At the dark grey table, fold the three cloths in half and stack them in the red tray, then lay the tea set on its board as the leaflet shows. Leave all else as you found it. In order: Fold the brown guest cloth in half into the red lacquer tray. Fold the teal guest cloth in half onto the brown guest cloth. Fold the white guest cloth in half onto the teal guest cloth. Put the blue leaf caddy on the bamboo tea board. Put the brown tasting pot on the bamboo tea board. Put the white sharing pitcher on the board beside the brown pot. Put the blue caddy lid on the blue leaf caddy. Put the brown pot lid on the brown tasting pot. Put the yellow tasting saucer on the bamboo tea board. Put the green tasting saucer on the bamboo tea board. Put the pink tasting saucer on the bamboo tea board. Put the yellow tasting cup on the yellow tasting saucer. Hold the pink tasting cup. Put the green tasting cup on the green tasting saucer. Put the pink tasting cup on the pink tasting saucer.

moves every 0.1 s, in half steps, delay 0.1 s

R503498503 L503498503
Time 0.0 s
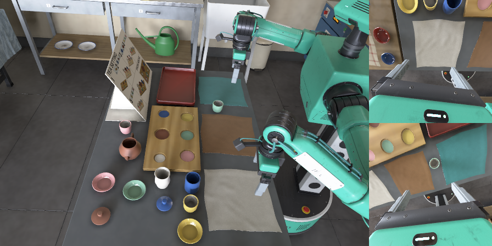C544 R564655487500600500515500599110e585632571 L568664361499600500515500599110e645650327

hold
L502500501
L503502503500502500500
L503506505500504500500
L502510507502504501500
L502514507503506500500
L503516508503508500500e497514503
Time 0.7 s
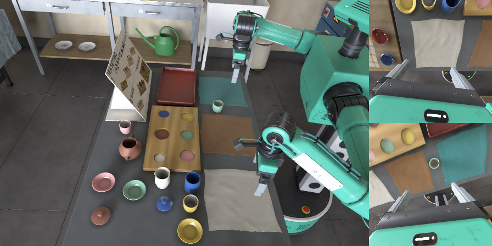C544 R564655487500600500515500599110e585632571 L567666361499600500517500599110e645651327

L502520513503510500500e496516502
L501522517503510500500e496516502
L501526520504512498500e496516502
L499526523506514500500e492518503
L498530527506516500500e492520503
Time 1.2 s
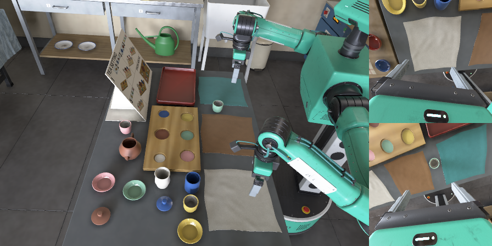C544 R564655487500600500515500599110e585632571 L567672364501600504526496596110e644656327

L497530531504518501500e488524505
L498532536504520501500e488522505
L496532541507522501500e483522507
L495532546507524501500e479522509
L494530550506524502500e475524510
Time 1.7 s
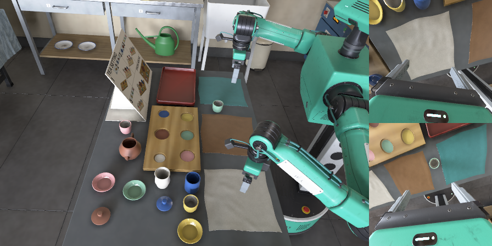C544 R564655487500600500515500599110e585632571 L566682373502600509543491590110e641662329

L493528554506526502500e472522511
L493526560506528502500e468520512
L493524563503530503500e460518516
L494522566503530503500e460518516
L494518566505530504500e457514519
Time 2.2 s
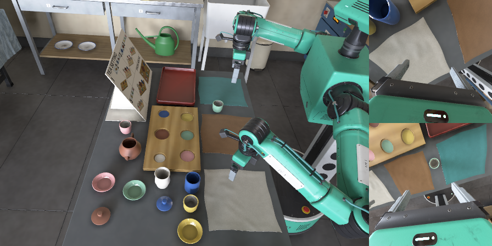C544 R564655487500600500515500599110e585632571 L563690388503599512565489575110e633668332

L495514567503532505500e459508517
L498512567502532504500e456502517
L500510564500532503500e455500519
L500508561499532504500e457496519
L503506558499530504500e460494519
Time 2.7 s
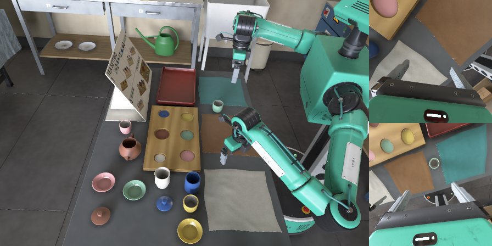C544 R564655487500600500515500599110e585632571 L562695406504599512585490552110e621669337

L505504555498530506500e460488519
L505504549496528505500e462486517
L505502544496528505500e463484518
L506502539496526505500e467480517
L507500535496522505500e470482516
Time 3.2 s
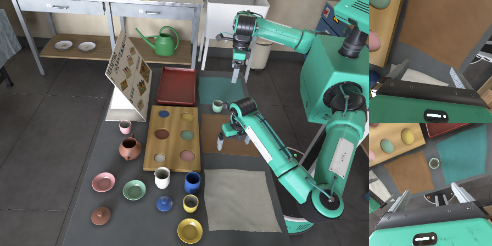C544 R564655487500600500515500599110e585632571 L562697420503600508596495526110e611666342

L508500531495520503500e473480513
L508500525495520503500e475478513
L506500521496518502500e478484513
L506500518496514502500e482484508
L505498512496510502500e486482507
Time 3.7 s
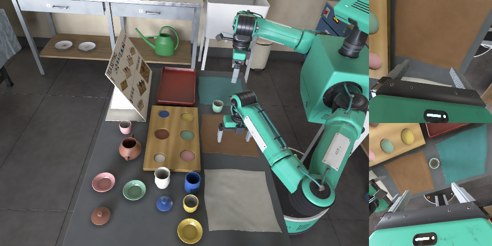C544 R564655487500600500515500599110e585632571 L563698427501600503600498508110e604660345

L505496510497508503500e490486505
L505498510499508502500e491494508
Le495496503
L500498503499502502500
L502498501
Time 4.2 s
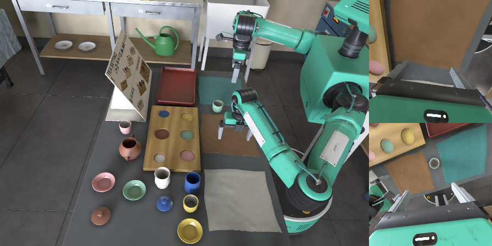C544 R564655487500600500515500599110e585632571 L564698430500600501600500499110e601656346

hold
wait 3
L503496503
hold
L503496503
hold
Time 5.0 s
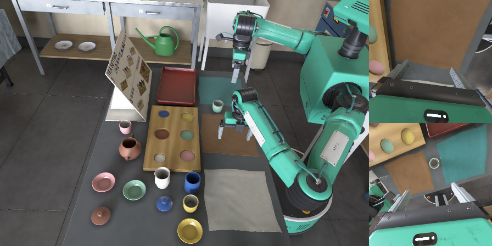C544 R564655487500600500515500599110e585632571 L564698430500600500600500499110e601656347

hold
R503508500500508500497e500498503 L503500503500500500497
R503520497500516500500e502492504 L503502503500500500492
R504530495500524500494e503486505 L503506500
R502538494499530502489e505482507 L503508500500500500494
R504542493499532502500e506480511 L502506501
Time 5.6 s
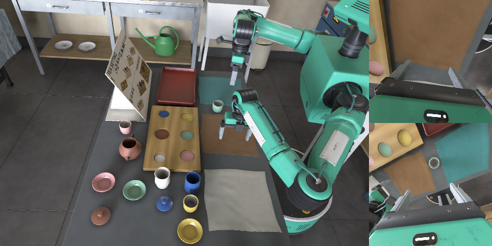C544 R564658486500600501523499597102e585630572 L564698431500600500600500499102e601656346

R505544494500534500495e505482504 L503506503500500500495
R502540494500534500500e502494501 L503506503
R502540494500534500494 L502508501500500500494
R502542494499534502500 L502508501
R504542493499532502495 L502508501500500500495
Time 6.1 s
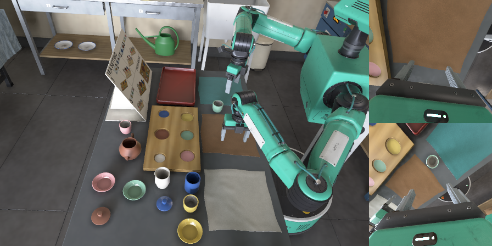C544 R564671484500600501556499583085e586627572 L564701430500600500600500499085e602657346

R505544494498534499500 L504506501
R505542494498534499495 L503506500500500500495
R504542493500532500500 L502508501
R504542493500532500494 L502508501500500500494
R502542494499534502500 L503506503
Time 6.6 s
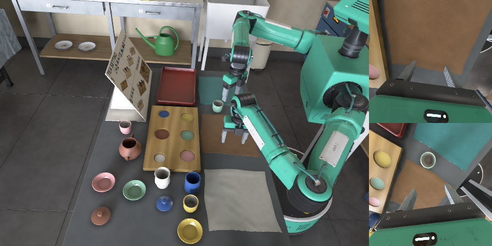C544 R564682482500600500577500564075e585633571 L564703430500600500600500499075e602658346

R502542494499534502495 L503506503500500500495
R504542493500534500500 L503508503
R504542493500534500494 L502508501499500502494
R504542493499532502500 L503506500
R504542495500532500495 L502506501500500500495
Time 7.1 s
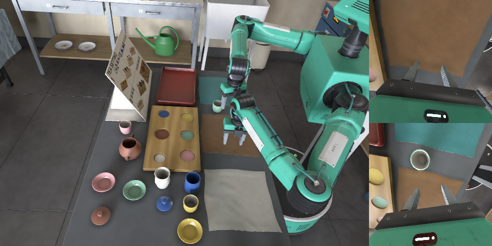C544 R565695479500600500594500535058e583638569 L565706430500600500600500499058e602659346

R504542495500534500500 L502506501
R504542493499532502497 L503508503500500500497
R502534494499526502500 L504506501
R503522497500518500500 L502502501
R503510500500510500500 L502500501
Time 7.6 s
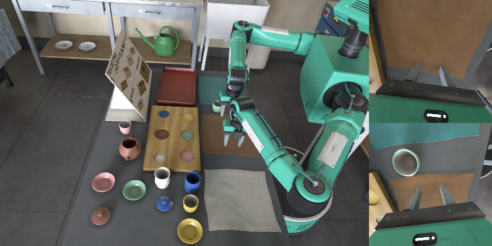C544 R565707477500600500600500505050e583644568 L565709430500600500600500499050e602660346

hold
hold
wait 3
R503496503
hold
hold
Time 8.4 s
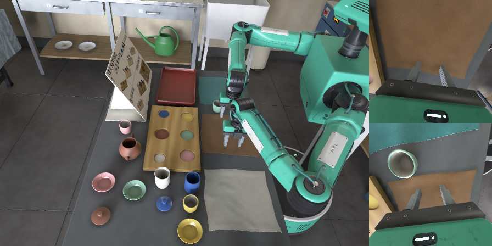C544 R565709477500600500600500499050e583645567 L565709430500600500600500499050e602660346

hold
R502502501 L500502500
R502508501 L501508498
R503516500 L500514497
R504518501 L500516497
R503514503 L501514496
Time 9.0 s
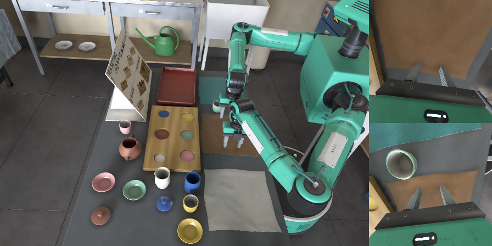C544 R565711477500600500600500499050e583646567 L564711430500600500600500499050e603661346

R502510501 L503510497
R503506500
hold
hold
hold
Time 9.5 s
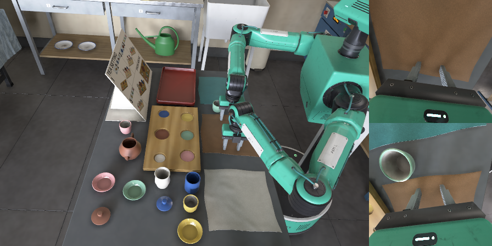C544 R565714477500600500600500499050e583648567 L564714429500600500600500499050e604661345

L502498501
R502502501 L502502501
R502504501 L502504501
R502504501 L502504501
R502504501 L502504501
R502506501
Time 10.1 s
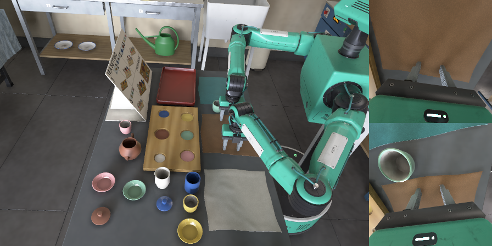C544 R565714477500600500600500499050e583648567 L564714429500600500600500499050e604662345

hold
R502504501
R502504501500500500493 L502504501500500500493
hold
hold
hold
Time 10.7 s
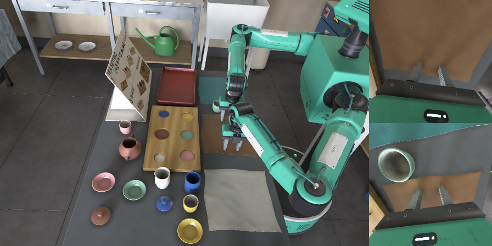C544 R565714477500600500600500499044e583648567 L564714429499600500600501499044e604662345

R502504501500500500492 L502504501500500497492
hold
L504504501500500500500
L504504501
R503504503500500500493 L504504501500500500494
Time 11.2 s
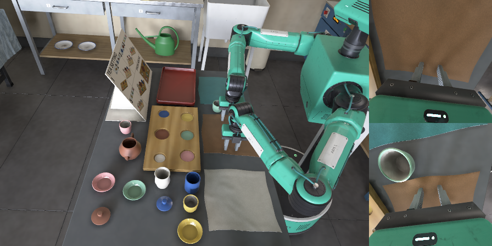C544 R565714477500600500600500499037e582648567 L564714429500600500600500499037e604662346

hold
hold
hold
R502504501500500500493 L502504501500500497493
hold
hold
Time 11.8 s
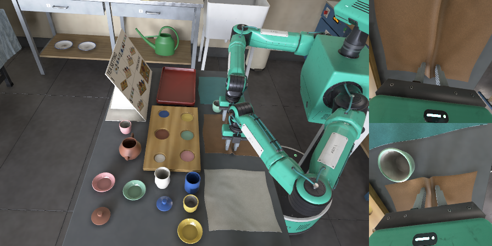C544 R565714477500600500600500499026e582648567 L564714429500600500600500499025e603662346

L504504501500500500500
R502504501500500500493 L504504501500500500494
hold
hold
hold
R503504503500500500493 L504504501500500500493
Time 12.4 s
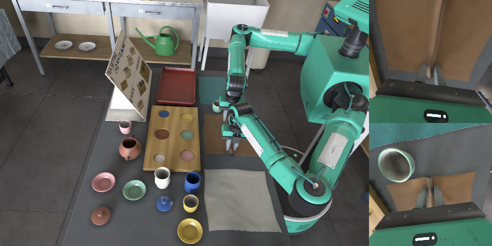C544 R565714477500600500600500499020e582648567 L564714429500600500600500499020e604662346

hold
hold
hold
R502504501500500500495 L502504501500500497495
hold
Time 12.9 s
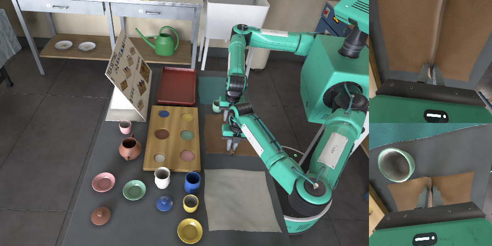C544 R565714477500600500600500499009e582648567 L564714429499600500600501499009e604662346

hold
L504504501
L504504501500500500495
hold
hold
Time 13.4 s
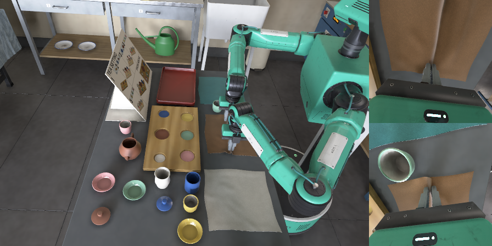C544 R565714477500600500600500498009e582648566 L564714429500600500600500499002e603662346

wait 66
R502498501
hold
R502500501500500500495
hold
hold
R502500501500500500511
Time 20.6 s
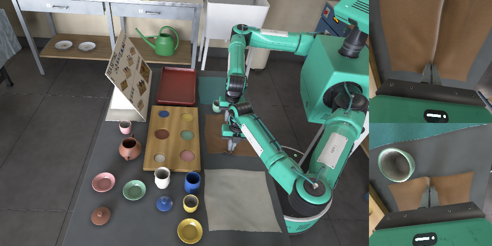C544 R565714477500600501600500498002e582648566 L564714429500600500600500499002e604662346

hold
hold
hold
R502498501499500502493
R502498501499500502494
R502500501500500500494
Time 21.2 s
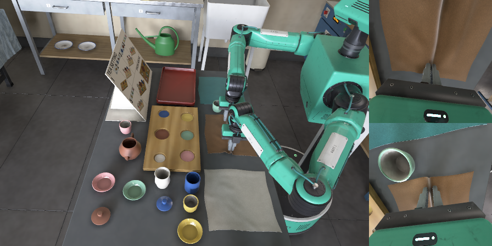C544 R565714477500600501600500498013e582648567 L564714429500600500600500499002e604662346

hold
R502498501500500500495
hold
hold
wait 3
R502492501 L504496501
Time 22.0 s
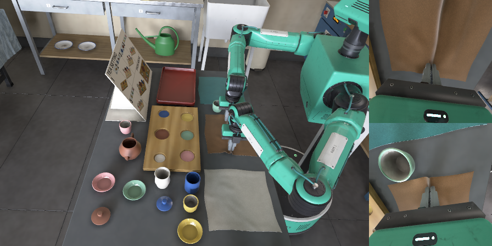C544 R565714477500600500600500499002e582648567 L564714429500600500600500499002e604662346

R503484503 L504484501
R503470503 L502466501
R503456503 L502454501
R503450503 L502450501
R500452503 L502452501
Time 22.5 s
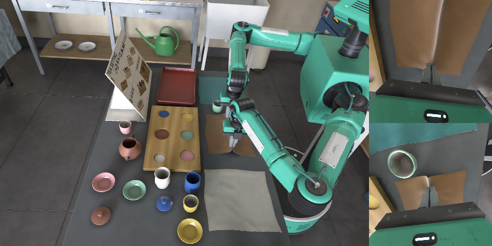C544 R565707477500600500600500499002e583645567 L564707429500600500600500499002e603660346

R500452503 L502452501
R500452503 L502452501
R503452503 L502452501
R503452503 L502452501
R503452503 L502452501
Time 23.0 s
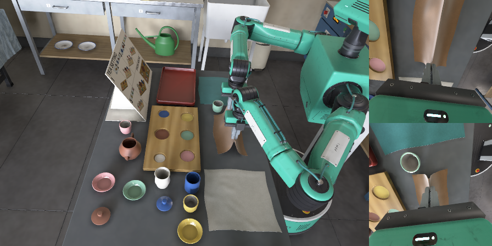C544 R565694477500600500600500499002e583638568 L564694429500600500600500499002e602656346

R502452501 L502452501
R502452501 L502452501
R503454503 L503452500
R503452503 L503452500e492476506
R503454503 L502454501
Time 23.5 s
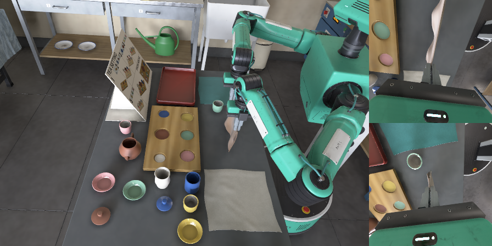C544 R565681477500600500600500499002e584631567 L564681429500600500600500499002e600652347

R500462503 L502462501
R500472503498500499500 L502472501e495484503
R503486503 L502484501e497488500
Le497498503
hold
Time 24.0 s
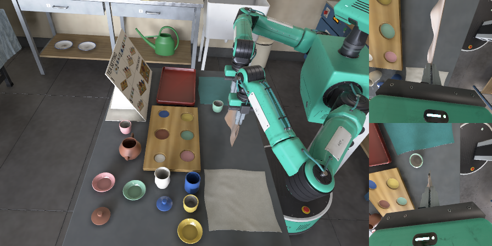C544 R565674477501600499600499499002e585627568 L564674429500600500600500499002e598647348

R502498501
L504498501
hold
hold
hold
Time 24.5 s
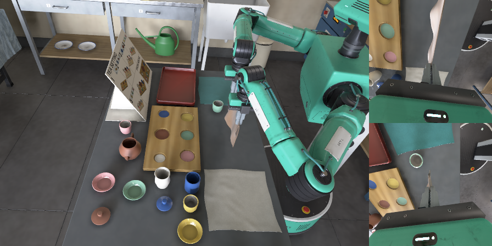C544 R565674477501600499600499499002e585627567 L564674429500600500600500499002e598647348

hold
hold
hold
hold
hold
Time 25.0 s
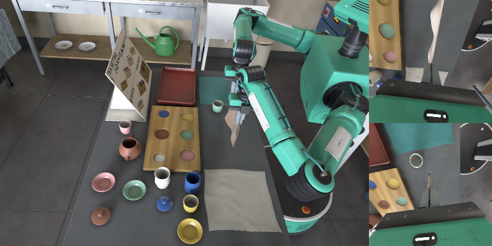C544 R565674477501600499600499499002e585627567 L564674429500600500600500499002e598647348

hold
hold
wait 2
R491498513500500503500 L491498513500500503500
R479498527500500506500 L478498526499500504500
R466498542501500508500 L466500542499500507500e468480531
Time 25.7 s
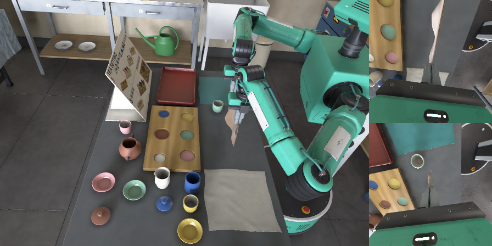C544 R565674478500600500600500499002e585627568 L563674430499600501600501499002e598647349

R457500553501500511500 L458500551499500510500e463472537
R453498555500500513500 L454498553500502513500
R452498556501500511500 L453498555501502514500
R453498555501500511500e510496535 L453498555502500513500
R453498555501500511500 L453498555501500511500
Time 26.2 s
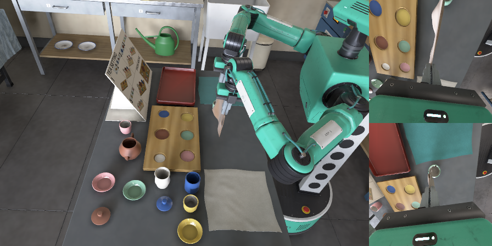C544 R551674493490599500599510499002e588628578 L550674445490599500599510498002e587643359

R453498555501500511500 L454498556500500513500
R454500556501500511500 L454500556500500513500
R453498555500500513500 L453498555501500511500
R453498555500502513500 L453498555501500511500
R452498556501502511500 L453498557501500514500
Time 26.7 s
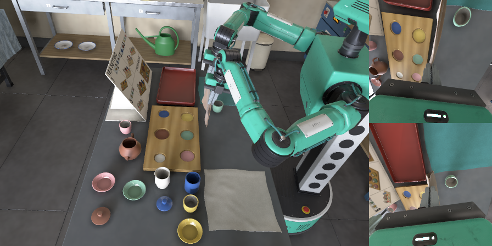C544 R538674507479598500598521499002e591628588 L537674459480598500598520498002e577642373

R453498555501500511500 L453500557501500514500
R454498553501500511500 L453500555501500511500
R453498555501500511500 L453498555501502511500
R454498553500500513500 L454498556500502513500
R454496553500500513500 L454498556500500513500
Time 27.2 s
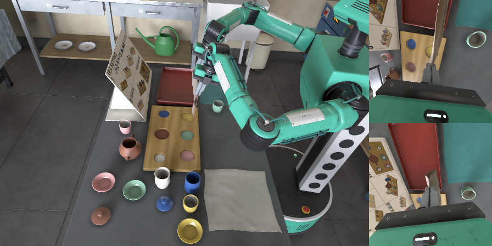C544 R524674522469595501595531498002e594630596 L523674475470595501595530497002e570642387

R453496555500500513500 L453496555502500513500
R453498555501502511500 L453496555502500513500e484492555
R453498552502502513500 L453498555500500513500
R453496552502500513500 L453498555500502513500
R453496555501500511500e508506515 L454498553501502511500
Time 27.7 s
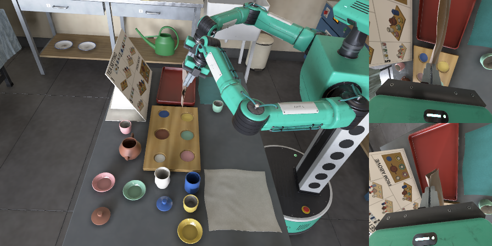C544 R511674537459591501591541498002e597632602 L510674490460592501592540497002e565640403

R453498555500500513500e505504510 L454498556502500513500e486514562
R453498552500500513500 L454498556501500514500
R453498552501500511500 L454500553500500513500
R453494552501500511500 L453496552501500511500
R454496553500500513500 L454496553502502513500
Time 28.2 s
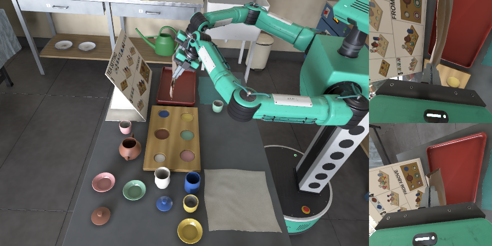C544 R497674552450587502587550498002e599633605 L496674505451587501587549497002e563641420

R454500550500502513500 L453500552501502514500
R456506544501502511500 L457506547500500513500
R468512531501500508500 L467512532501500508500
R481516516 L480516517
R489516506 L490518505
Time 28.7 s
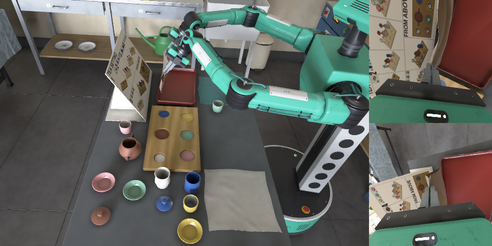C544 R486676564443582501582557498002e599637606 L485677517443582501582557497002e563642436

R494518500502500501500 L494520500
R496520499 L493522499502500501500
R494520498 L493522499
R494520498 L496520499
R498520499 L500520497
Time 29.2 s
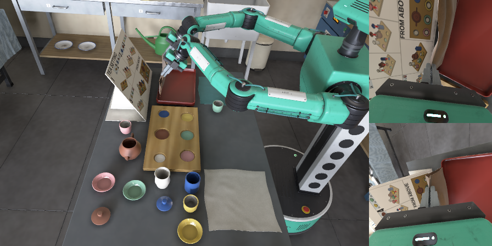C544 R483682565442582502582558498002e598640605 L482683518443582502582557497002e563646438

R507520498 L505520497
R513520498 L513520498e500510497
R518518497 L520518499e500506494
R523516498 L522516496
R525516498 L525516495
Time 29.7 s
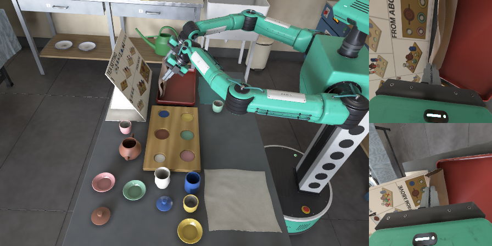C544 R485688565442581502581558498002e599643607 L485689518442582502582558497002e563648436

R525516498 L525516498
R524516497 L524516497
R523516498 L524516497
R524518497 L524518497
R524516497 L525516498
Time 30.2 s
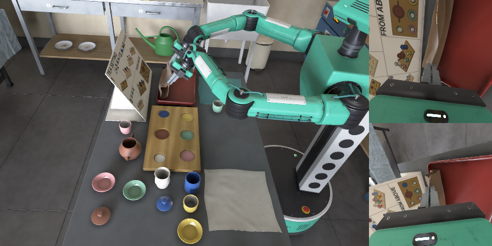C544 R491692565442581502581558498002e603645611 L490693517443582502582557497002e563651433

R524514500 L524516497
R524514500 L524516497
R524516497 L524516497
R524516497 L524516497
R524518497 L523516498
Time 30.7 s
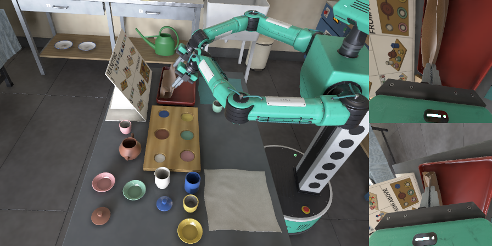C544 R498698564442581502581558498002e606647615 L497699517443582502582557497002e563654430

R524518497 L523516498
R523516498 L524516497
R523514498 L524516497
R524514497 L524516497
R524516497 L524516497
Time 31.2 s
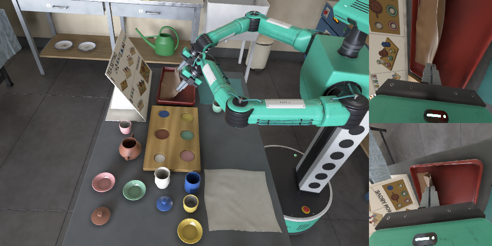C544 R504703564442581502581558498002e609649618 L503704517443582502582557497002e563657428

R524516500 L524516497
R524516500 L525516498e501506496
R524516497 L525516498
R523516498 L523516498
R518512497 L518514497
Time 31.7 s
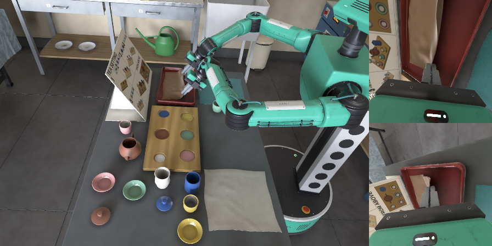C544 R510708564442581502581558498002e612651621 L510709517443582502582557497002e563659426

R513508498 L514508496
R508504497 L508502497
hold
L501498498
hold
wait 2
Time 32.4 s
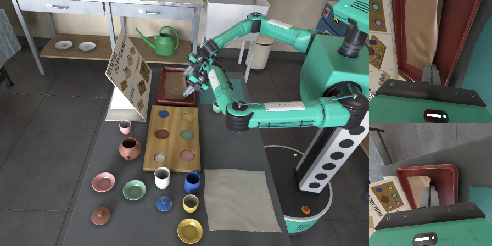C544 R512710564442582502581558498002e613653623 L512711517443582502582557497002e563661425

R503496497
R501496496 L501498496
hold
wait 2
R501496498500500500514 L501496498500500500515
R500496497500500500509 L500496497500500500509
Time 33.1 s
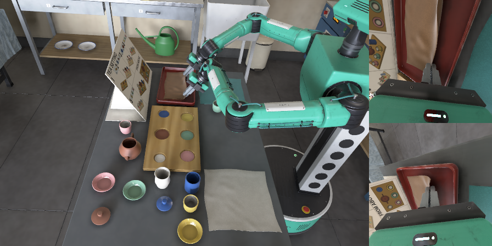C544 R512710564442582502582558498004e613653622 L512711516443582502582557497006e563661425

R500496497 L501498498
R500496497500500500505 L498498499500500500506
R498496499 L498496499
R501496498500500500507 L500496497500500500503
R504490498e498494499 L505492497
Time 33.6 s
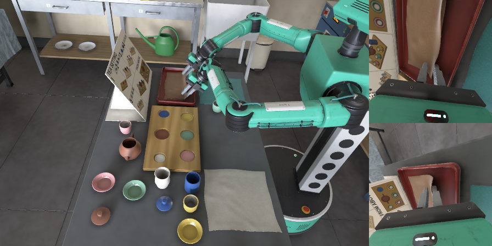C544 R511710564442582502582558498011e613652622 L511711516443582502582557497017e563661425

R508486499e498490499 L510486498
R513482498 L511482499
R513484498 L513482498
R511484499 L513482498
R513482498 L511482496
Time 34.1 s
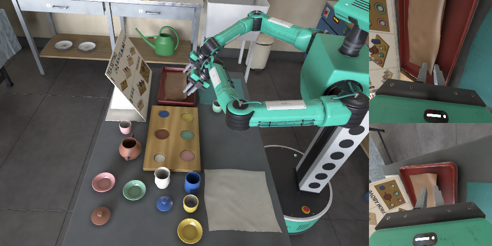C544 R514706564442582502582558498018e614650623 L513707516443582502582557497018e563659425

R513480498 L511484496
R511482499 L511484499
R507488498 L508490499
hold
hold
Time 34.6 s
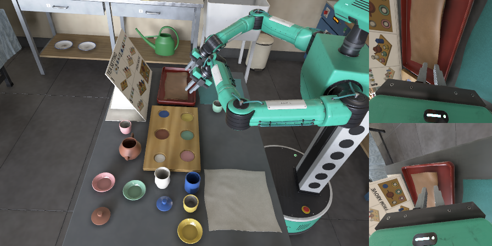C544 R516703564442582502582558498018e616649625 L515704516443582502582557497018e563657424

R514494496501500496503 L514492496501500496503
R530486496501498490508 L530484496502498489508
R546478495500498482500 L546476495500498482500
R558474494500498476505 L559472496500498476505
R562474493501498474500 L563472494501496474500
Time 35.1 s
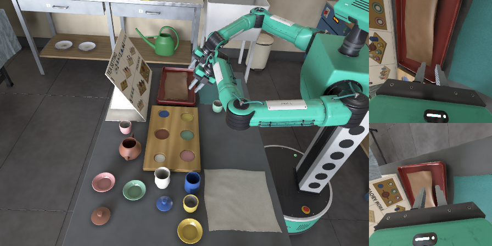C544 R523700563451587501587549499031e617646626 L523701516452588502588548498031e563656423

R565480492502498473505 L566478494501496474506
R567490492501496472500 L569488493501496474500
R570500492501498472505 L570498492501498474504e500504500
R569510493501500474500e505494504 L569510493500498476500e501512498
R566518494500500476503e508498507 L567518492498500477504
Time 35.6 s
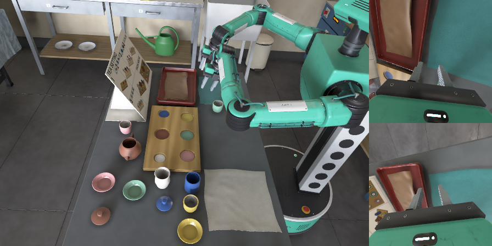C544 R539697561472596501596528501041e619642627 L539697515472596501596528501041e563656422

R563526494498500477500 L566526494498500477500
R562534493500500479504 L562530493500500479503
R559534493500500482500 L561534494499500480500
R559530493500500482500 L558532494500500482500
R549524495500500484500 L549526495500500484500
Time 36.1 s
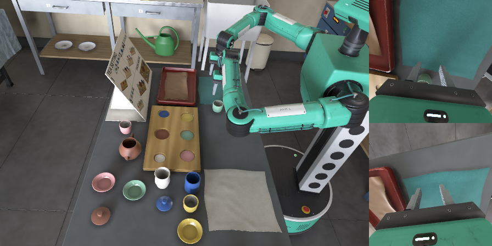C544 R556705560491600500600509501048e622644629 L557705513491600500600509501048e564664422

R534516495499500489500 L534516495499500489500
R517508496 L517508496
R507502498 L507502498501500498503
hold
L501498498500500500500
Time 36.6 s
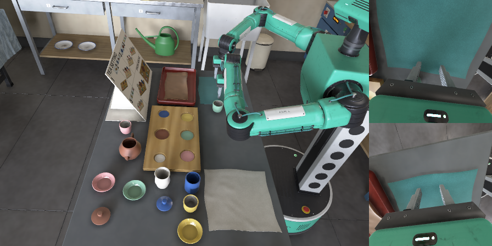C544 R564709559500600500600500501048e623646630 L564709513500600500600500501051e565668421

hold
hold
hold
R501506498 L501506496
R504514498 L502514494
R504518498 L502518494
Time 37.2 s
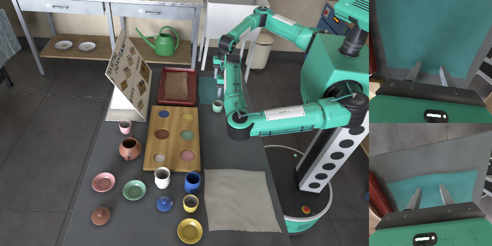C544 R564711559500600499600500501048e623646630 L564710512500600500600500501051e565669421

R503516500 L501516496
L501510496
R503500497
R503498497
hold
hold
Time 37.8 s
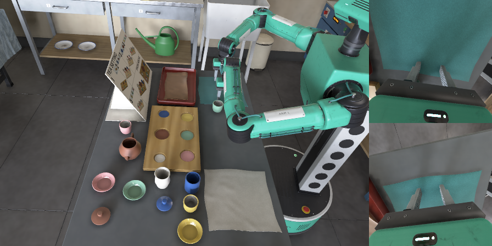C544 R564714559500600500600500501048e623648630 L564714512500600500600500501051e565671420

R501500498 L501500498
R501504498 L501502498
R501504498 L501504498
R501504498501500498497 L501504498500500500494
L501506498
R501504498500500500497 L501506498500500500494
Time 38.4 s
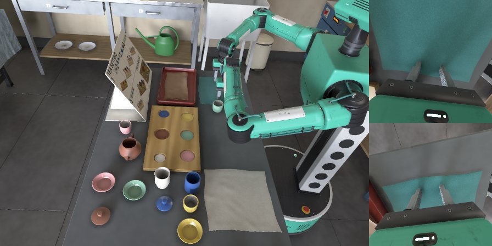C544 R564714559500600500600500501047e623648630 L564714512500600500600500501046e566671420

hold
R501506498500500500493 L501506498500500500493
hold
R501504498500500500494 L501504498500500500494
hold
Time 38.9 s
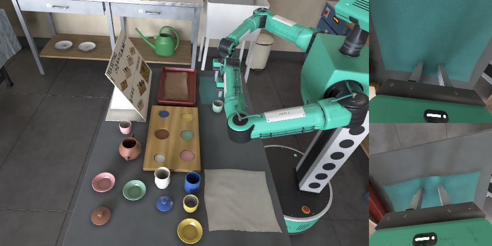C544 R564714559500600500600500501036e622648630 L564714512500600500600500501035e566671420

R501504498500500500493 L500506497500500500494
hold
R501504498500500500494 L500504497500500500493
hold
R501504498500500500494 L501504498500500500494
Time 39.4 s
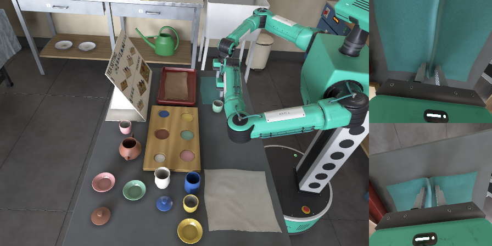C544 R564714559500600500600500501025e622648630 L564714512500600500600500501025e566671420

hold
R501504498500500500493 L503506497500500500494
hold
R501502498500500500493 L501504498501500498492
R501504498500500500493 L501504498501500498493
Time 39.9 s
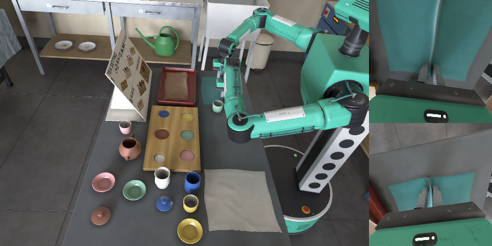C544 R565714559500600500600500501007e622648630 L564714512500600500600500501007e566671420

R501504498500500500495 L503506497500500500495
hold
L503504497
hold
L503506497
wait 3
R501494498 L503494497
R501482498 L503482497
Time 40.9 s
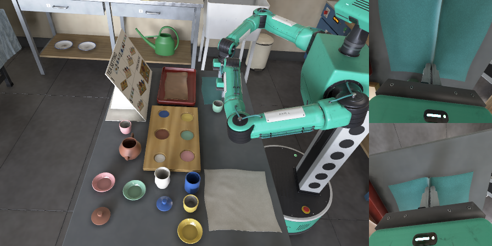C544 R565714559500600500600500501002e622648630 L564714512499600500600501501002e566671420

R501464498 L501466498
R501452498 L501454498
R501448498 L503450497
R501450498 L503452497e492458503
R501450498 L501450498e490444499
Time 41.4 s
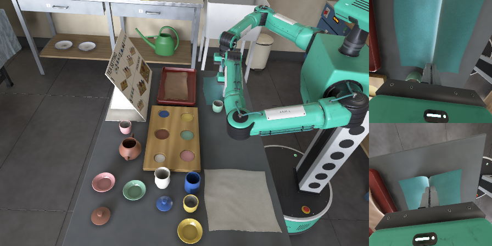C544 R564704559500600500600500501002e623645631 L564704512500600500600500501002e565667420

R501450498 L501450498e492446501
R501450498 L500452497e494450500
R501450498 L500450497e496446499
R501450496 L501450498e497452500
R503450497 L501452498
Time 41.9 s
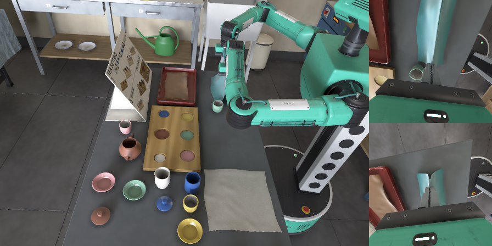C544 R564691559500600500600500501002e623639630 L564691512500600500600500501002e562651420

R500450497 L501450498
R496452499e492492493 L498452499e500458503
R490454499e492480491 L490454499e500446503
R483456498e491474489 L480456499499498502500e502456504
R463462500501500508500e488482487 L463464500499500507500e500472506
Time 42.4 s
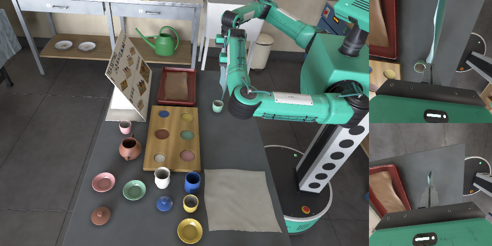C544 R563679559500600500600500501002e622634629 L563679512500600500600500501002e562640421

R446474501500500516500e485492487 L446474501501502514500e502478504
R438488502500502516500 L435486502501500517500
R435496502501502517500 L432498502501500517500
R433500501501500517500 L432502502501502517500
R433502501501500517500 L432500502501502517500
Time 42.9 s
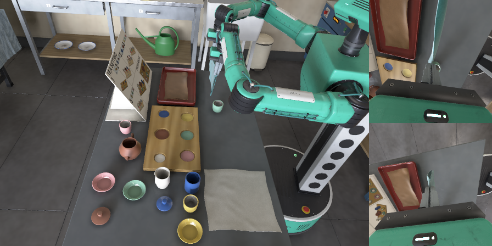C544 R547673560487599500599513500002e618631626 L546674513488599500599512500002e563634422

R435502502500502516500 L434500503500500516500
R435500502500502516500 L434502503500500516500
R435500502501500517500 L434502503501502517500e501492511
R433500501501500517500e480502480 L432500502501502517500
R435500502500502516500 L432498502501500517500
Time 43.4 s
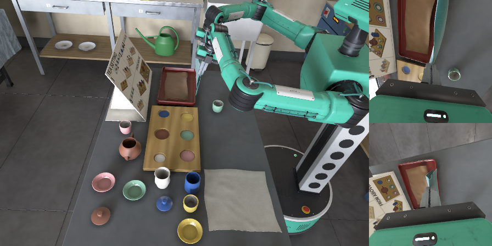C544 R528674561474596501596526500002e613633621 L527674514473596500596527499002e563633424

R435500502498502517500 L434500503501500517500
R434502503500500518500 L434502503500502516500e498518517
R435500502501500517500 L435502502500502516500
R433498501501500517500 L434500503501500517500
R433498501500502516500 L434498503501500517500
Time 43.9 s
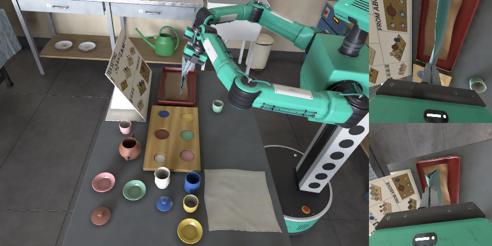C544 R509675563460592501592540498002e607634616 L508675516460592501592540498002e563635428

R435500502500502516500 L434500503500502516500
R435500502501500517500 L434500503500502516500
R435500502501500517500 L434500503503502515500
R439498500500502516500 L439500503503502515500
R452498501500502513500 L449500501501500514500
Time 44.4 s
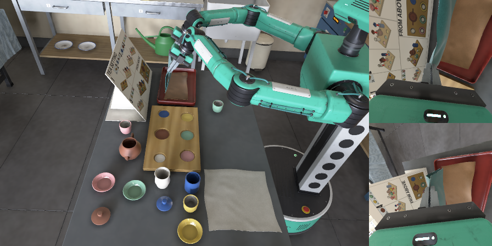C544 R492675564449586501586551498002e601637608 L491675517449586501586551497002e563636435

R466498500501500508500 L465498501499500510500e503500524
R483498498500500506500 L483496501500500506500
hold
R503496500
hold
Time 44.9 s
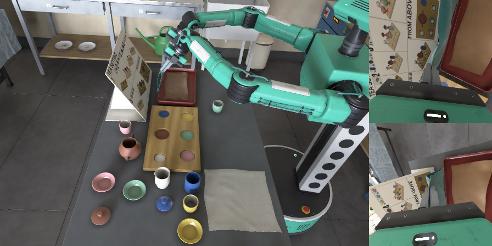C544 R484675564443582502582557497002e598638604 L482675518443582502582557497002e563636438

hold
hold
R503502497 L503504497
R503508497 L504510498
R504516498 L504516498
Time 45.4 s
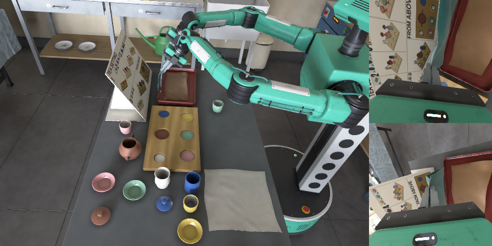C544 R484676564443582502582557497002e598638604 L482676517443582502582557497002e563637438

R506520500 L504520498
R504522498 L505522497
R505522497 L505522497
R508522497 L507522498
R511520499 L510522498
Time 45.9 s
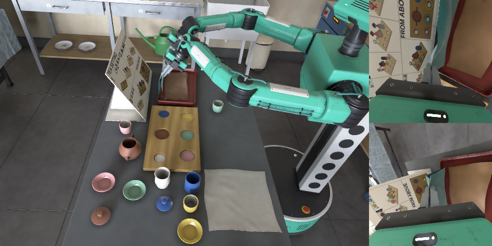C544 R484682564443582502582557497002e598641605 L483682517443582502582557497002e563640437

R515520497 L517520496
R521518497 L521518497
R524518497 L524516497
R525518498 L525518498
R523518498 L523518498
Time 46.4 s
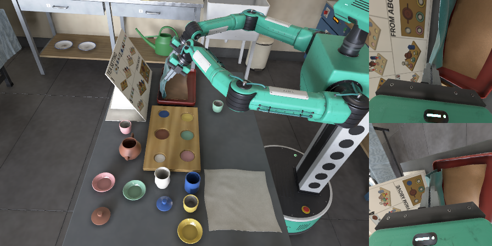C544 R489688564443582502582557497002e601644609 L487688517442582502582558497002e563643434

R523518498 L523518498
R524516497 L524516497
R524516497 L524518497e500506494
R524516497 L524518497
R524518497 L525518498
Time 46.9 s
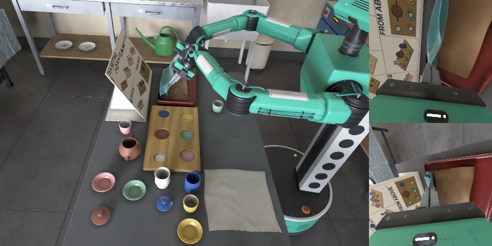C544 R494693564443582502582557497002e604646613 L493693517442582502582558497002e562645431

R523518498 L524518497
R523516498 L522516496
R524516497 L524516497
R524518497 L525518498
R524518500 L523518498
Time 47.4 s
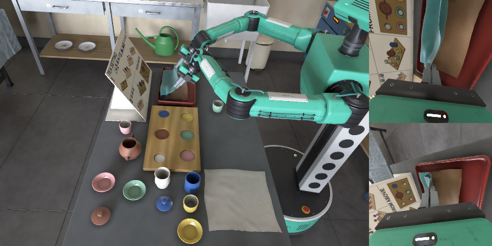C544 R500698564443582502582557497002e607648617 L499699517443582502582557497002e562647429

R524518500 L523518498
R524516497 L524518497
R524516497 L524518497
R524518497 L524516497
R523518498e508506507 L523516498
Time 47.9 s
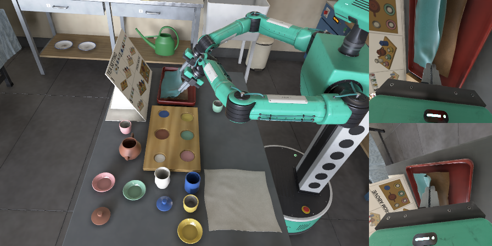C544 R507704564443582502582557497002e610650620 L505705517443582502582557498002e562650427

R523518498e508506507 L523518498
R523516498e508508507 L524518497
R518514497e505508504 L520514496
R514508496e500506500 L513508498
Re500502500 L508504499e500502503
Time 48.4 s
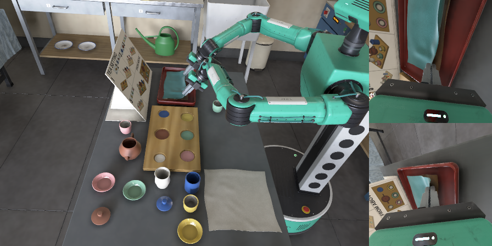C544 R512710563443582502582557497002e613652622 L511709516443582502582557497002e562653426

Le500498503
R501496498 L501496498
hold
R501498498500500500514 L501498498500500500515
R501496498500500500506 L500496497500500500506
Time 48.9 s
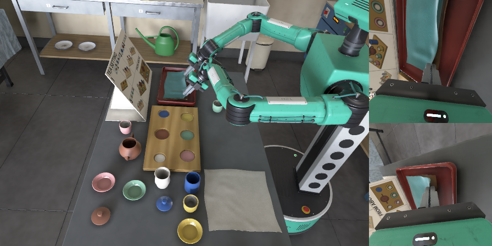C544 R513710563443582502582557497006e613652623 L511710517443582502582557497002e562653426

R498496499500500500496 L500496497500500500504
R498496499 L498496499
R500496497500500500505 L498496499502500501506
R500496497
R500494497 L501496498500500500500
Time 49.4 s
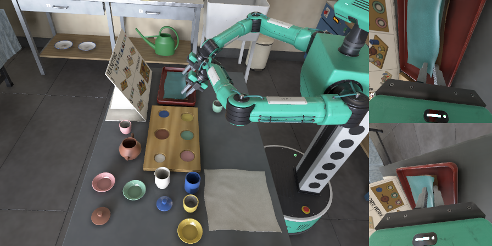C544 R512710563443582502582557497017e613652622 L511710517442582502582558498017e562653426

R504490498 L504492498
R508486499 L508486497
R511482499 L511482496
R513482498 L513482498
R513484498 L513484498
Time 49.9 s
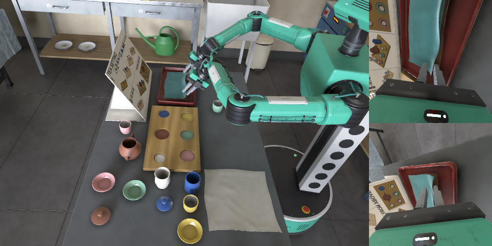C544 R514707563443582502582557497017e614651623 L512707516443582502582557497017e562651425

R513484498 L513484498
R511482499 L513484498
R511484499 L510484498
R508488497 L507488498
R504494498
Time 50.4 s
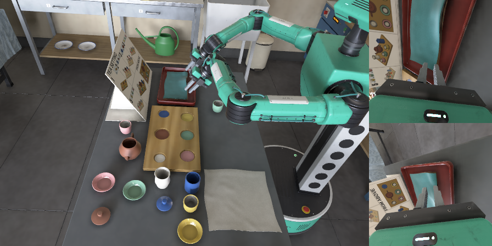C544 R517703563443582502582557497017e616649625 L515703516443582502582557497017e562650424

R501498498
hold
R503496497500500500503 L503496497500500500503
R511488496501498498500 L511488496500500497500
R519476493502498494504 L519476493501498493504
R532462488502498489500 L532462488502496489500
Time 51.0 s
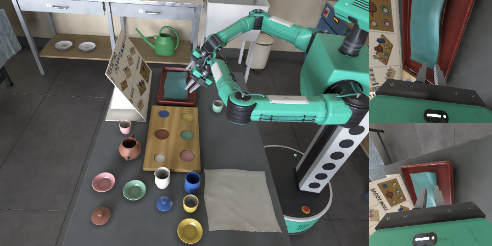C544 R517702563444583502582556498020e616648625 L516702516443582502582557497020e562649424

R540454484502496486504 L540456484502496486504
R543452481502496483500 L543454481502496483500
R545456475502496483503 L545456475502496483503
R547462461502496483500 L547462461502496483500
R549472447502498483503 L549472447502498483503
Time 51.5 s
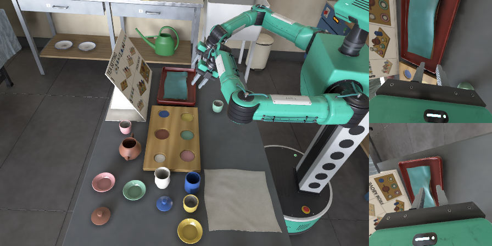C544 R528691559455589501589545501031e616642625 L526691512455589501589545501031e562644419

R546486431500498484500 L549486431500498484500
R544498422500500487500 L545500420499498486500
R542504417500500487500 L542508417499500486500
R541508416500500487504 L543510416500500487504
R541510416500500487500 L543510416499500489500
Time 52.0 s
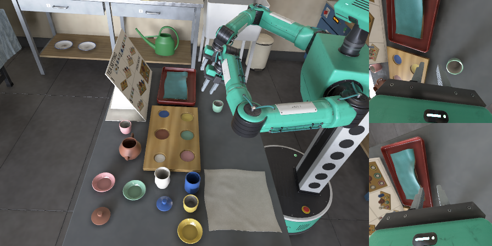C544 R539688541467595501595533502034e608639617 L538688494468595501595532503034e565645401

R541508416499500489500 L542510417498500487500e526506424
R542508417498500487500e462496446 L542510417499500486500e530504423
R541508419498500487504e463498445 L542508417499500486504
R539506418499500489500e461502438 L542508417499500489500
R541508419500500487503 L541510419499500489500
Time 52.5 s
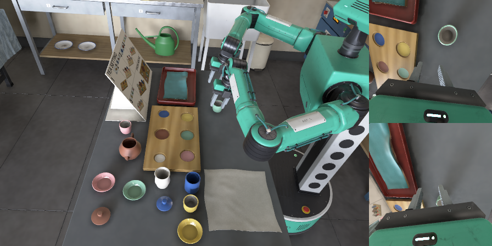C544 R550691518479598500598521502042e597638603 L550691471479598501598521502042e573647379

R541510419500500487500 L542510417499500486500
R539510421499500489500 L544508419499500486505
R539508421499500489500 L542508420498500487500
R541508419499500489504 L542508420499498489500
R541508419499500489500 L542508420499500489500
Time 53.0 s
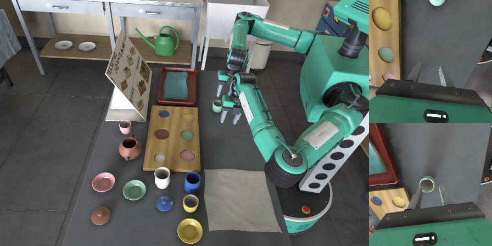C544 R559694497489599501599511502045e588639584 L560694451489599501599511502047e588649359

R540508423499500489500 L541508425498500487503
R532504438498500490500 L534506439499500489500
R524502457498500493500 L525502458
R514502481 L513500479498500496500
hold
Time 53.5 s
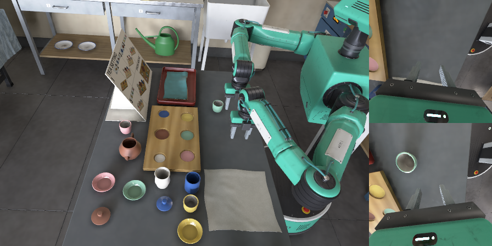C544 R569696476500600500600500502049e583642567 L570696430499600501600501502050e604650344

R500498503
hold
hold
hold
R502498504 L503498503
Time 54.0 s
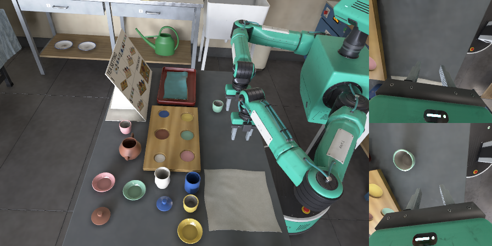C544 R570696475500600500600500502049e583642567 L570697429500600500600500502050e604650344

Le497494503
hold
L503498503
R503500503
hold
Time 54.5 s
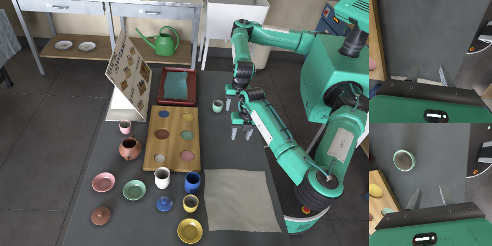C544 R570696476500600500600500502049e583642567 L571697429500600500600500502050e604649344

B500502500
B499510500
B498521500
B497531500
B497541500
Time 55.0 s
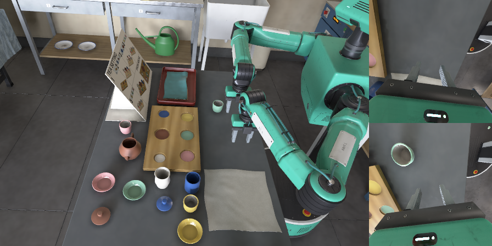C544 R569696470500600500600500502049e582642563 L570696424500600500600500502050e604649339

B496549500
B495556500
B495561501
B495565501
B495566501
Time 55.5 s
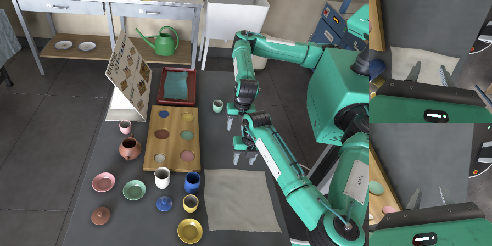C544 R568696444500600500600500502049e580642535 L569696397500600500600500502050e602649311

B494564500
B495561500
B495558500
B496551501
B496543501
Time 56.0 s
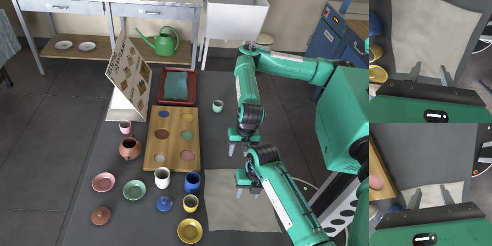C544 R565696405500600500600500502049e578642500 L566697359500600500600500502050e600649277

B497534500
B498524500
B499514500
hold
hold
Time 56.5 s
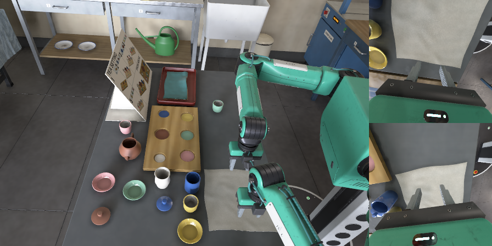C544 R564696391500600500600500502049e577642484 L565697345500600500600500503050e599649260

hold
hold
hold
R503508503 L502508501
R502518507 L503518505
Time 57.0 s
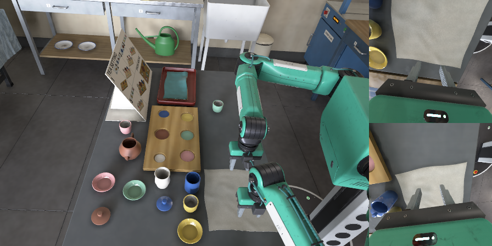C544 R564696392500600500600500502049e577642483 L565697345500600500600500503050e599649260

R503530508 L503528505
R505540510 L505536504
R505544510 L505542504
R503540508 L505540504
R505532507 L505532504
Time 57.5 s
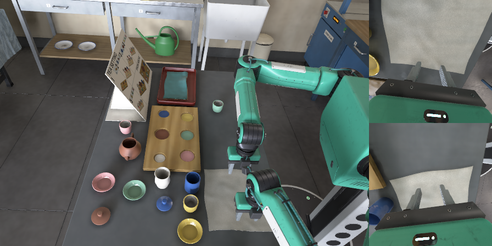C544 R565706394500600500600500502049e577647485 L566707346501600500600499503050e599653260

R503524505 L503522503
R503518503 L503516503
R503516503 L503516503
R502512501 L500512503
R500508503 L502508501
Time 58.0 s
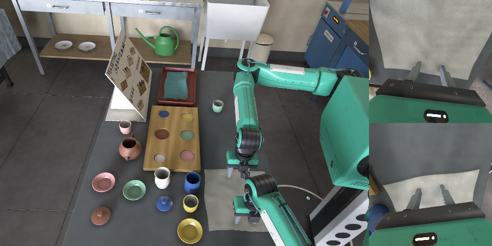C544 R565713394500600500600500502049e577651485 L566713346500600500600500503050e599655260

hold
hold
L502498501
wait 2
R502502501 L502500501
R503504500 L502502501
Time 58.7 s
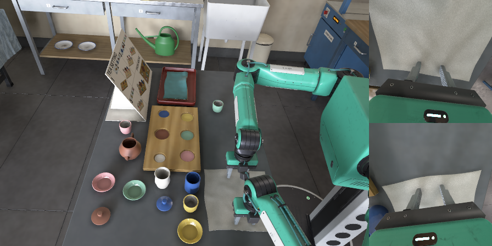C544 R565714394500600500600500502049e577651486 L566714346500600500600500503050e599656260

R503504500 L502504501
R502504501500500500495 L503504503502500501494
R502506501
hold
L502504501
R502504501500500500494 L502504501498500499494
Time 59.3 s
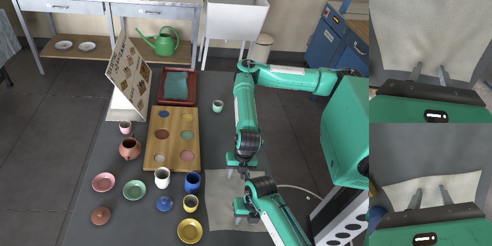C544 R565714394500600500600500502045e577652485 L566714346499600500600501503045e599656260

hold
R502504501500500500493 L502504501501500498494
hold
R502504501500500500494 L504504501500500500494
hold
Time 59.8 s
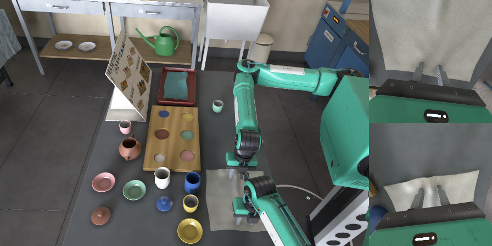C544 R565714394500600500600500502035e577652485 L566714346500600500600500503035e599656260

R503504503500500500494 L504502501501500498494
hold
R502504501500500500494 L503504500500500500494
hold
R502504501500500500493 L504504501498500499494
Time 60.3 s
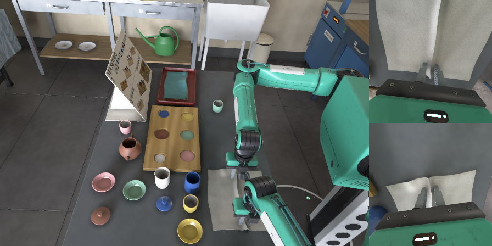C544 R565714394500600501600500502021e577652485 L566714346500600501600500502020e599656260

hold
R502504501500500500493 L502504501501500498492
R502504501500500500493 L502502501501500498492
hold
L503504500500500500495
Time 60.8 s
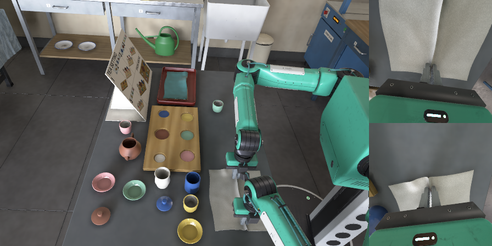C544 R565714394500600501600500502006e577652485 L566714347500600500600500502006e599656260

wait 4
R503506503
hold
R503504503
hold
R503504503500500500495
hold
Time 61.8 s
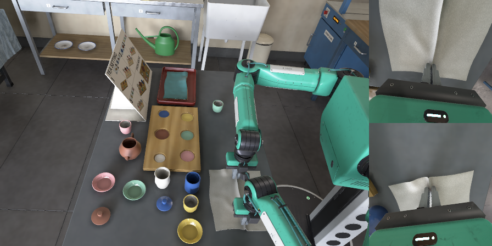C544 R565714394500600500600500502006e577652485 L566714346500600501600500502002e599656260

hold
R502506501
hold
R502504501
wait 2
R502494501 L502494501
R502482501 L502482501
R502466501 L503464503
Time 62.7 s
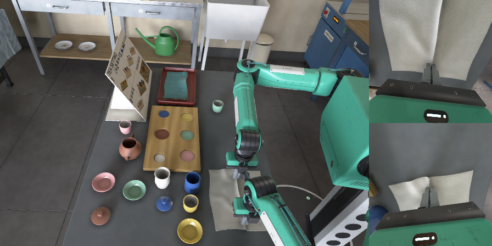C544 R565714394500600501600500502002e577651485 L566714346500600501600500502002e599656260

R503454503 L504452501
R503450503 L502450501
R503450500 L502450501
R502450501 L502450501
R502452501 L502452501
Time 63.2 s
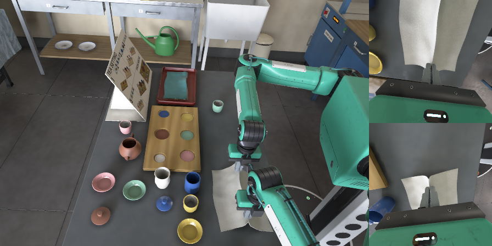C544 R565701394500600501600500502002e577645485 L566701346500600501600500502002e599652260

R502450501 L502450501
R503450503 L502450501
R502450501 L502450501
R502452501 L503452503
R502450501 L502450501e489478506
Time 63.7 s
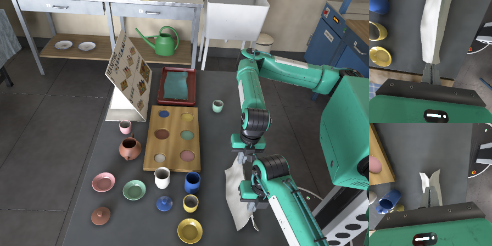C544 R565688394500600500600500502002e578638485 L566688346500600501600500502002e598648261

R503450500e501484498 L502450501e492476506
R503452500e503478497 L503450503
R502454501 L502454501
R502460501 L502462501
R504472501 L503472503
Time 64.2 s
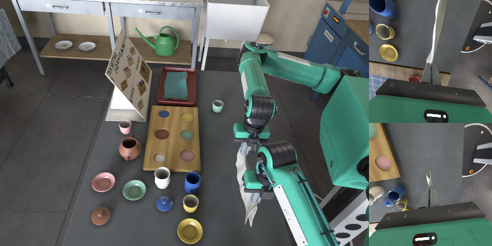C544 R565675394500600500600500502002e578631485 L566675346500600501600500502002e596643262

R503486503 L502484501
hold
R502498501
L503498503
L503498503
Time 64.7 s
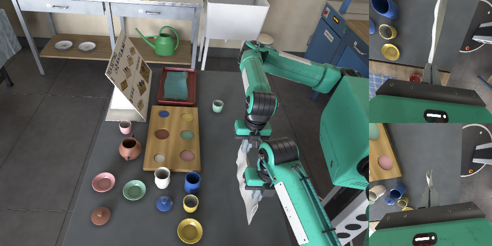C544 R565673394500600501600500502002e579629484 L566672346500600501600500502002e596642262

B500498500
B501491500
B502480500
L502496507497500500500 B503469500
B503459500
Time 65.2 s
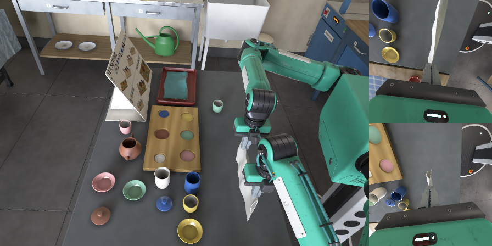C544 R565673397500600501600500502002e579629489 L566673350500600501600500502002e596642267

B504450501
B505444501
B505440500
B505437500
B506435500
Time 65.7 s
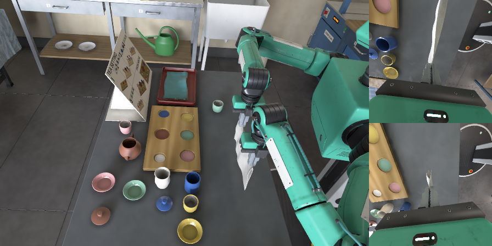C544 R567673430500600501600500502002e581629517 L568672382500600500600500502002e597642295

L503498503 B506436500
B505439500
B504444500
B504451501
B504458501
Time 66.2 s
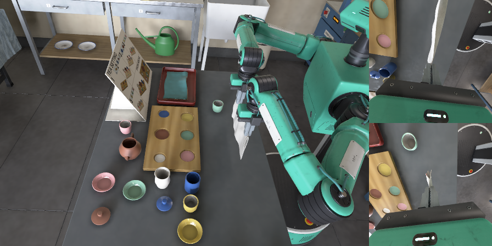C544 R569673463500600500600500502002e583629550 L570672416500600500600500502002e600642329

B503468500
B502478499
B501489500
hold
hold
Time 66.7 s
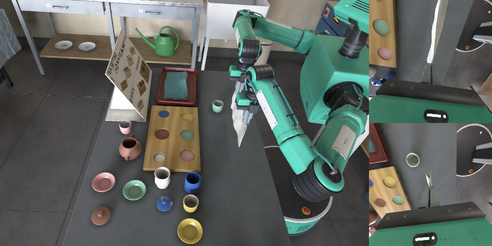C544 R570673476500600500600500502002e583629566 L571672429500600500600500503002e601642344

hold
hold
hold
hold
hold
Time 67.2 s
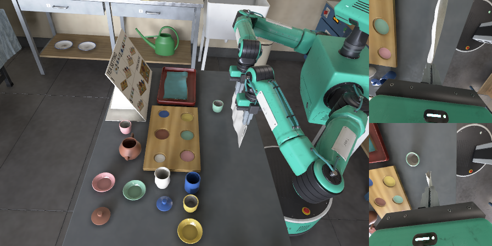C544 R570673476500600500600500502002e583629566 L571672428500600500600500503002e601642344

R500498503 L500498503
R491498513500500503500 L491498513500500503500
R481500526499500504500 L481498526499500504500
R467500538499500507500 L467500538499500507500
R457500547499502510500 L457500547499502510500
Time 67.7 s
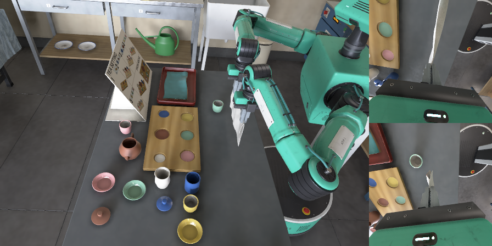C544 R567673479498600500600502502002e584629568 L568672432498600500600502503002e598642347

R453500552501502511500 L453500552501502511500
R453500552501500511500 L453500552501500511500
R454498550499500510500 L453500552501500511500
R456500551499502510500 L453500552501502511500
R456500551501502511500 L453498552501502511500e465494544
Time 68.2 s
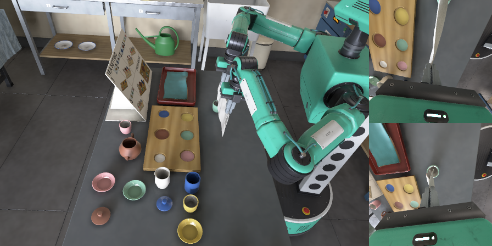C544 R555673491489599500599511502002e587630579 L555673444490599500599510502002e586642358

R454500550501500511500 L453498552501500511500
R454498550499500510500 L454498550501500511500
R453500552499502510500 L453500552501502511500
R453500552501502511500 L453500552500502513500
R453500552501500511500 L453500552498500511500
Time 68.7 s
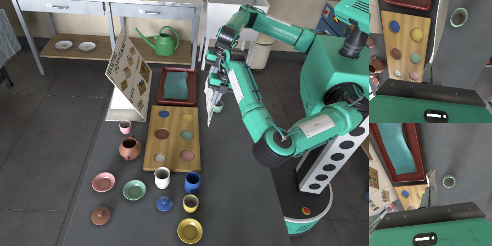C544 R540674507479598501598521500002e590631588 L540673459479598501598521501002e577641371

R454498550499500510500 L454500550499500510500
R454498550499502510500 L453498552501502511500
R454500550501502511500 L453498552501502511500e478492550
R456500551501500511500 L454500550501502511500
R454498550501500511500 L453500552501502511500
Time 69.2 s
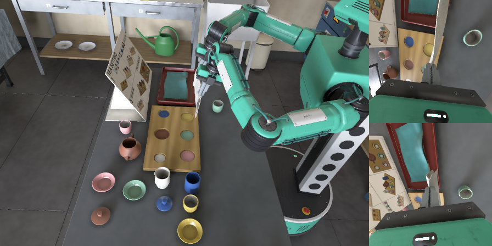C544 R527674520470595501595530500002e594633596 L526674473470596500596530500002e570639385

R454498550501502511500 L453500552501500511500
R454498550499502510500 L453498552501500511500
R454500550499500510500 L454498550501502511500
R454498550500500513500 L454498550500502513500
R454498550500500513500 L453500549500500513500
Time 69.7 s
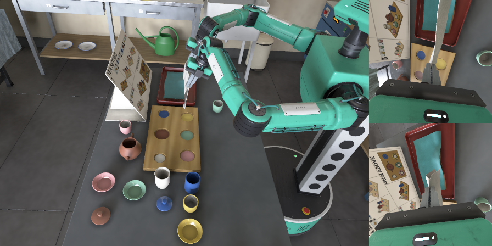C544 R513674535461592501592539499002e597635601 L513674487461592501592539499002e565639400

R454498550499502510500 L453498549501500511500
R453498549501502511500 L453498552501502511500
R454498547501500511500 L453500549501502511500e493496560
R455498549501500511500 L453498549501502511500
R455498549501502511500 L455496549502502513500
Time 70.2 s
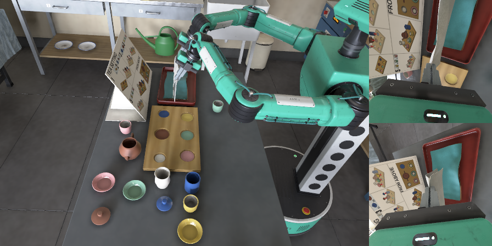C544 R500674549452588501588548499002e599637604 L499674501453588501588547498002e563638415

R455498549499502510500 L455498549501500511500
R454498547499500510500 L453500549501500511500
R455498546501500511500 L453498549501502511500
R465498538501502508500 L465498538502502510500
R476496524500502506500 L476496524502500507500
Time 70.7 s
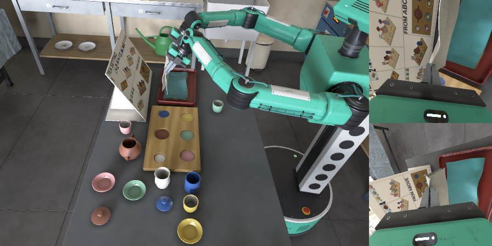C544 R487675562445583502583555498002e599639605 L486675515445583501583555497002e563639433

R489496509 L488496511
R499496502500500503500 L497496503500500503500
hold
L503498497
hold
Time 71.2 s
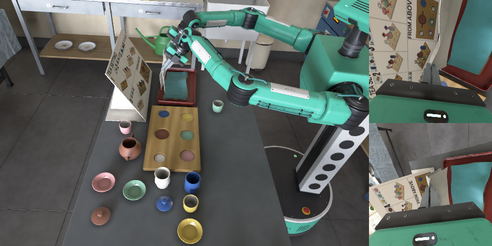C544 R485674565443582502582557497002e599640605 L483674518442582502582558498002e563639438

hold
R501498496 L501498496
R502498494 L502498494
hold
hold
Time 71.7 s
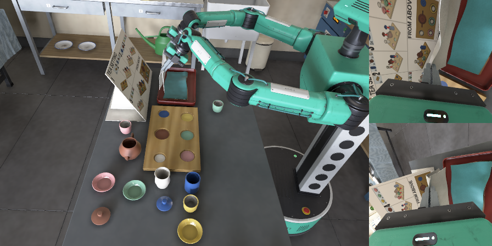C544 R485674564443582502582557497002e599640605 L483674517443582502582558498002e563639438

hold
R501502498 L501504498
R501508498 L501510498
R503514497 L503514497
R503518497 L503518497
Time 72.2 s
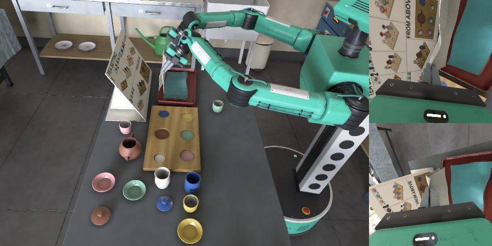C544 R484676564443582502582557497002e599641605 L483676518443582502582557498002e563640438

R503520497 L503520497
R503520500 L503520497
R504522498 L504522498e500508503
R507522498 L507522498
R513520498 L513518498
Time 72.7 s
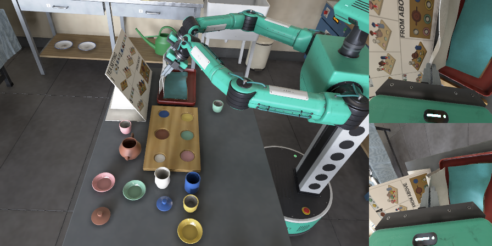C544 R485682564443582502582557497002e599643605 L483683517442582502582558498002e563642437

R518516497 L518518497
R521514497 L523516498
R523516498 L524516497
R523518498 L522516496
R521516497 L521516497
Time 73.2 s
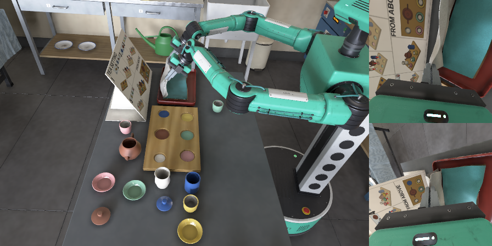C544 R490688564443582502582558497002e601646609 L488688517442582502582558498002e563645434

R523514498 L523518498
R524514497 L523516498
R522516496 L522514496
R523516498 L522516496
R523516498 L521516497
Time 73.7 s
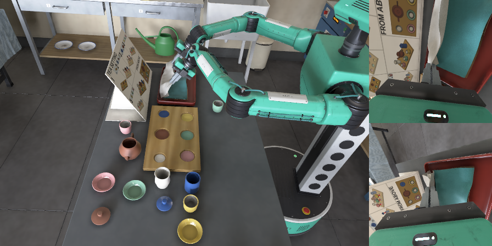C544 R495693564442582502582558497002e605648613 L494693517442582502582558498002e562648431

R521516497 L523516498
R523516498 L523516498
R523516498 L523516498
R521516497 L524516497
R521516497 L522516496e500502494
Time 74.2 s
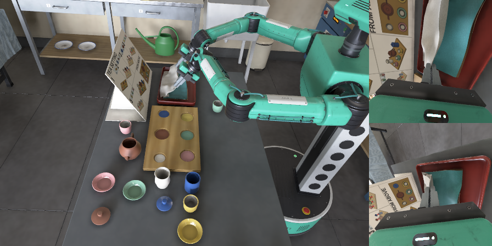C544 R501698564443582502582558497002e608650616 L499698517442582502582558498002e562651429

R523516498e506502508 L521518497e501504496
R523514498 L523514498
R522512496 L523514498
R524518497 L521518497
R523516498 L521518497
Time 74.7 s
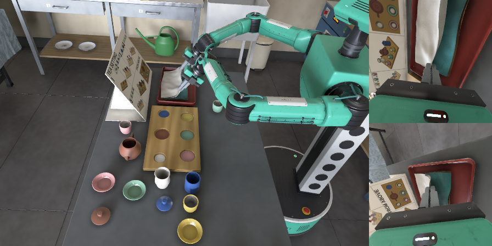C544 R507703563443582502582557497002e611651619 L505703517442582502582558498002e562652427

R521516497 L524516497
R521516497 L524514497
R520514499 L521514497
R518512497 L515512497
R514510499 L513510498
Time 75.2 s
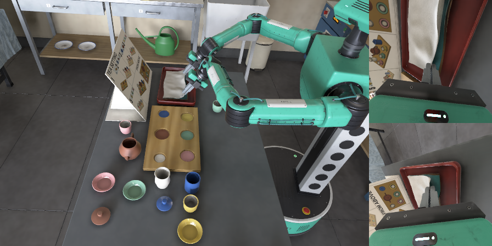C544 R512708563442582502582558497002e614653622 L511708517442582502582558498002e562655425

R507504498
hold
R503496497
hold
R501496498500500500514 L503498497500500500515
R501496498500500500506 L501496498500500500506
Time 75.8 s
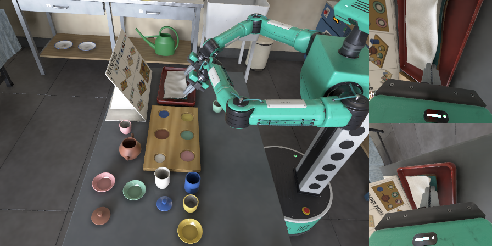C544 R513709563443582502582557497002e615654622 L512709516443582502582557498002e562656425

R500496497 L500496497500500500507
R498496499500500500496 L498496499
R498496499500500500511 L498496499500500500511
R500496497
R500496497 L501496498
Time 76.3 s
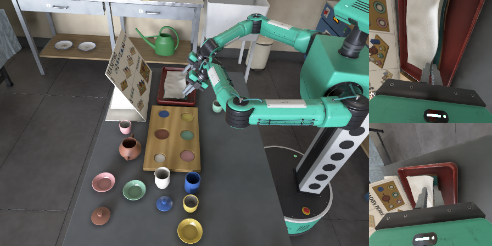C544 R513708564443582502582557497018e614654622 L511709516443582501582557497007e562656425

R503492497 L504492498
R507486498 L507486498
R511484499 L511484496
R513482498 L513484498
R513482498 L513482498
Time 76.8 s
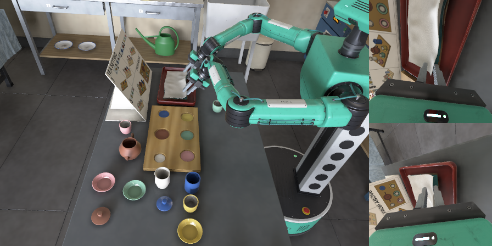C544 R514706563443582502582557497018e615653623 L513706516443582501582557497018e562655425

R513482498 L513482498
R513482498 L511482496
R511482499 L510484498
R508488499 L507488498
hold
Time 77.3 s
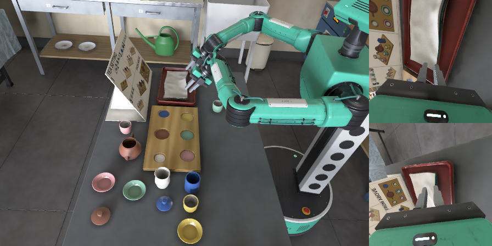C544 R517702563443582502582557497018e617651624 L515702516443582501582557498018e562653424

hold
R510488498500500497503 L511488496500500497503
R521476497501498493508 L522476493501500493508
R533460499502498489500 L532462488502500489500
R543454500502500486506 L538456483502498486506e499478489
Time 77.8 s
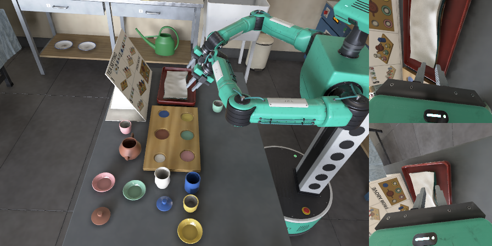C544 R519700563445583501583555498026e617650625 L517700516445583502583555498026e562651423

R547452501500500484500 L543454481500498484500e499474489
R548456502500498484505 L542456478500498484505
R553462503500498484500 L542464467499500483500
R557468507500500484505 L543466453500500484505
R559478508500500484500 L544478437499498486500
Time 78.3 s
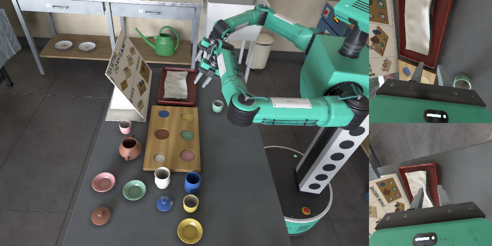C544 R533687564458591501591542499042e621643628 L529688509459591501591541499042e562646418

R557482510500500487504 L543490423499498486505
R557490510500500487500e527490518 L541498419500500487500
R558494513500500487504e527488515 L538502416499500489504
R558494513499500489500 L539502415499500489500e520502422
R559496514499500489504 L539502415499500489505
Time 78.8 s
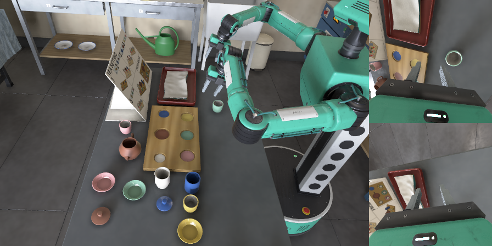C544 R547684567468595501595532499050e629640633 L540686491468595501595532499051e565647399

R560496513499500489500 L539500415499500489500
R560498513500500487504 L539504415498500487504
R559496514499500489500 L538502416499500489500
R559496514501500490504 L536502418499498489505
R560496513502500489500 L538502416499498489500
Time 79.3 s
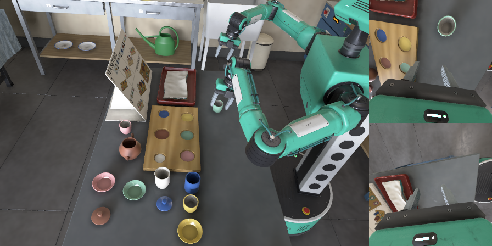C544 R565684572479598500598521499062e639639638 L551687465479598501598521499065e574648377

R560496513500500487504 L538500416499500489504
R559496514499500489500 L538500416499500489500
R559496514499500489504 L538502416498500487505e556498432
R559496514499500489500 L538502419499500489500e562498432
R559496514499500489504 L539500418499500489504e566498436
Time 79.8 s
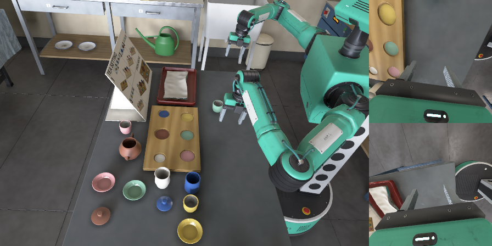C544 R581683576489599500599511499070e649640642 L561687443489599500599511499074e588649356

R559496514500500487500 L538498419499500489500
R558496513500500487500 L537500421499500489500
R548498512501500490500 L531502434499500489500
R535496509500500494500 L521500455
R517498504 L511500478500500497500
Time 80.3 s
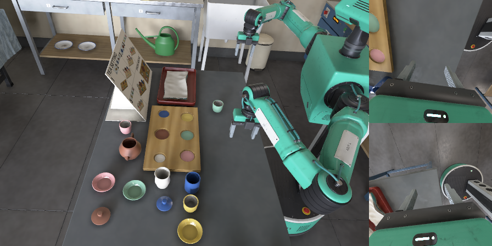C544 R596683579499600500600501499074e659641645 L570688423499600500600501499078e607648340

R506500502501500498503 L504498493498500499503
L501498498
R500498500500500500500
hold
hold
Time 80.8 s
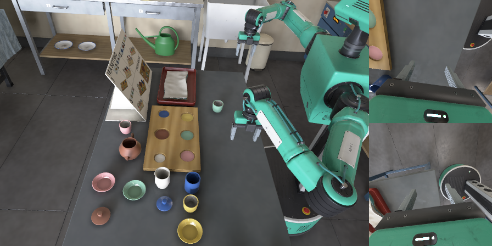C544 R597683580500600500600500499077e661641645 L571688421500600500600500499081e610648338

hold
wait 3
R503500503 L502498501
hold
hold
R501498498
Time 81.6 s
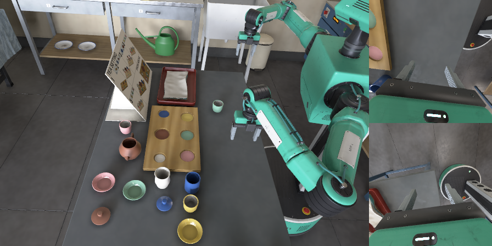C544 R597683580500600500600500499077e661641645 L571688421500600500600500499081e609648338

hold
hold
B505505500
B513513500
B521522499
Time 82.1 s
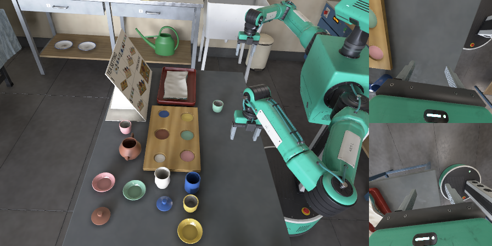C544 R596683579499600500600501499077e660641645 L570687420499600499600501499081e609648338

B528530499
L498502496 B535536500
B540541500
B543544499
B542544499
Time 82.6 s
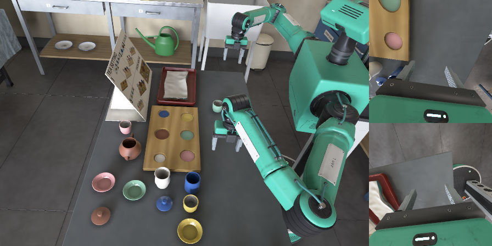C544 R577683565500600500600500499077e641641630 L551687406500600500600500498081e589648323

B543545499
B540542499
B535537500
B528530500
B521521500
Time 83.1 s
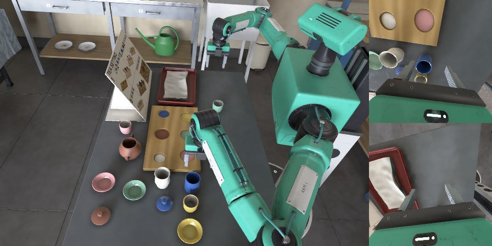C544 R550683543500600500600500498077e617641610 L523688385500600500600500498081e564648304

B513513500
hold
hold
hold
hold
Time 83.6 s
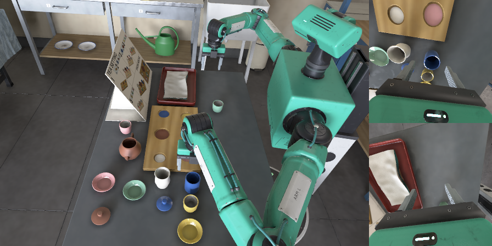C544 R546683540500600500600500498077e610641605 L519688381500600500600500498081e557648298

hold
hold
hold
L504504498
L505514497500500500497
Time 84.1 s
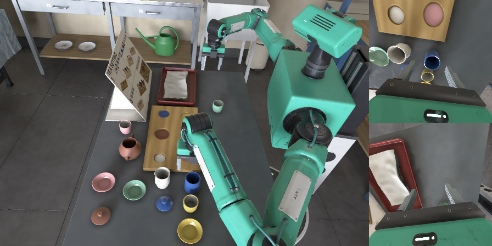C544 R545683540500600500600500498077e610641605 L518688381500600500600500498081e557648299

L508524494
L508528491500498500496
L508530491
L508532494
L505532497
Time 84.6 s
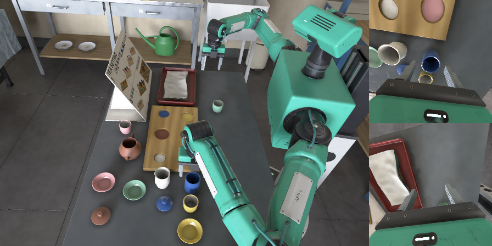C544 R545683540500600500600500498077e610641605 L520694380500600500600500499076e559650297

L503532500
L503532500
L503532500
L501526498502500501500
L501516498
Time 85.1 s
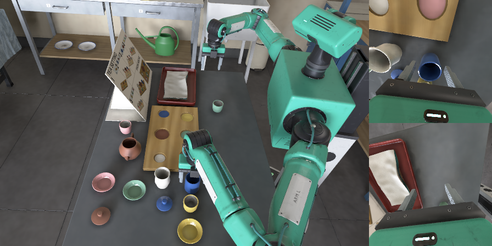C544 R545683540500600500600500498077e610641605 L520704379500600499600500499076e561653296

L503508500
hold
hold
hold
L500498500500500500460
L500498500500500500460
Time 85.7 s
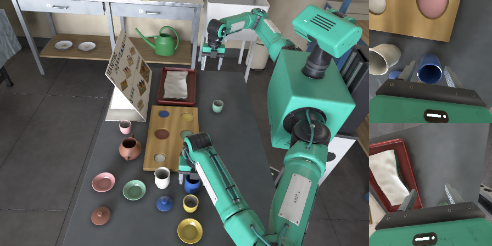C544 R545683540500600500600500498077e610641605 L520706379500600500600500499076e561654296

L503498500500500500460
L503498500500500500490
L503498500500500500490
L501498498500500500490
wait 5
L502488501
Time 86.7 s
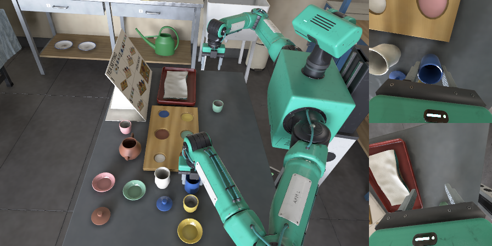C544 R545683540500600500600500498077e610641605 L520706379500600500600500499054e561654296

L502476501
L503462500
L503454500
L500452503
L498452506
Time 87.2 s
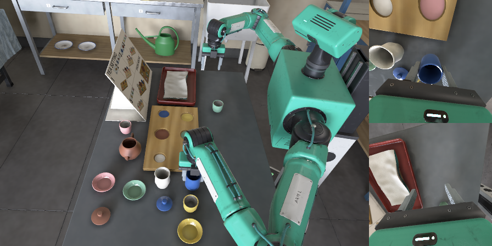C544 R545683540500600500600500498077e610641605 L521699379500600500600500499054e561652296

L495456522e470486516
L489462538e451488532
L481478555e437498543
L478490568e429504552
L477496573e429502558
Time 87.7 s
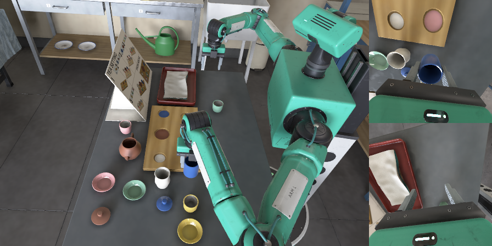C544 R545683540500600500600500498077e610641605 L518689386500600500600500499054e551649303

L479498574
L479500574
L477500573
L477498573
L477498573
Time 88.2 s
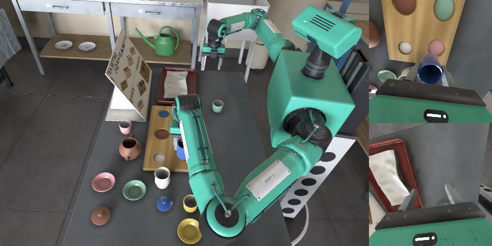C544 R545683540500600500600500498077e610641605 L511689406500600500600500499054e533650320

L478498571
L478500571
L478500571
L478498571e466496571
L477498573e468490570
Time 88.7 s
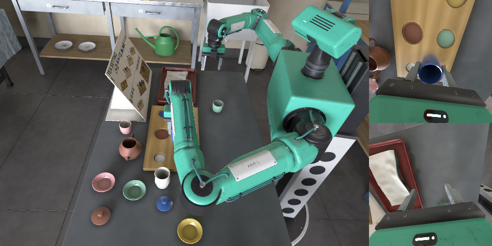C544 R545683540500600500600500498077e610641605 L504690428501600500600499499054e520651339

L477498573
L477500570
L477498570
L478498571
L478498571
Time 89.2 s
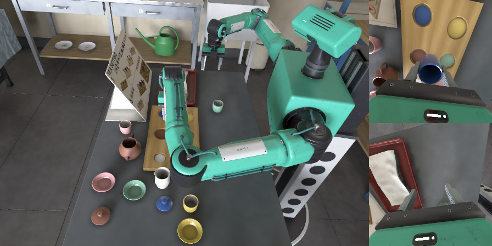C544 R545683540500600500600500498077e610641605 L498690447501600500600499499054e513649359

L475498571
L477498570
L478498568
L478498568
L483498557e499488562
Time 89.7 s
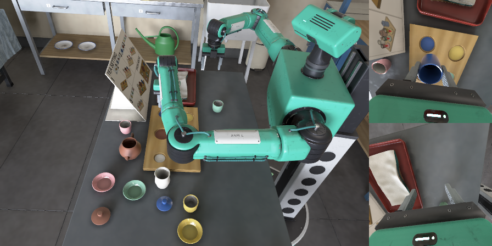C544 R545683540500600500600500498077e610641605 L490690469501600500600499499054e510649379

L487498539e501488545
L493498518e501498527
hold
hold
hold
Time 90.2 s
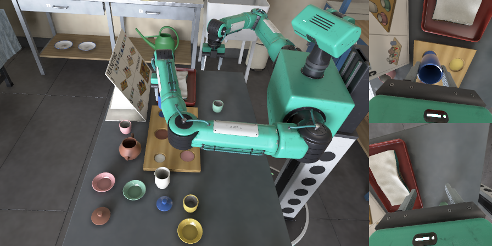C544 R545683540500600500600500498077e610641605 L487690478500600500600500499054e510647389

hold
hold
L503496497
hold
hold
L503498497
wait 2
L501500496
L501504496
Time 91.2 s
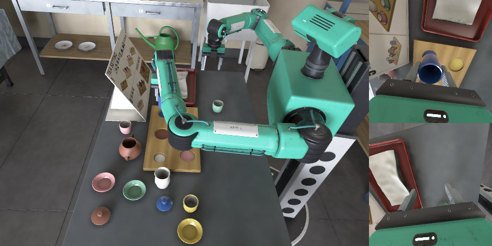C544 R545683540500600500600500498077e610641605 L487690478500600500600500499054e510647389

L501506498
L501508498
L501508498
L501508496
L501508496
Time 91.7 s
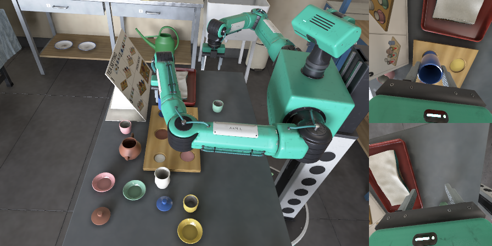C544 R545683540500600500600500498077e610641605 L487692478500600500600500499054e510649389

L501508498
L501508498
L503508497
L501506496
L500506497
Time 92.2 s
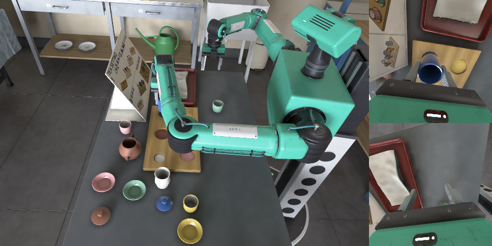C544 R545683540500600500600500498077e610641605 L487695478500600500600500499054e510650388

L500508497
L503510497
L503508497
L501506498
L501504498
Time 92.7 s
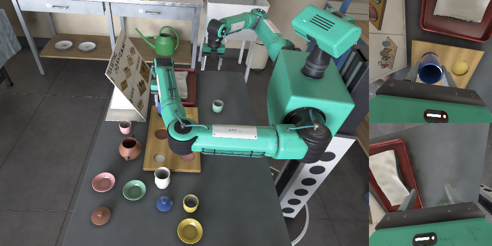C544 R545683540500600500600500498077e610641605 L487698477500600500600500499054e510652388

L501504498
L501504498
L503504497
L503504497
L501504498
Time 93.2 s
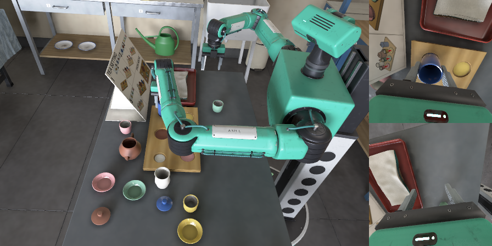C544 R545683540500600500600500498077e610641605 L487700477500600500600500499054e510653388

L501502498
L501502498
L503504497
L503504497
L501504498
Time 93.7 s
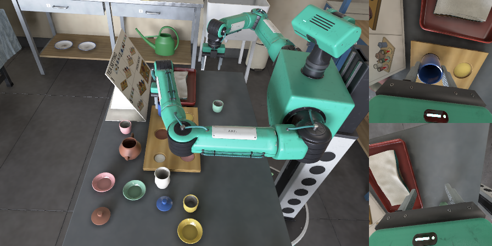C544 R545683540500600500600500498077e610641605 L487702477500600500600500499054e510654388

L501504498
L501504498
L503506497
L501498498
hold
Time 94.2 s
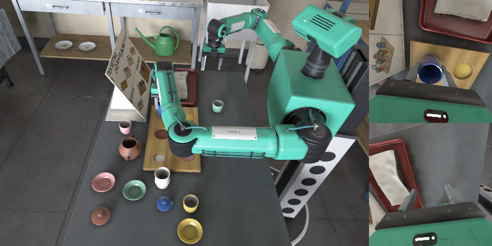C544 R546683540500600500600500498077e610641605 L487703477500600500600500499054e510655388

hold
L503498497
hold
hold
L503498497500500500518
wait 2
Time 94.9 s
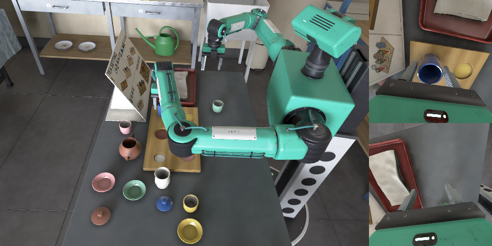C544 R545683540500600500600500498077e610641605 L487703477500600500600500499072e510655388

hold
hold
L501498498
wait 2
L501488498
L501476498500500500503
L501464498
L503458497
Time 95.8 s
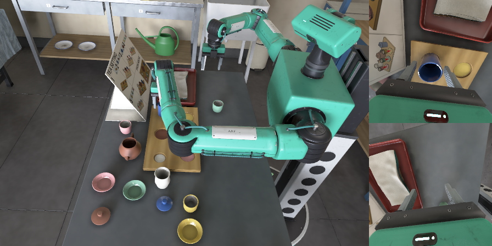C544 R545683540500600500600500498077e610641605 L487700477500600500600500499075e510654388

L501452496
L498454493500500500504
L493458481
L484466463500500500504
L476482445
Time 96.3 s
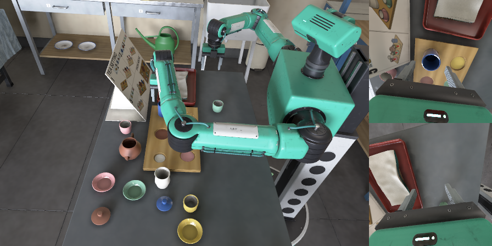C544 R545683540500600500600500498077e610641605 L486690477500600500600500499079e510648387

L471494435500500500504e501494450
L469500431
L468498430500500500504
L469500431
L469500431500500500504
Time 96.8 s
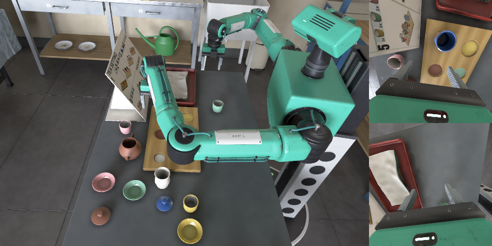C544 R545683540500600500600500498077e610641605 L478687459500600500600500499091e510647373

L471500430
L471500430499500502505
L468500430e508498460
L469500431500500500504e509498462
L469500431e511496459
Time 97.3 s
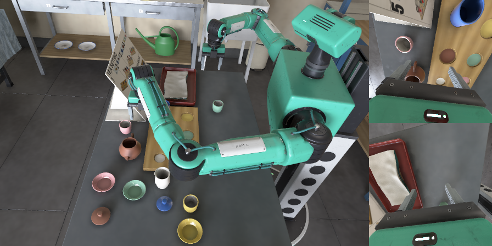C544 R545683540500600500600500498077e610641605 L469687440500600500600500499100e513648360

L469500431500500500504
L469498431
L471500433
L476500445
L483498462
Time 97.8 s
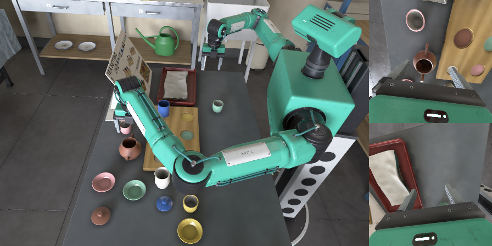C544 R545683540500600500600500498077e610641605 L460688421500600500600500499108e516647349

L491498479
hold
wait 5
L503498500
hold
hold
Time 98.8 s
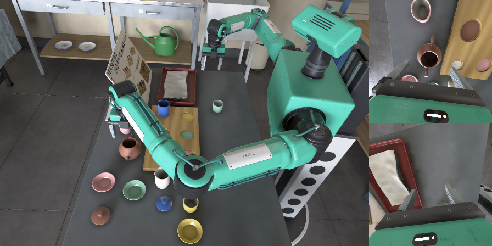C544 R545683540500600500600500498077e610641605 L457688416500600500600500499108e517647347

hold
L501506498
L500514500
L498522499
L498526499500498500500
L498530499
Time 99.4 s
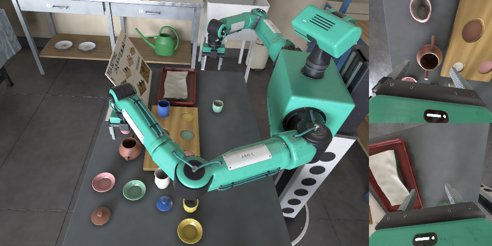C544 R545683540500600500600500498077e610641605 L457692417500600500600500499108e517649347

L498530499
L500530500
L500530500
L501530498
L503530497e501508498
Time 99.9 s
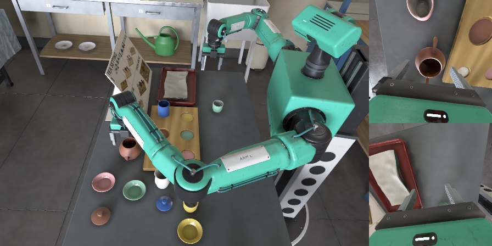C544 R545683540500600500600500498077e610641605 L456700417500600500600500499108e517653347

L501530498
L501528498
L503524500
L501516498
hold
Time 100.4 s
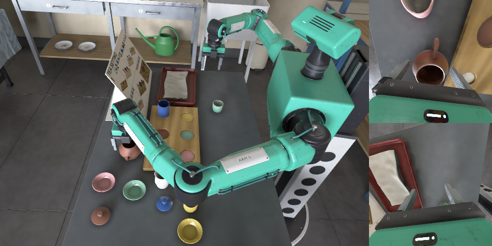C544 R545683540500600500600500498077e610642605 L456708417500600500600500499108e517656347

hold
hold
L504498498500500500460
L503498497500500500460
L501500498500500500460
L501500498500500500490
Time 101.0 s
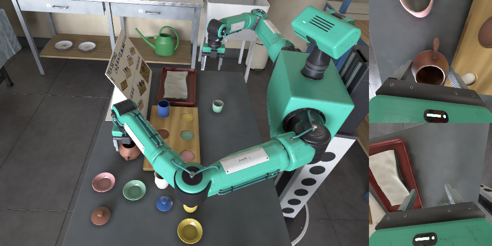C544 R545683540500600500600500498077e610642605 L456709417500600500600500499090e517657347

L501500498502500501490
L501500498502500501490
L501500498500500500500
hold
hold
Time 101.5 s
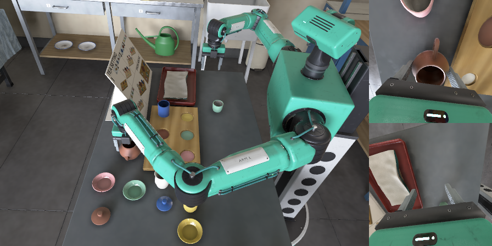C544 R545683540500600500600500498077e610642605 L456709417500600500600500499090e517657347

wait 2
L501490498
L501482498
L501468498
L503460500
L502454501
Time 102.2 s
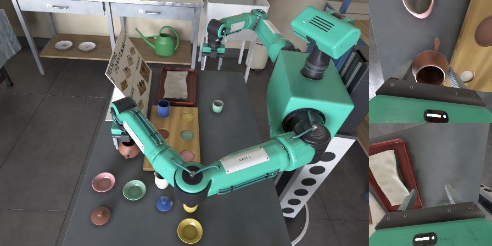C544 R545683540500600500600500498077e610642605 L456706417500600500600500499090e517656347

L503456500
L506458502
L510460506
L521466515
L533474526
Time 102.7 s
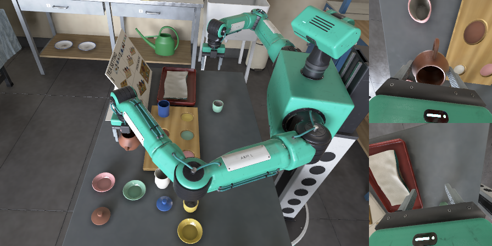C544 R545683540500600500600500498077e610642605 L458694418500600500600500499090e517651347

L541484532e496494510
Re496496499 L544492535500498500500e495496512
L544498535e495498512
L544500535
L544494535
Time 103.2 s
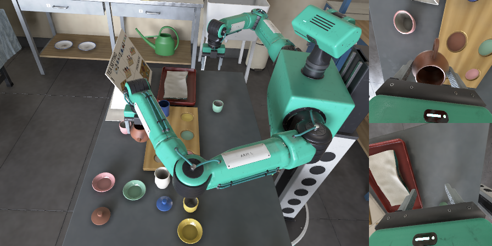C544 R545683540500600500600500498077e610641605 L469692428500600500600500500090e516650349

L547496535
L545498536
L544498535
L544498535500498500500
L544498535
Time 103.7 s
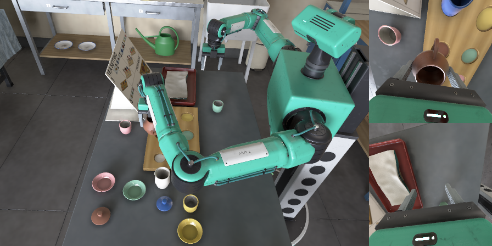C544 R545683540500600500600500498077e610641605 L479691437500600500600500500090e515650352

L536498529
L526496519
L515496507
L506498500
hold
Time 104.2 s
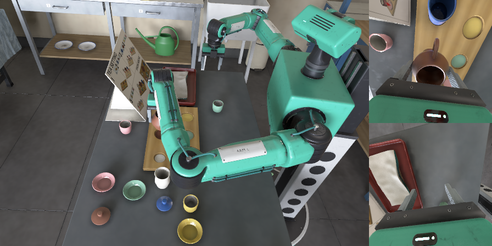C544 R545683540500600500600500498077e610641605 L487691444500600499600500501090e514651356

hold
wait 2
L501500498
L501504498
L501506498
L501508498
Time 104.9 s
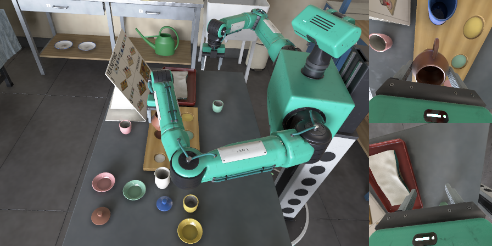C544 R545683540500600500600500498077e610641605 L487692444500600500600500501090e514652356

L501508498
L501508498
L503508500e500500500
L504508498
L503506497
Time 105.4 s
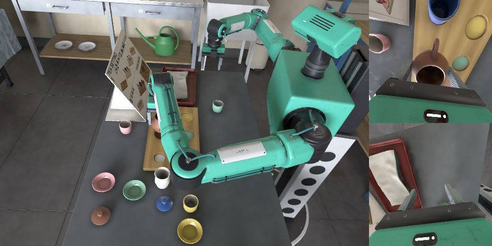C544 R545683540500600500600500498077e610641605 L487695444500600500600500501090e514653356

L501508498
L501508498
L501508498
L501508498
L501508498
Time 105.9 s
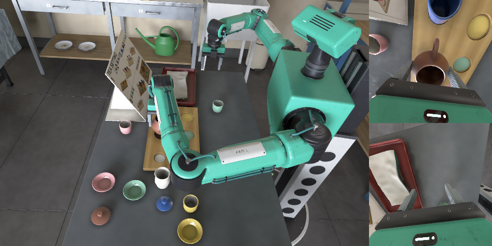C544 R545683540500600500600500498077e610641605 L487698444500600499600500501090e514654356

L501508498
L501506498
L503504497
L503504497
L501504498
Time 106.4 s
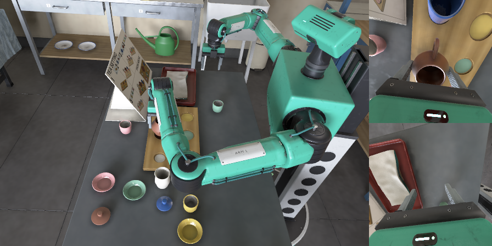C544 R545683540500600500600500498077e610641605 L487701444500600500600500501090e514655356

L501502498
L501502498
L503504497
L503504497
L501504498
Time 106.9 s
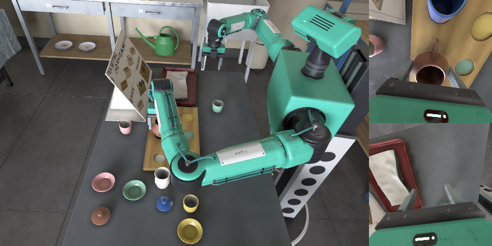C544 R545683540500600500600500498077e610641605 L487702444500600499600500501090e514656356

L501504498
L501504498
L501504498
L501504498
L501504498
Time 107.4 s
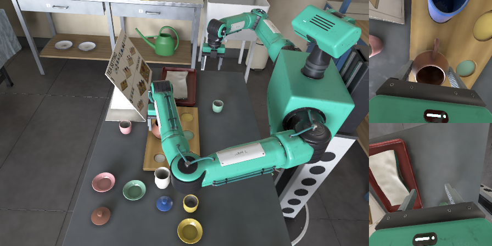C544 R545683540500600500600500498077e610641605 L487704444500600499600500501090e514657356

L503504500
L503504500
L501498498
hold
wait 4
L503498500500500500516
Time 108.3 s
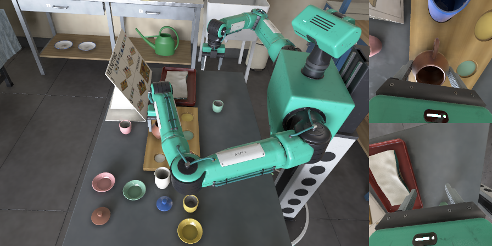C544 R545683540500600500600500498077e610641605 L487705444500600499600500501090e514658356

hold
hold
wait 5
L501498496
hold
hold
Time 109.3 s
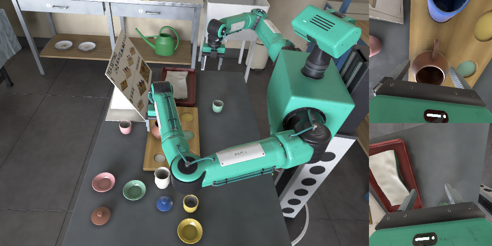C544 R545683540500600500600500498077e610641605 L487705444500600499600500501106e514658356

hold
L501490498
L501478498
L501464498502500501500
L501456498
L503452497
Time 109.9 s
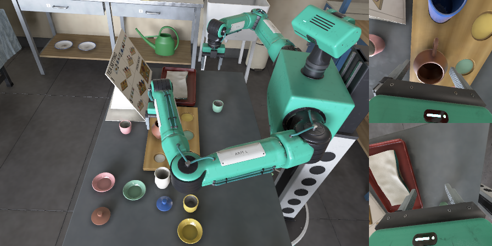C544 R545683540500600500600500498077e610641605 L487701444500600500600500501106e514656356

L501452498
L501452496
L502454489500500500497
L504468464
L507482443501500498493
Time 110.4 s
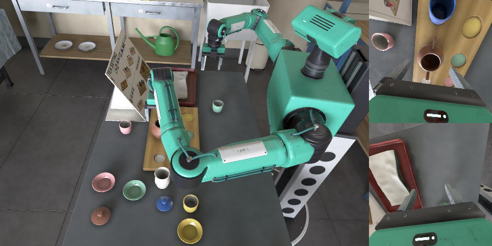C544 R545683540500600500600500498077e610641605 L487689443500600500600500501106e514650355

L509494428e522494437
L508502423500502500496e528496431
L508504423e531508434
L510504424500500500496e531508440
L510506424500500500500
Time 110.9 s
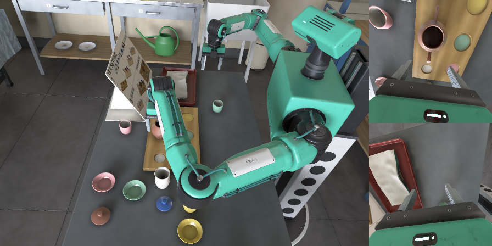C544 R545683540500600500600500498077e610641605 L489687424500600501600500500095e520650339

L508508423500502500497
L508506423
L510506424498500499496
L508504423
L510506424500502500496
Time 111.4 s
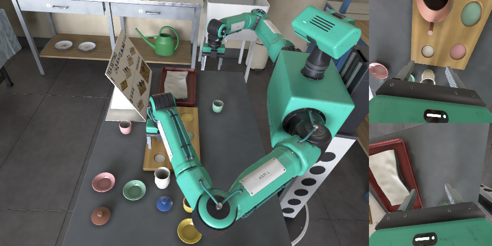C544 R545683540500600500600500498077e610642605 L491689403500600500600500500084e531651321

L510506424
L509506428e545496457
Re496500499 L507504440e537494466
L505502457e528494474
Re496504499 L503502479e512502489
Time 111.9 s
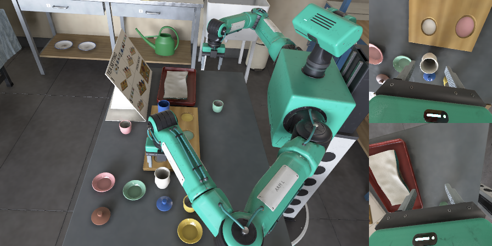C544 R545682540500600500600500498077e610641605 L493690385500600501600500499080e544651308

L501496493500500500497
hold
hold
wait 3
L502498501
hold
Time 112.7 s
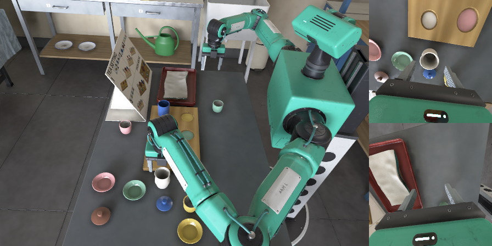C544 R545683540500600500600500498077e610641605 L493691381500600501600500499077e546651306

L502498501
hold
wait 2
L502506501
L500514503
L499522502
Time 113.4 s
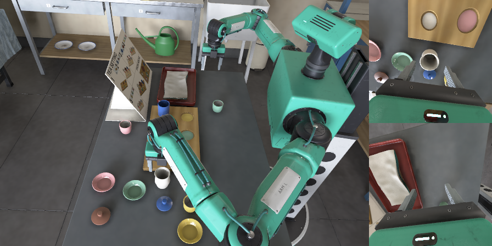C544 R545683540500600500600500498077e610641605 L493692382500600501600500499077e546651306

L499528502
L499532502
L500532503
L503534500
L503532500
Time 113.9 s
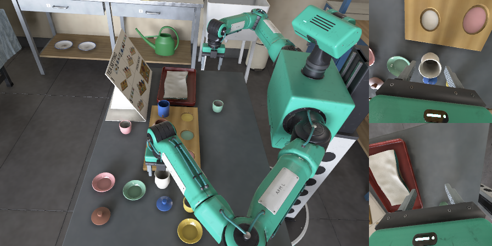C544 R545683540500600500600500498077e610641605 L492701382500600501600500499077e546654307

L501532498
L503532500
L500524500
L503516500
L503508500
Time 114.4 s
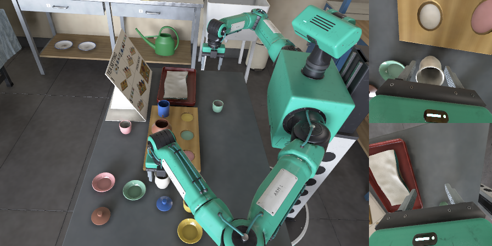C544 R545683540500600500600500498077e610641605 L492709382500600500600500499077e546657307

hold
hold
L500498500500500500460
L500498500500500500460
L503498500500500500460
L503498500500500500460
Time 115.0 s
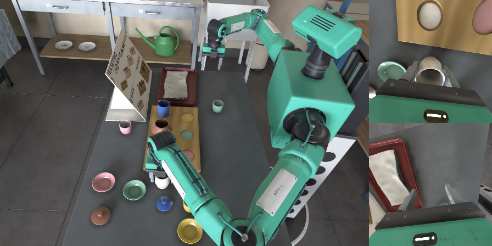C544 R545683540500600500600500498077e610641605 L492710382500600500600500499058e546658307

L501498498500500500490
L501498498500500500490
L503498500500500500490
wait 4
L500490500
L500480500
L501470498
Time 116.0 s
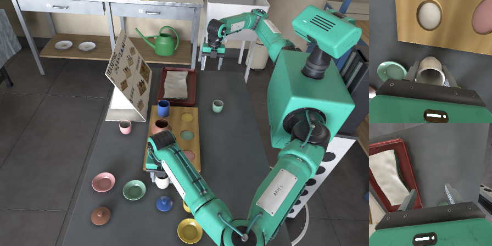C544 R545683540500600500600500498077e610641605 L492709382500600500600500499057e546658307

L503462500
L502460501
L502460504e492484506
L501462511e488480508
L497466521e480486514
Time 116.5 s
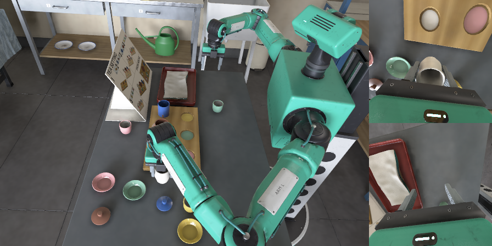C544 R545683540500600500600500498077e610641605 L492701382500600500600500499057e545654307

L494478534
L493486544
L494492550
L494498550
L494500550
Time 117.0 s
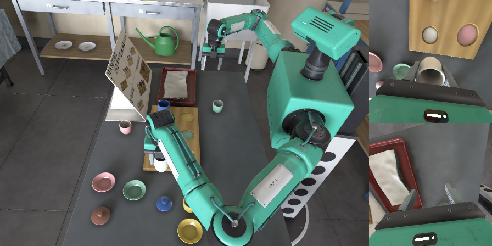C544 R545683540500600500600500498077e610642605 L490695393500600500600500499057e538653314

L494500550
L494498550
L494498547
L496498539
L498498527
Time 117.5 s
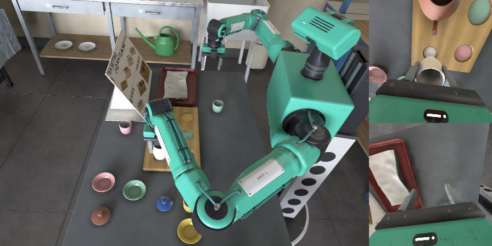C544 R545683540500600500600500498077e610642605 L488695407501600500600499499057e529654324

L500498513
L502498501502500501500
hold
hold
hold
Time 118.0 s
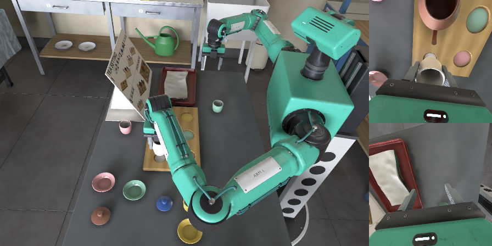C544 R545683540500600500600500498077e610642605 L488695410500600501600500499057e527654327

L500502500
L500506500
L501510498
L501510498
L501508498
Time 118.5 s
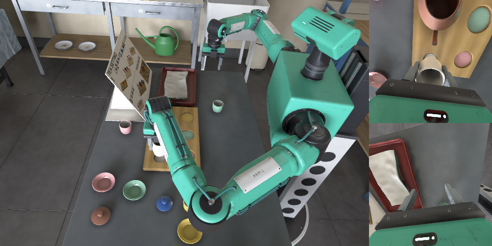C544 R545683540500600500600500498077e610642605 L487697410500600501600500499057e527655327

L501508498
L501508498
L503508500
L503508500
L501508498
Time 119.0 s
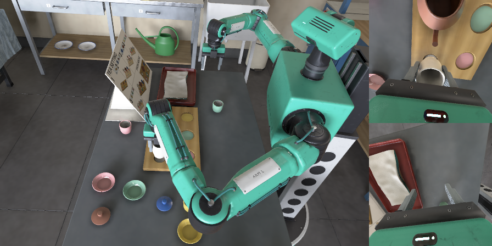C544 R545683540500600500600500498077e610642605 L487700410500600501600500499057e527656327

L500508500
L501506498
L501506498
L501504498
L503504500
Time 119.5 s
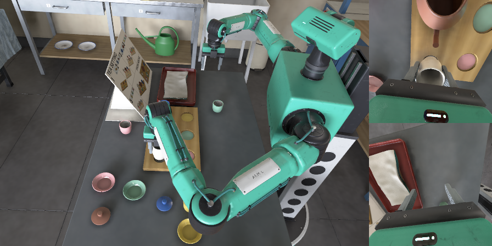C544 R545683540500600500600500498077e610642605 L487702410500600501600500499057e528657327

L503504500
L501504498
L501504498
L501506498
L503504500
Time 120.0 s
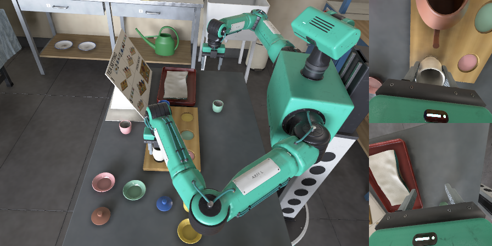C544 R545683540500600500600500498077e610642605 L487704410500600501600500499057e528658327

L503504500
L501504498
L501504498
L501504498
L503504500
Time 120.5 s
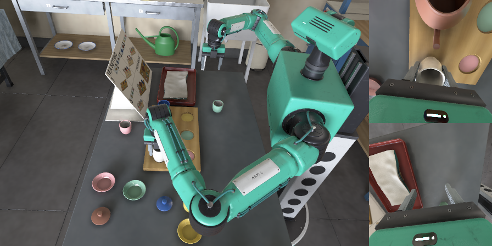C544 R545683540500600500600500498077e610642605 L487706410500600501600500499057e528659327

L503504500
L502504501
L500506500
L501498498
hold
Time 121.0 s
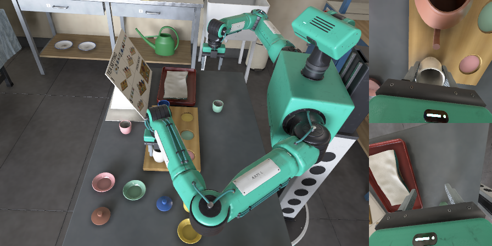C544 R546683540500600500600500498077e610642605 L487706410500600501600500499057e528659327

hold
hold
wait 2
L502498501500500500518
hold
hold
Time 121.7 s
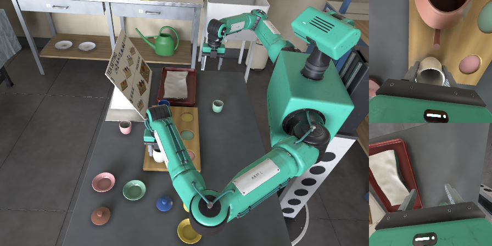C544 R545683540500600500600500498077e610642605 L487706410500600501600500499058e528659327

hold
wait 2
L501488498
L501476498
L501464498
L501456498
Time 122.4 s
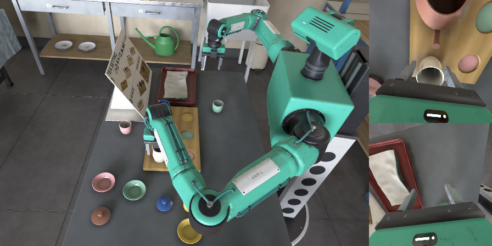C544 R545683540500600500600500498077e610642605 L487704410500600501600500499075e528658327

L501452498
L503450500497500500500
L503450497
L504454490500500500496
L506468466
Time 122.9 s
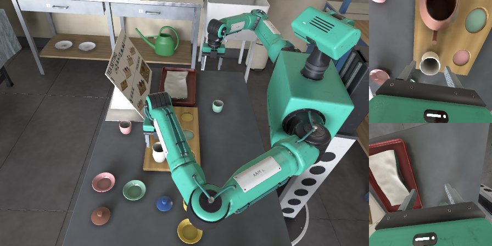C544 R545683540500600500600500498077e610642605 L487693410500600500600500499075e526653328

L511484441500500500495
L513496427e540494447
L514504422500500500494
L514508422
L514510422500500500495
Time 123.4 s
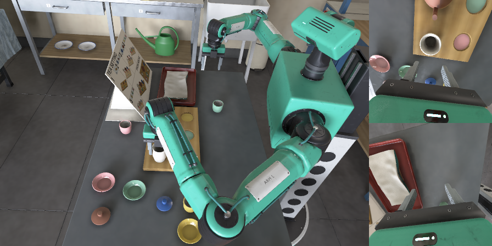C544 R545683540500600500600500498077e610642605 L490688395500600500600500499060e535651316

L514510422
L516510424500500500494
L515514428
L512520431498500499496
L510526443
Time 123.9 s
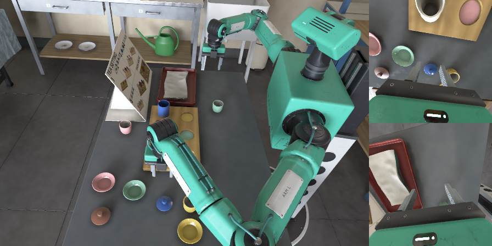C544 R545683540500600500600500498077e610642605 L493691374499600500600501499049e551652303

L510528458500500500495
L508534470
L505536476
L504530483e511498494
L503522487
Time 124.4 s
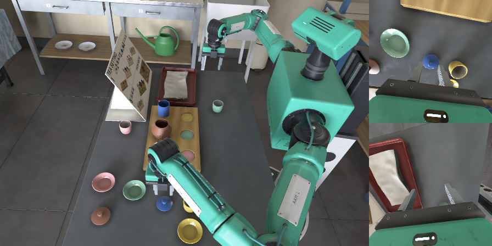C544 R545683540500600500600500498077e610642605 L495700363500600500600500499040e560654297

L504508493
L504502498500500500497
hold
hold
hold
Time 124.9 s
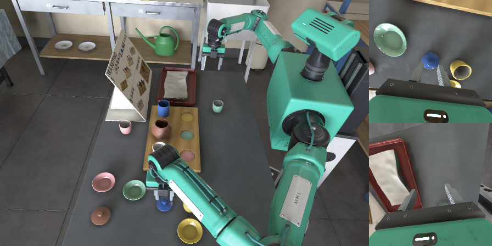C544 R545683540500600500600500498077e609643605 L495703361500600500600500499037e561653296

hold
L500502500
L500508500
L503514500
L503518500
L501520498
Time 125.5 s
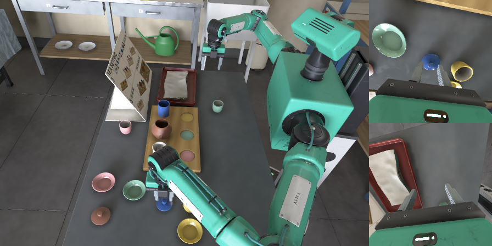C544 R545683540500600500600500498077e609643605 L495705361500600500600500499037e561654296

L501520498
L503516500
L503510500
hold
hold
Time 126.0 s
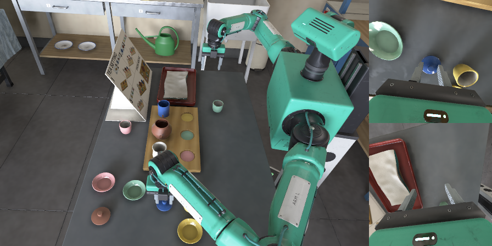C544 R545683540500600500600500498077e609643605 L495710361500600500600500499037e562655296

hold
L500498500500500500463
hold
L503498500
hold
hold
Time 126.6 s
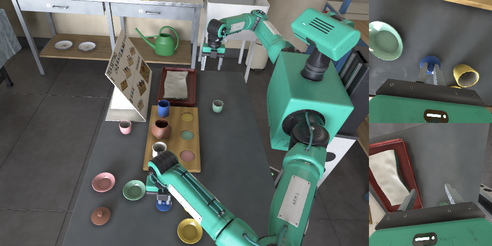C544 R545683540500600500600500498077e609643605 L495710361500600500600500499017e561655296

hold
L502486501
L502474504
L500458506
L500448506
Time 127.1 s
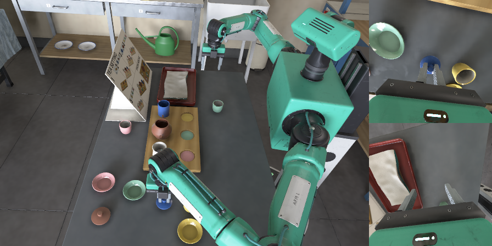C544 R545683540500600500600500498077e609643605 L495708361500600500600500499017e561655296

L499442507
L501444508
L501444508
L501444511
L500446518
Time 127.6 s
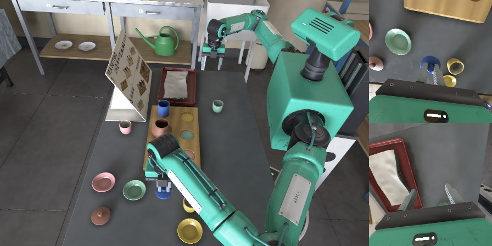C544 R545683540500600500600500498077e609643605 L495692363500600500600500499017e559652297

L501452527
L499456544
L496464563e450484533
L495478573
L496490578
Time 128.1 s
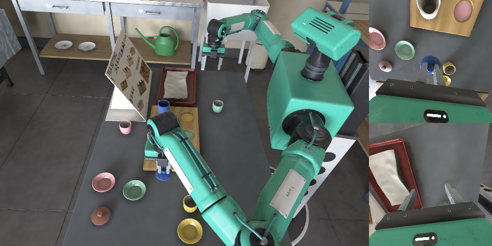C544 R545683540500600500600500498077e609643605 L494681373500600500600500499017e550649303

L496498581
L496500581
L496500581
L496500578
L496500578
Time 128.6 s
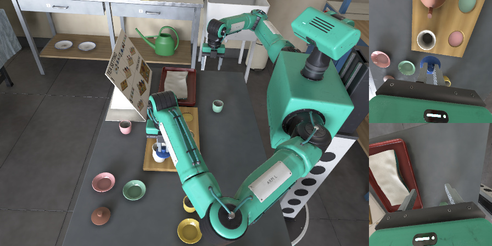C544 R545683540500600500600500498077e609642605 L492680398501600500600499499017e535649317

Re497502500 L497498580e458480558
L497498580e462464557
L496498581e461476564
L496500581e462494565
L496500578
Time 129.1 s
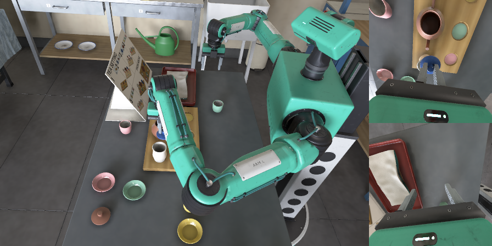C544 R545683540500600500600500498077e609643605 L491680420501600500600499499017e523644333

L496500578
L496498578
L496498578
L497500580
L496500581e480494575
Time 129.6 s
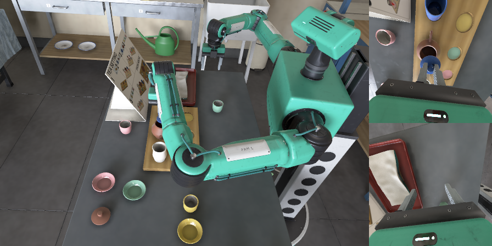C544 R545683540500600500600500498077e610643605 L489680442501600500600499499017e515643353

L495500580500500503500e483492578
L496498578e487492576
L497498577
L496498578
L496498575
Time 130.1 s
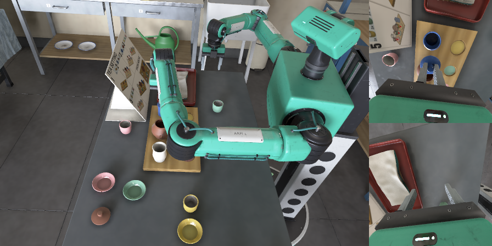C544 R545683540500600500600500498077e610643605 L487681465500600499600500499017e510641375

L497498561
L499498544
L500498518
hold
hold
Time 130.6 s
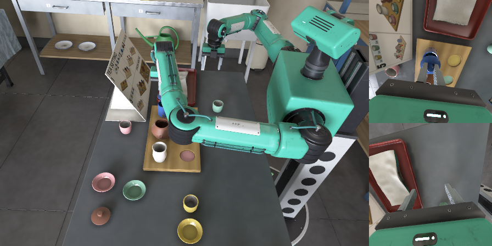C544 R545683540500600500600500498077e609642605 L487681478500600499600500499017e510641389

hold
hold
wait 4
L501500496
L501504496
L501508498
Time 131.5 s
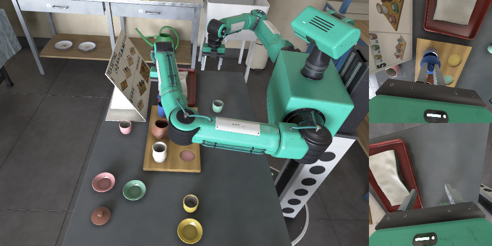C544 R545683540500600500600500498077e609642605 L487681477500600500600500499017e510641389

L501510498
L501510498
L503508497
L504508498
L501510498
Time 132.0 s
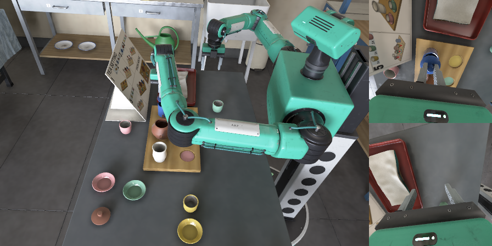C544 R545683540500600500600500498077e609642605 L487684477500600500600500499017e510643389

L501510498
L501508498
L503506497
L503504497
L501504498
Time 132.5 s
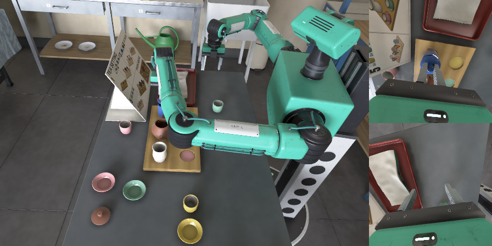C544 R545683540500600500600500498077e609642605 L487687477500600500600500499017e510645389

L501504498e500500503
L503504497e500498500
L503504497
L501506498
L501506498
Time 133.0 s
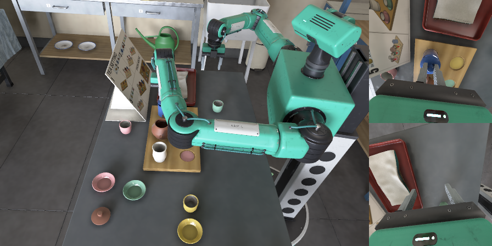C544 R545683540500600500600500498077e610642605 L487689477500600500600500499017e510645388

L501504498
L503504497
L503504497
L501504498
L501504498
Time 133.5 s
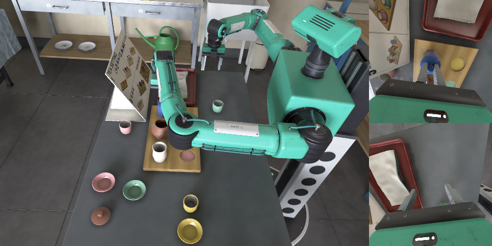C544 R545683540500600500600500498077e610642605 L486691477500600500600500499017e510646388

L503504497
L503504497
L501504498
L501506498
L501498498
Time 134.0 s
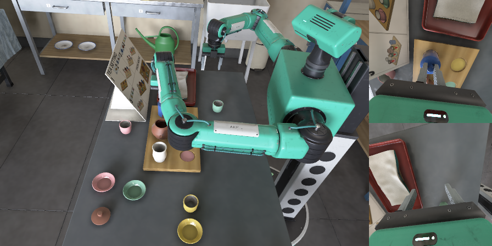C544 R546683540500600500600500498077e610642605 L487692477500600500600500499017e510647388

hold
hold
L503498497
hold
hold
L501498498500500500519
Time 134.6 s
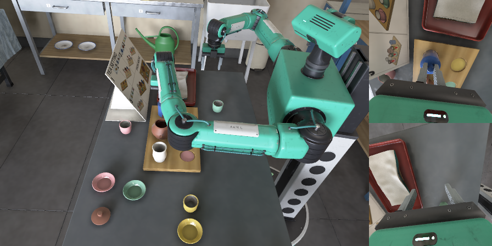C544 R545683540500600500600500498077e610642605 L487692477500600500600500499017e510647388

hold
hold
hold
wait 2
L503488497
L503476497
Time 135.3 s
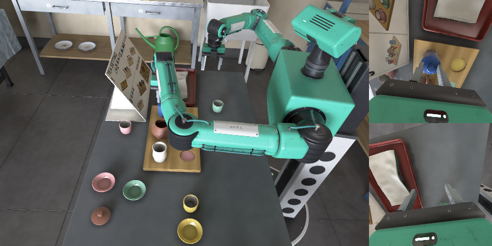C544 R545683540500600500600500498077e610642605 L486692477500600499600500499036e510647388

L501464496
L499458492
L492460472
L483466449
L477482425501500498500
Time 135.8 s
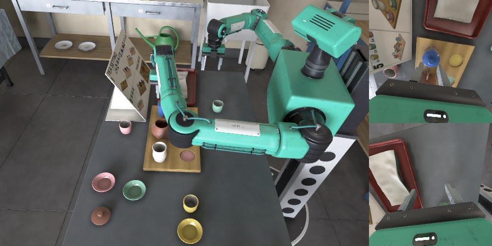C544 R545683540500600500600500498077e610642605 L486683475500600499600500499036e510643386

L474496411e504500425
L472502407
L471502409
L471502409
L472502410
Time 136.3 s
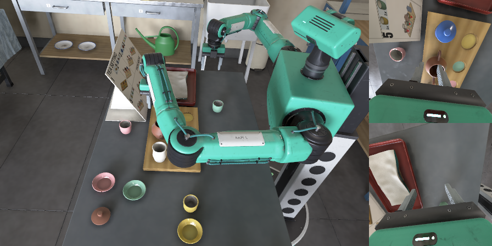C544 R545683540500600500600500498077e610642605 L479681455500600500600500499036e511643367

L472500410e516504435
L472500407e519502435
L472502407e521500439
L472504410
L471500409
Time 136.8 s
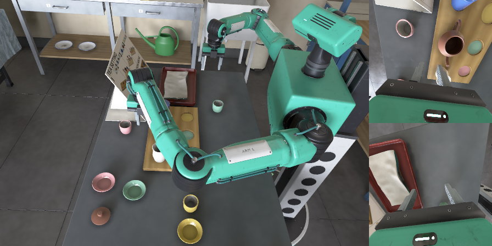C544 R546683540500600500600500498077e610641605 L470682427500600500600500499036e516644348

L471500409
L471502409
L472500407500500500503
L472500410e524496460
L472502410
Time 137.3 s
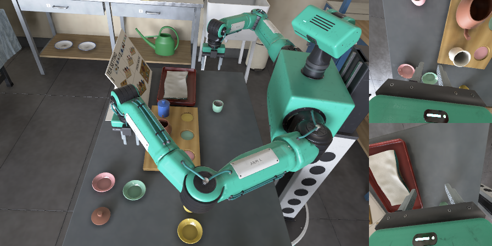C544 R545683540500600500600500498077e610642605 L462683405500600500600500499036e523645334

L471502409
L472502410
L472510410
L472514413e515502479
L476518427e509502487
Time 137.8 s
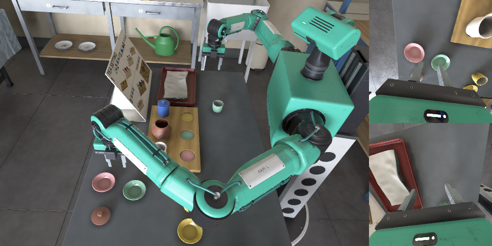C544 R545683540500600500600500498077e610643605 L454684380501600500600499499039e528646325

L480522438e509506489
L483528446
L485528450
L484530454
L485534456
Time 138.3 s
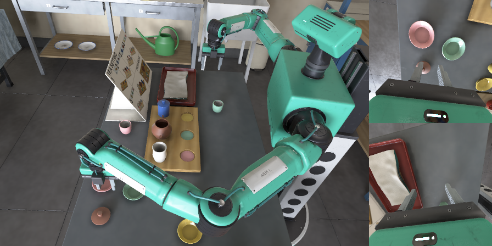C544 R545683540500600500600500498077e610642605 L447692360501600500600499499039e531647322

L487536454
L487534457
L490528465
L492518475
L496508486
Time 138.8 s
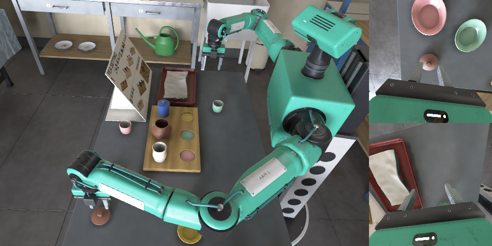C544 R545683540500600500600500498077e610642605 L443701348501600500600499499039e531651321

hold
hold
hold
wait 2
L503496503
hold
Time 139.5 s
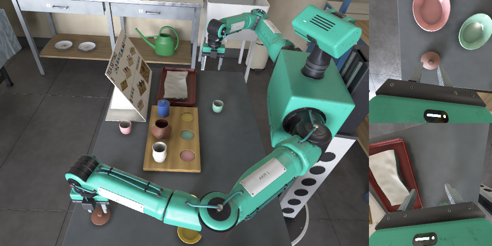C544 R545683540500600500600500498077e610642605 L442703347500600500600500499039e531652321

hold
hold
L503502500
L503508500
L503512500
L503514500500500500497
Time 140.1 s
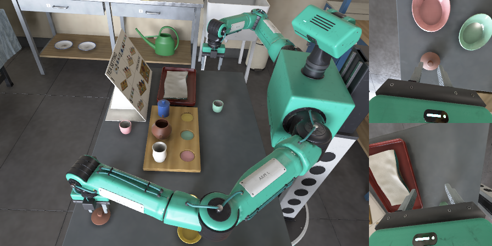C544 R545683540500600500600500498077e610642605 L442703347500600500600500499039e532652321

L503514500
L500514500
L500516500
L503516500
L503512500e500502503
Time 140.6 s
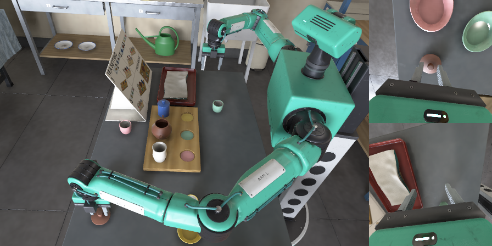C544 R545683540500600500600500498077e610642605 L442709347500600500600500499036e531654322

L503506500e496500505
L503502500e497496503
Le496502505
hold
hold
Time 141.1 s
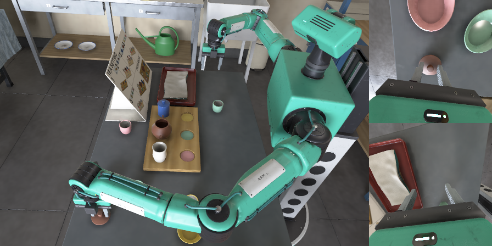C544 R545683540500600500600500498077e610642605 L442710347500600500600500499036e532654321

L500498500502500501464
hold
hold
hold
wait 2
L504484501
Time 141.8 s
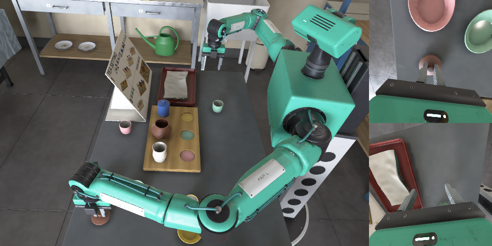C544 R545683540500600500600500498077e610642605 L442710347500600501600500499016e532654321

L505470504
L505456504
L505446507
L505438507
L505438507
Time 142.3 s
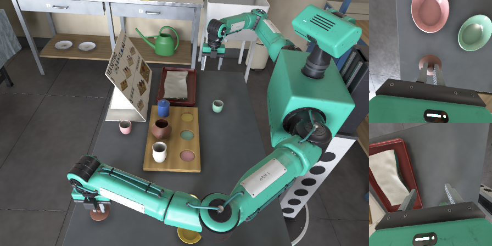C544 R545683540500600500600500498077e610642605 L443702348500600501600500499016e532651321

L505440510e492470506
L507442514
L511444520
L517448533
L528460550498500499500
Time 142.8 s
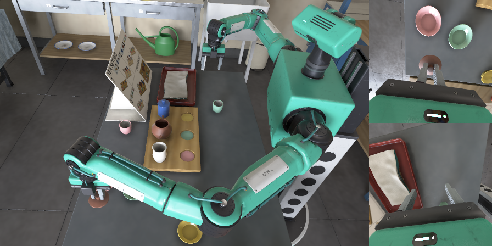C544 R545683540500600500600500498077e610642605 L444686351500600501600500499016e531645321

L533472566
L537484574
L538494578
L538498578e494500510
L538498575e491496513
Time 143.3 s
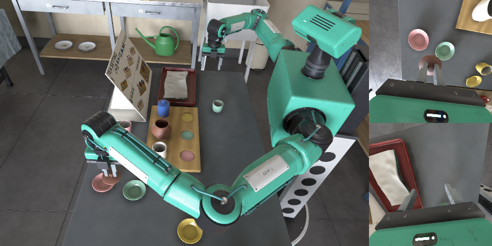C544 R545683540500600500600500498077e610642605 L452680367500600500600500499016e531644322

L538498575
L537498577
L538498578
L540500579
L538498575
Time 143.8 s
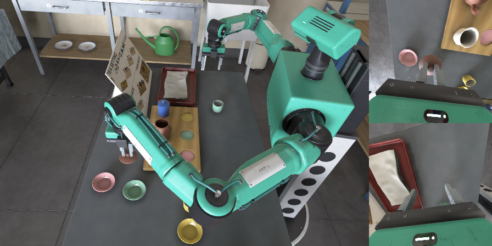C544 R545683540500600500600500498077e610642605 L461680389500600500600500499016e527644327

L537498577e478498534
L538498575e480496533
Re497498500 L538498575e479498540
L538500575e479502540
L537500577e478504544
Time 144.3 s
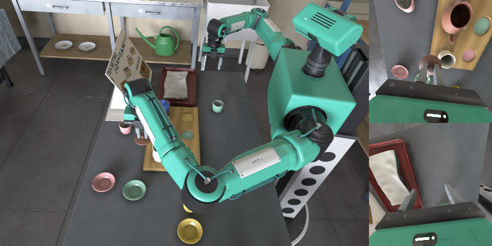C544 R545683540500600500600500498077e610641605 L472680410500600500600500499016e522643336

L538494578e478498547
L540498576e479496548
L538500575
L537498574
L530498560
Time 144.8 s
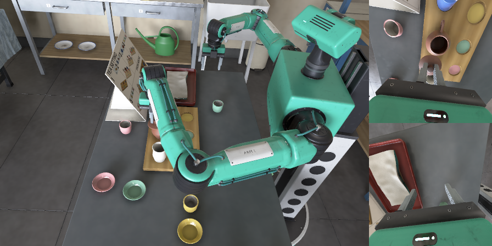C544 R545683540500600500600500498077e610642605 L483680434500600500600500499016e516643349

L521498540
L511498518
L505498504
hold
hold
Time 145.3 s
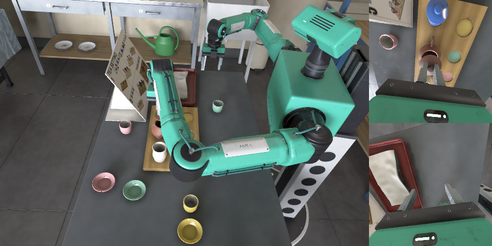C544 R545683540500600500600500498077e610642605 L487680444501600500600499499016e514643357

hold
hold
hold
L501498496
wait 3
L501502498
L501506498
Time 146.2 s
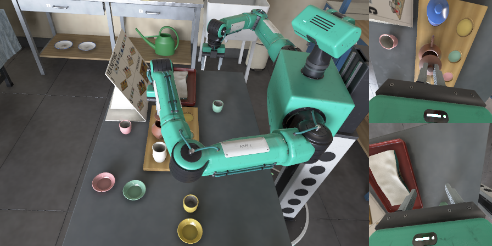C544 R545683540500600500600500498077e610642605 L487680444501600500600499499016e514643356

L501508498
L501508498
L501510498
L501510498
L503508497
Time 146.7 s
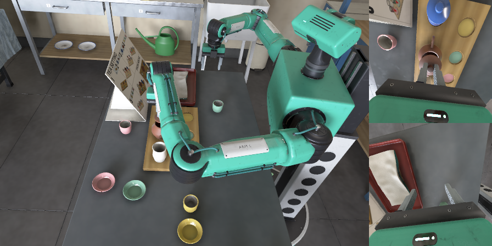C544 R545683540500600500600500498077e610642605 L487683444501600500600499499016e514644356

L503508497
L501510498
L501508498
L501506498
L501506498
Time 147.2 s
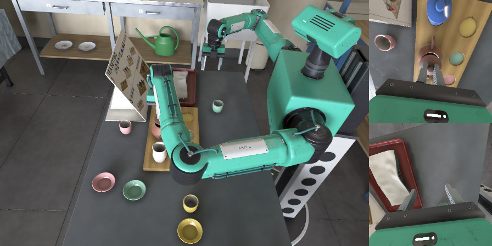C544 R545683540500600500600500498077e610642605 L487686444501600500600499499016e514646356

L501504498
L503504497
L503504497
L501504498
L501504498
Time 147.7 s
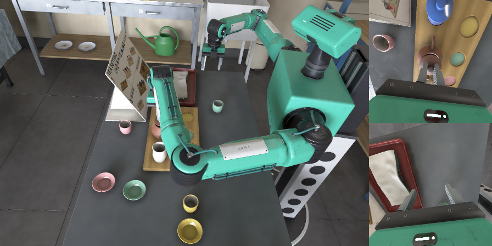C544 R545683540500600500600500498077e610642605 L487688444501600500600499499016e514647356

L501506498
L503506497
L503504497
L501504498
L501504498
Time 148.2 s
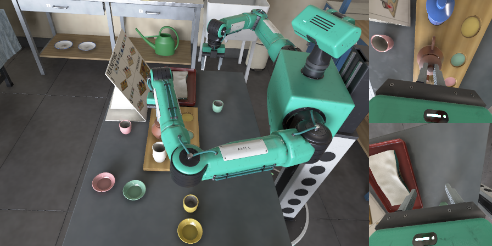C544 R545683540500600500600500498077e610642605 L487689444501600500600499499016e514648356

L504506498
L503506497
L501504498
L501504498
L503504497
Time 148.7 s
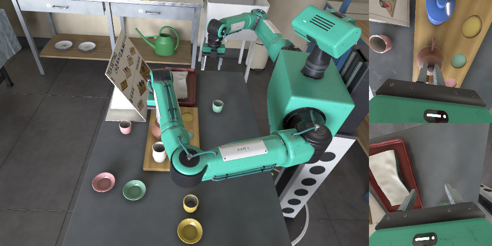C544 R545683540500600500600500498077e610642605 L487691444501600500600499499016e514649356

L503504497
L501504498
L501498498500500500500
hold
hold
hold
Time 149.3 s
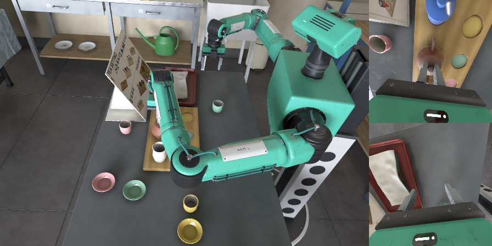C544 R545683540500600500600500498077e610642605 L487692444500600500600500499016e514649356

hold
hold
L501498498500500500520
hold
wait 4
L503488497
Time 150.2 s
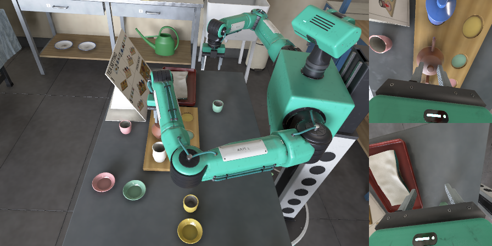C544 R545683540500600500600500498077e610642605 L487692444500600500600500499036e514649356

L503476497
L502464494
L505458488500502500505
L511464462
L521476433500500500507
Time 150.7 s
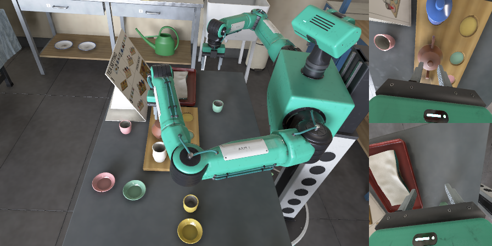C544 R545683540500600500600500498077e610642605 L487685443500600500600500498041e514646355

L526492414
L529502409500500500506
L530504407e543504413
L528504406500500500507e548502414
L528504406e552504418
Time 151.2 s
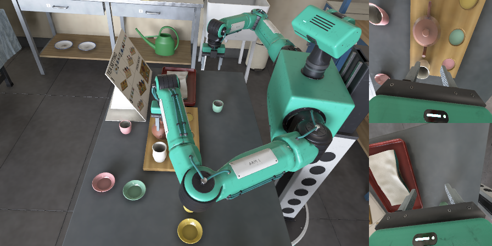C544 R545683540500600500600500498077e610642605 L494683421500600500600500498054e522646334

L531504406498500499506e557504422
L530504407
L528504406500500500507
L529504409
L530504407498500499506
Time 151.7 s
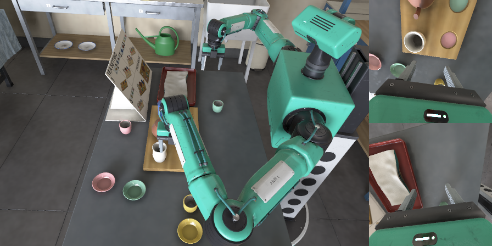C544 R545683540500600500600500498077e610642605 L501684398500600500600500498074e539647312

L530504407
L529504409500500500507
L530508407
L527512410500500500505
L524516417
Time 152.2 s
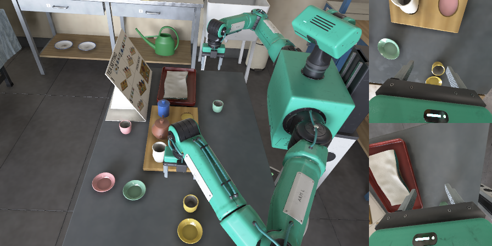C544 R545683540500600500600500498077e610642605 L509686372499600500600501498087e562648295

L522520429498500499504
L518522439
L516524445500498500504
L515528449
L516532451500500500504
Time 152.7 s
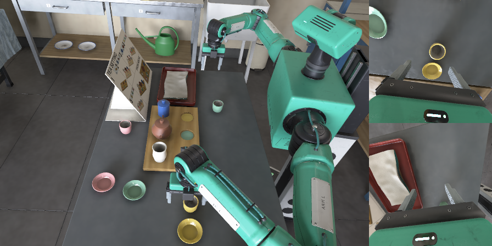C544 R545683540500600500600500498077e610642605 L514692350500600500600500499100e582648287

L515532452
L514532454
L510524461
L508516472
L505508488
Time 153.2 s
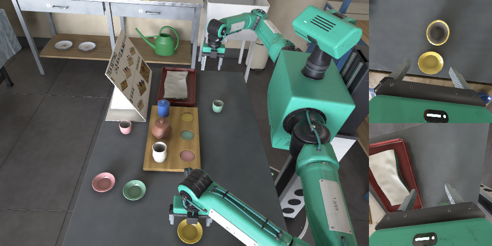C544 R545683540500600500600500498077e610642605 L518701337500600500600500498104e594646284

hold
L503498500
hold
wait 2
L500498503
hold
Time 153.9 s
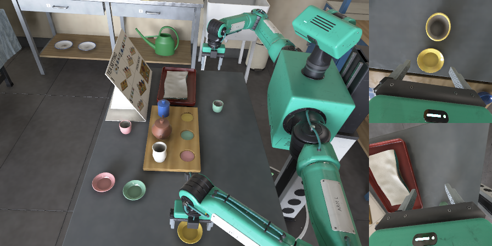C544 R545683540500600500600500498077e609642605 L518702336500600500600500499104e596646284

hold
hold
L503502500
L503508500
L503516500
L503520500500500500497
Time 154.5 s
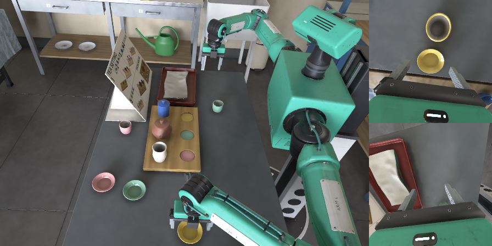C544 R545683540500600500600500498077e609642605 L518703336500600500600500499104e595646284

L503520500
L503520500
L503520500
L503520500
L502516501
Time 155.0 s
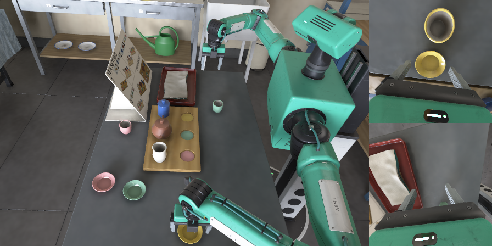C544 R545683540500600500600500498077e609642605 L519709336500600500600500499101e595646284

L502510501
L503504500
hold
hold
hold
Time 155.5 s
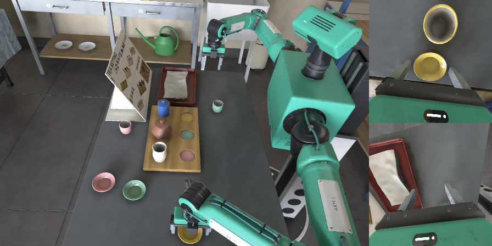C544 R545683540500600500600500498077e609642605 L519712336500600500600500499101e595646284

L500500500500500500460
L500500500500500500460
L502498501500500500460
L502498501500500500460
L503498500500500500490
L503498500500500500490
L503498500500500500490
hold
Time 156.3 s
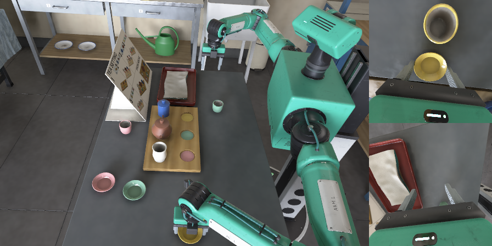C544 R545683540500600500600500498077e609642605 L519713336500600500600500499082e595646284

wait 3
L502488501
L502476501
L500466500
L501458498
L503454500
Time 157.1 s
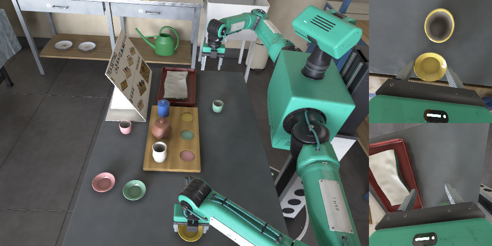C544 R545683540500600500600500498077e609642605 L518708336500600500600500499082e595646284

L502454501
L502456504
L502456510
L501458527
L501464545
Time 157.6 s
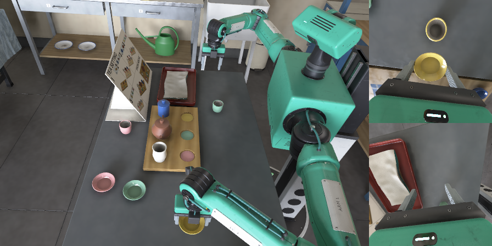C544 R545683540500600500600500498077e609642605 L519695337500600500600500499082e595645284

L502478565
L504492578
Re500500497 L503498582e436504516
L503500585
L502498584
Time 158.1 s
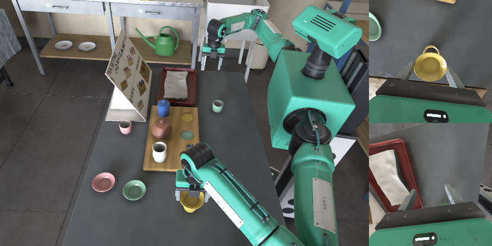C544 R545683540500600500600500498077e609642605 L519692357500600500600500499082e582647287

L505500583500500500500
L505500583
L503500585
L502498584e422502541
Re500498500 L503498582
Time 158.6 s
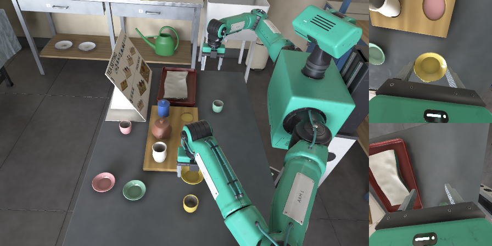C544 R545683540500600500600500498077e610642605 L519692380500600500600500499082e561650296

L503498582
L503500582
L503500582
L502498584
L503500582
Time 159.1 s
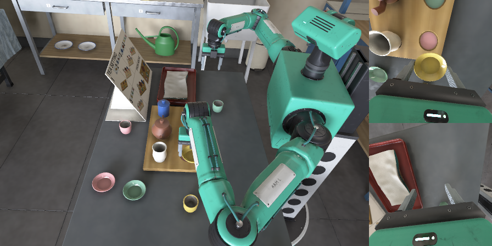C544 R545683540500600500600500498077e610641605 L519692403501600500600499499082e540650312

L503500582
L503500582
L502500581
L500502582
L500502579
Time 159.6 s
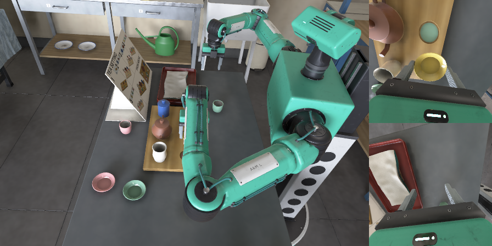C544 R545683540500600500600500498077e610641605 L520693426501600500600499499082e524651333

L498502572
L499502565
L498502564502500501500e477496567
L496502563
L496502563
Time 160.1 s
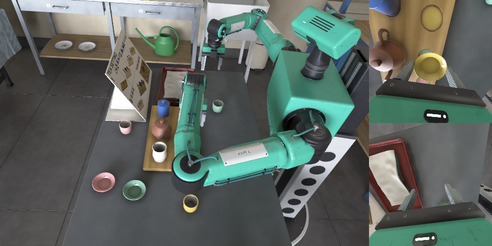C544 R545683540500600500600500498077e610641605 L519694446500600500600500499082e515651353

L496504563
L496504563
L495504564
L495504564
L496504560
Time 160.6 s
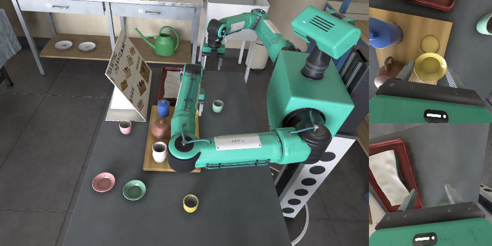C544 R545683540500600500600500498077e610641605 L517695464501600500600499499082e511652371

L496504547
L498502533
L500500516
L502498504
hold
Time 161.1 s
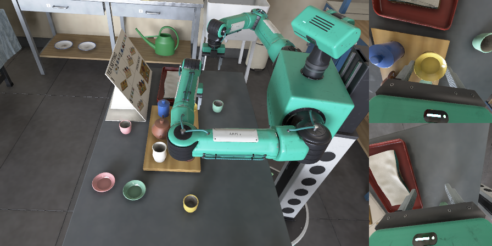C544 R545683540500600500600500498077e610641605 L516696474500600500600500499082e510652382

hold
hold
hold
L502498494
hold
L501498496
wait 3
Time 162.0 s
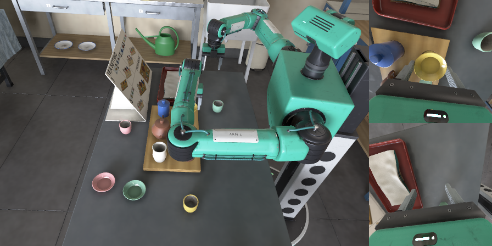C544 R545683540500600500600500498077e610641605 L516696474500600500600500499082e510652382

L501502498
L501506498
L501510498
L500510497
L500508497
L500508497
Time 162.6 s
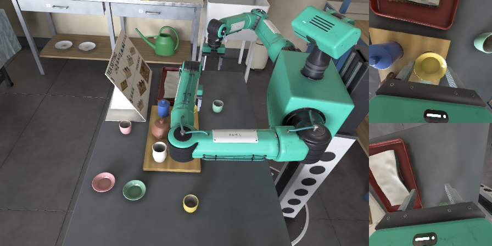C544 R545683540500600500600500498077e610641605 L516699474500600500600500499082e510654382

L501508498e500496503
L501508498e500496503
L501508498e500504503
L500510497
L500508497
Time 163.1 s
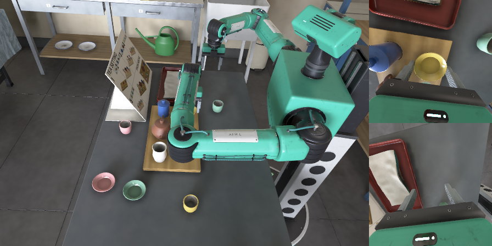C544 R546683540500600500600500498077e610641605 L516702474500600500600500499082e510654382

L501508498
L501508498
L501506498
L501506498
L501504498
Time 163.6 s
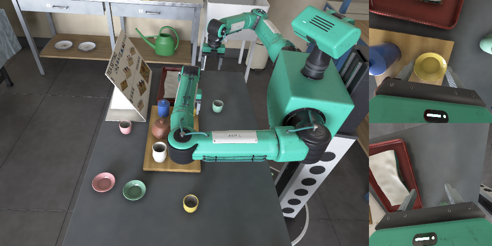C544 R545683540500600500600500498077e610641605 L515704474500600500600500499082e510656381

L501504498
L501504498
L503504497
L503504497
L501504498
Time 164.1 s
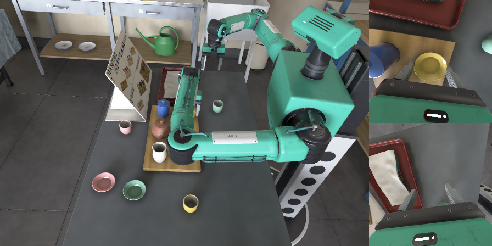C544 R545683540500600500600500498077e610641605 L515706474500600500600500499082e510657381

L501504498
L501504498
L501504498
L501506498
L503506497
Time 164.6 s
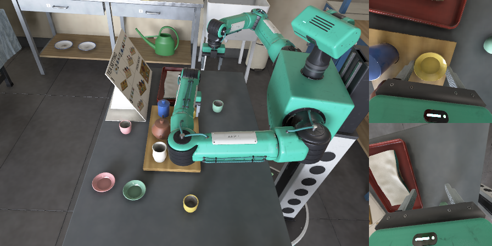C544 R545683540500600500600500498077e610641605 L515708474500600500600500499082e510658381

L501504498
L501504498
L501506498
L501498498
hold
hold
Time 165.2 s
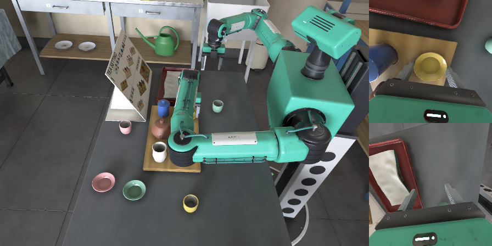C544 R545683540500600500600500498077e610641605 L515709474500600500600500499082e510658381

hold
hold
hold
L501498498500500500517
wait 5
L501488498
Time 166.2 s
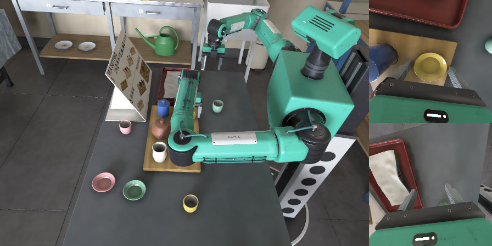C544 R545683540500600500600500498077e610641605 L515709474500600500600500499099e510658381

L501474498
L503460500
L504452498
L501448498
L500448497
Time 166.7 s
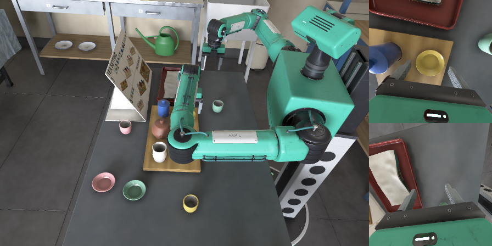C544 R545683540500600500600500498077e610641605 L515701474500600500600500499099e510655382

L500446494500500503500
L498448490
L490450475500496500500
L483456456500490500500
L474472435500486500500e504484443
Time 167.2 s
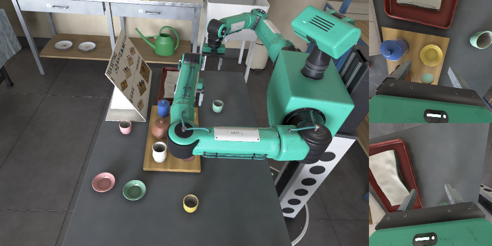C544 R546683540500600500600500498077e610641605 L514688472500600500600500500099e510648380

L464488422500484500500e508492423
L461496414500482500500
L459498412500482500500
L461498414500482500500
L463500415498482499500
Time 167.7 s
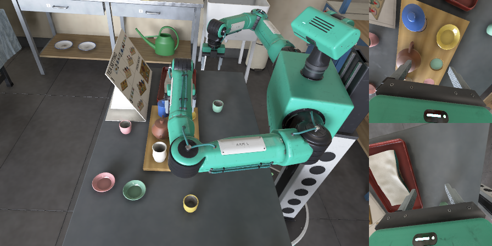C544 R545683540500600500600500498077e610642605 L505684453499600500599501514099e513646360

L461498414498482499500
L463498415500482500500
L462498412500482500500e529498433
L461498411499482502503
L461498414499482502500
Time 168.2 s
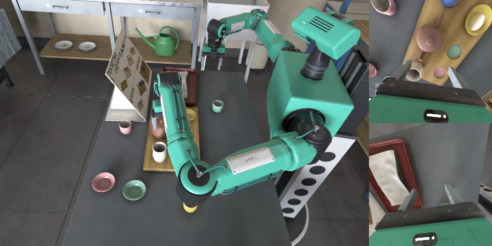C544 R545683540500600500600500498077e610641605 L493684427500600500595500532099e520647340

L461500416500484500500
L461498414500484500500
L461498414500482500500
L463500415500482500500e528498458
L461500414499482502500e527496463
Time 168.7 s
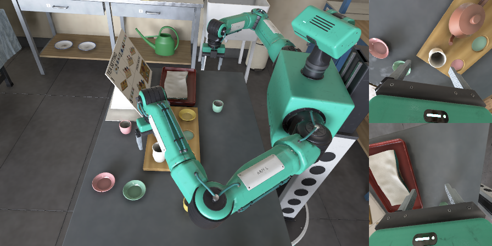C544 R545683540500600500600500498077e610641605 L482684404500600500588500547102e528648325

L461500414499482502500e525498468
L463504418500482500500e524502473
L468516427500484500500e520506477
L476530442499490502500
L483540456499494502500
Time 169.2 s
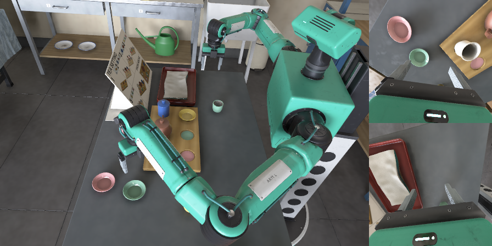C544 R545683540500600500600500498077e610641605 L471686381500600501579500561102e536648316

L489544472
L491548479
L496548483
L496540486
L498528490
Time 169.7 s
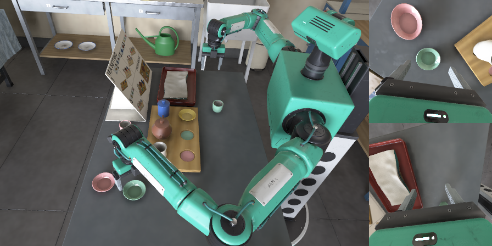C544 R545683540500600500600500498077e610641605 L468698373500600500577500563102e539653313

L501514496
hold
hold
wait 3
L502496501
hold
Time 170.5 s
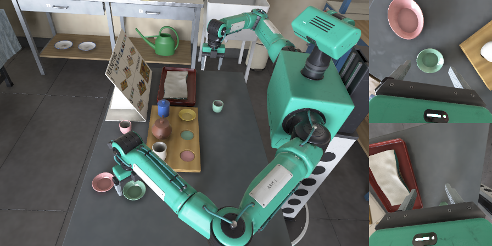C544 R545683540500600500600500498077e610642605 L467703372500600500577500563102e539654313

L502498501
hold
hold
L501504498
L501508498
L500514497
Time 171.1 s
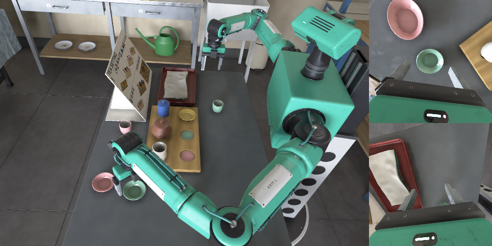C544 R545683540500600500600500498077e610641605 L467703372500600500577500563102e539654313

L500518497
L501520498
L503522500
L503522500
L501520498
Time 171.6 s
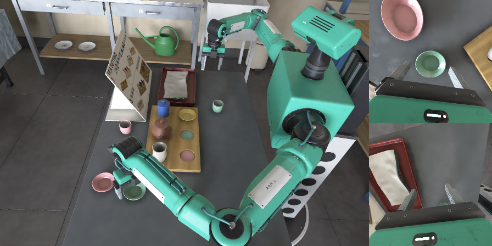C544 R545683540500600500600500498077e610641605 L467709371500600500577500563102e539656313

L500514500
L503510500
L503506500
hold
hold
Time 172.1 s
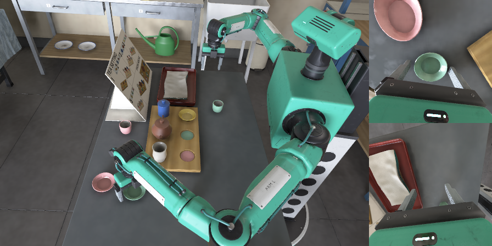C544 R545683540500600500600500498077e610642605 L467713371500600500577500563102e539658313

hold
L503498500500500500460
L503498500500500500460e499496502
L501498498500500500460e499496502
L500498500500500500490e499498502
L502498501500500500490e499500502
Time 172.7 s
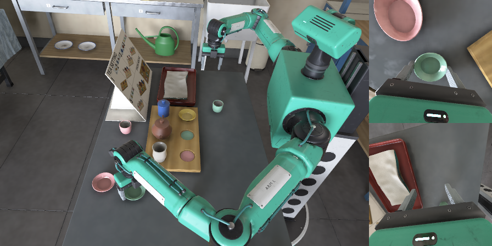C544 R545683540500600500600500498077e610641605 L467713371500600500577500563083e539657313

L502496501500500500490e499500502
hold
hold
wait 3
L501488498
L503476500
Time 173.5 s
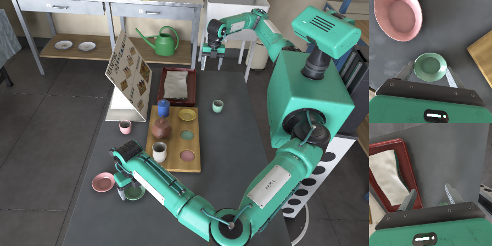C544 R545683540500600500600500498077e610641605 L467712371500600500577500563083e539657313

L503464500
L503456500
L500450500
L500450500
L502450501
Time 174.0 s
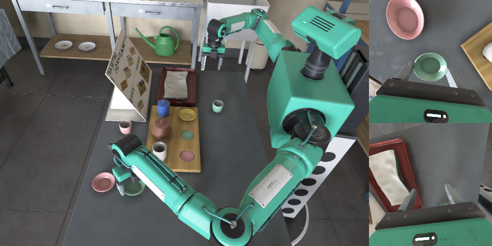C544 R545683540500600500600500498077e610641605 L467703371500600500577500563083e539654313

L503452500
L503452500
L503450503e493476505
L509452511
L517458523
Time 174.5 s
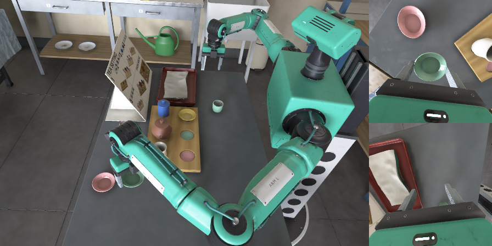C544 R545683540500600500600500498077e610642605 L467690372500600500577500563083e538649313

L530470542
L541484557
L546492566
L548496567
L548498567
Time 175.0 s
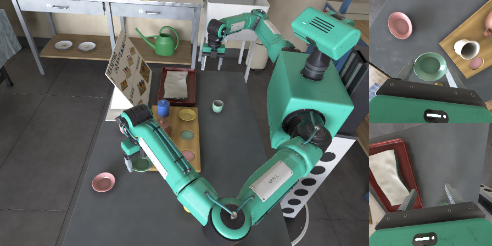C544 R545683540500600500600500498077e610642605 L474684382499600500577501563083e536647316

L546500566
L546500566e478496526
L547500565
L547498565
L546500566
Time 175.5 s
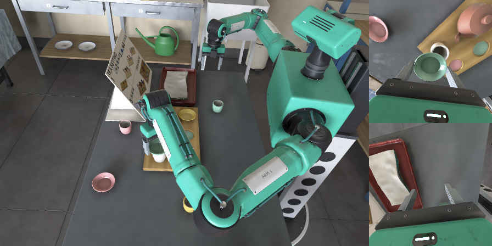C544 R545683540500600500600500498077e610641605 L488684403500600500577501563083e530647322

L546498566
L546498566
L548498567e471498543
L547500565e474496549
L547500565e473496553
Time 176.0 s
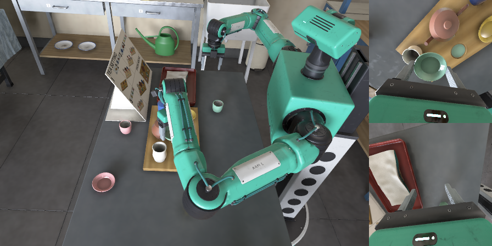C544 R545683540500600500600500498077e610641605 L499684420500600500577500563083e523647334

L546498566e473496556
L546500566
L544506562
L535518548
L522530530
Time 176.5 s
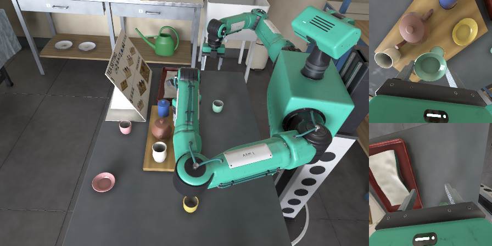C544 R545683540500600500600500498077e610641605 L513685440500600500577500563083e516646349

L511538512
L504538501
L503532497
L503522497
L501510498
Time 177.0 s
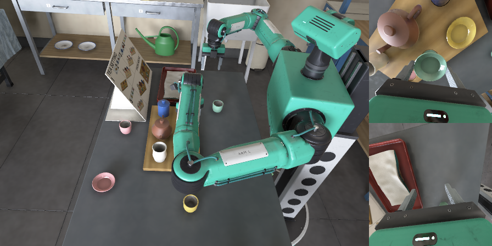C544 R545683540500600500600500498077e610641605 L515694444500600500577500563083e515652352

hold
L501498498
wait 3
L503498497
hold
L501498496
hold
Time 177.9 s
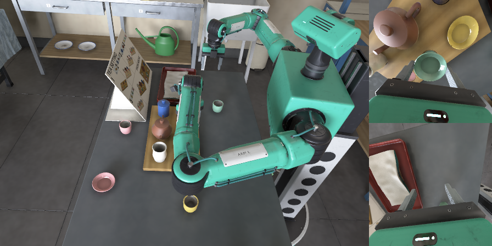C544 R545683540500600500600500498077e610641605 L516696444500600500577500563083e515653352

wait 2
L501500498
L501506498
L501510498
L501508498
L501508498
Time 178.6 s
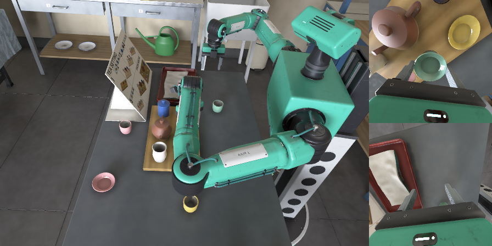C544 R545683540500600500600500498077e610641605 L515697444500600500577500563083e515653352

L501510498
L501510498
L501508498
L501508498
L501510498
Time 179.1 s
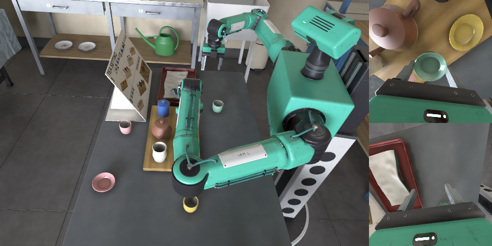C544 R545683540500600500600500498077e610641605 L515700444500600500577500563083e515655352

L501510498
L501508498
L501508498
L501508498
L503508497
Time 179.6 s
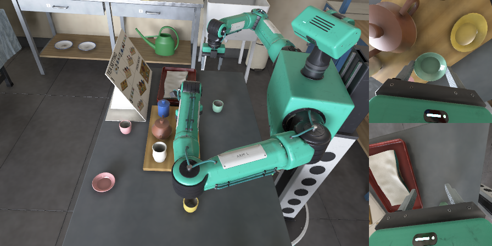C544 R545683540500600500600500498077e610641605 L515703444500600500577500563083e515657352

L503506497
L501506498
L501504498
L501504498
L501504498
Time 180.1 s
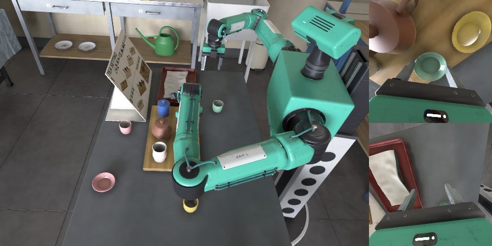C544 R545683540500600500600500498077e610641605 L515705444500600500577500563083e515658352

L501506498
L501506498
L503504497
L503504497
L501504498
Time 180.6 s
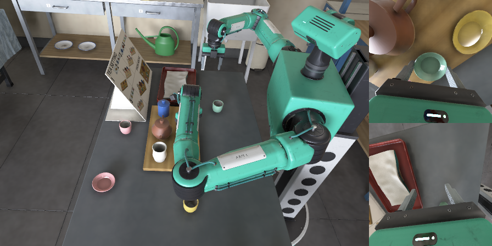C544 R545683540500600500600500498077e610641605 L515707444500600500577500563083e516659352

L501504498
L501504498e500496497
L501506498
L501504498
L501498498
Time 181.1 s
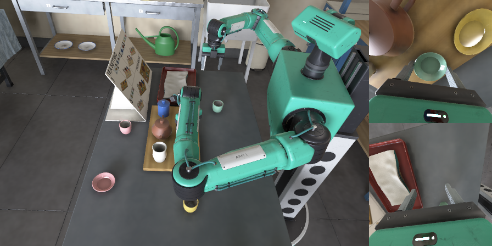C544 R545683540500600500600500498077e610641605 L515709444500600500577500563083e516659352

hold
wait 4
L501498498500500500514
hold
L501498498502500501500
hold
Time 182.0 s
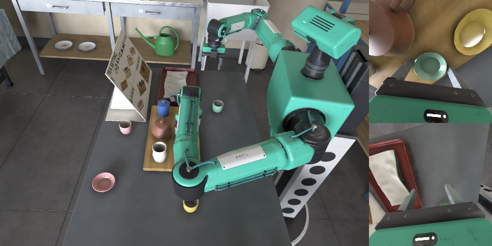C544 R545683540500600500600500498077e610641605 L515709444500600500577500563097e516659352

hold
hold
L501488498
L501476498
L501460498
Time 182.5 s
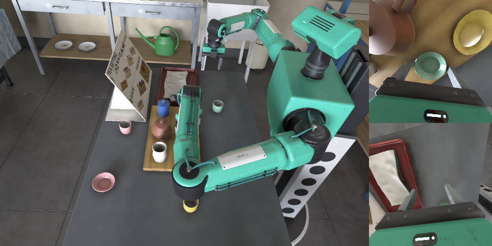C544 R545683540500600500600500498077e610641605 L515707444500600500577500563097e516658352

L503450497
L503448497
L501448498
L501448498
L500446497
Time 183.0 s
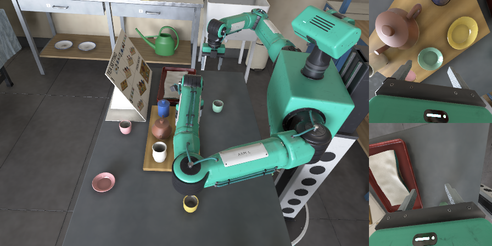C544 R545683540500600500600500498077e610641605 L515694444499600500577500563097e515652352

L495448490
L482452482500502500500
L459470462500504500500
L438486444500506500500
L430496437500506500500e519498453
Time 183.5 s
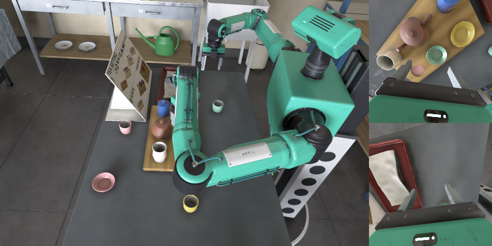C544 R545683540500600500600500498077e610641605 L509683438500600500579500562097e516646349

L429500436500508500503e519496456
L429500436499508502500
L429500436499506502500
L429500436500506500500
L429500436500506500500
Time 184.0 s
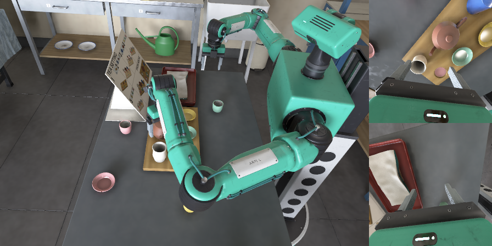C544 R545683540500600500600500498077e610641605 L490683423500600500582500557100e521646337

L429500436500506503500
L430500437500506503500
L430500437499506502500
L430500437500506500500
Re496502499 L429500436500506500500e501492498
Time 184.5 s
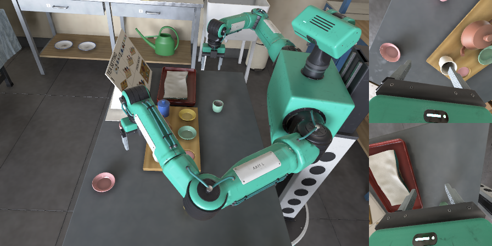C544 R545683540500600500600500498077e610641605 L470683405500600500586500552100e524647332

L429500436499506502503
L429500436499506502500
L433506440499506502500
L438518446500506503500
L449530456500506503500
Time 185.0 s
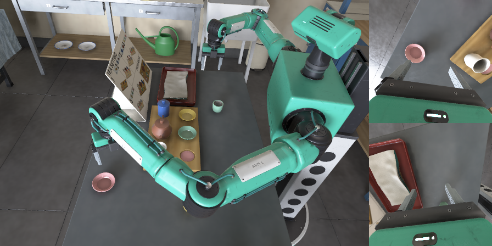C544 R545683540500600500600500498077e610641605 L450684388501600500589499546103e523646333

L464540469
L477546480
L485550484
L489550488e496518507
L491542492e495510509
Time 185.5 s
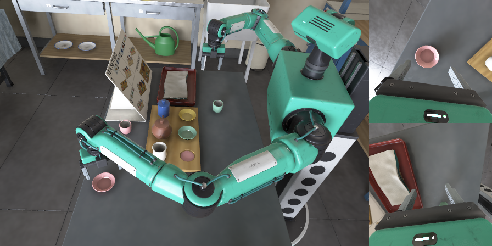C544 R545683540500600500600500498077e610641605 L440697379500600500590500544103e522650335

L495530496e495512509
L500512497
hold
hold
hold
hold
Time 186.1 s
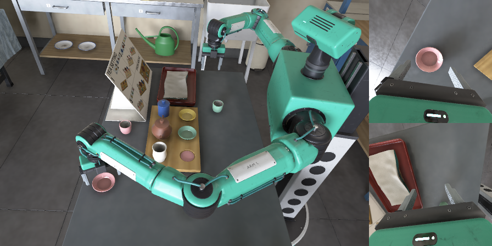C544 R545683540500600500600500498077e610641605 L439703378499600500590500544103e522653336

hold
L502498501
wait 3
L501502498
L500508500
L497514500
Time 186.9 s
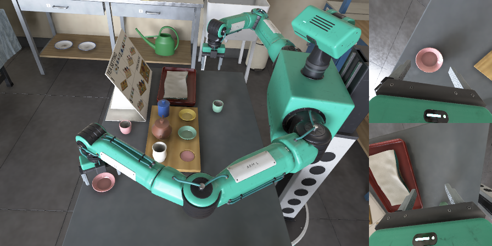C544 R545683540500600500600500498077e610641605 L438703378499600500590500544103e522653336

L497518500
L498520499
L498520499500500500497
L498520499
L501520498
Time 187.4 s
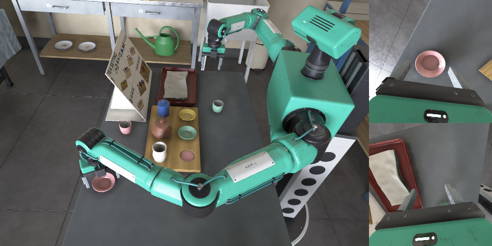C544 R545683540500600500600500498077e610641605 L437708378500600500590500544100e521655337

L503516500
L503512500
hold
hold
hold
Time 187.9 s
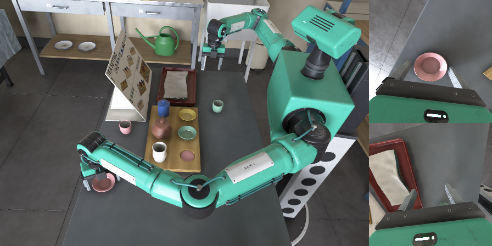C544 R545683540500600500600500498077e610641605 L437712378500600500590500544100e521657338

L503498500500500500460
L503498500500500500460
L501498498500500500460
L501498498500500500490
L501498498500500500490
L503498500500500500490
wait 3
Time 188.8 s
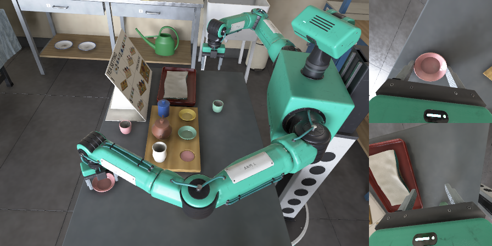C544 R545683540500600500600500498077e610641605 L437712378500600500590500544083e521657338

hold
L501488498
L501476498
L503462500
L503452500
L503448500e497472503
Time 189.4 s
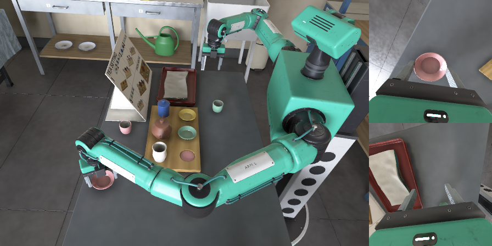C544 R545683540500600500600500498077e610641605 L437708378500600500590500544083e521655337

L501448498
L501448498
L503448500
L507450504
L515452505
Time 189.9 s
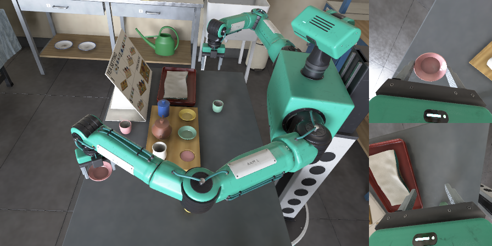C544 R545683540500600500600500498077e610641605 L438693378500600500590500544083e521649337

L531456511
L547460519
L563474528
L575490533e519500469
L578498535e518504470
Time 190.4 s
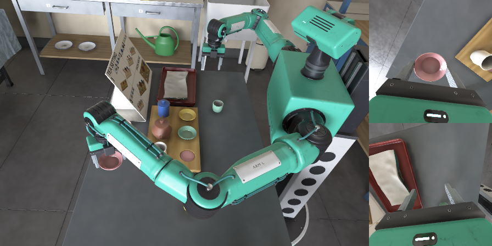C544 R545683540500600500600500498077e610641605 L447684383499600500590501544083e524646332

L579498534e517506475
L579500534e518506479
L578500535e513506482
L578498535e510506485
L579498537e509502489
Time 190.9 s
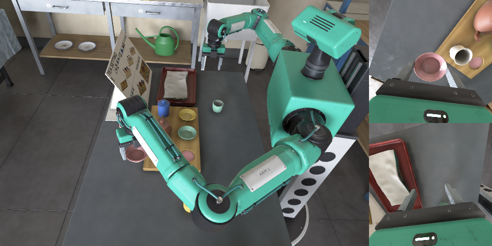C544 R545683540500600500600500498077e610641605 L470684393499600500590501544083e529647324

L579498537
L579498537
L578500535
L579500534
L579500534
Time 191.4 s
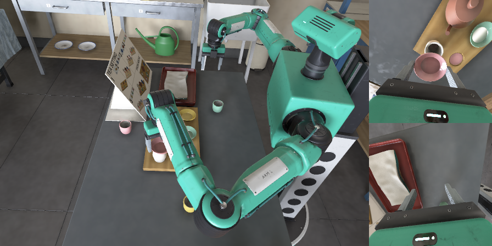C544 R545683540500600500600500498077e610641605 L492684403499600500590501544083e531647321

L579500534
L579500537e491498511
L576504534e490494512
L559516527
L538530517
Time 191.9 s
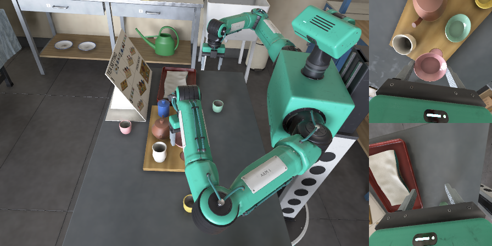C544 R545683540500600500600500498077e610641605 L512685413499600500590501544083e530647323

L520540507
L509542502
L503532500
L501522498
L501512498
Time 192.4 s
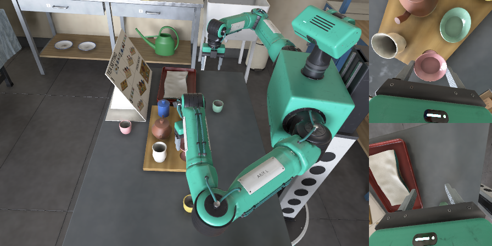C544 R545683540500600500600500498077e610641605 L516695414500600500590500544083e529652324

hold
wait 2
L501500498
L501504498
L501508498
L501510498
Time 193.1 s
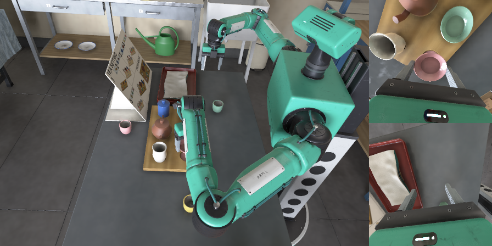C544 R545683540500600500600500498077e610641605 L516697414500600500590500544083e530653324

L503508500
L502508501
L500510500
L501510498
L501508498
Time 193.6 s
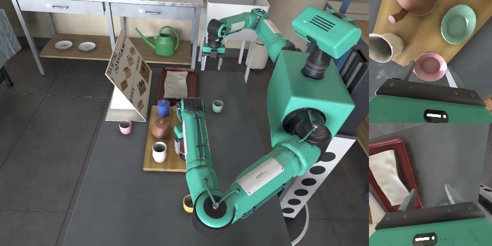C544 R545683540500600500600500498077e610641605 L515700415500600500590500544083e530654324

L501508498
L501510498
L501510498
L503508500
L502508501
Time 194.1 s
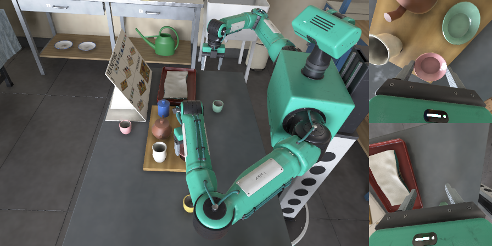C544 R545683540500600500600500498077e610641605 L515702415500600500590500544083e530656323

L500508500
L501506498
L503504497
L501504498
L501506498
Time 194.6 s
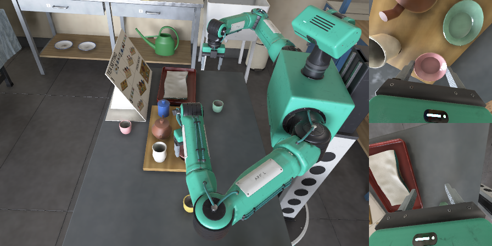C544 R545683540500600500600500498077e610641605 L515705415500600500590500544083e530657323

L503506500
L503504500
L501504498
L501504498
L501504498
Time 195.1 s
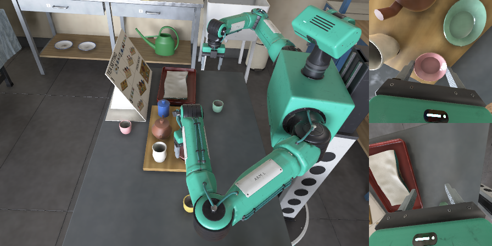C544 R545683540500600500600500498077e610641605 L515707415500600500590500544083e530658323

L503506500
L503506500
L501504498
L501504498
L501506498
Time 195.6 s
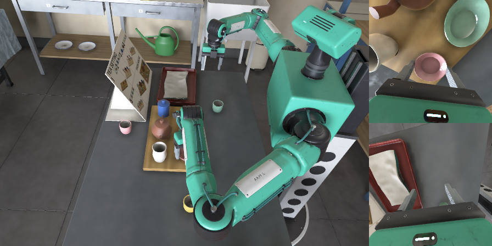C544 R545683540500600500600500498077e610641605 L515709415500600500590500544083e531659323

L500506500
L501498498
hold
hold
hold
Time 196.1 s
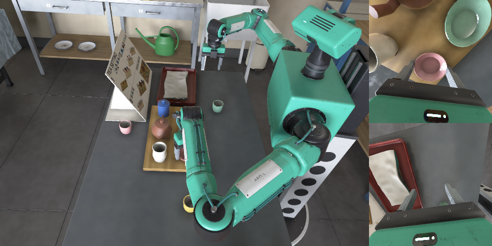C544 R545683540500600500600500498077e610641605 L515709414500600500590500544083e531659323

hold
hold
L502498501500500500514
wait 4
L501500498
hold
hold
L501498498
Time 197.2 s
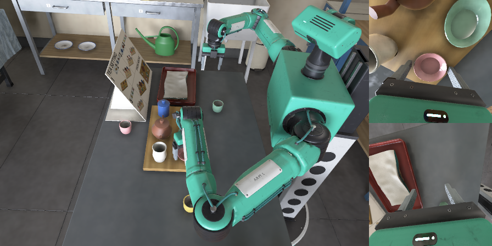C544 R545683540500600500600500498077e610641605 L515709415500600500590500544097e530659324

L501496498
L501488498
L501476498
L503462500
L503450500
L501448498
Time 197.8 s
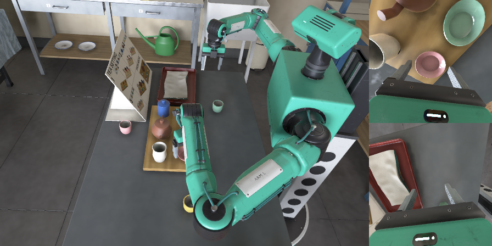C544 R545683540500600500600500498077e610641605 L515704415500600500590500544097e530657324

L501450496
L502450483500502500500
L503456466500508500494
L506474441500516500500
L508492423500522500490
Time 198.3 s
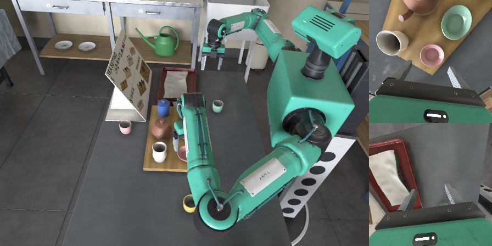C544 R545683540500600500600500498077e610641605 L516691411500600500591500541096e532651321

L509500413500524500500
L508502412500524500496e572496435
L506504413500522500500e577494435
L508502417500522500495e577494442
L507502416500524500500e578492449
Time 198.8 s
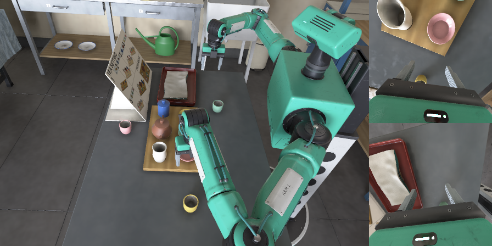C544 R545683540500600500600500498077e610641605 L517691391500600500597500523082e551650303

L507502416500524500497
L507506421499520502500
L506514429499516502500
L504520446498510499500
L503526460
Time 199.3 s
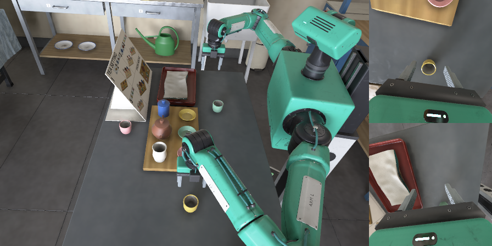C544 R546683540500600500600500498077e610642605 L519693366499600501600501501074e572649291

L504524474
L504516483499500502497
L502508491499500502497
L501502498
hold
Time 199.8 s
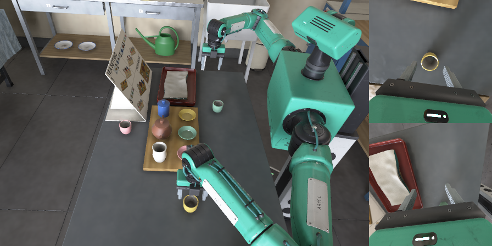C544 R545683540500600500600500498077e610642605 L519698359500600500600500499071e578649288

hold
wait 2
L501502498
L500508497
L500516497
L501520496
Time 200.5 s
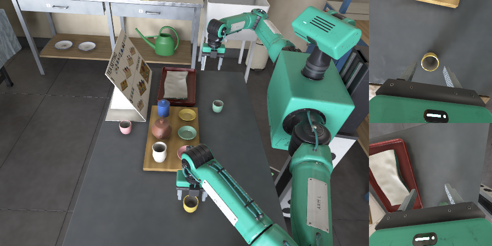C544 R545683540500600500600500498077e610642605 L519699359499600500600501499071e578649288

L501520498
L501522498
L503522500
L503522500
L502518501
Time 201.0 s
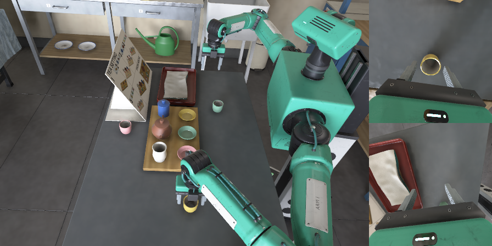C544 R545683540500600500600500498077e610642605 L519706359500600500600500499071e579650288

L500512500
hold
hold
hold
L503498500502500501460
L503498500502500501460
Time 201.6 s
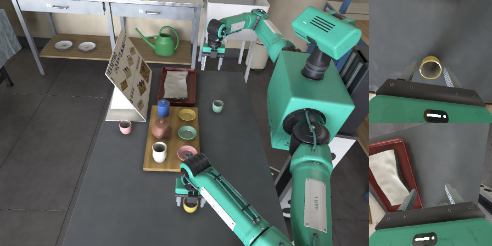C544 R545683540500600500600500498077e610642605 L519709359499600500600500499071e579651288

L503498500500500500460
L502500501500500500460
L502500501500500500490
L502500501500500500490
L502498501500500500490
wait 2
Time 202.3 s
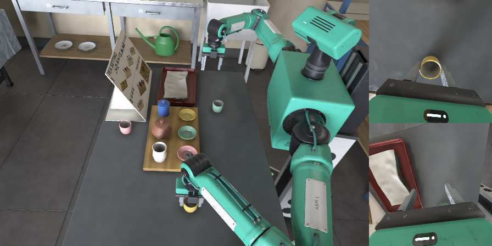C544 R545683540500600500600500498077e610642605 L519709359499600500600501499053e579651288

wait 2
L501488498
L501476498
L503462500
L503454500
L502450504
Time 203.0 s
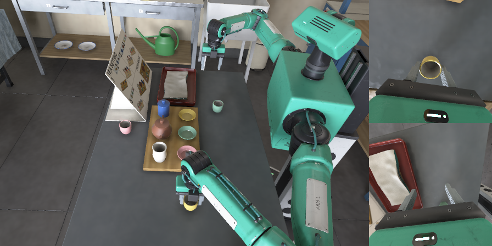C544 R545683540500600500600500498077e610642605 L519705359499600500600501499053e579650288

L501450511
L502456531
L502464552
L502478568e433500529
L503492579e423500537
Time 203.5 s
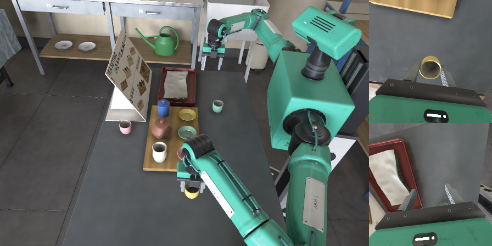C544 R545683540500600500600500498077e610642605 L519692365499600500600501499053e572649290

L502498584e421504540
L502500584e421504546
L502498586e418504556
L503496585
L503498585
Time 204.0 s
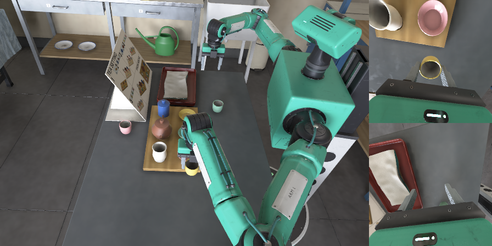C544 R545683540500600500600500498077e610641605 L519691388499600500600501499053e551650302

L502498586
L503498585
L502498584
L502498584
L502498584e445496579
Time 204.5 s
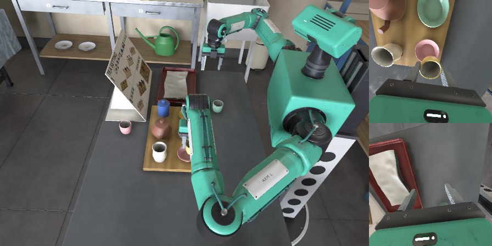C544 R545683540500600500600500498077e610641605 L519691412499600500600501499053e531652322

L501500585
L499500584
L499498578
L498500570
L496500566
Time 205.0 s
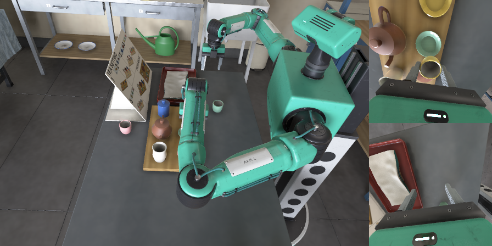C544 R545683540500600500600500498077e610641605 L519691433500600500600500499053e518651344

L498500564
L496500566
L495502564
L495502564e486494565
L495500564
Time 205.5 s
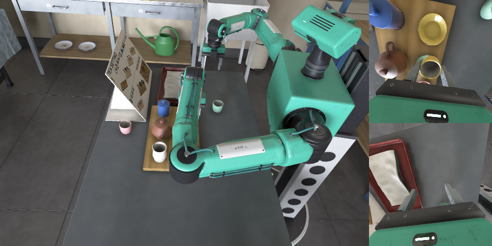C544 R545683540500600500600500498077e610641605 L517692454500600500600500499053e512652363

L495500564
L495500561
L495500549
L497500534
L498498517
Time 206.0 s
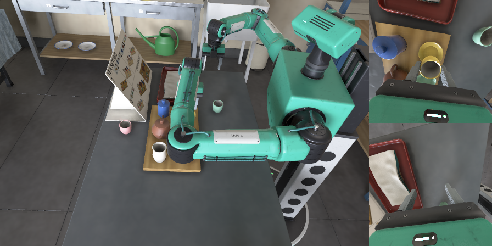C544 R545683540500600500600500498077e610641605 L515693471500600500600500499053e510651380

L502498504
hold
hold
hold
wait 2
L501498496
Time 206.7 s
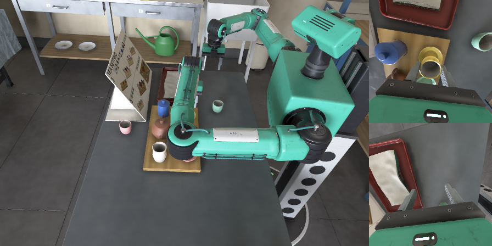C544 R545683540500600500600500498077e610641605 L515693474500600500600500499053e510651382

hold
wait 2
L501500498
L501504498
L501508498
L503510500
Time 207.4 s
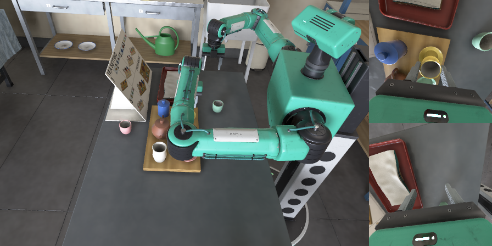C544 R545683540500600500600500498077e610641605 L515693473500600500600500499053e510651382

L503508500
L503508497
L503508497
L501508498
L500508500
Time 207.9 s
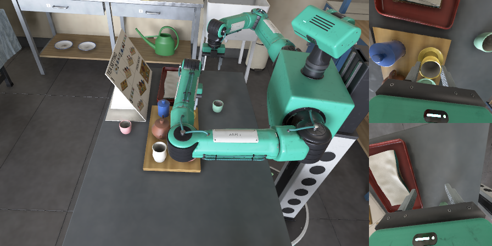C544 R545683540500600500600500498077e610641605 L515696473500600500600500499053e510653382

L501510498
L504508498
L503506497
L501506498
L501506498
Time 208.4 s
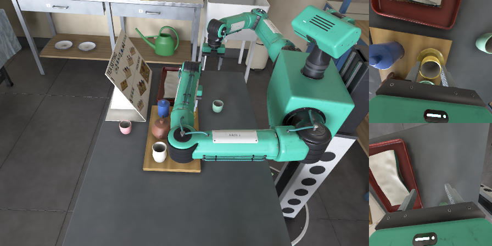C544 R545683540500600500600500498077e610641605 L515699474500600500600500499053e510654382

L501504498
L501502498
L501504498
L501504498
L501504498
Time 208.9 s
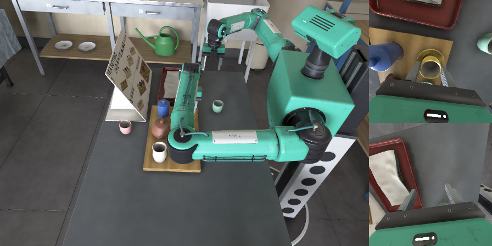C544 R545683540500600500600500498077e610641605 L515701474500600500600500499053e510656382

L503504497
L503504497
L501504498
L501504498
L501504498
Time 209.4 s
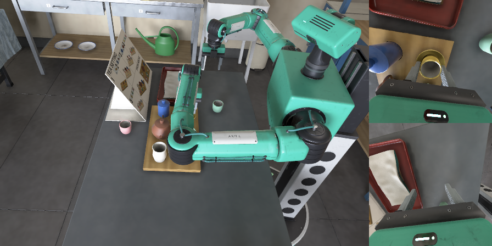C544 R545683540500600500600500498077e610641605 L515703474500600500600500499053e510657382

L501504498
L501504498
L503504497
L501498498
hold
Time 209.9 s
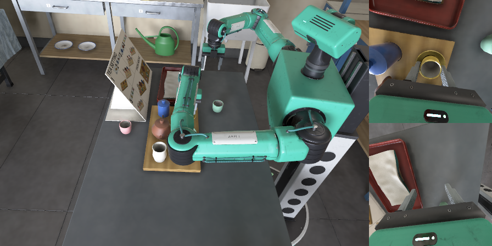C544 R545683540500600500600500498077e610641605 L515704474499600500600501499053e510657381

hold
L503498497
hold
hold
L501498498500500500516
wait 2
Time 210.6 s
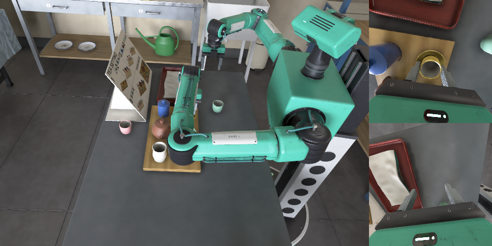C544 R545683540500600500600500498077e610641605 L515704474500600500600500499054e510657382

hold
hold
hold
R503498497 L503488497
R504498495500500500497 L503474497
R504498493 L501460498
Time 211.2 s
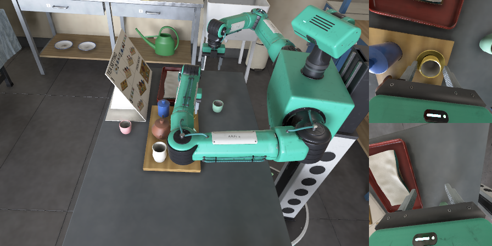C544 R546683540500600500600500498077e610641605 L515702474500600500600500499069e510657382

R505500491 L501450498
R506500490 L501448498
R508500488 L500446497
R507500482 L494448489
R508500475 L483452480503500500500
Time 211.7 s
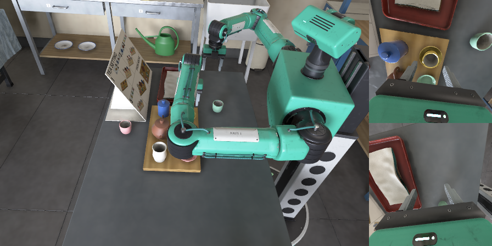C544 R547683538500600500600500498074e609641605 L515689474500600500600500499069e510650382

R510502467 L466466466506498500500
R510502461 L453482454508498499500
R508502457 L444492449511498499500
R509504455 L445496447513498500503
R511504454 L445496447513496500500e511508438
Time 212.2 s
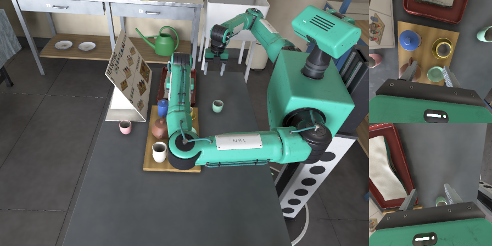C544 R549685528500600500600500498074e602640603 L503683463500600508600500500070e511649371

R511504454500498500500 L444496449510496501500e511504444
R509504455 L444498452510498501500
R508504457e458492482 L441498455510498501500
R509504455 L435496462510498501500
R512506455 L434500469507498501500
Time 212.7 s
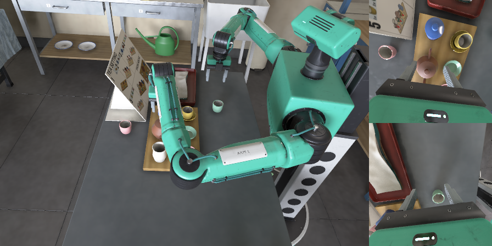C544 R551686516500600501600500499074e591639600 L486682450500598518600500503072e514651356

R508506457 L433502479504498501500
R507508458 L433502489
R510508461 L433504498
R509506462 L435502502
R507506464 L432502505e490490539
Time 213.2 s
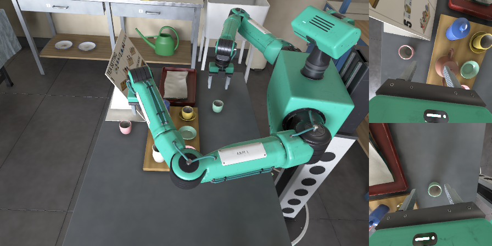C544 R553689505500600501600500499074e580638594 L467683446500598521600499504072e514652357

R507508464 L432504505e490488542
R509510465 L434508506
R507512467 L438512507
R505516476 L452522509
R504520483 L468534509
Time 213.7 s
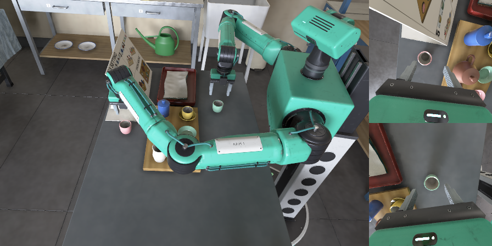C544 R554692496500600501600500499074e569638587 L449686448500598521600500504072e511650368

R504522490 L485542508
R504522495 L498542509
R503518500 L503534505
R501512498e500506503 L503524505
R501506498e500496500 L502512501
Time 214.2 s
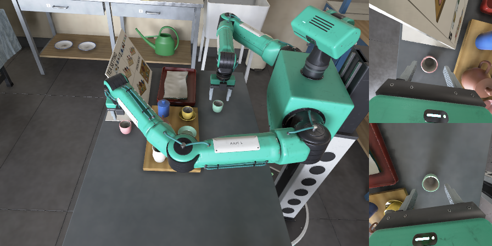C544 R554698495500600500600500499074e567642585 L446697451499598521600500504072e511655373

Re500498500
hold
hold
R503502500 L501504498
R503508500500500500497 L501510496
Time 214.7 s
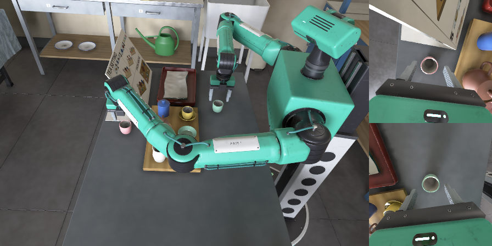C544 R554698494500600500600500499074e567641585 L446698451499598521600500504072e511656373

R501516498 L501516496
R501520498 L500518494
R503522500 L501522496
R503522500 L503522497
R503524500 L503522497
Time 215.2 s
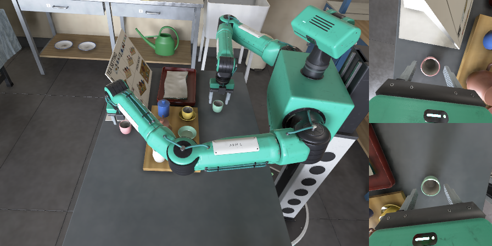C544 R555704495500600500600500499071e567644585 L445704450499598521600500504072e511658373

R503522500 L503520497
R501518498 L501516498e500506506
R501512498 L503512500e499498504
L503504500e499502507
R501500498 Le500504506
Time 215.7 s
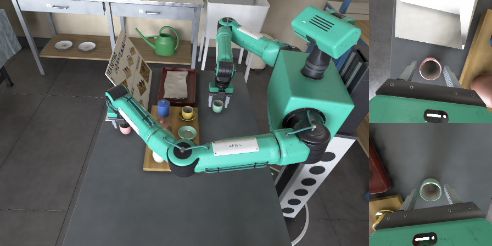C544 R555709495500600500600500499071e566648585 L445709450499598520600500504072e511660372

hold
hold
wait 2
R503498500500500500460 L501498498500500500460
R503498500500500500460 L501498498500500500460
R501498498500500500460 L503498500500500500460
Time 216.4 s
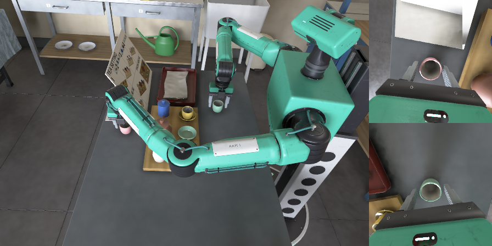C544 R555709495500600500600500499071e566648586 L445708450499598521600500504064e511661372

R501500498500500500460 L503498500500500500490
R501500498500500500490 L501498498500500500490
R501500498500500500490 L501498498500500500490
R501500498500500500490
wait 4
R501488498 L503492497
R501476498 L503486497
R503464500 L503476497
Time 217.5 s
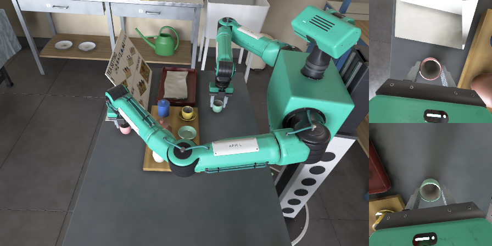C544 R555708495500600500600500499053e566647586 L445708450499598520600500504052e511660372

R503454500 L504470495
R501448498 L502468494
R501450496e498468496 L502468494
R496452489e492468493 L502468491
R492454482e483474483 L504466490
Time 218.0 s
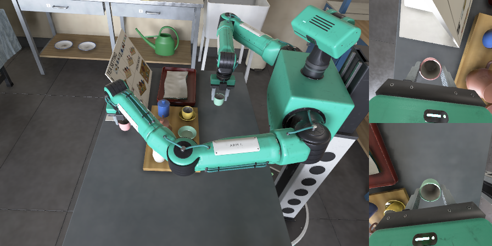C544 R555698495500600500600500499053e567640586 L445702449499598520600500504052e511657371

R480462465e465476467 L505468485
R471472448 L506470481
R466486439 L504474480
R464496435 L506478481
R462500433 L507478482
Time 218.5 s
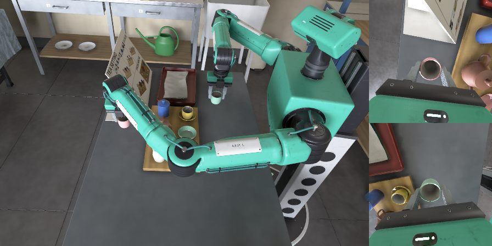C544 R548688484501600501600499499053e556634575 L446693445499598520600500504052e511654368

R463500436 L507478480
R463498436 L507478480
R464498435 L507480480
R464500435e464494437 L507482480
R464500437 L507482480
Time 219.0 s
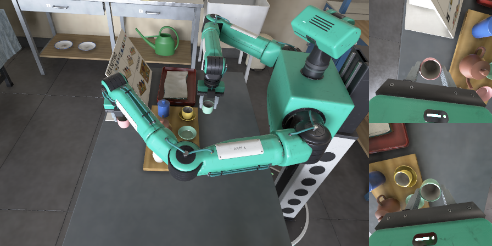C544 R537688466501600501600499499053e543634557 L447688439499598521600500504052e512652363

R462502440 L507482480
R459506443 L508482478e506490481
R460508455 L512482474
R462510465 L515482471
R461512472 L516486466
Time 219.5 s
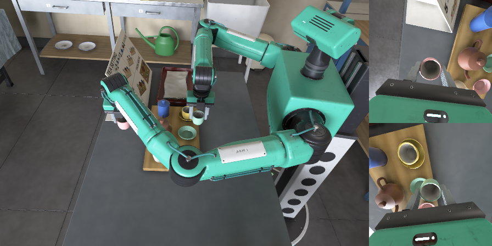C544 R525690450501600501600499499053e535634541 L449684433499598521600500504052e513650357

R461514477 L515488468
R468512483 L514490472
R478508489 L511492481
R490502494
hold
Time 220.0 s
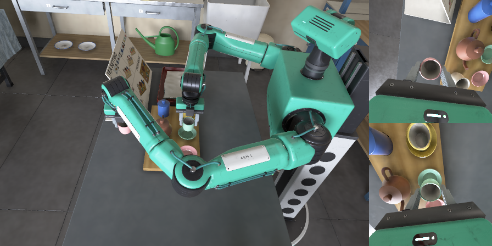C544 R516693444501600501600499499053e533637534 L452681425499598521600500504052e516650349

L503498503
R503498503
hold
hold
L503496503
hold
hold
L503498503
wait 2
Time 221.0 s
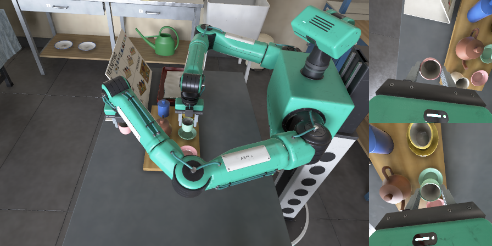C544 R515693444500600500600500499053e533637534 L452681425499598521600500504052e516650349

R503500503
R503504503
R503508503
R503508503
R503508503
R503508505
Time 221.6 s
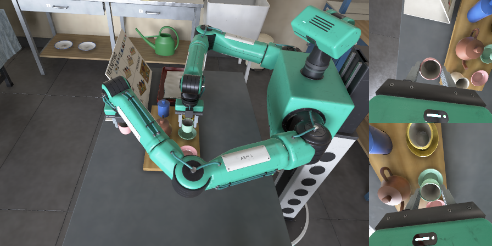C544 R515695444500600500600500499053e533638534 L452681425499598521600500504052e516650349

R503508505
R503508503
R503510503
R503508503
R503508503
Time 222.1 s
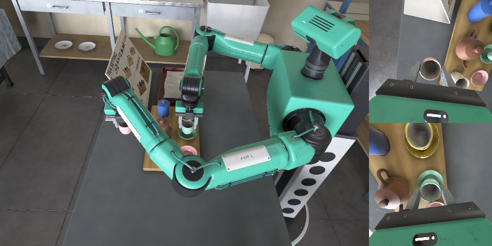C544 R516698445500600500600500499053e533639535 L452681425499598521600500504052e516650349

R503506503
R503506503
R503506503
R503504503
R502504501
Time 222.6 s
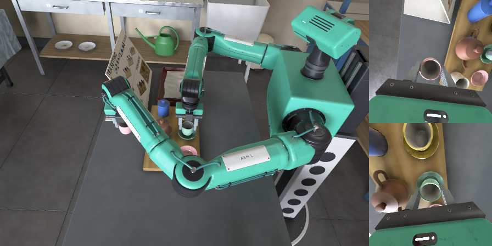C544 R516700445500600500600500499053e533641535 L452681425499598521600500504052e516650349

R503504500
R503504500
R502504501
R502504501
R502504501
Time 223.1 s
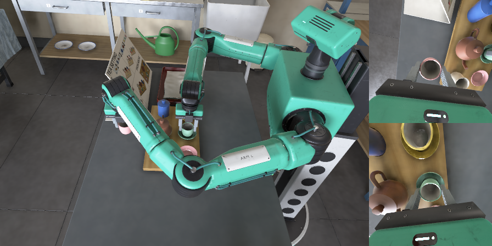C544 R516702445500600500600500499053e533642535 L452681425499598521600500504052e516650349

R503504503
R503504503
R502504501
R503504500
R503504500
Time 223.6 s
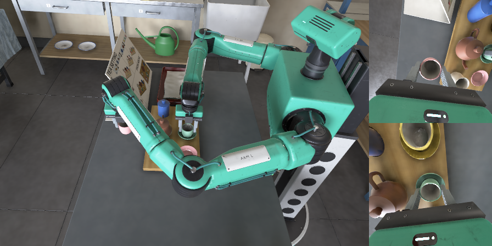C544 R516704445500600500600500499053e533643535 L452681425499598521600500504052e516650349

R502498501
hold
hold
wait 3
R504498501500500500517
hold
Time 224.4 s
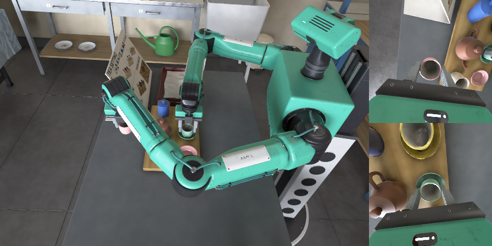C544 R516704445500600500600500499053e533643535 L452681425499598521600500504052e516650349

hold
hold
hold
hold
hold
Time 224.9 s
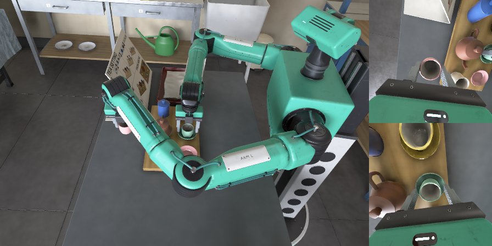C544 R516704445500600500600500499070e533643535 L452681425499598521600500504052e516650349

hold
R502488501 L507496501
R502474501 L511496499
R502460501 L515496497
R502452501499500502500 L518496497
R503450503 L520496499
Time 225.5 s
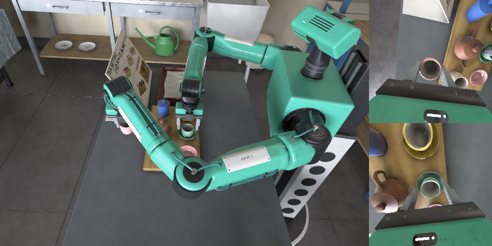C544 R516699445500600500600500499070e533640535 L454681425499598521600500504052e516650348

R503450505 L523496498
R508450518 L532496496
R515454534500502500503 L543496493
R524470555 L555496495
R530486573500500500500 L563496494
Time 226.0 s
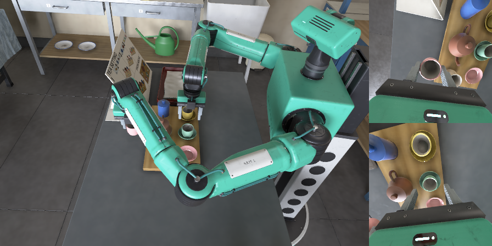C544 R517686449500600500600500499073e535633540 L462681423499598521600500504052e519651342

R531490580 L565496492
R531490580500500500504 L566496491e517500468
R531492580 L567498489e520498464
R533492581 L569498491
R533492581 L567498492
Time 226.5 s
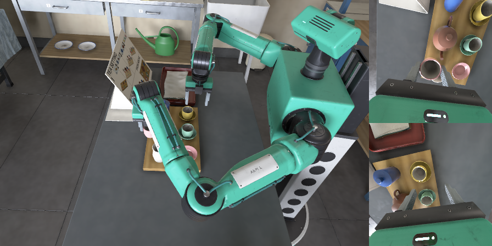C544 R525683470499600499600501499077e545633560 L479681421498598521600501504052e524652332

R531494580501500498506e555498568 L566498491
R528494574 L560498491
R528494572500500500504 L560498491
R525498569 L558498491
R525498566501500498504 L553498493
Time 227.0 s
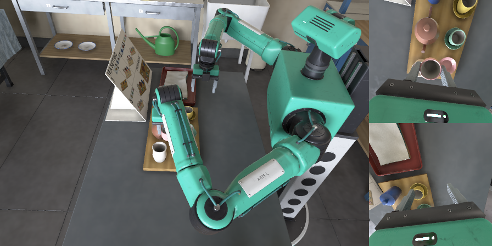C544 R533682489500600499600500499087e561634579 L495681418499598521600500504052e529653324

R523498565 L552500492
R522500564500500500504 L553500493
R523500565 L551504493
R523498562502500501506 L543508493
R520498554e556502530 L532516493
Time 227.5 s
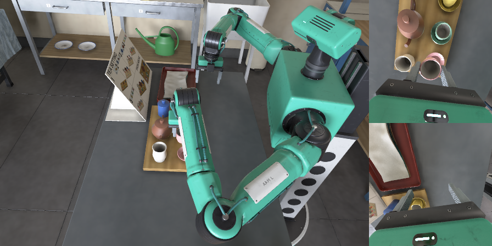C544 R540682509500600499600500499095e578637593 L511681416499598521600500504052e533654319

R516498546501500498506 L522526496
R514498539 L513534498e507510495
R514500536500500500504 L506538500e505510497
R511500528 L503530500
R509498521 L503522500
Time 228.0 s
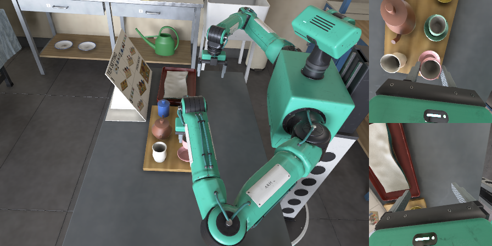C544 R544682522500600499600500499110e592638600 L516689415499598520600500504052e536656316

R505498510 L501510498
hold
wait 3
L501498498
hold
L501498498
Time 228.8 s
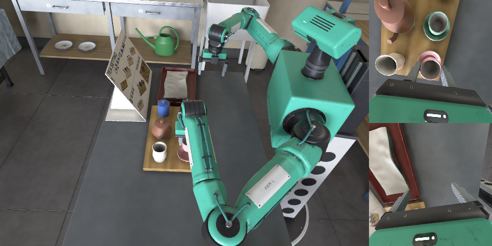C544 R545682524500600499600500499110e596639601 L516693415499598520600500504052e537658316

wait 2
L501500498
L501504498
L500508500
L502510501
L503510500
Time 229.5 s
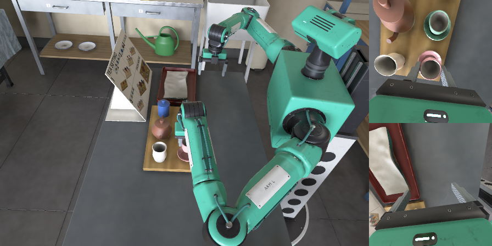C544 R545682524500600499600500499110e595639601 L515694415499598520600500504052e537658316

L501510498
L501510498
L503508500
L503508500
L500510500
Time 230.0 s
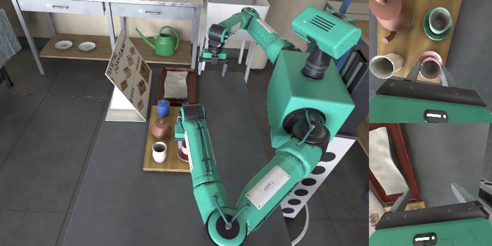C544 R545682524500600499600500499110e595639601 L515697415499598520600500504052e537660315

L500508500
L503508500
L503508500
L501506498
L501504498
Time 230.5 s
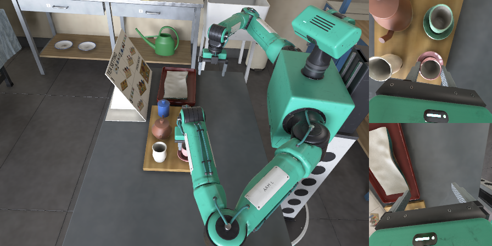C544 R545682524500600499600500499110e595639601 L515700415499598520600500504052e538661315

L503504500
L502504501
L500504500
L501504498
L501504498
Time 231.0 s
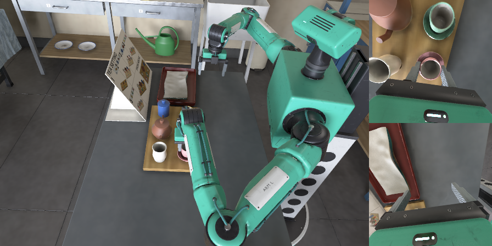C544 R545682524500600499600500499110e595639601 L515702415499598520600500504052e538662315

L503504500
L503504500
L503504500
L501506498
L501506498
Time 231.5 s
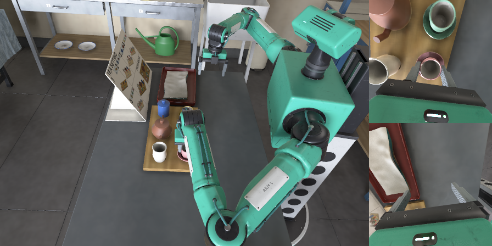C544 R545682524500600499600500499110e595639601 L515703415499598520600500504052e538662315

L503504500
L501498498
hold
hold
hold
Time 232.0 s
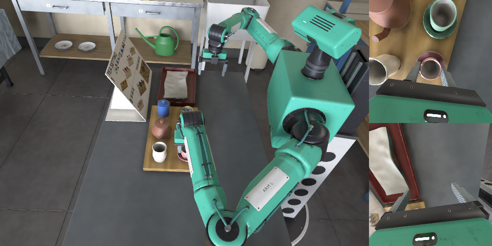C544 R545682524500600499600500499110e595639601 L515704415499598520600500504052e538663315

hold
hold
L502498501500500500517
hold
L503498500
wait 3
L501490498
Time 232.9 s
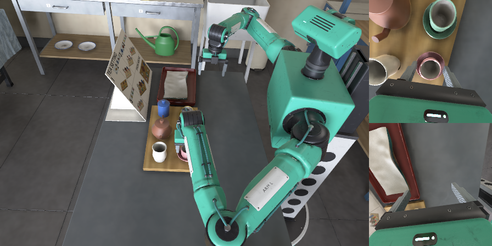C544 R545682524500600499600500499110e595639601 L515704415499598520600500504069e538663315

L501480496
L502468491
L504458490
L502454491
L501456490
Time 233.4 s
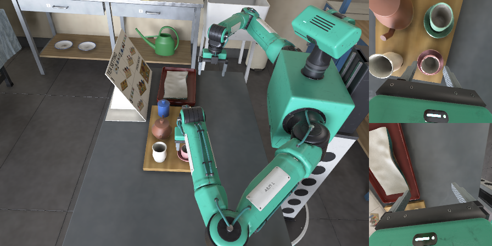C544 R545682524500600500600500499110e595639601 L515697414499598520600500504069e539660314

L503458484503500500500
L505460476503500500508
L508462460503498500500
L513466445506498500508
L517470438508498499500
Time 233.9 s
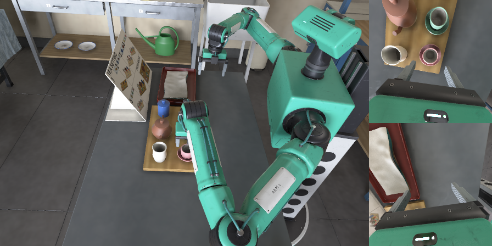C544 R545682524500600499600500499110e595639601 L516686408499598522600500505077e543656310

L518474436508498499507
L516476435508498499500
L515476434508498499508
L516476435508498499500
L516476435507498498507
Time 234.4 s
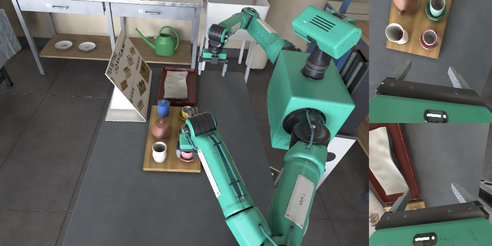C544 R545682524500600499600500499110e596639601 L520680392499596529600499506099e563652295

L516474435507496498500
L515476439508496499504
L513480451506498500500
L510486464504500498500
L506492481503500500500
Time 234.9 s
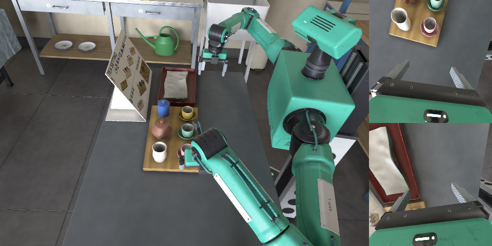C544 R545682524500600500600500499110e595639601 L524673373498593537600498509110e584647286

hold
hold
hold
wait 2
L502500501
hold
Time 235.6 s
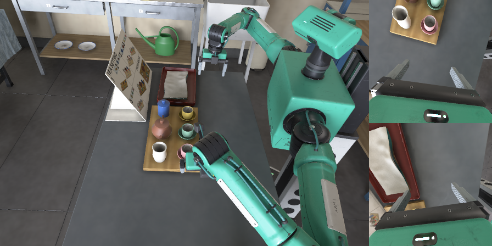C544 R545682524500600500600500499110e595639601 L525672371498593538600498509110e588646286

hold
hold
hold
hold
hold
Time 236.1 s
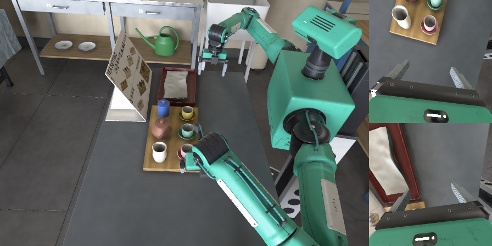C544 R545682524500600500600500499110e595639601 L524672371499593538600498509110e587646286

hold
hold
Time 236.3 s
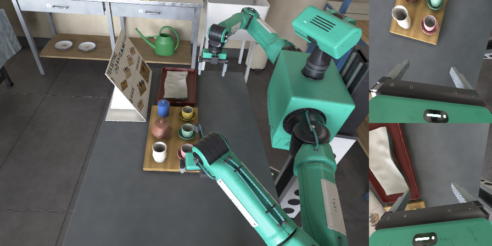C544 R545682524500600500600500499110e595639601 L524672371499593538600498509110e587646286

hold
hold
hold
hold
hold
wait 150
done
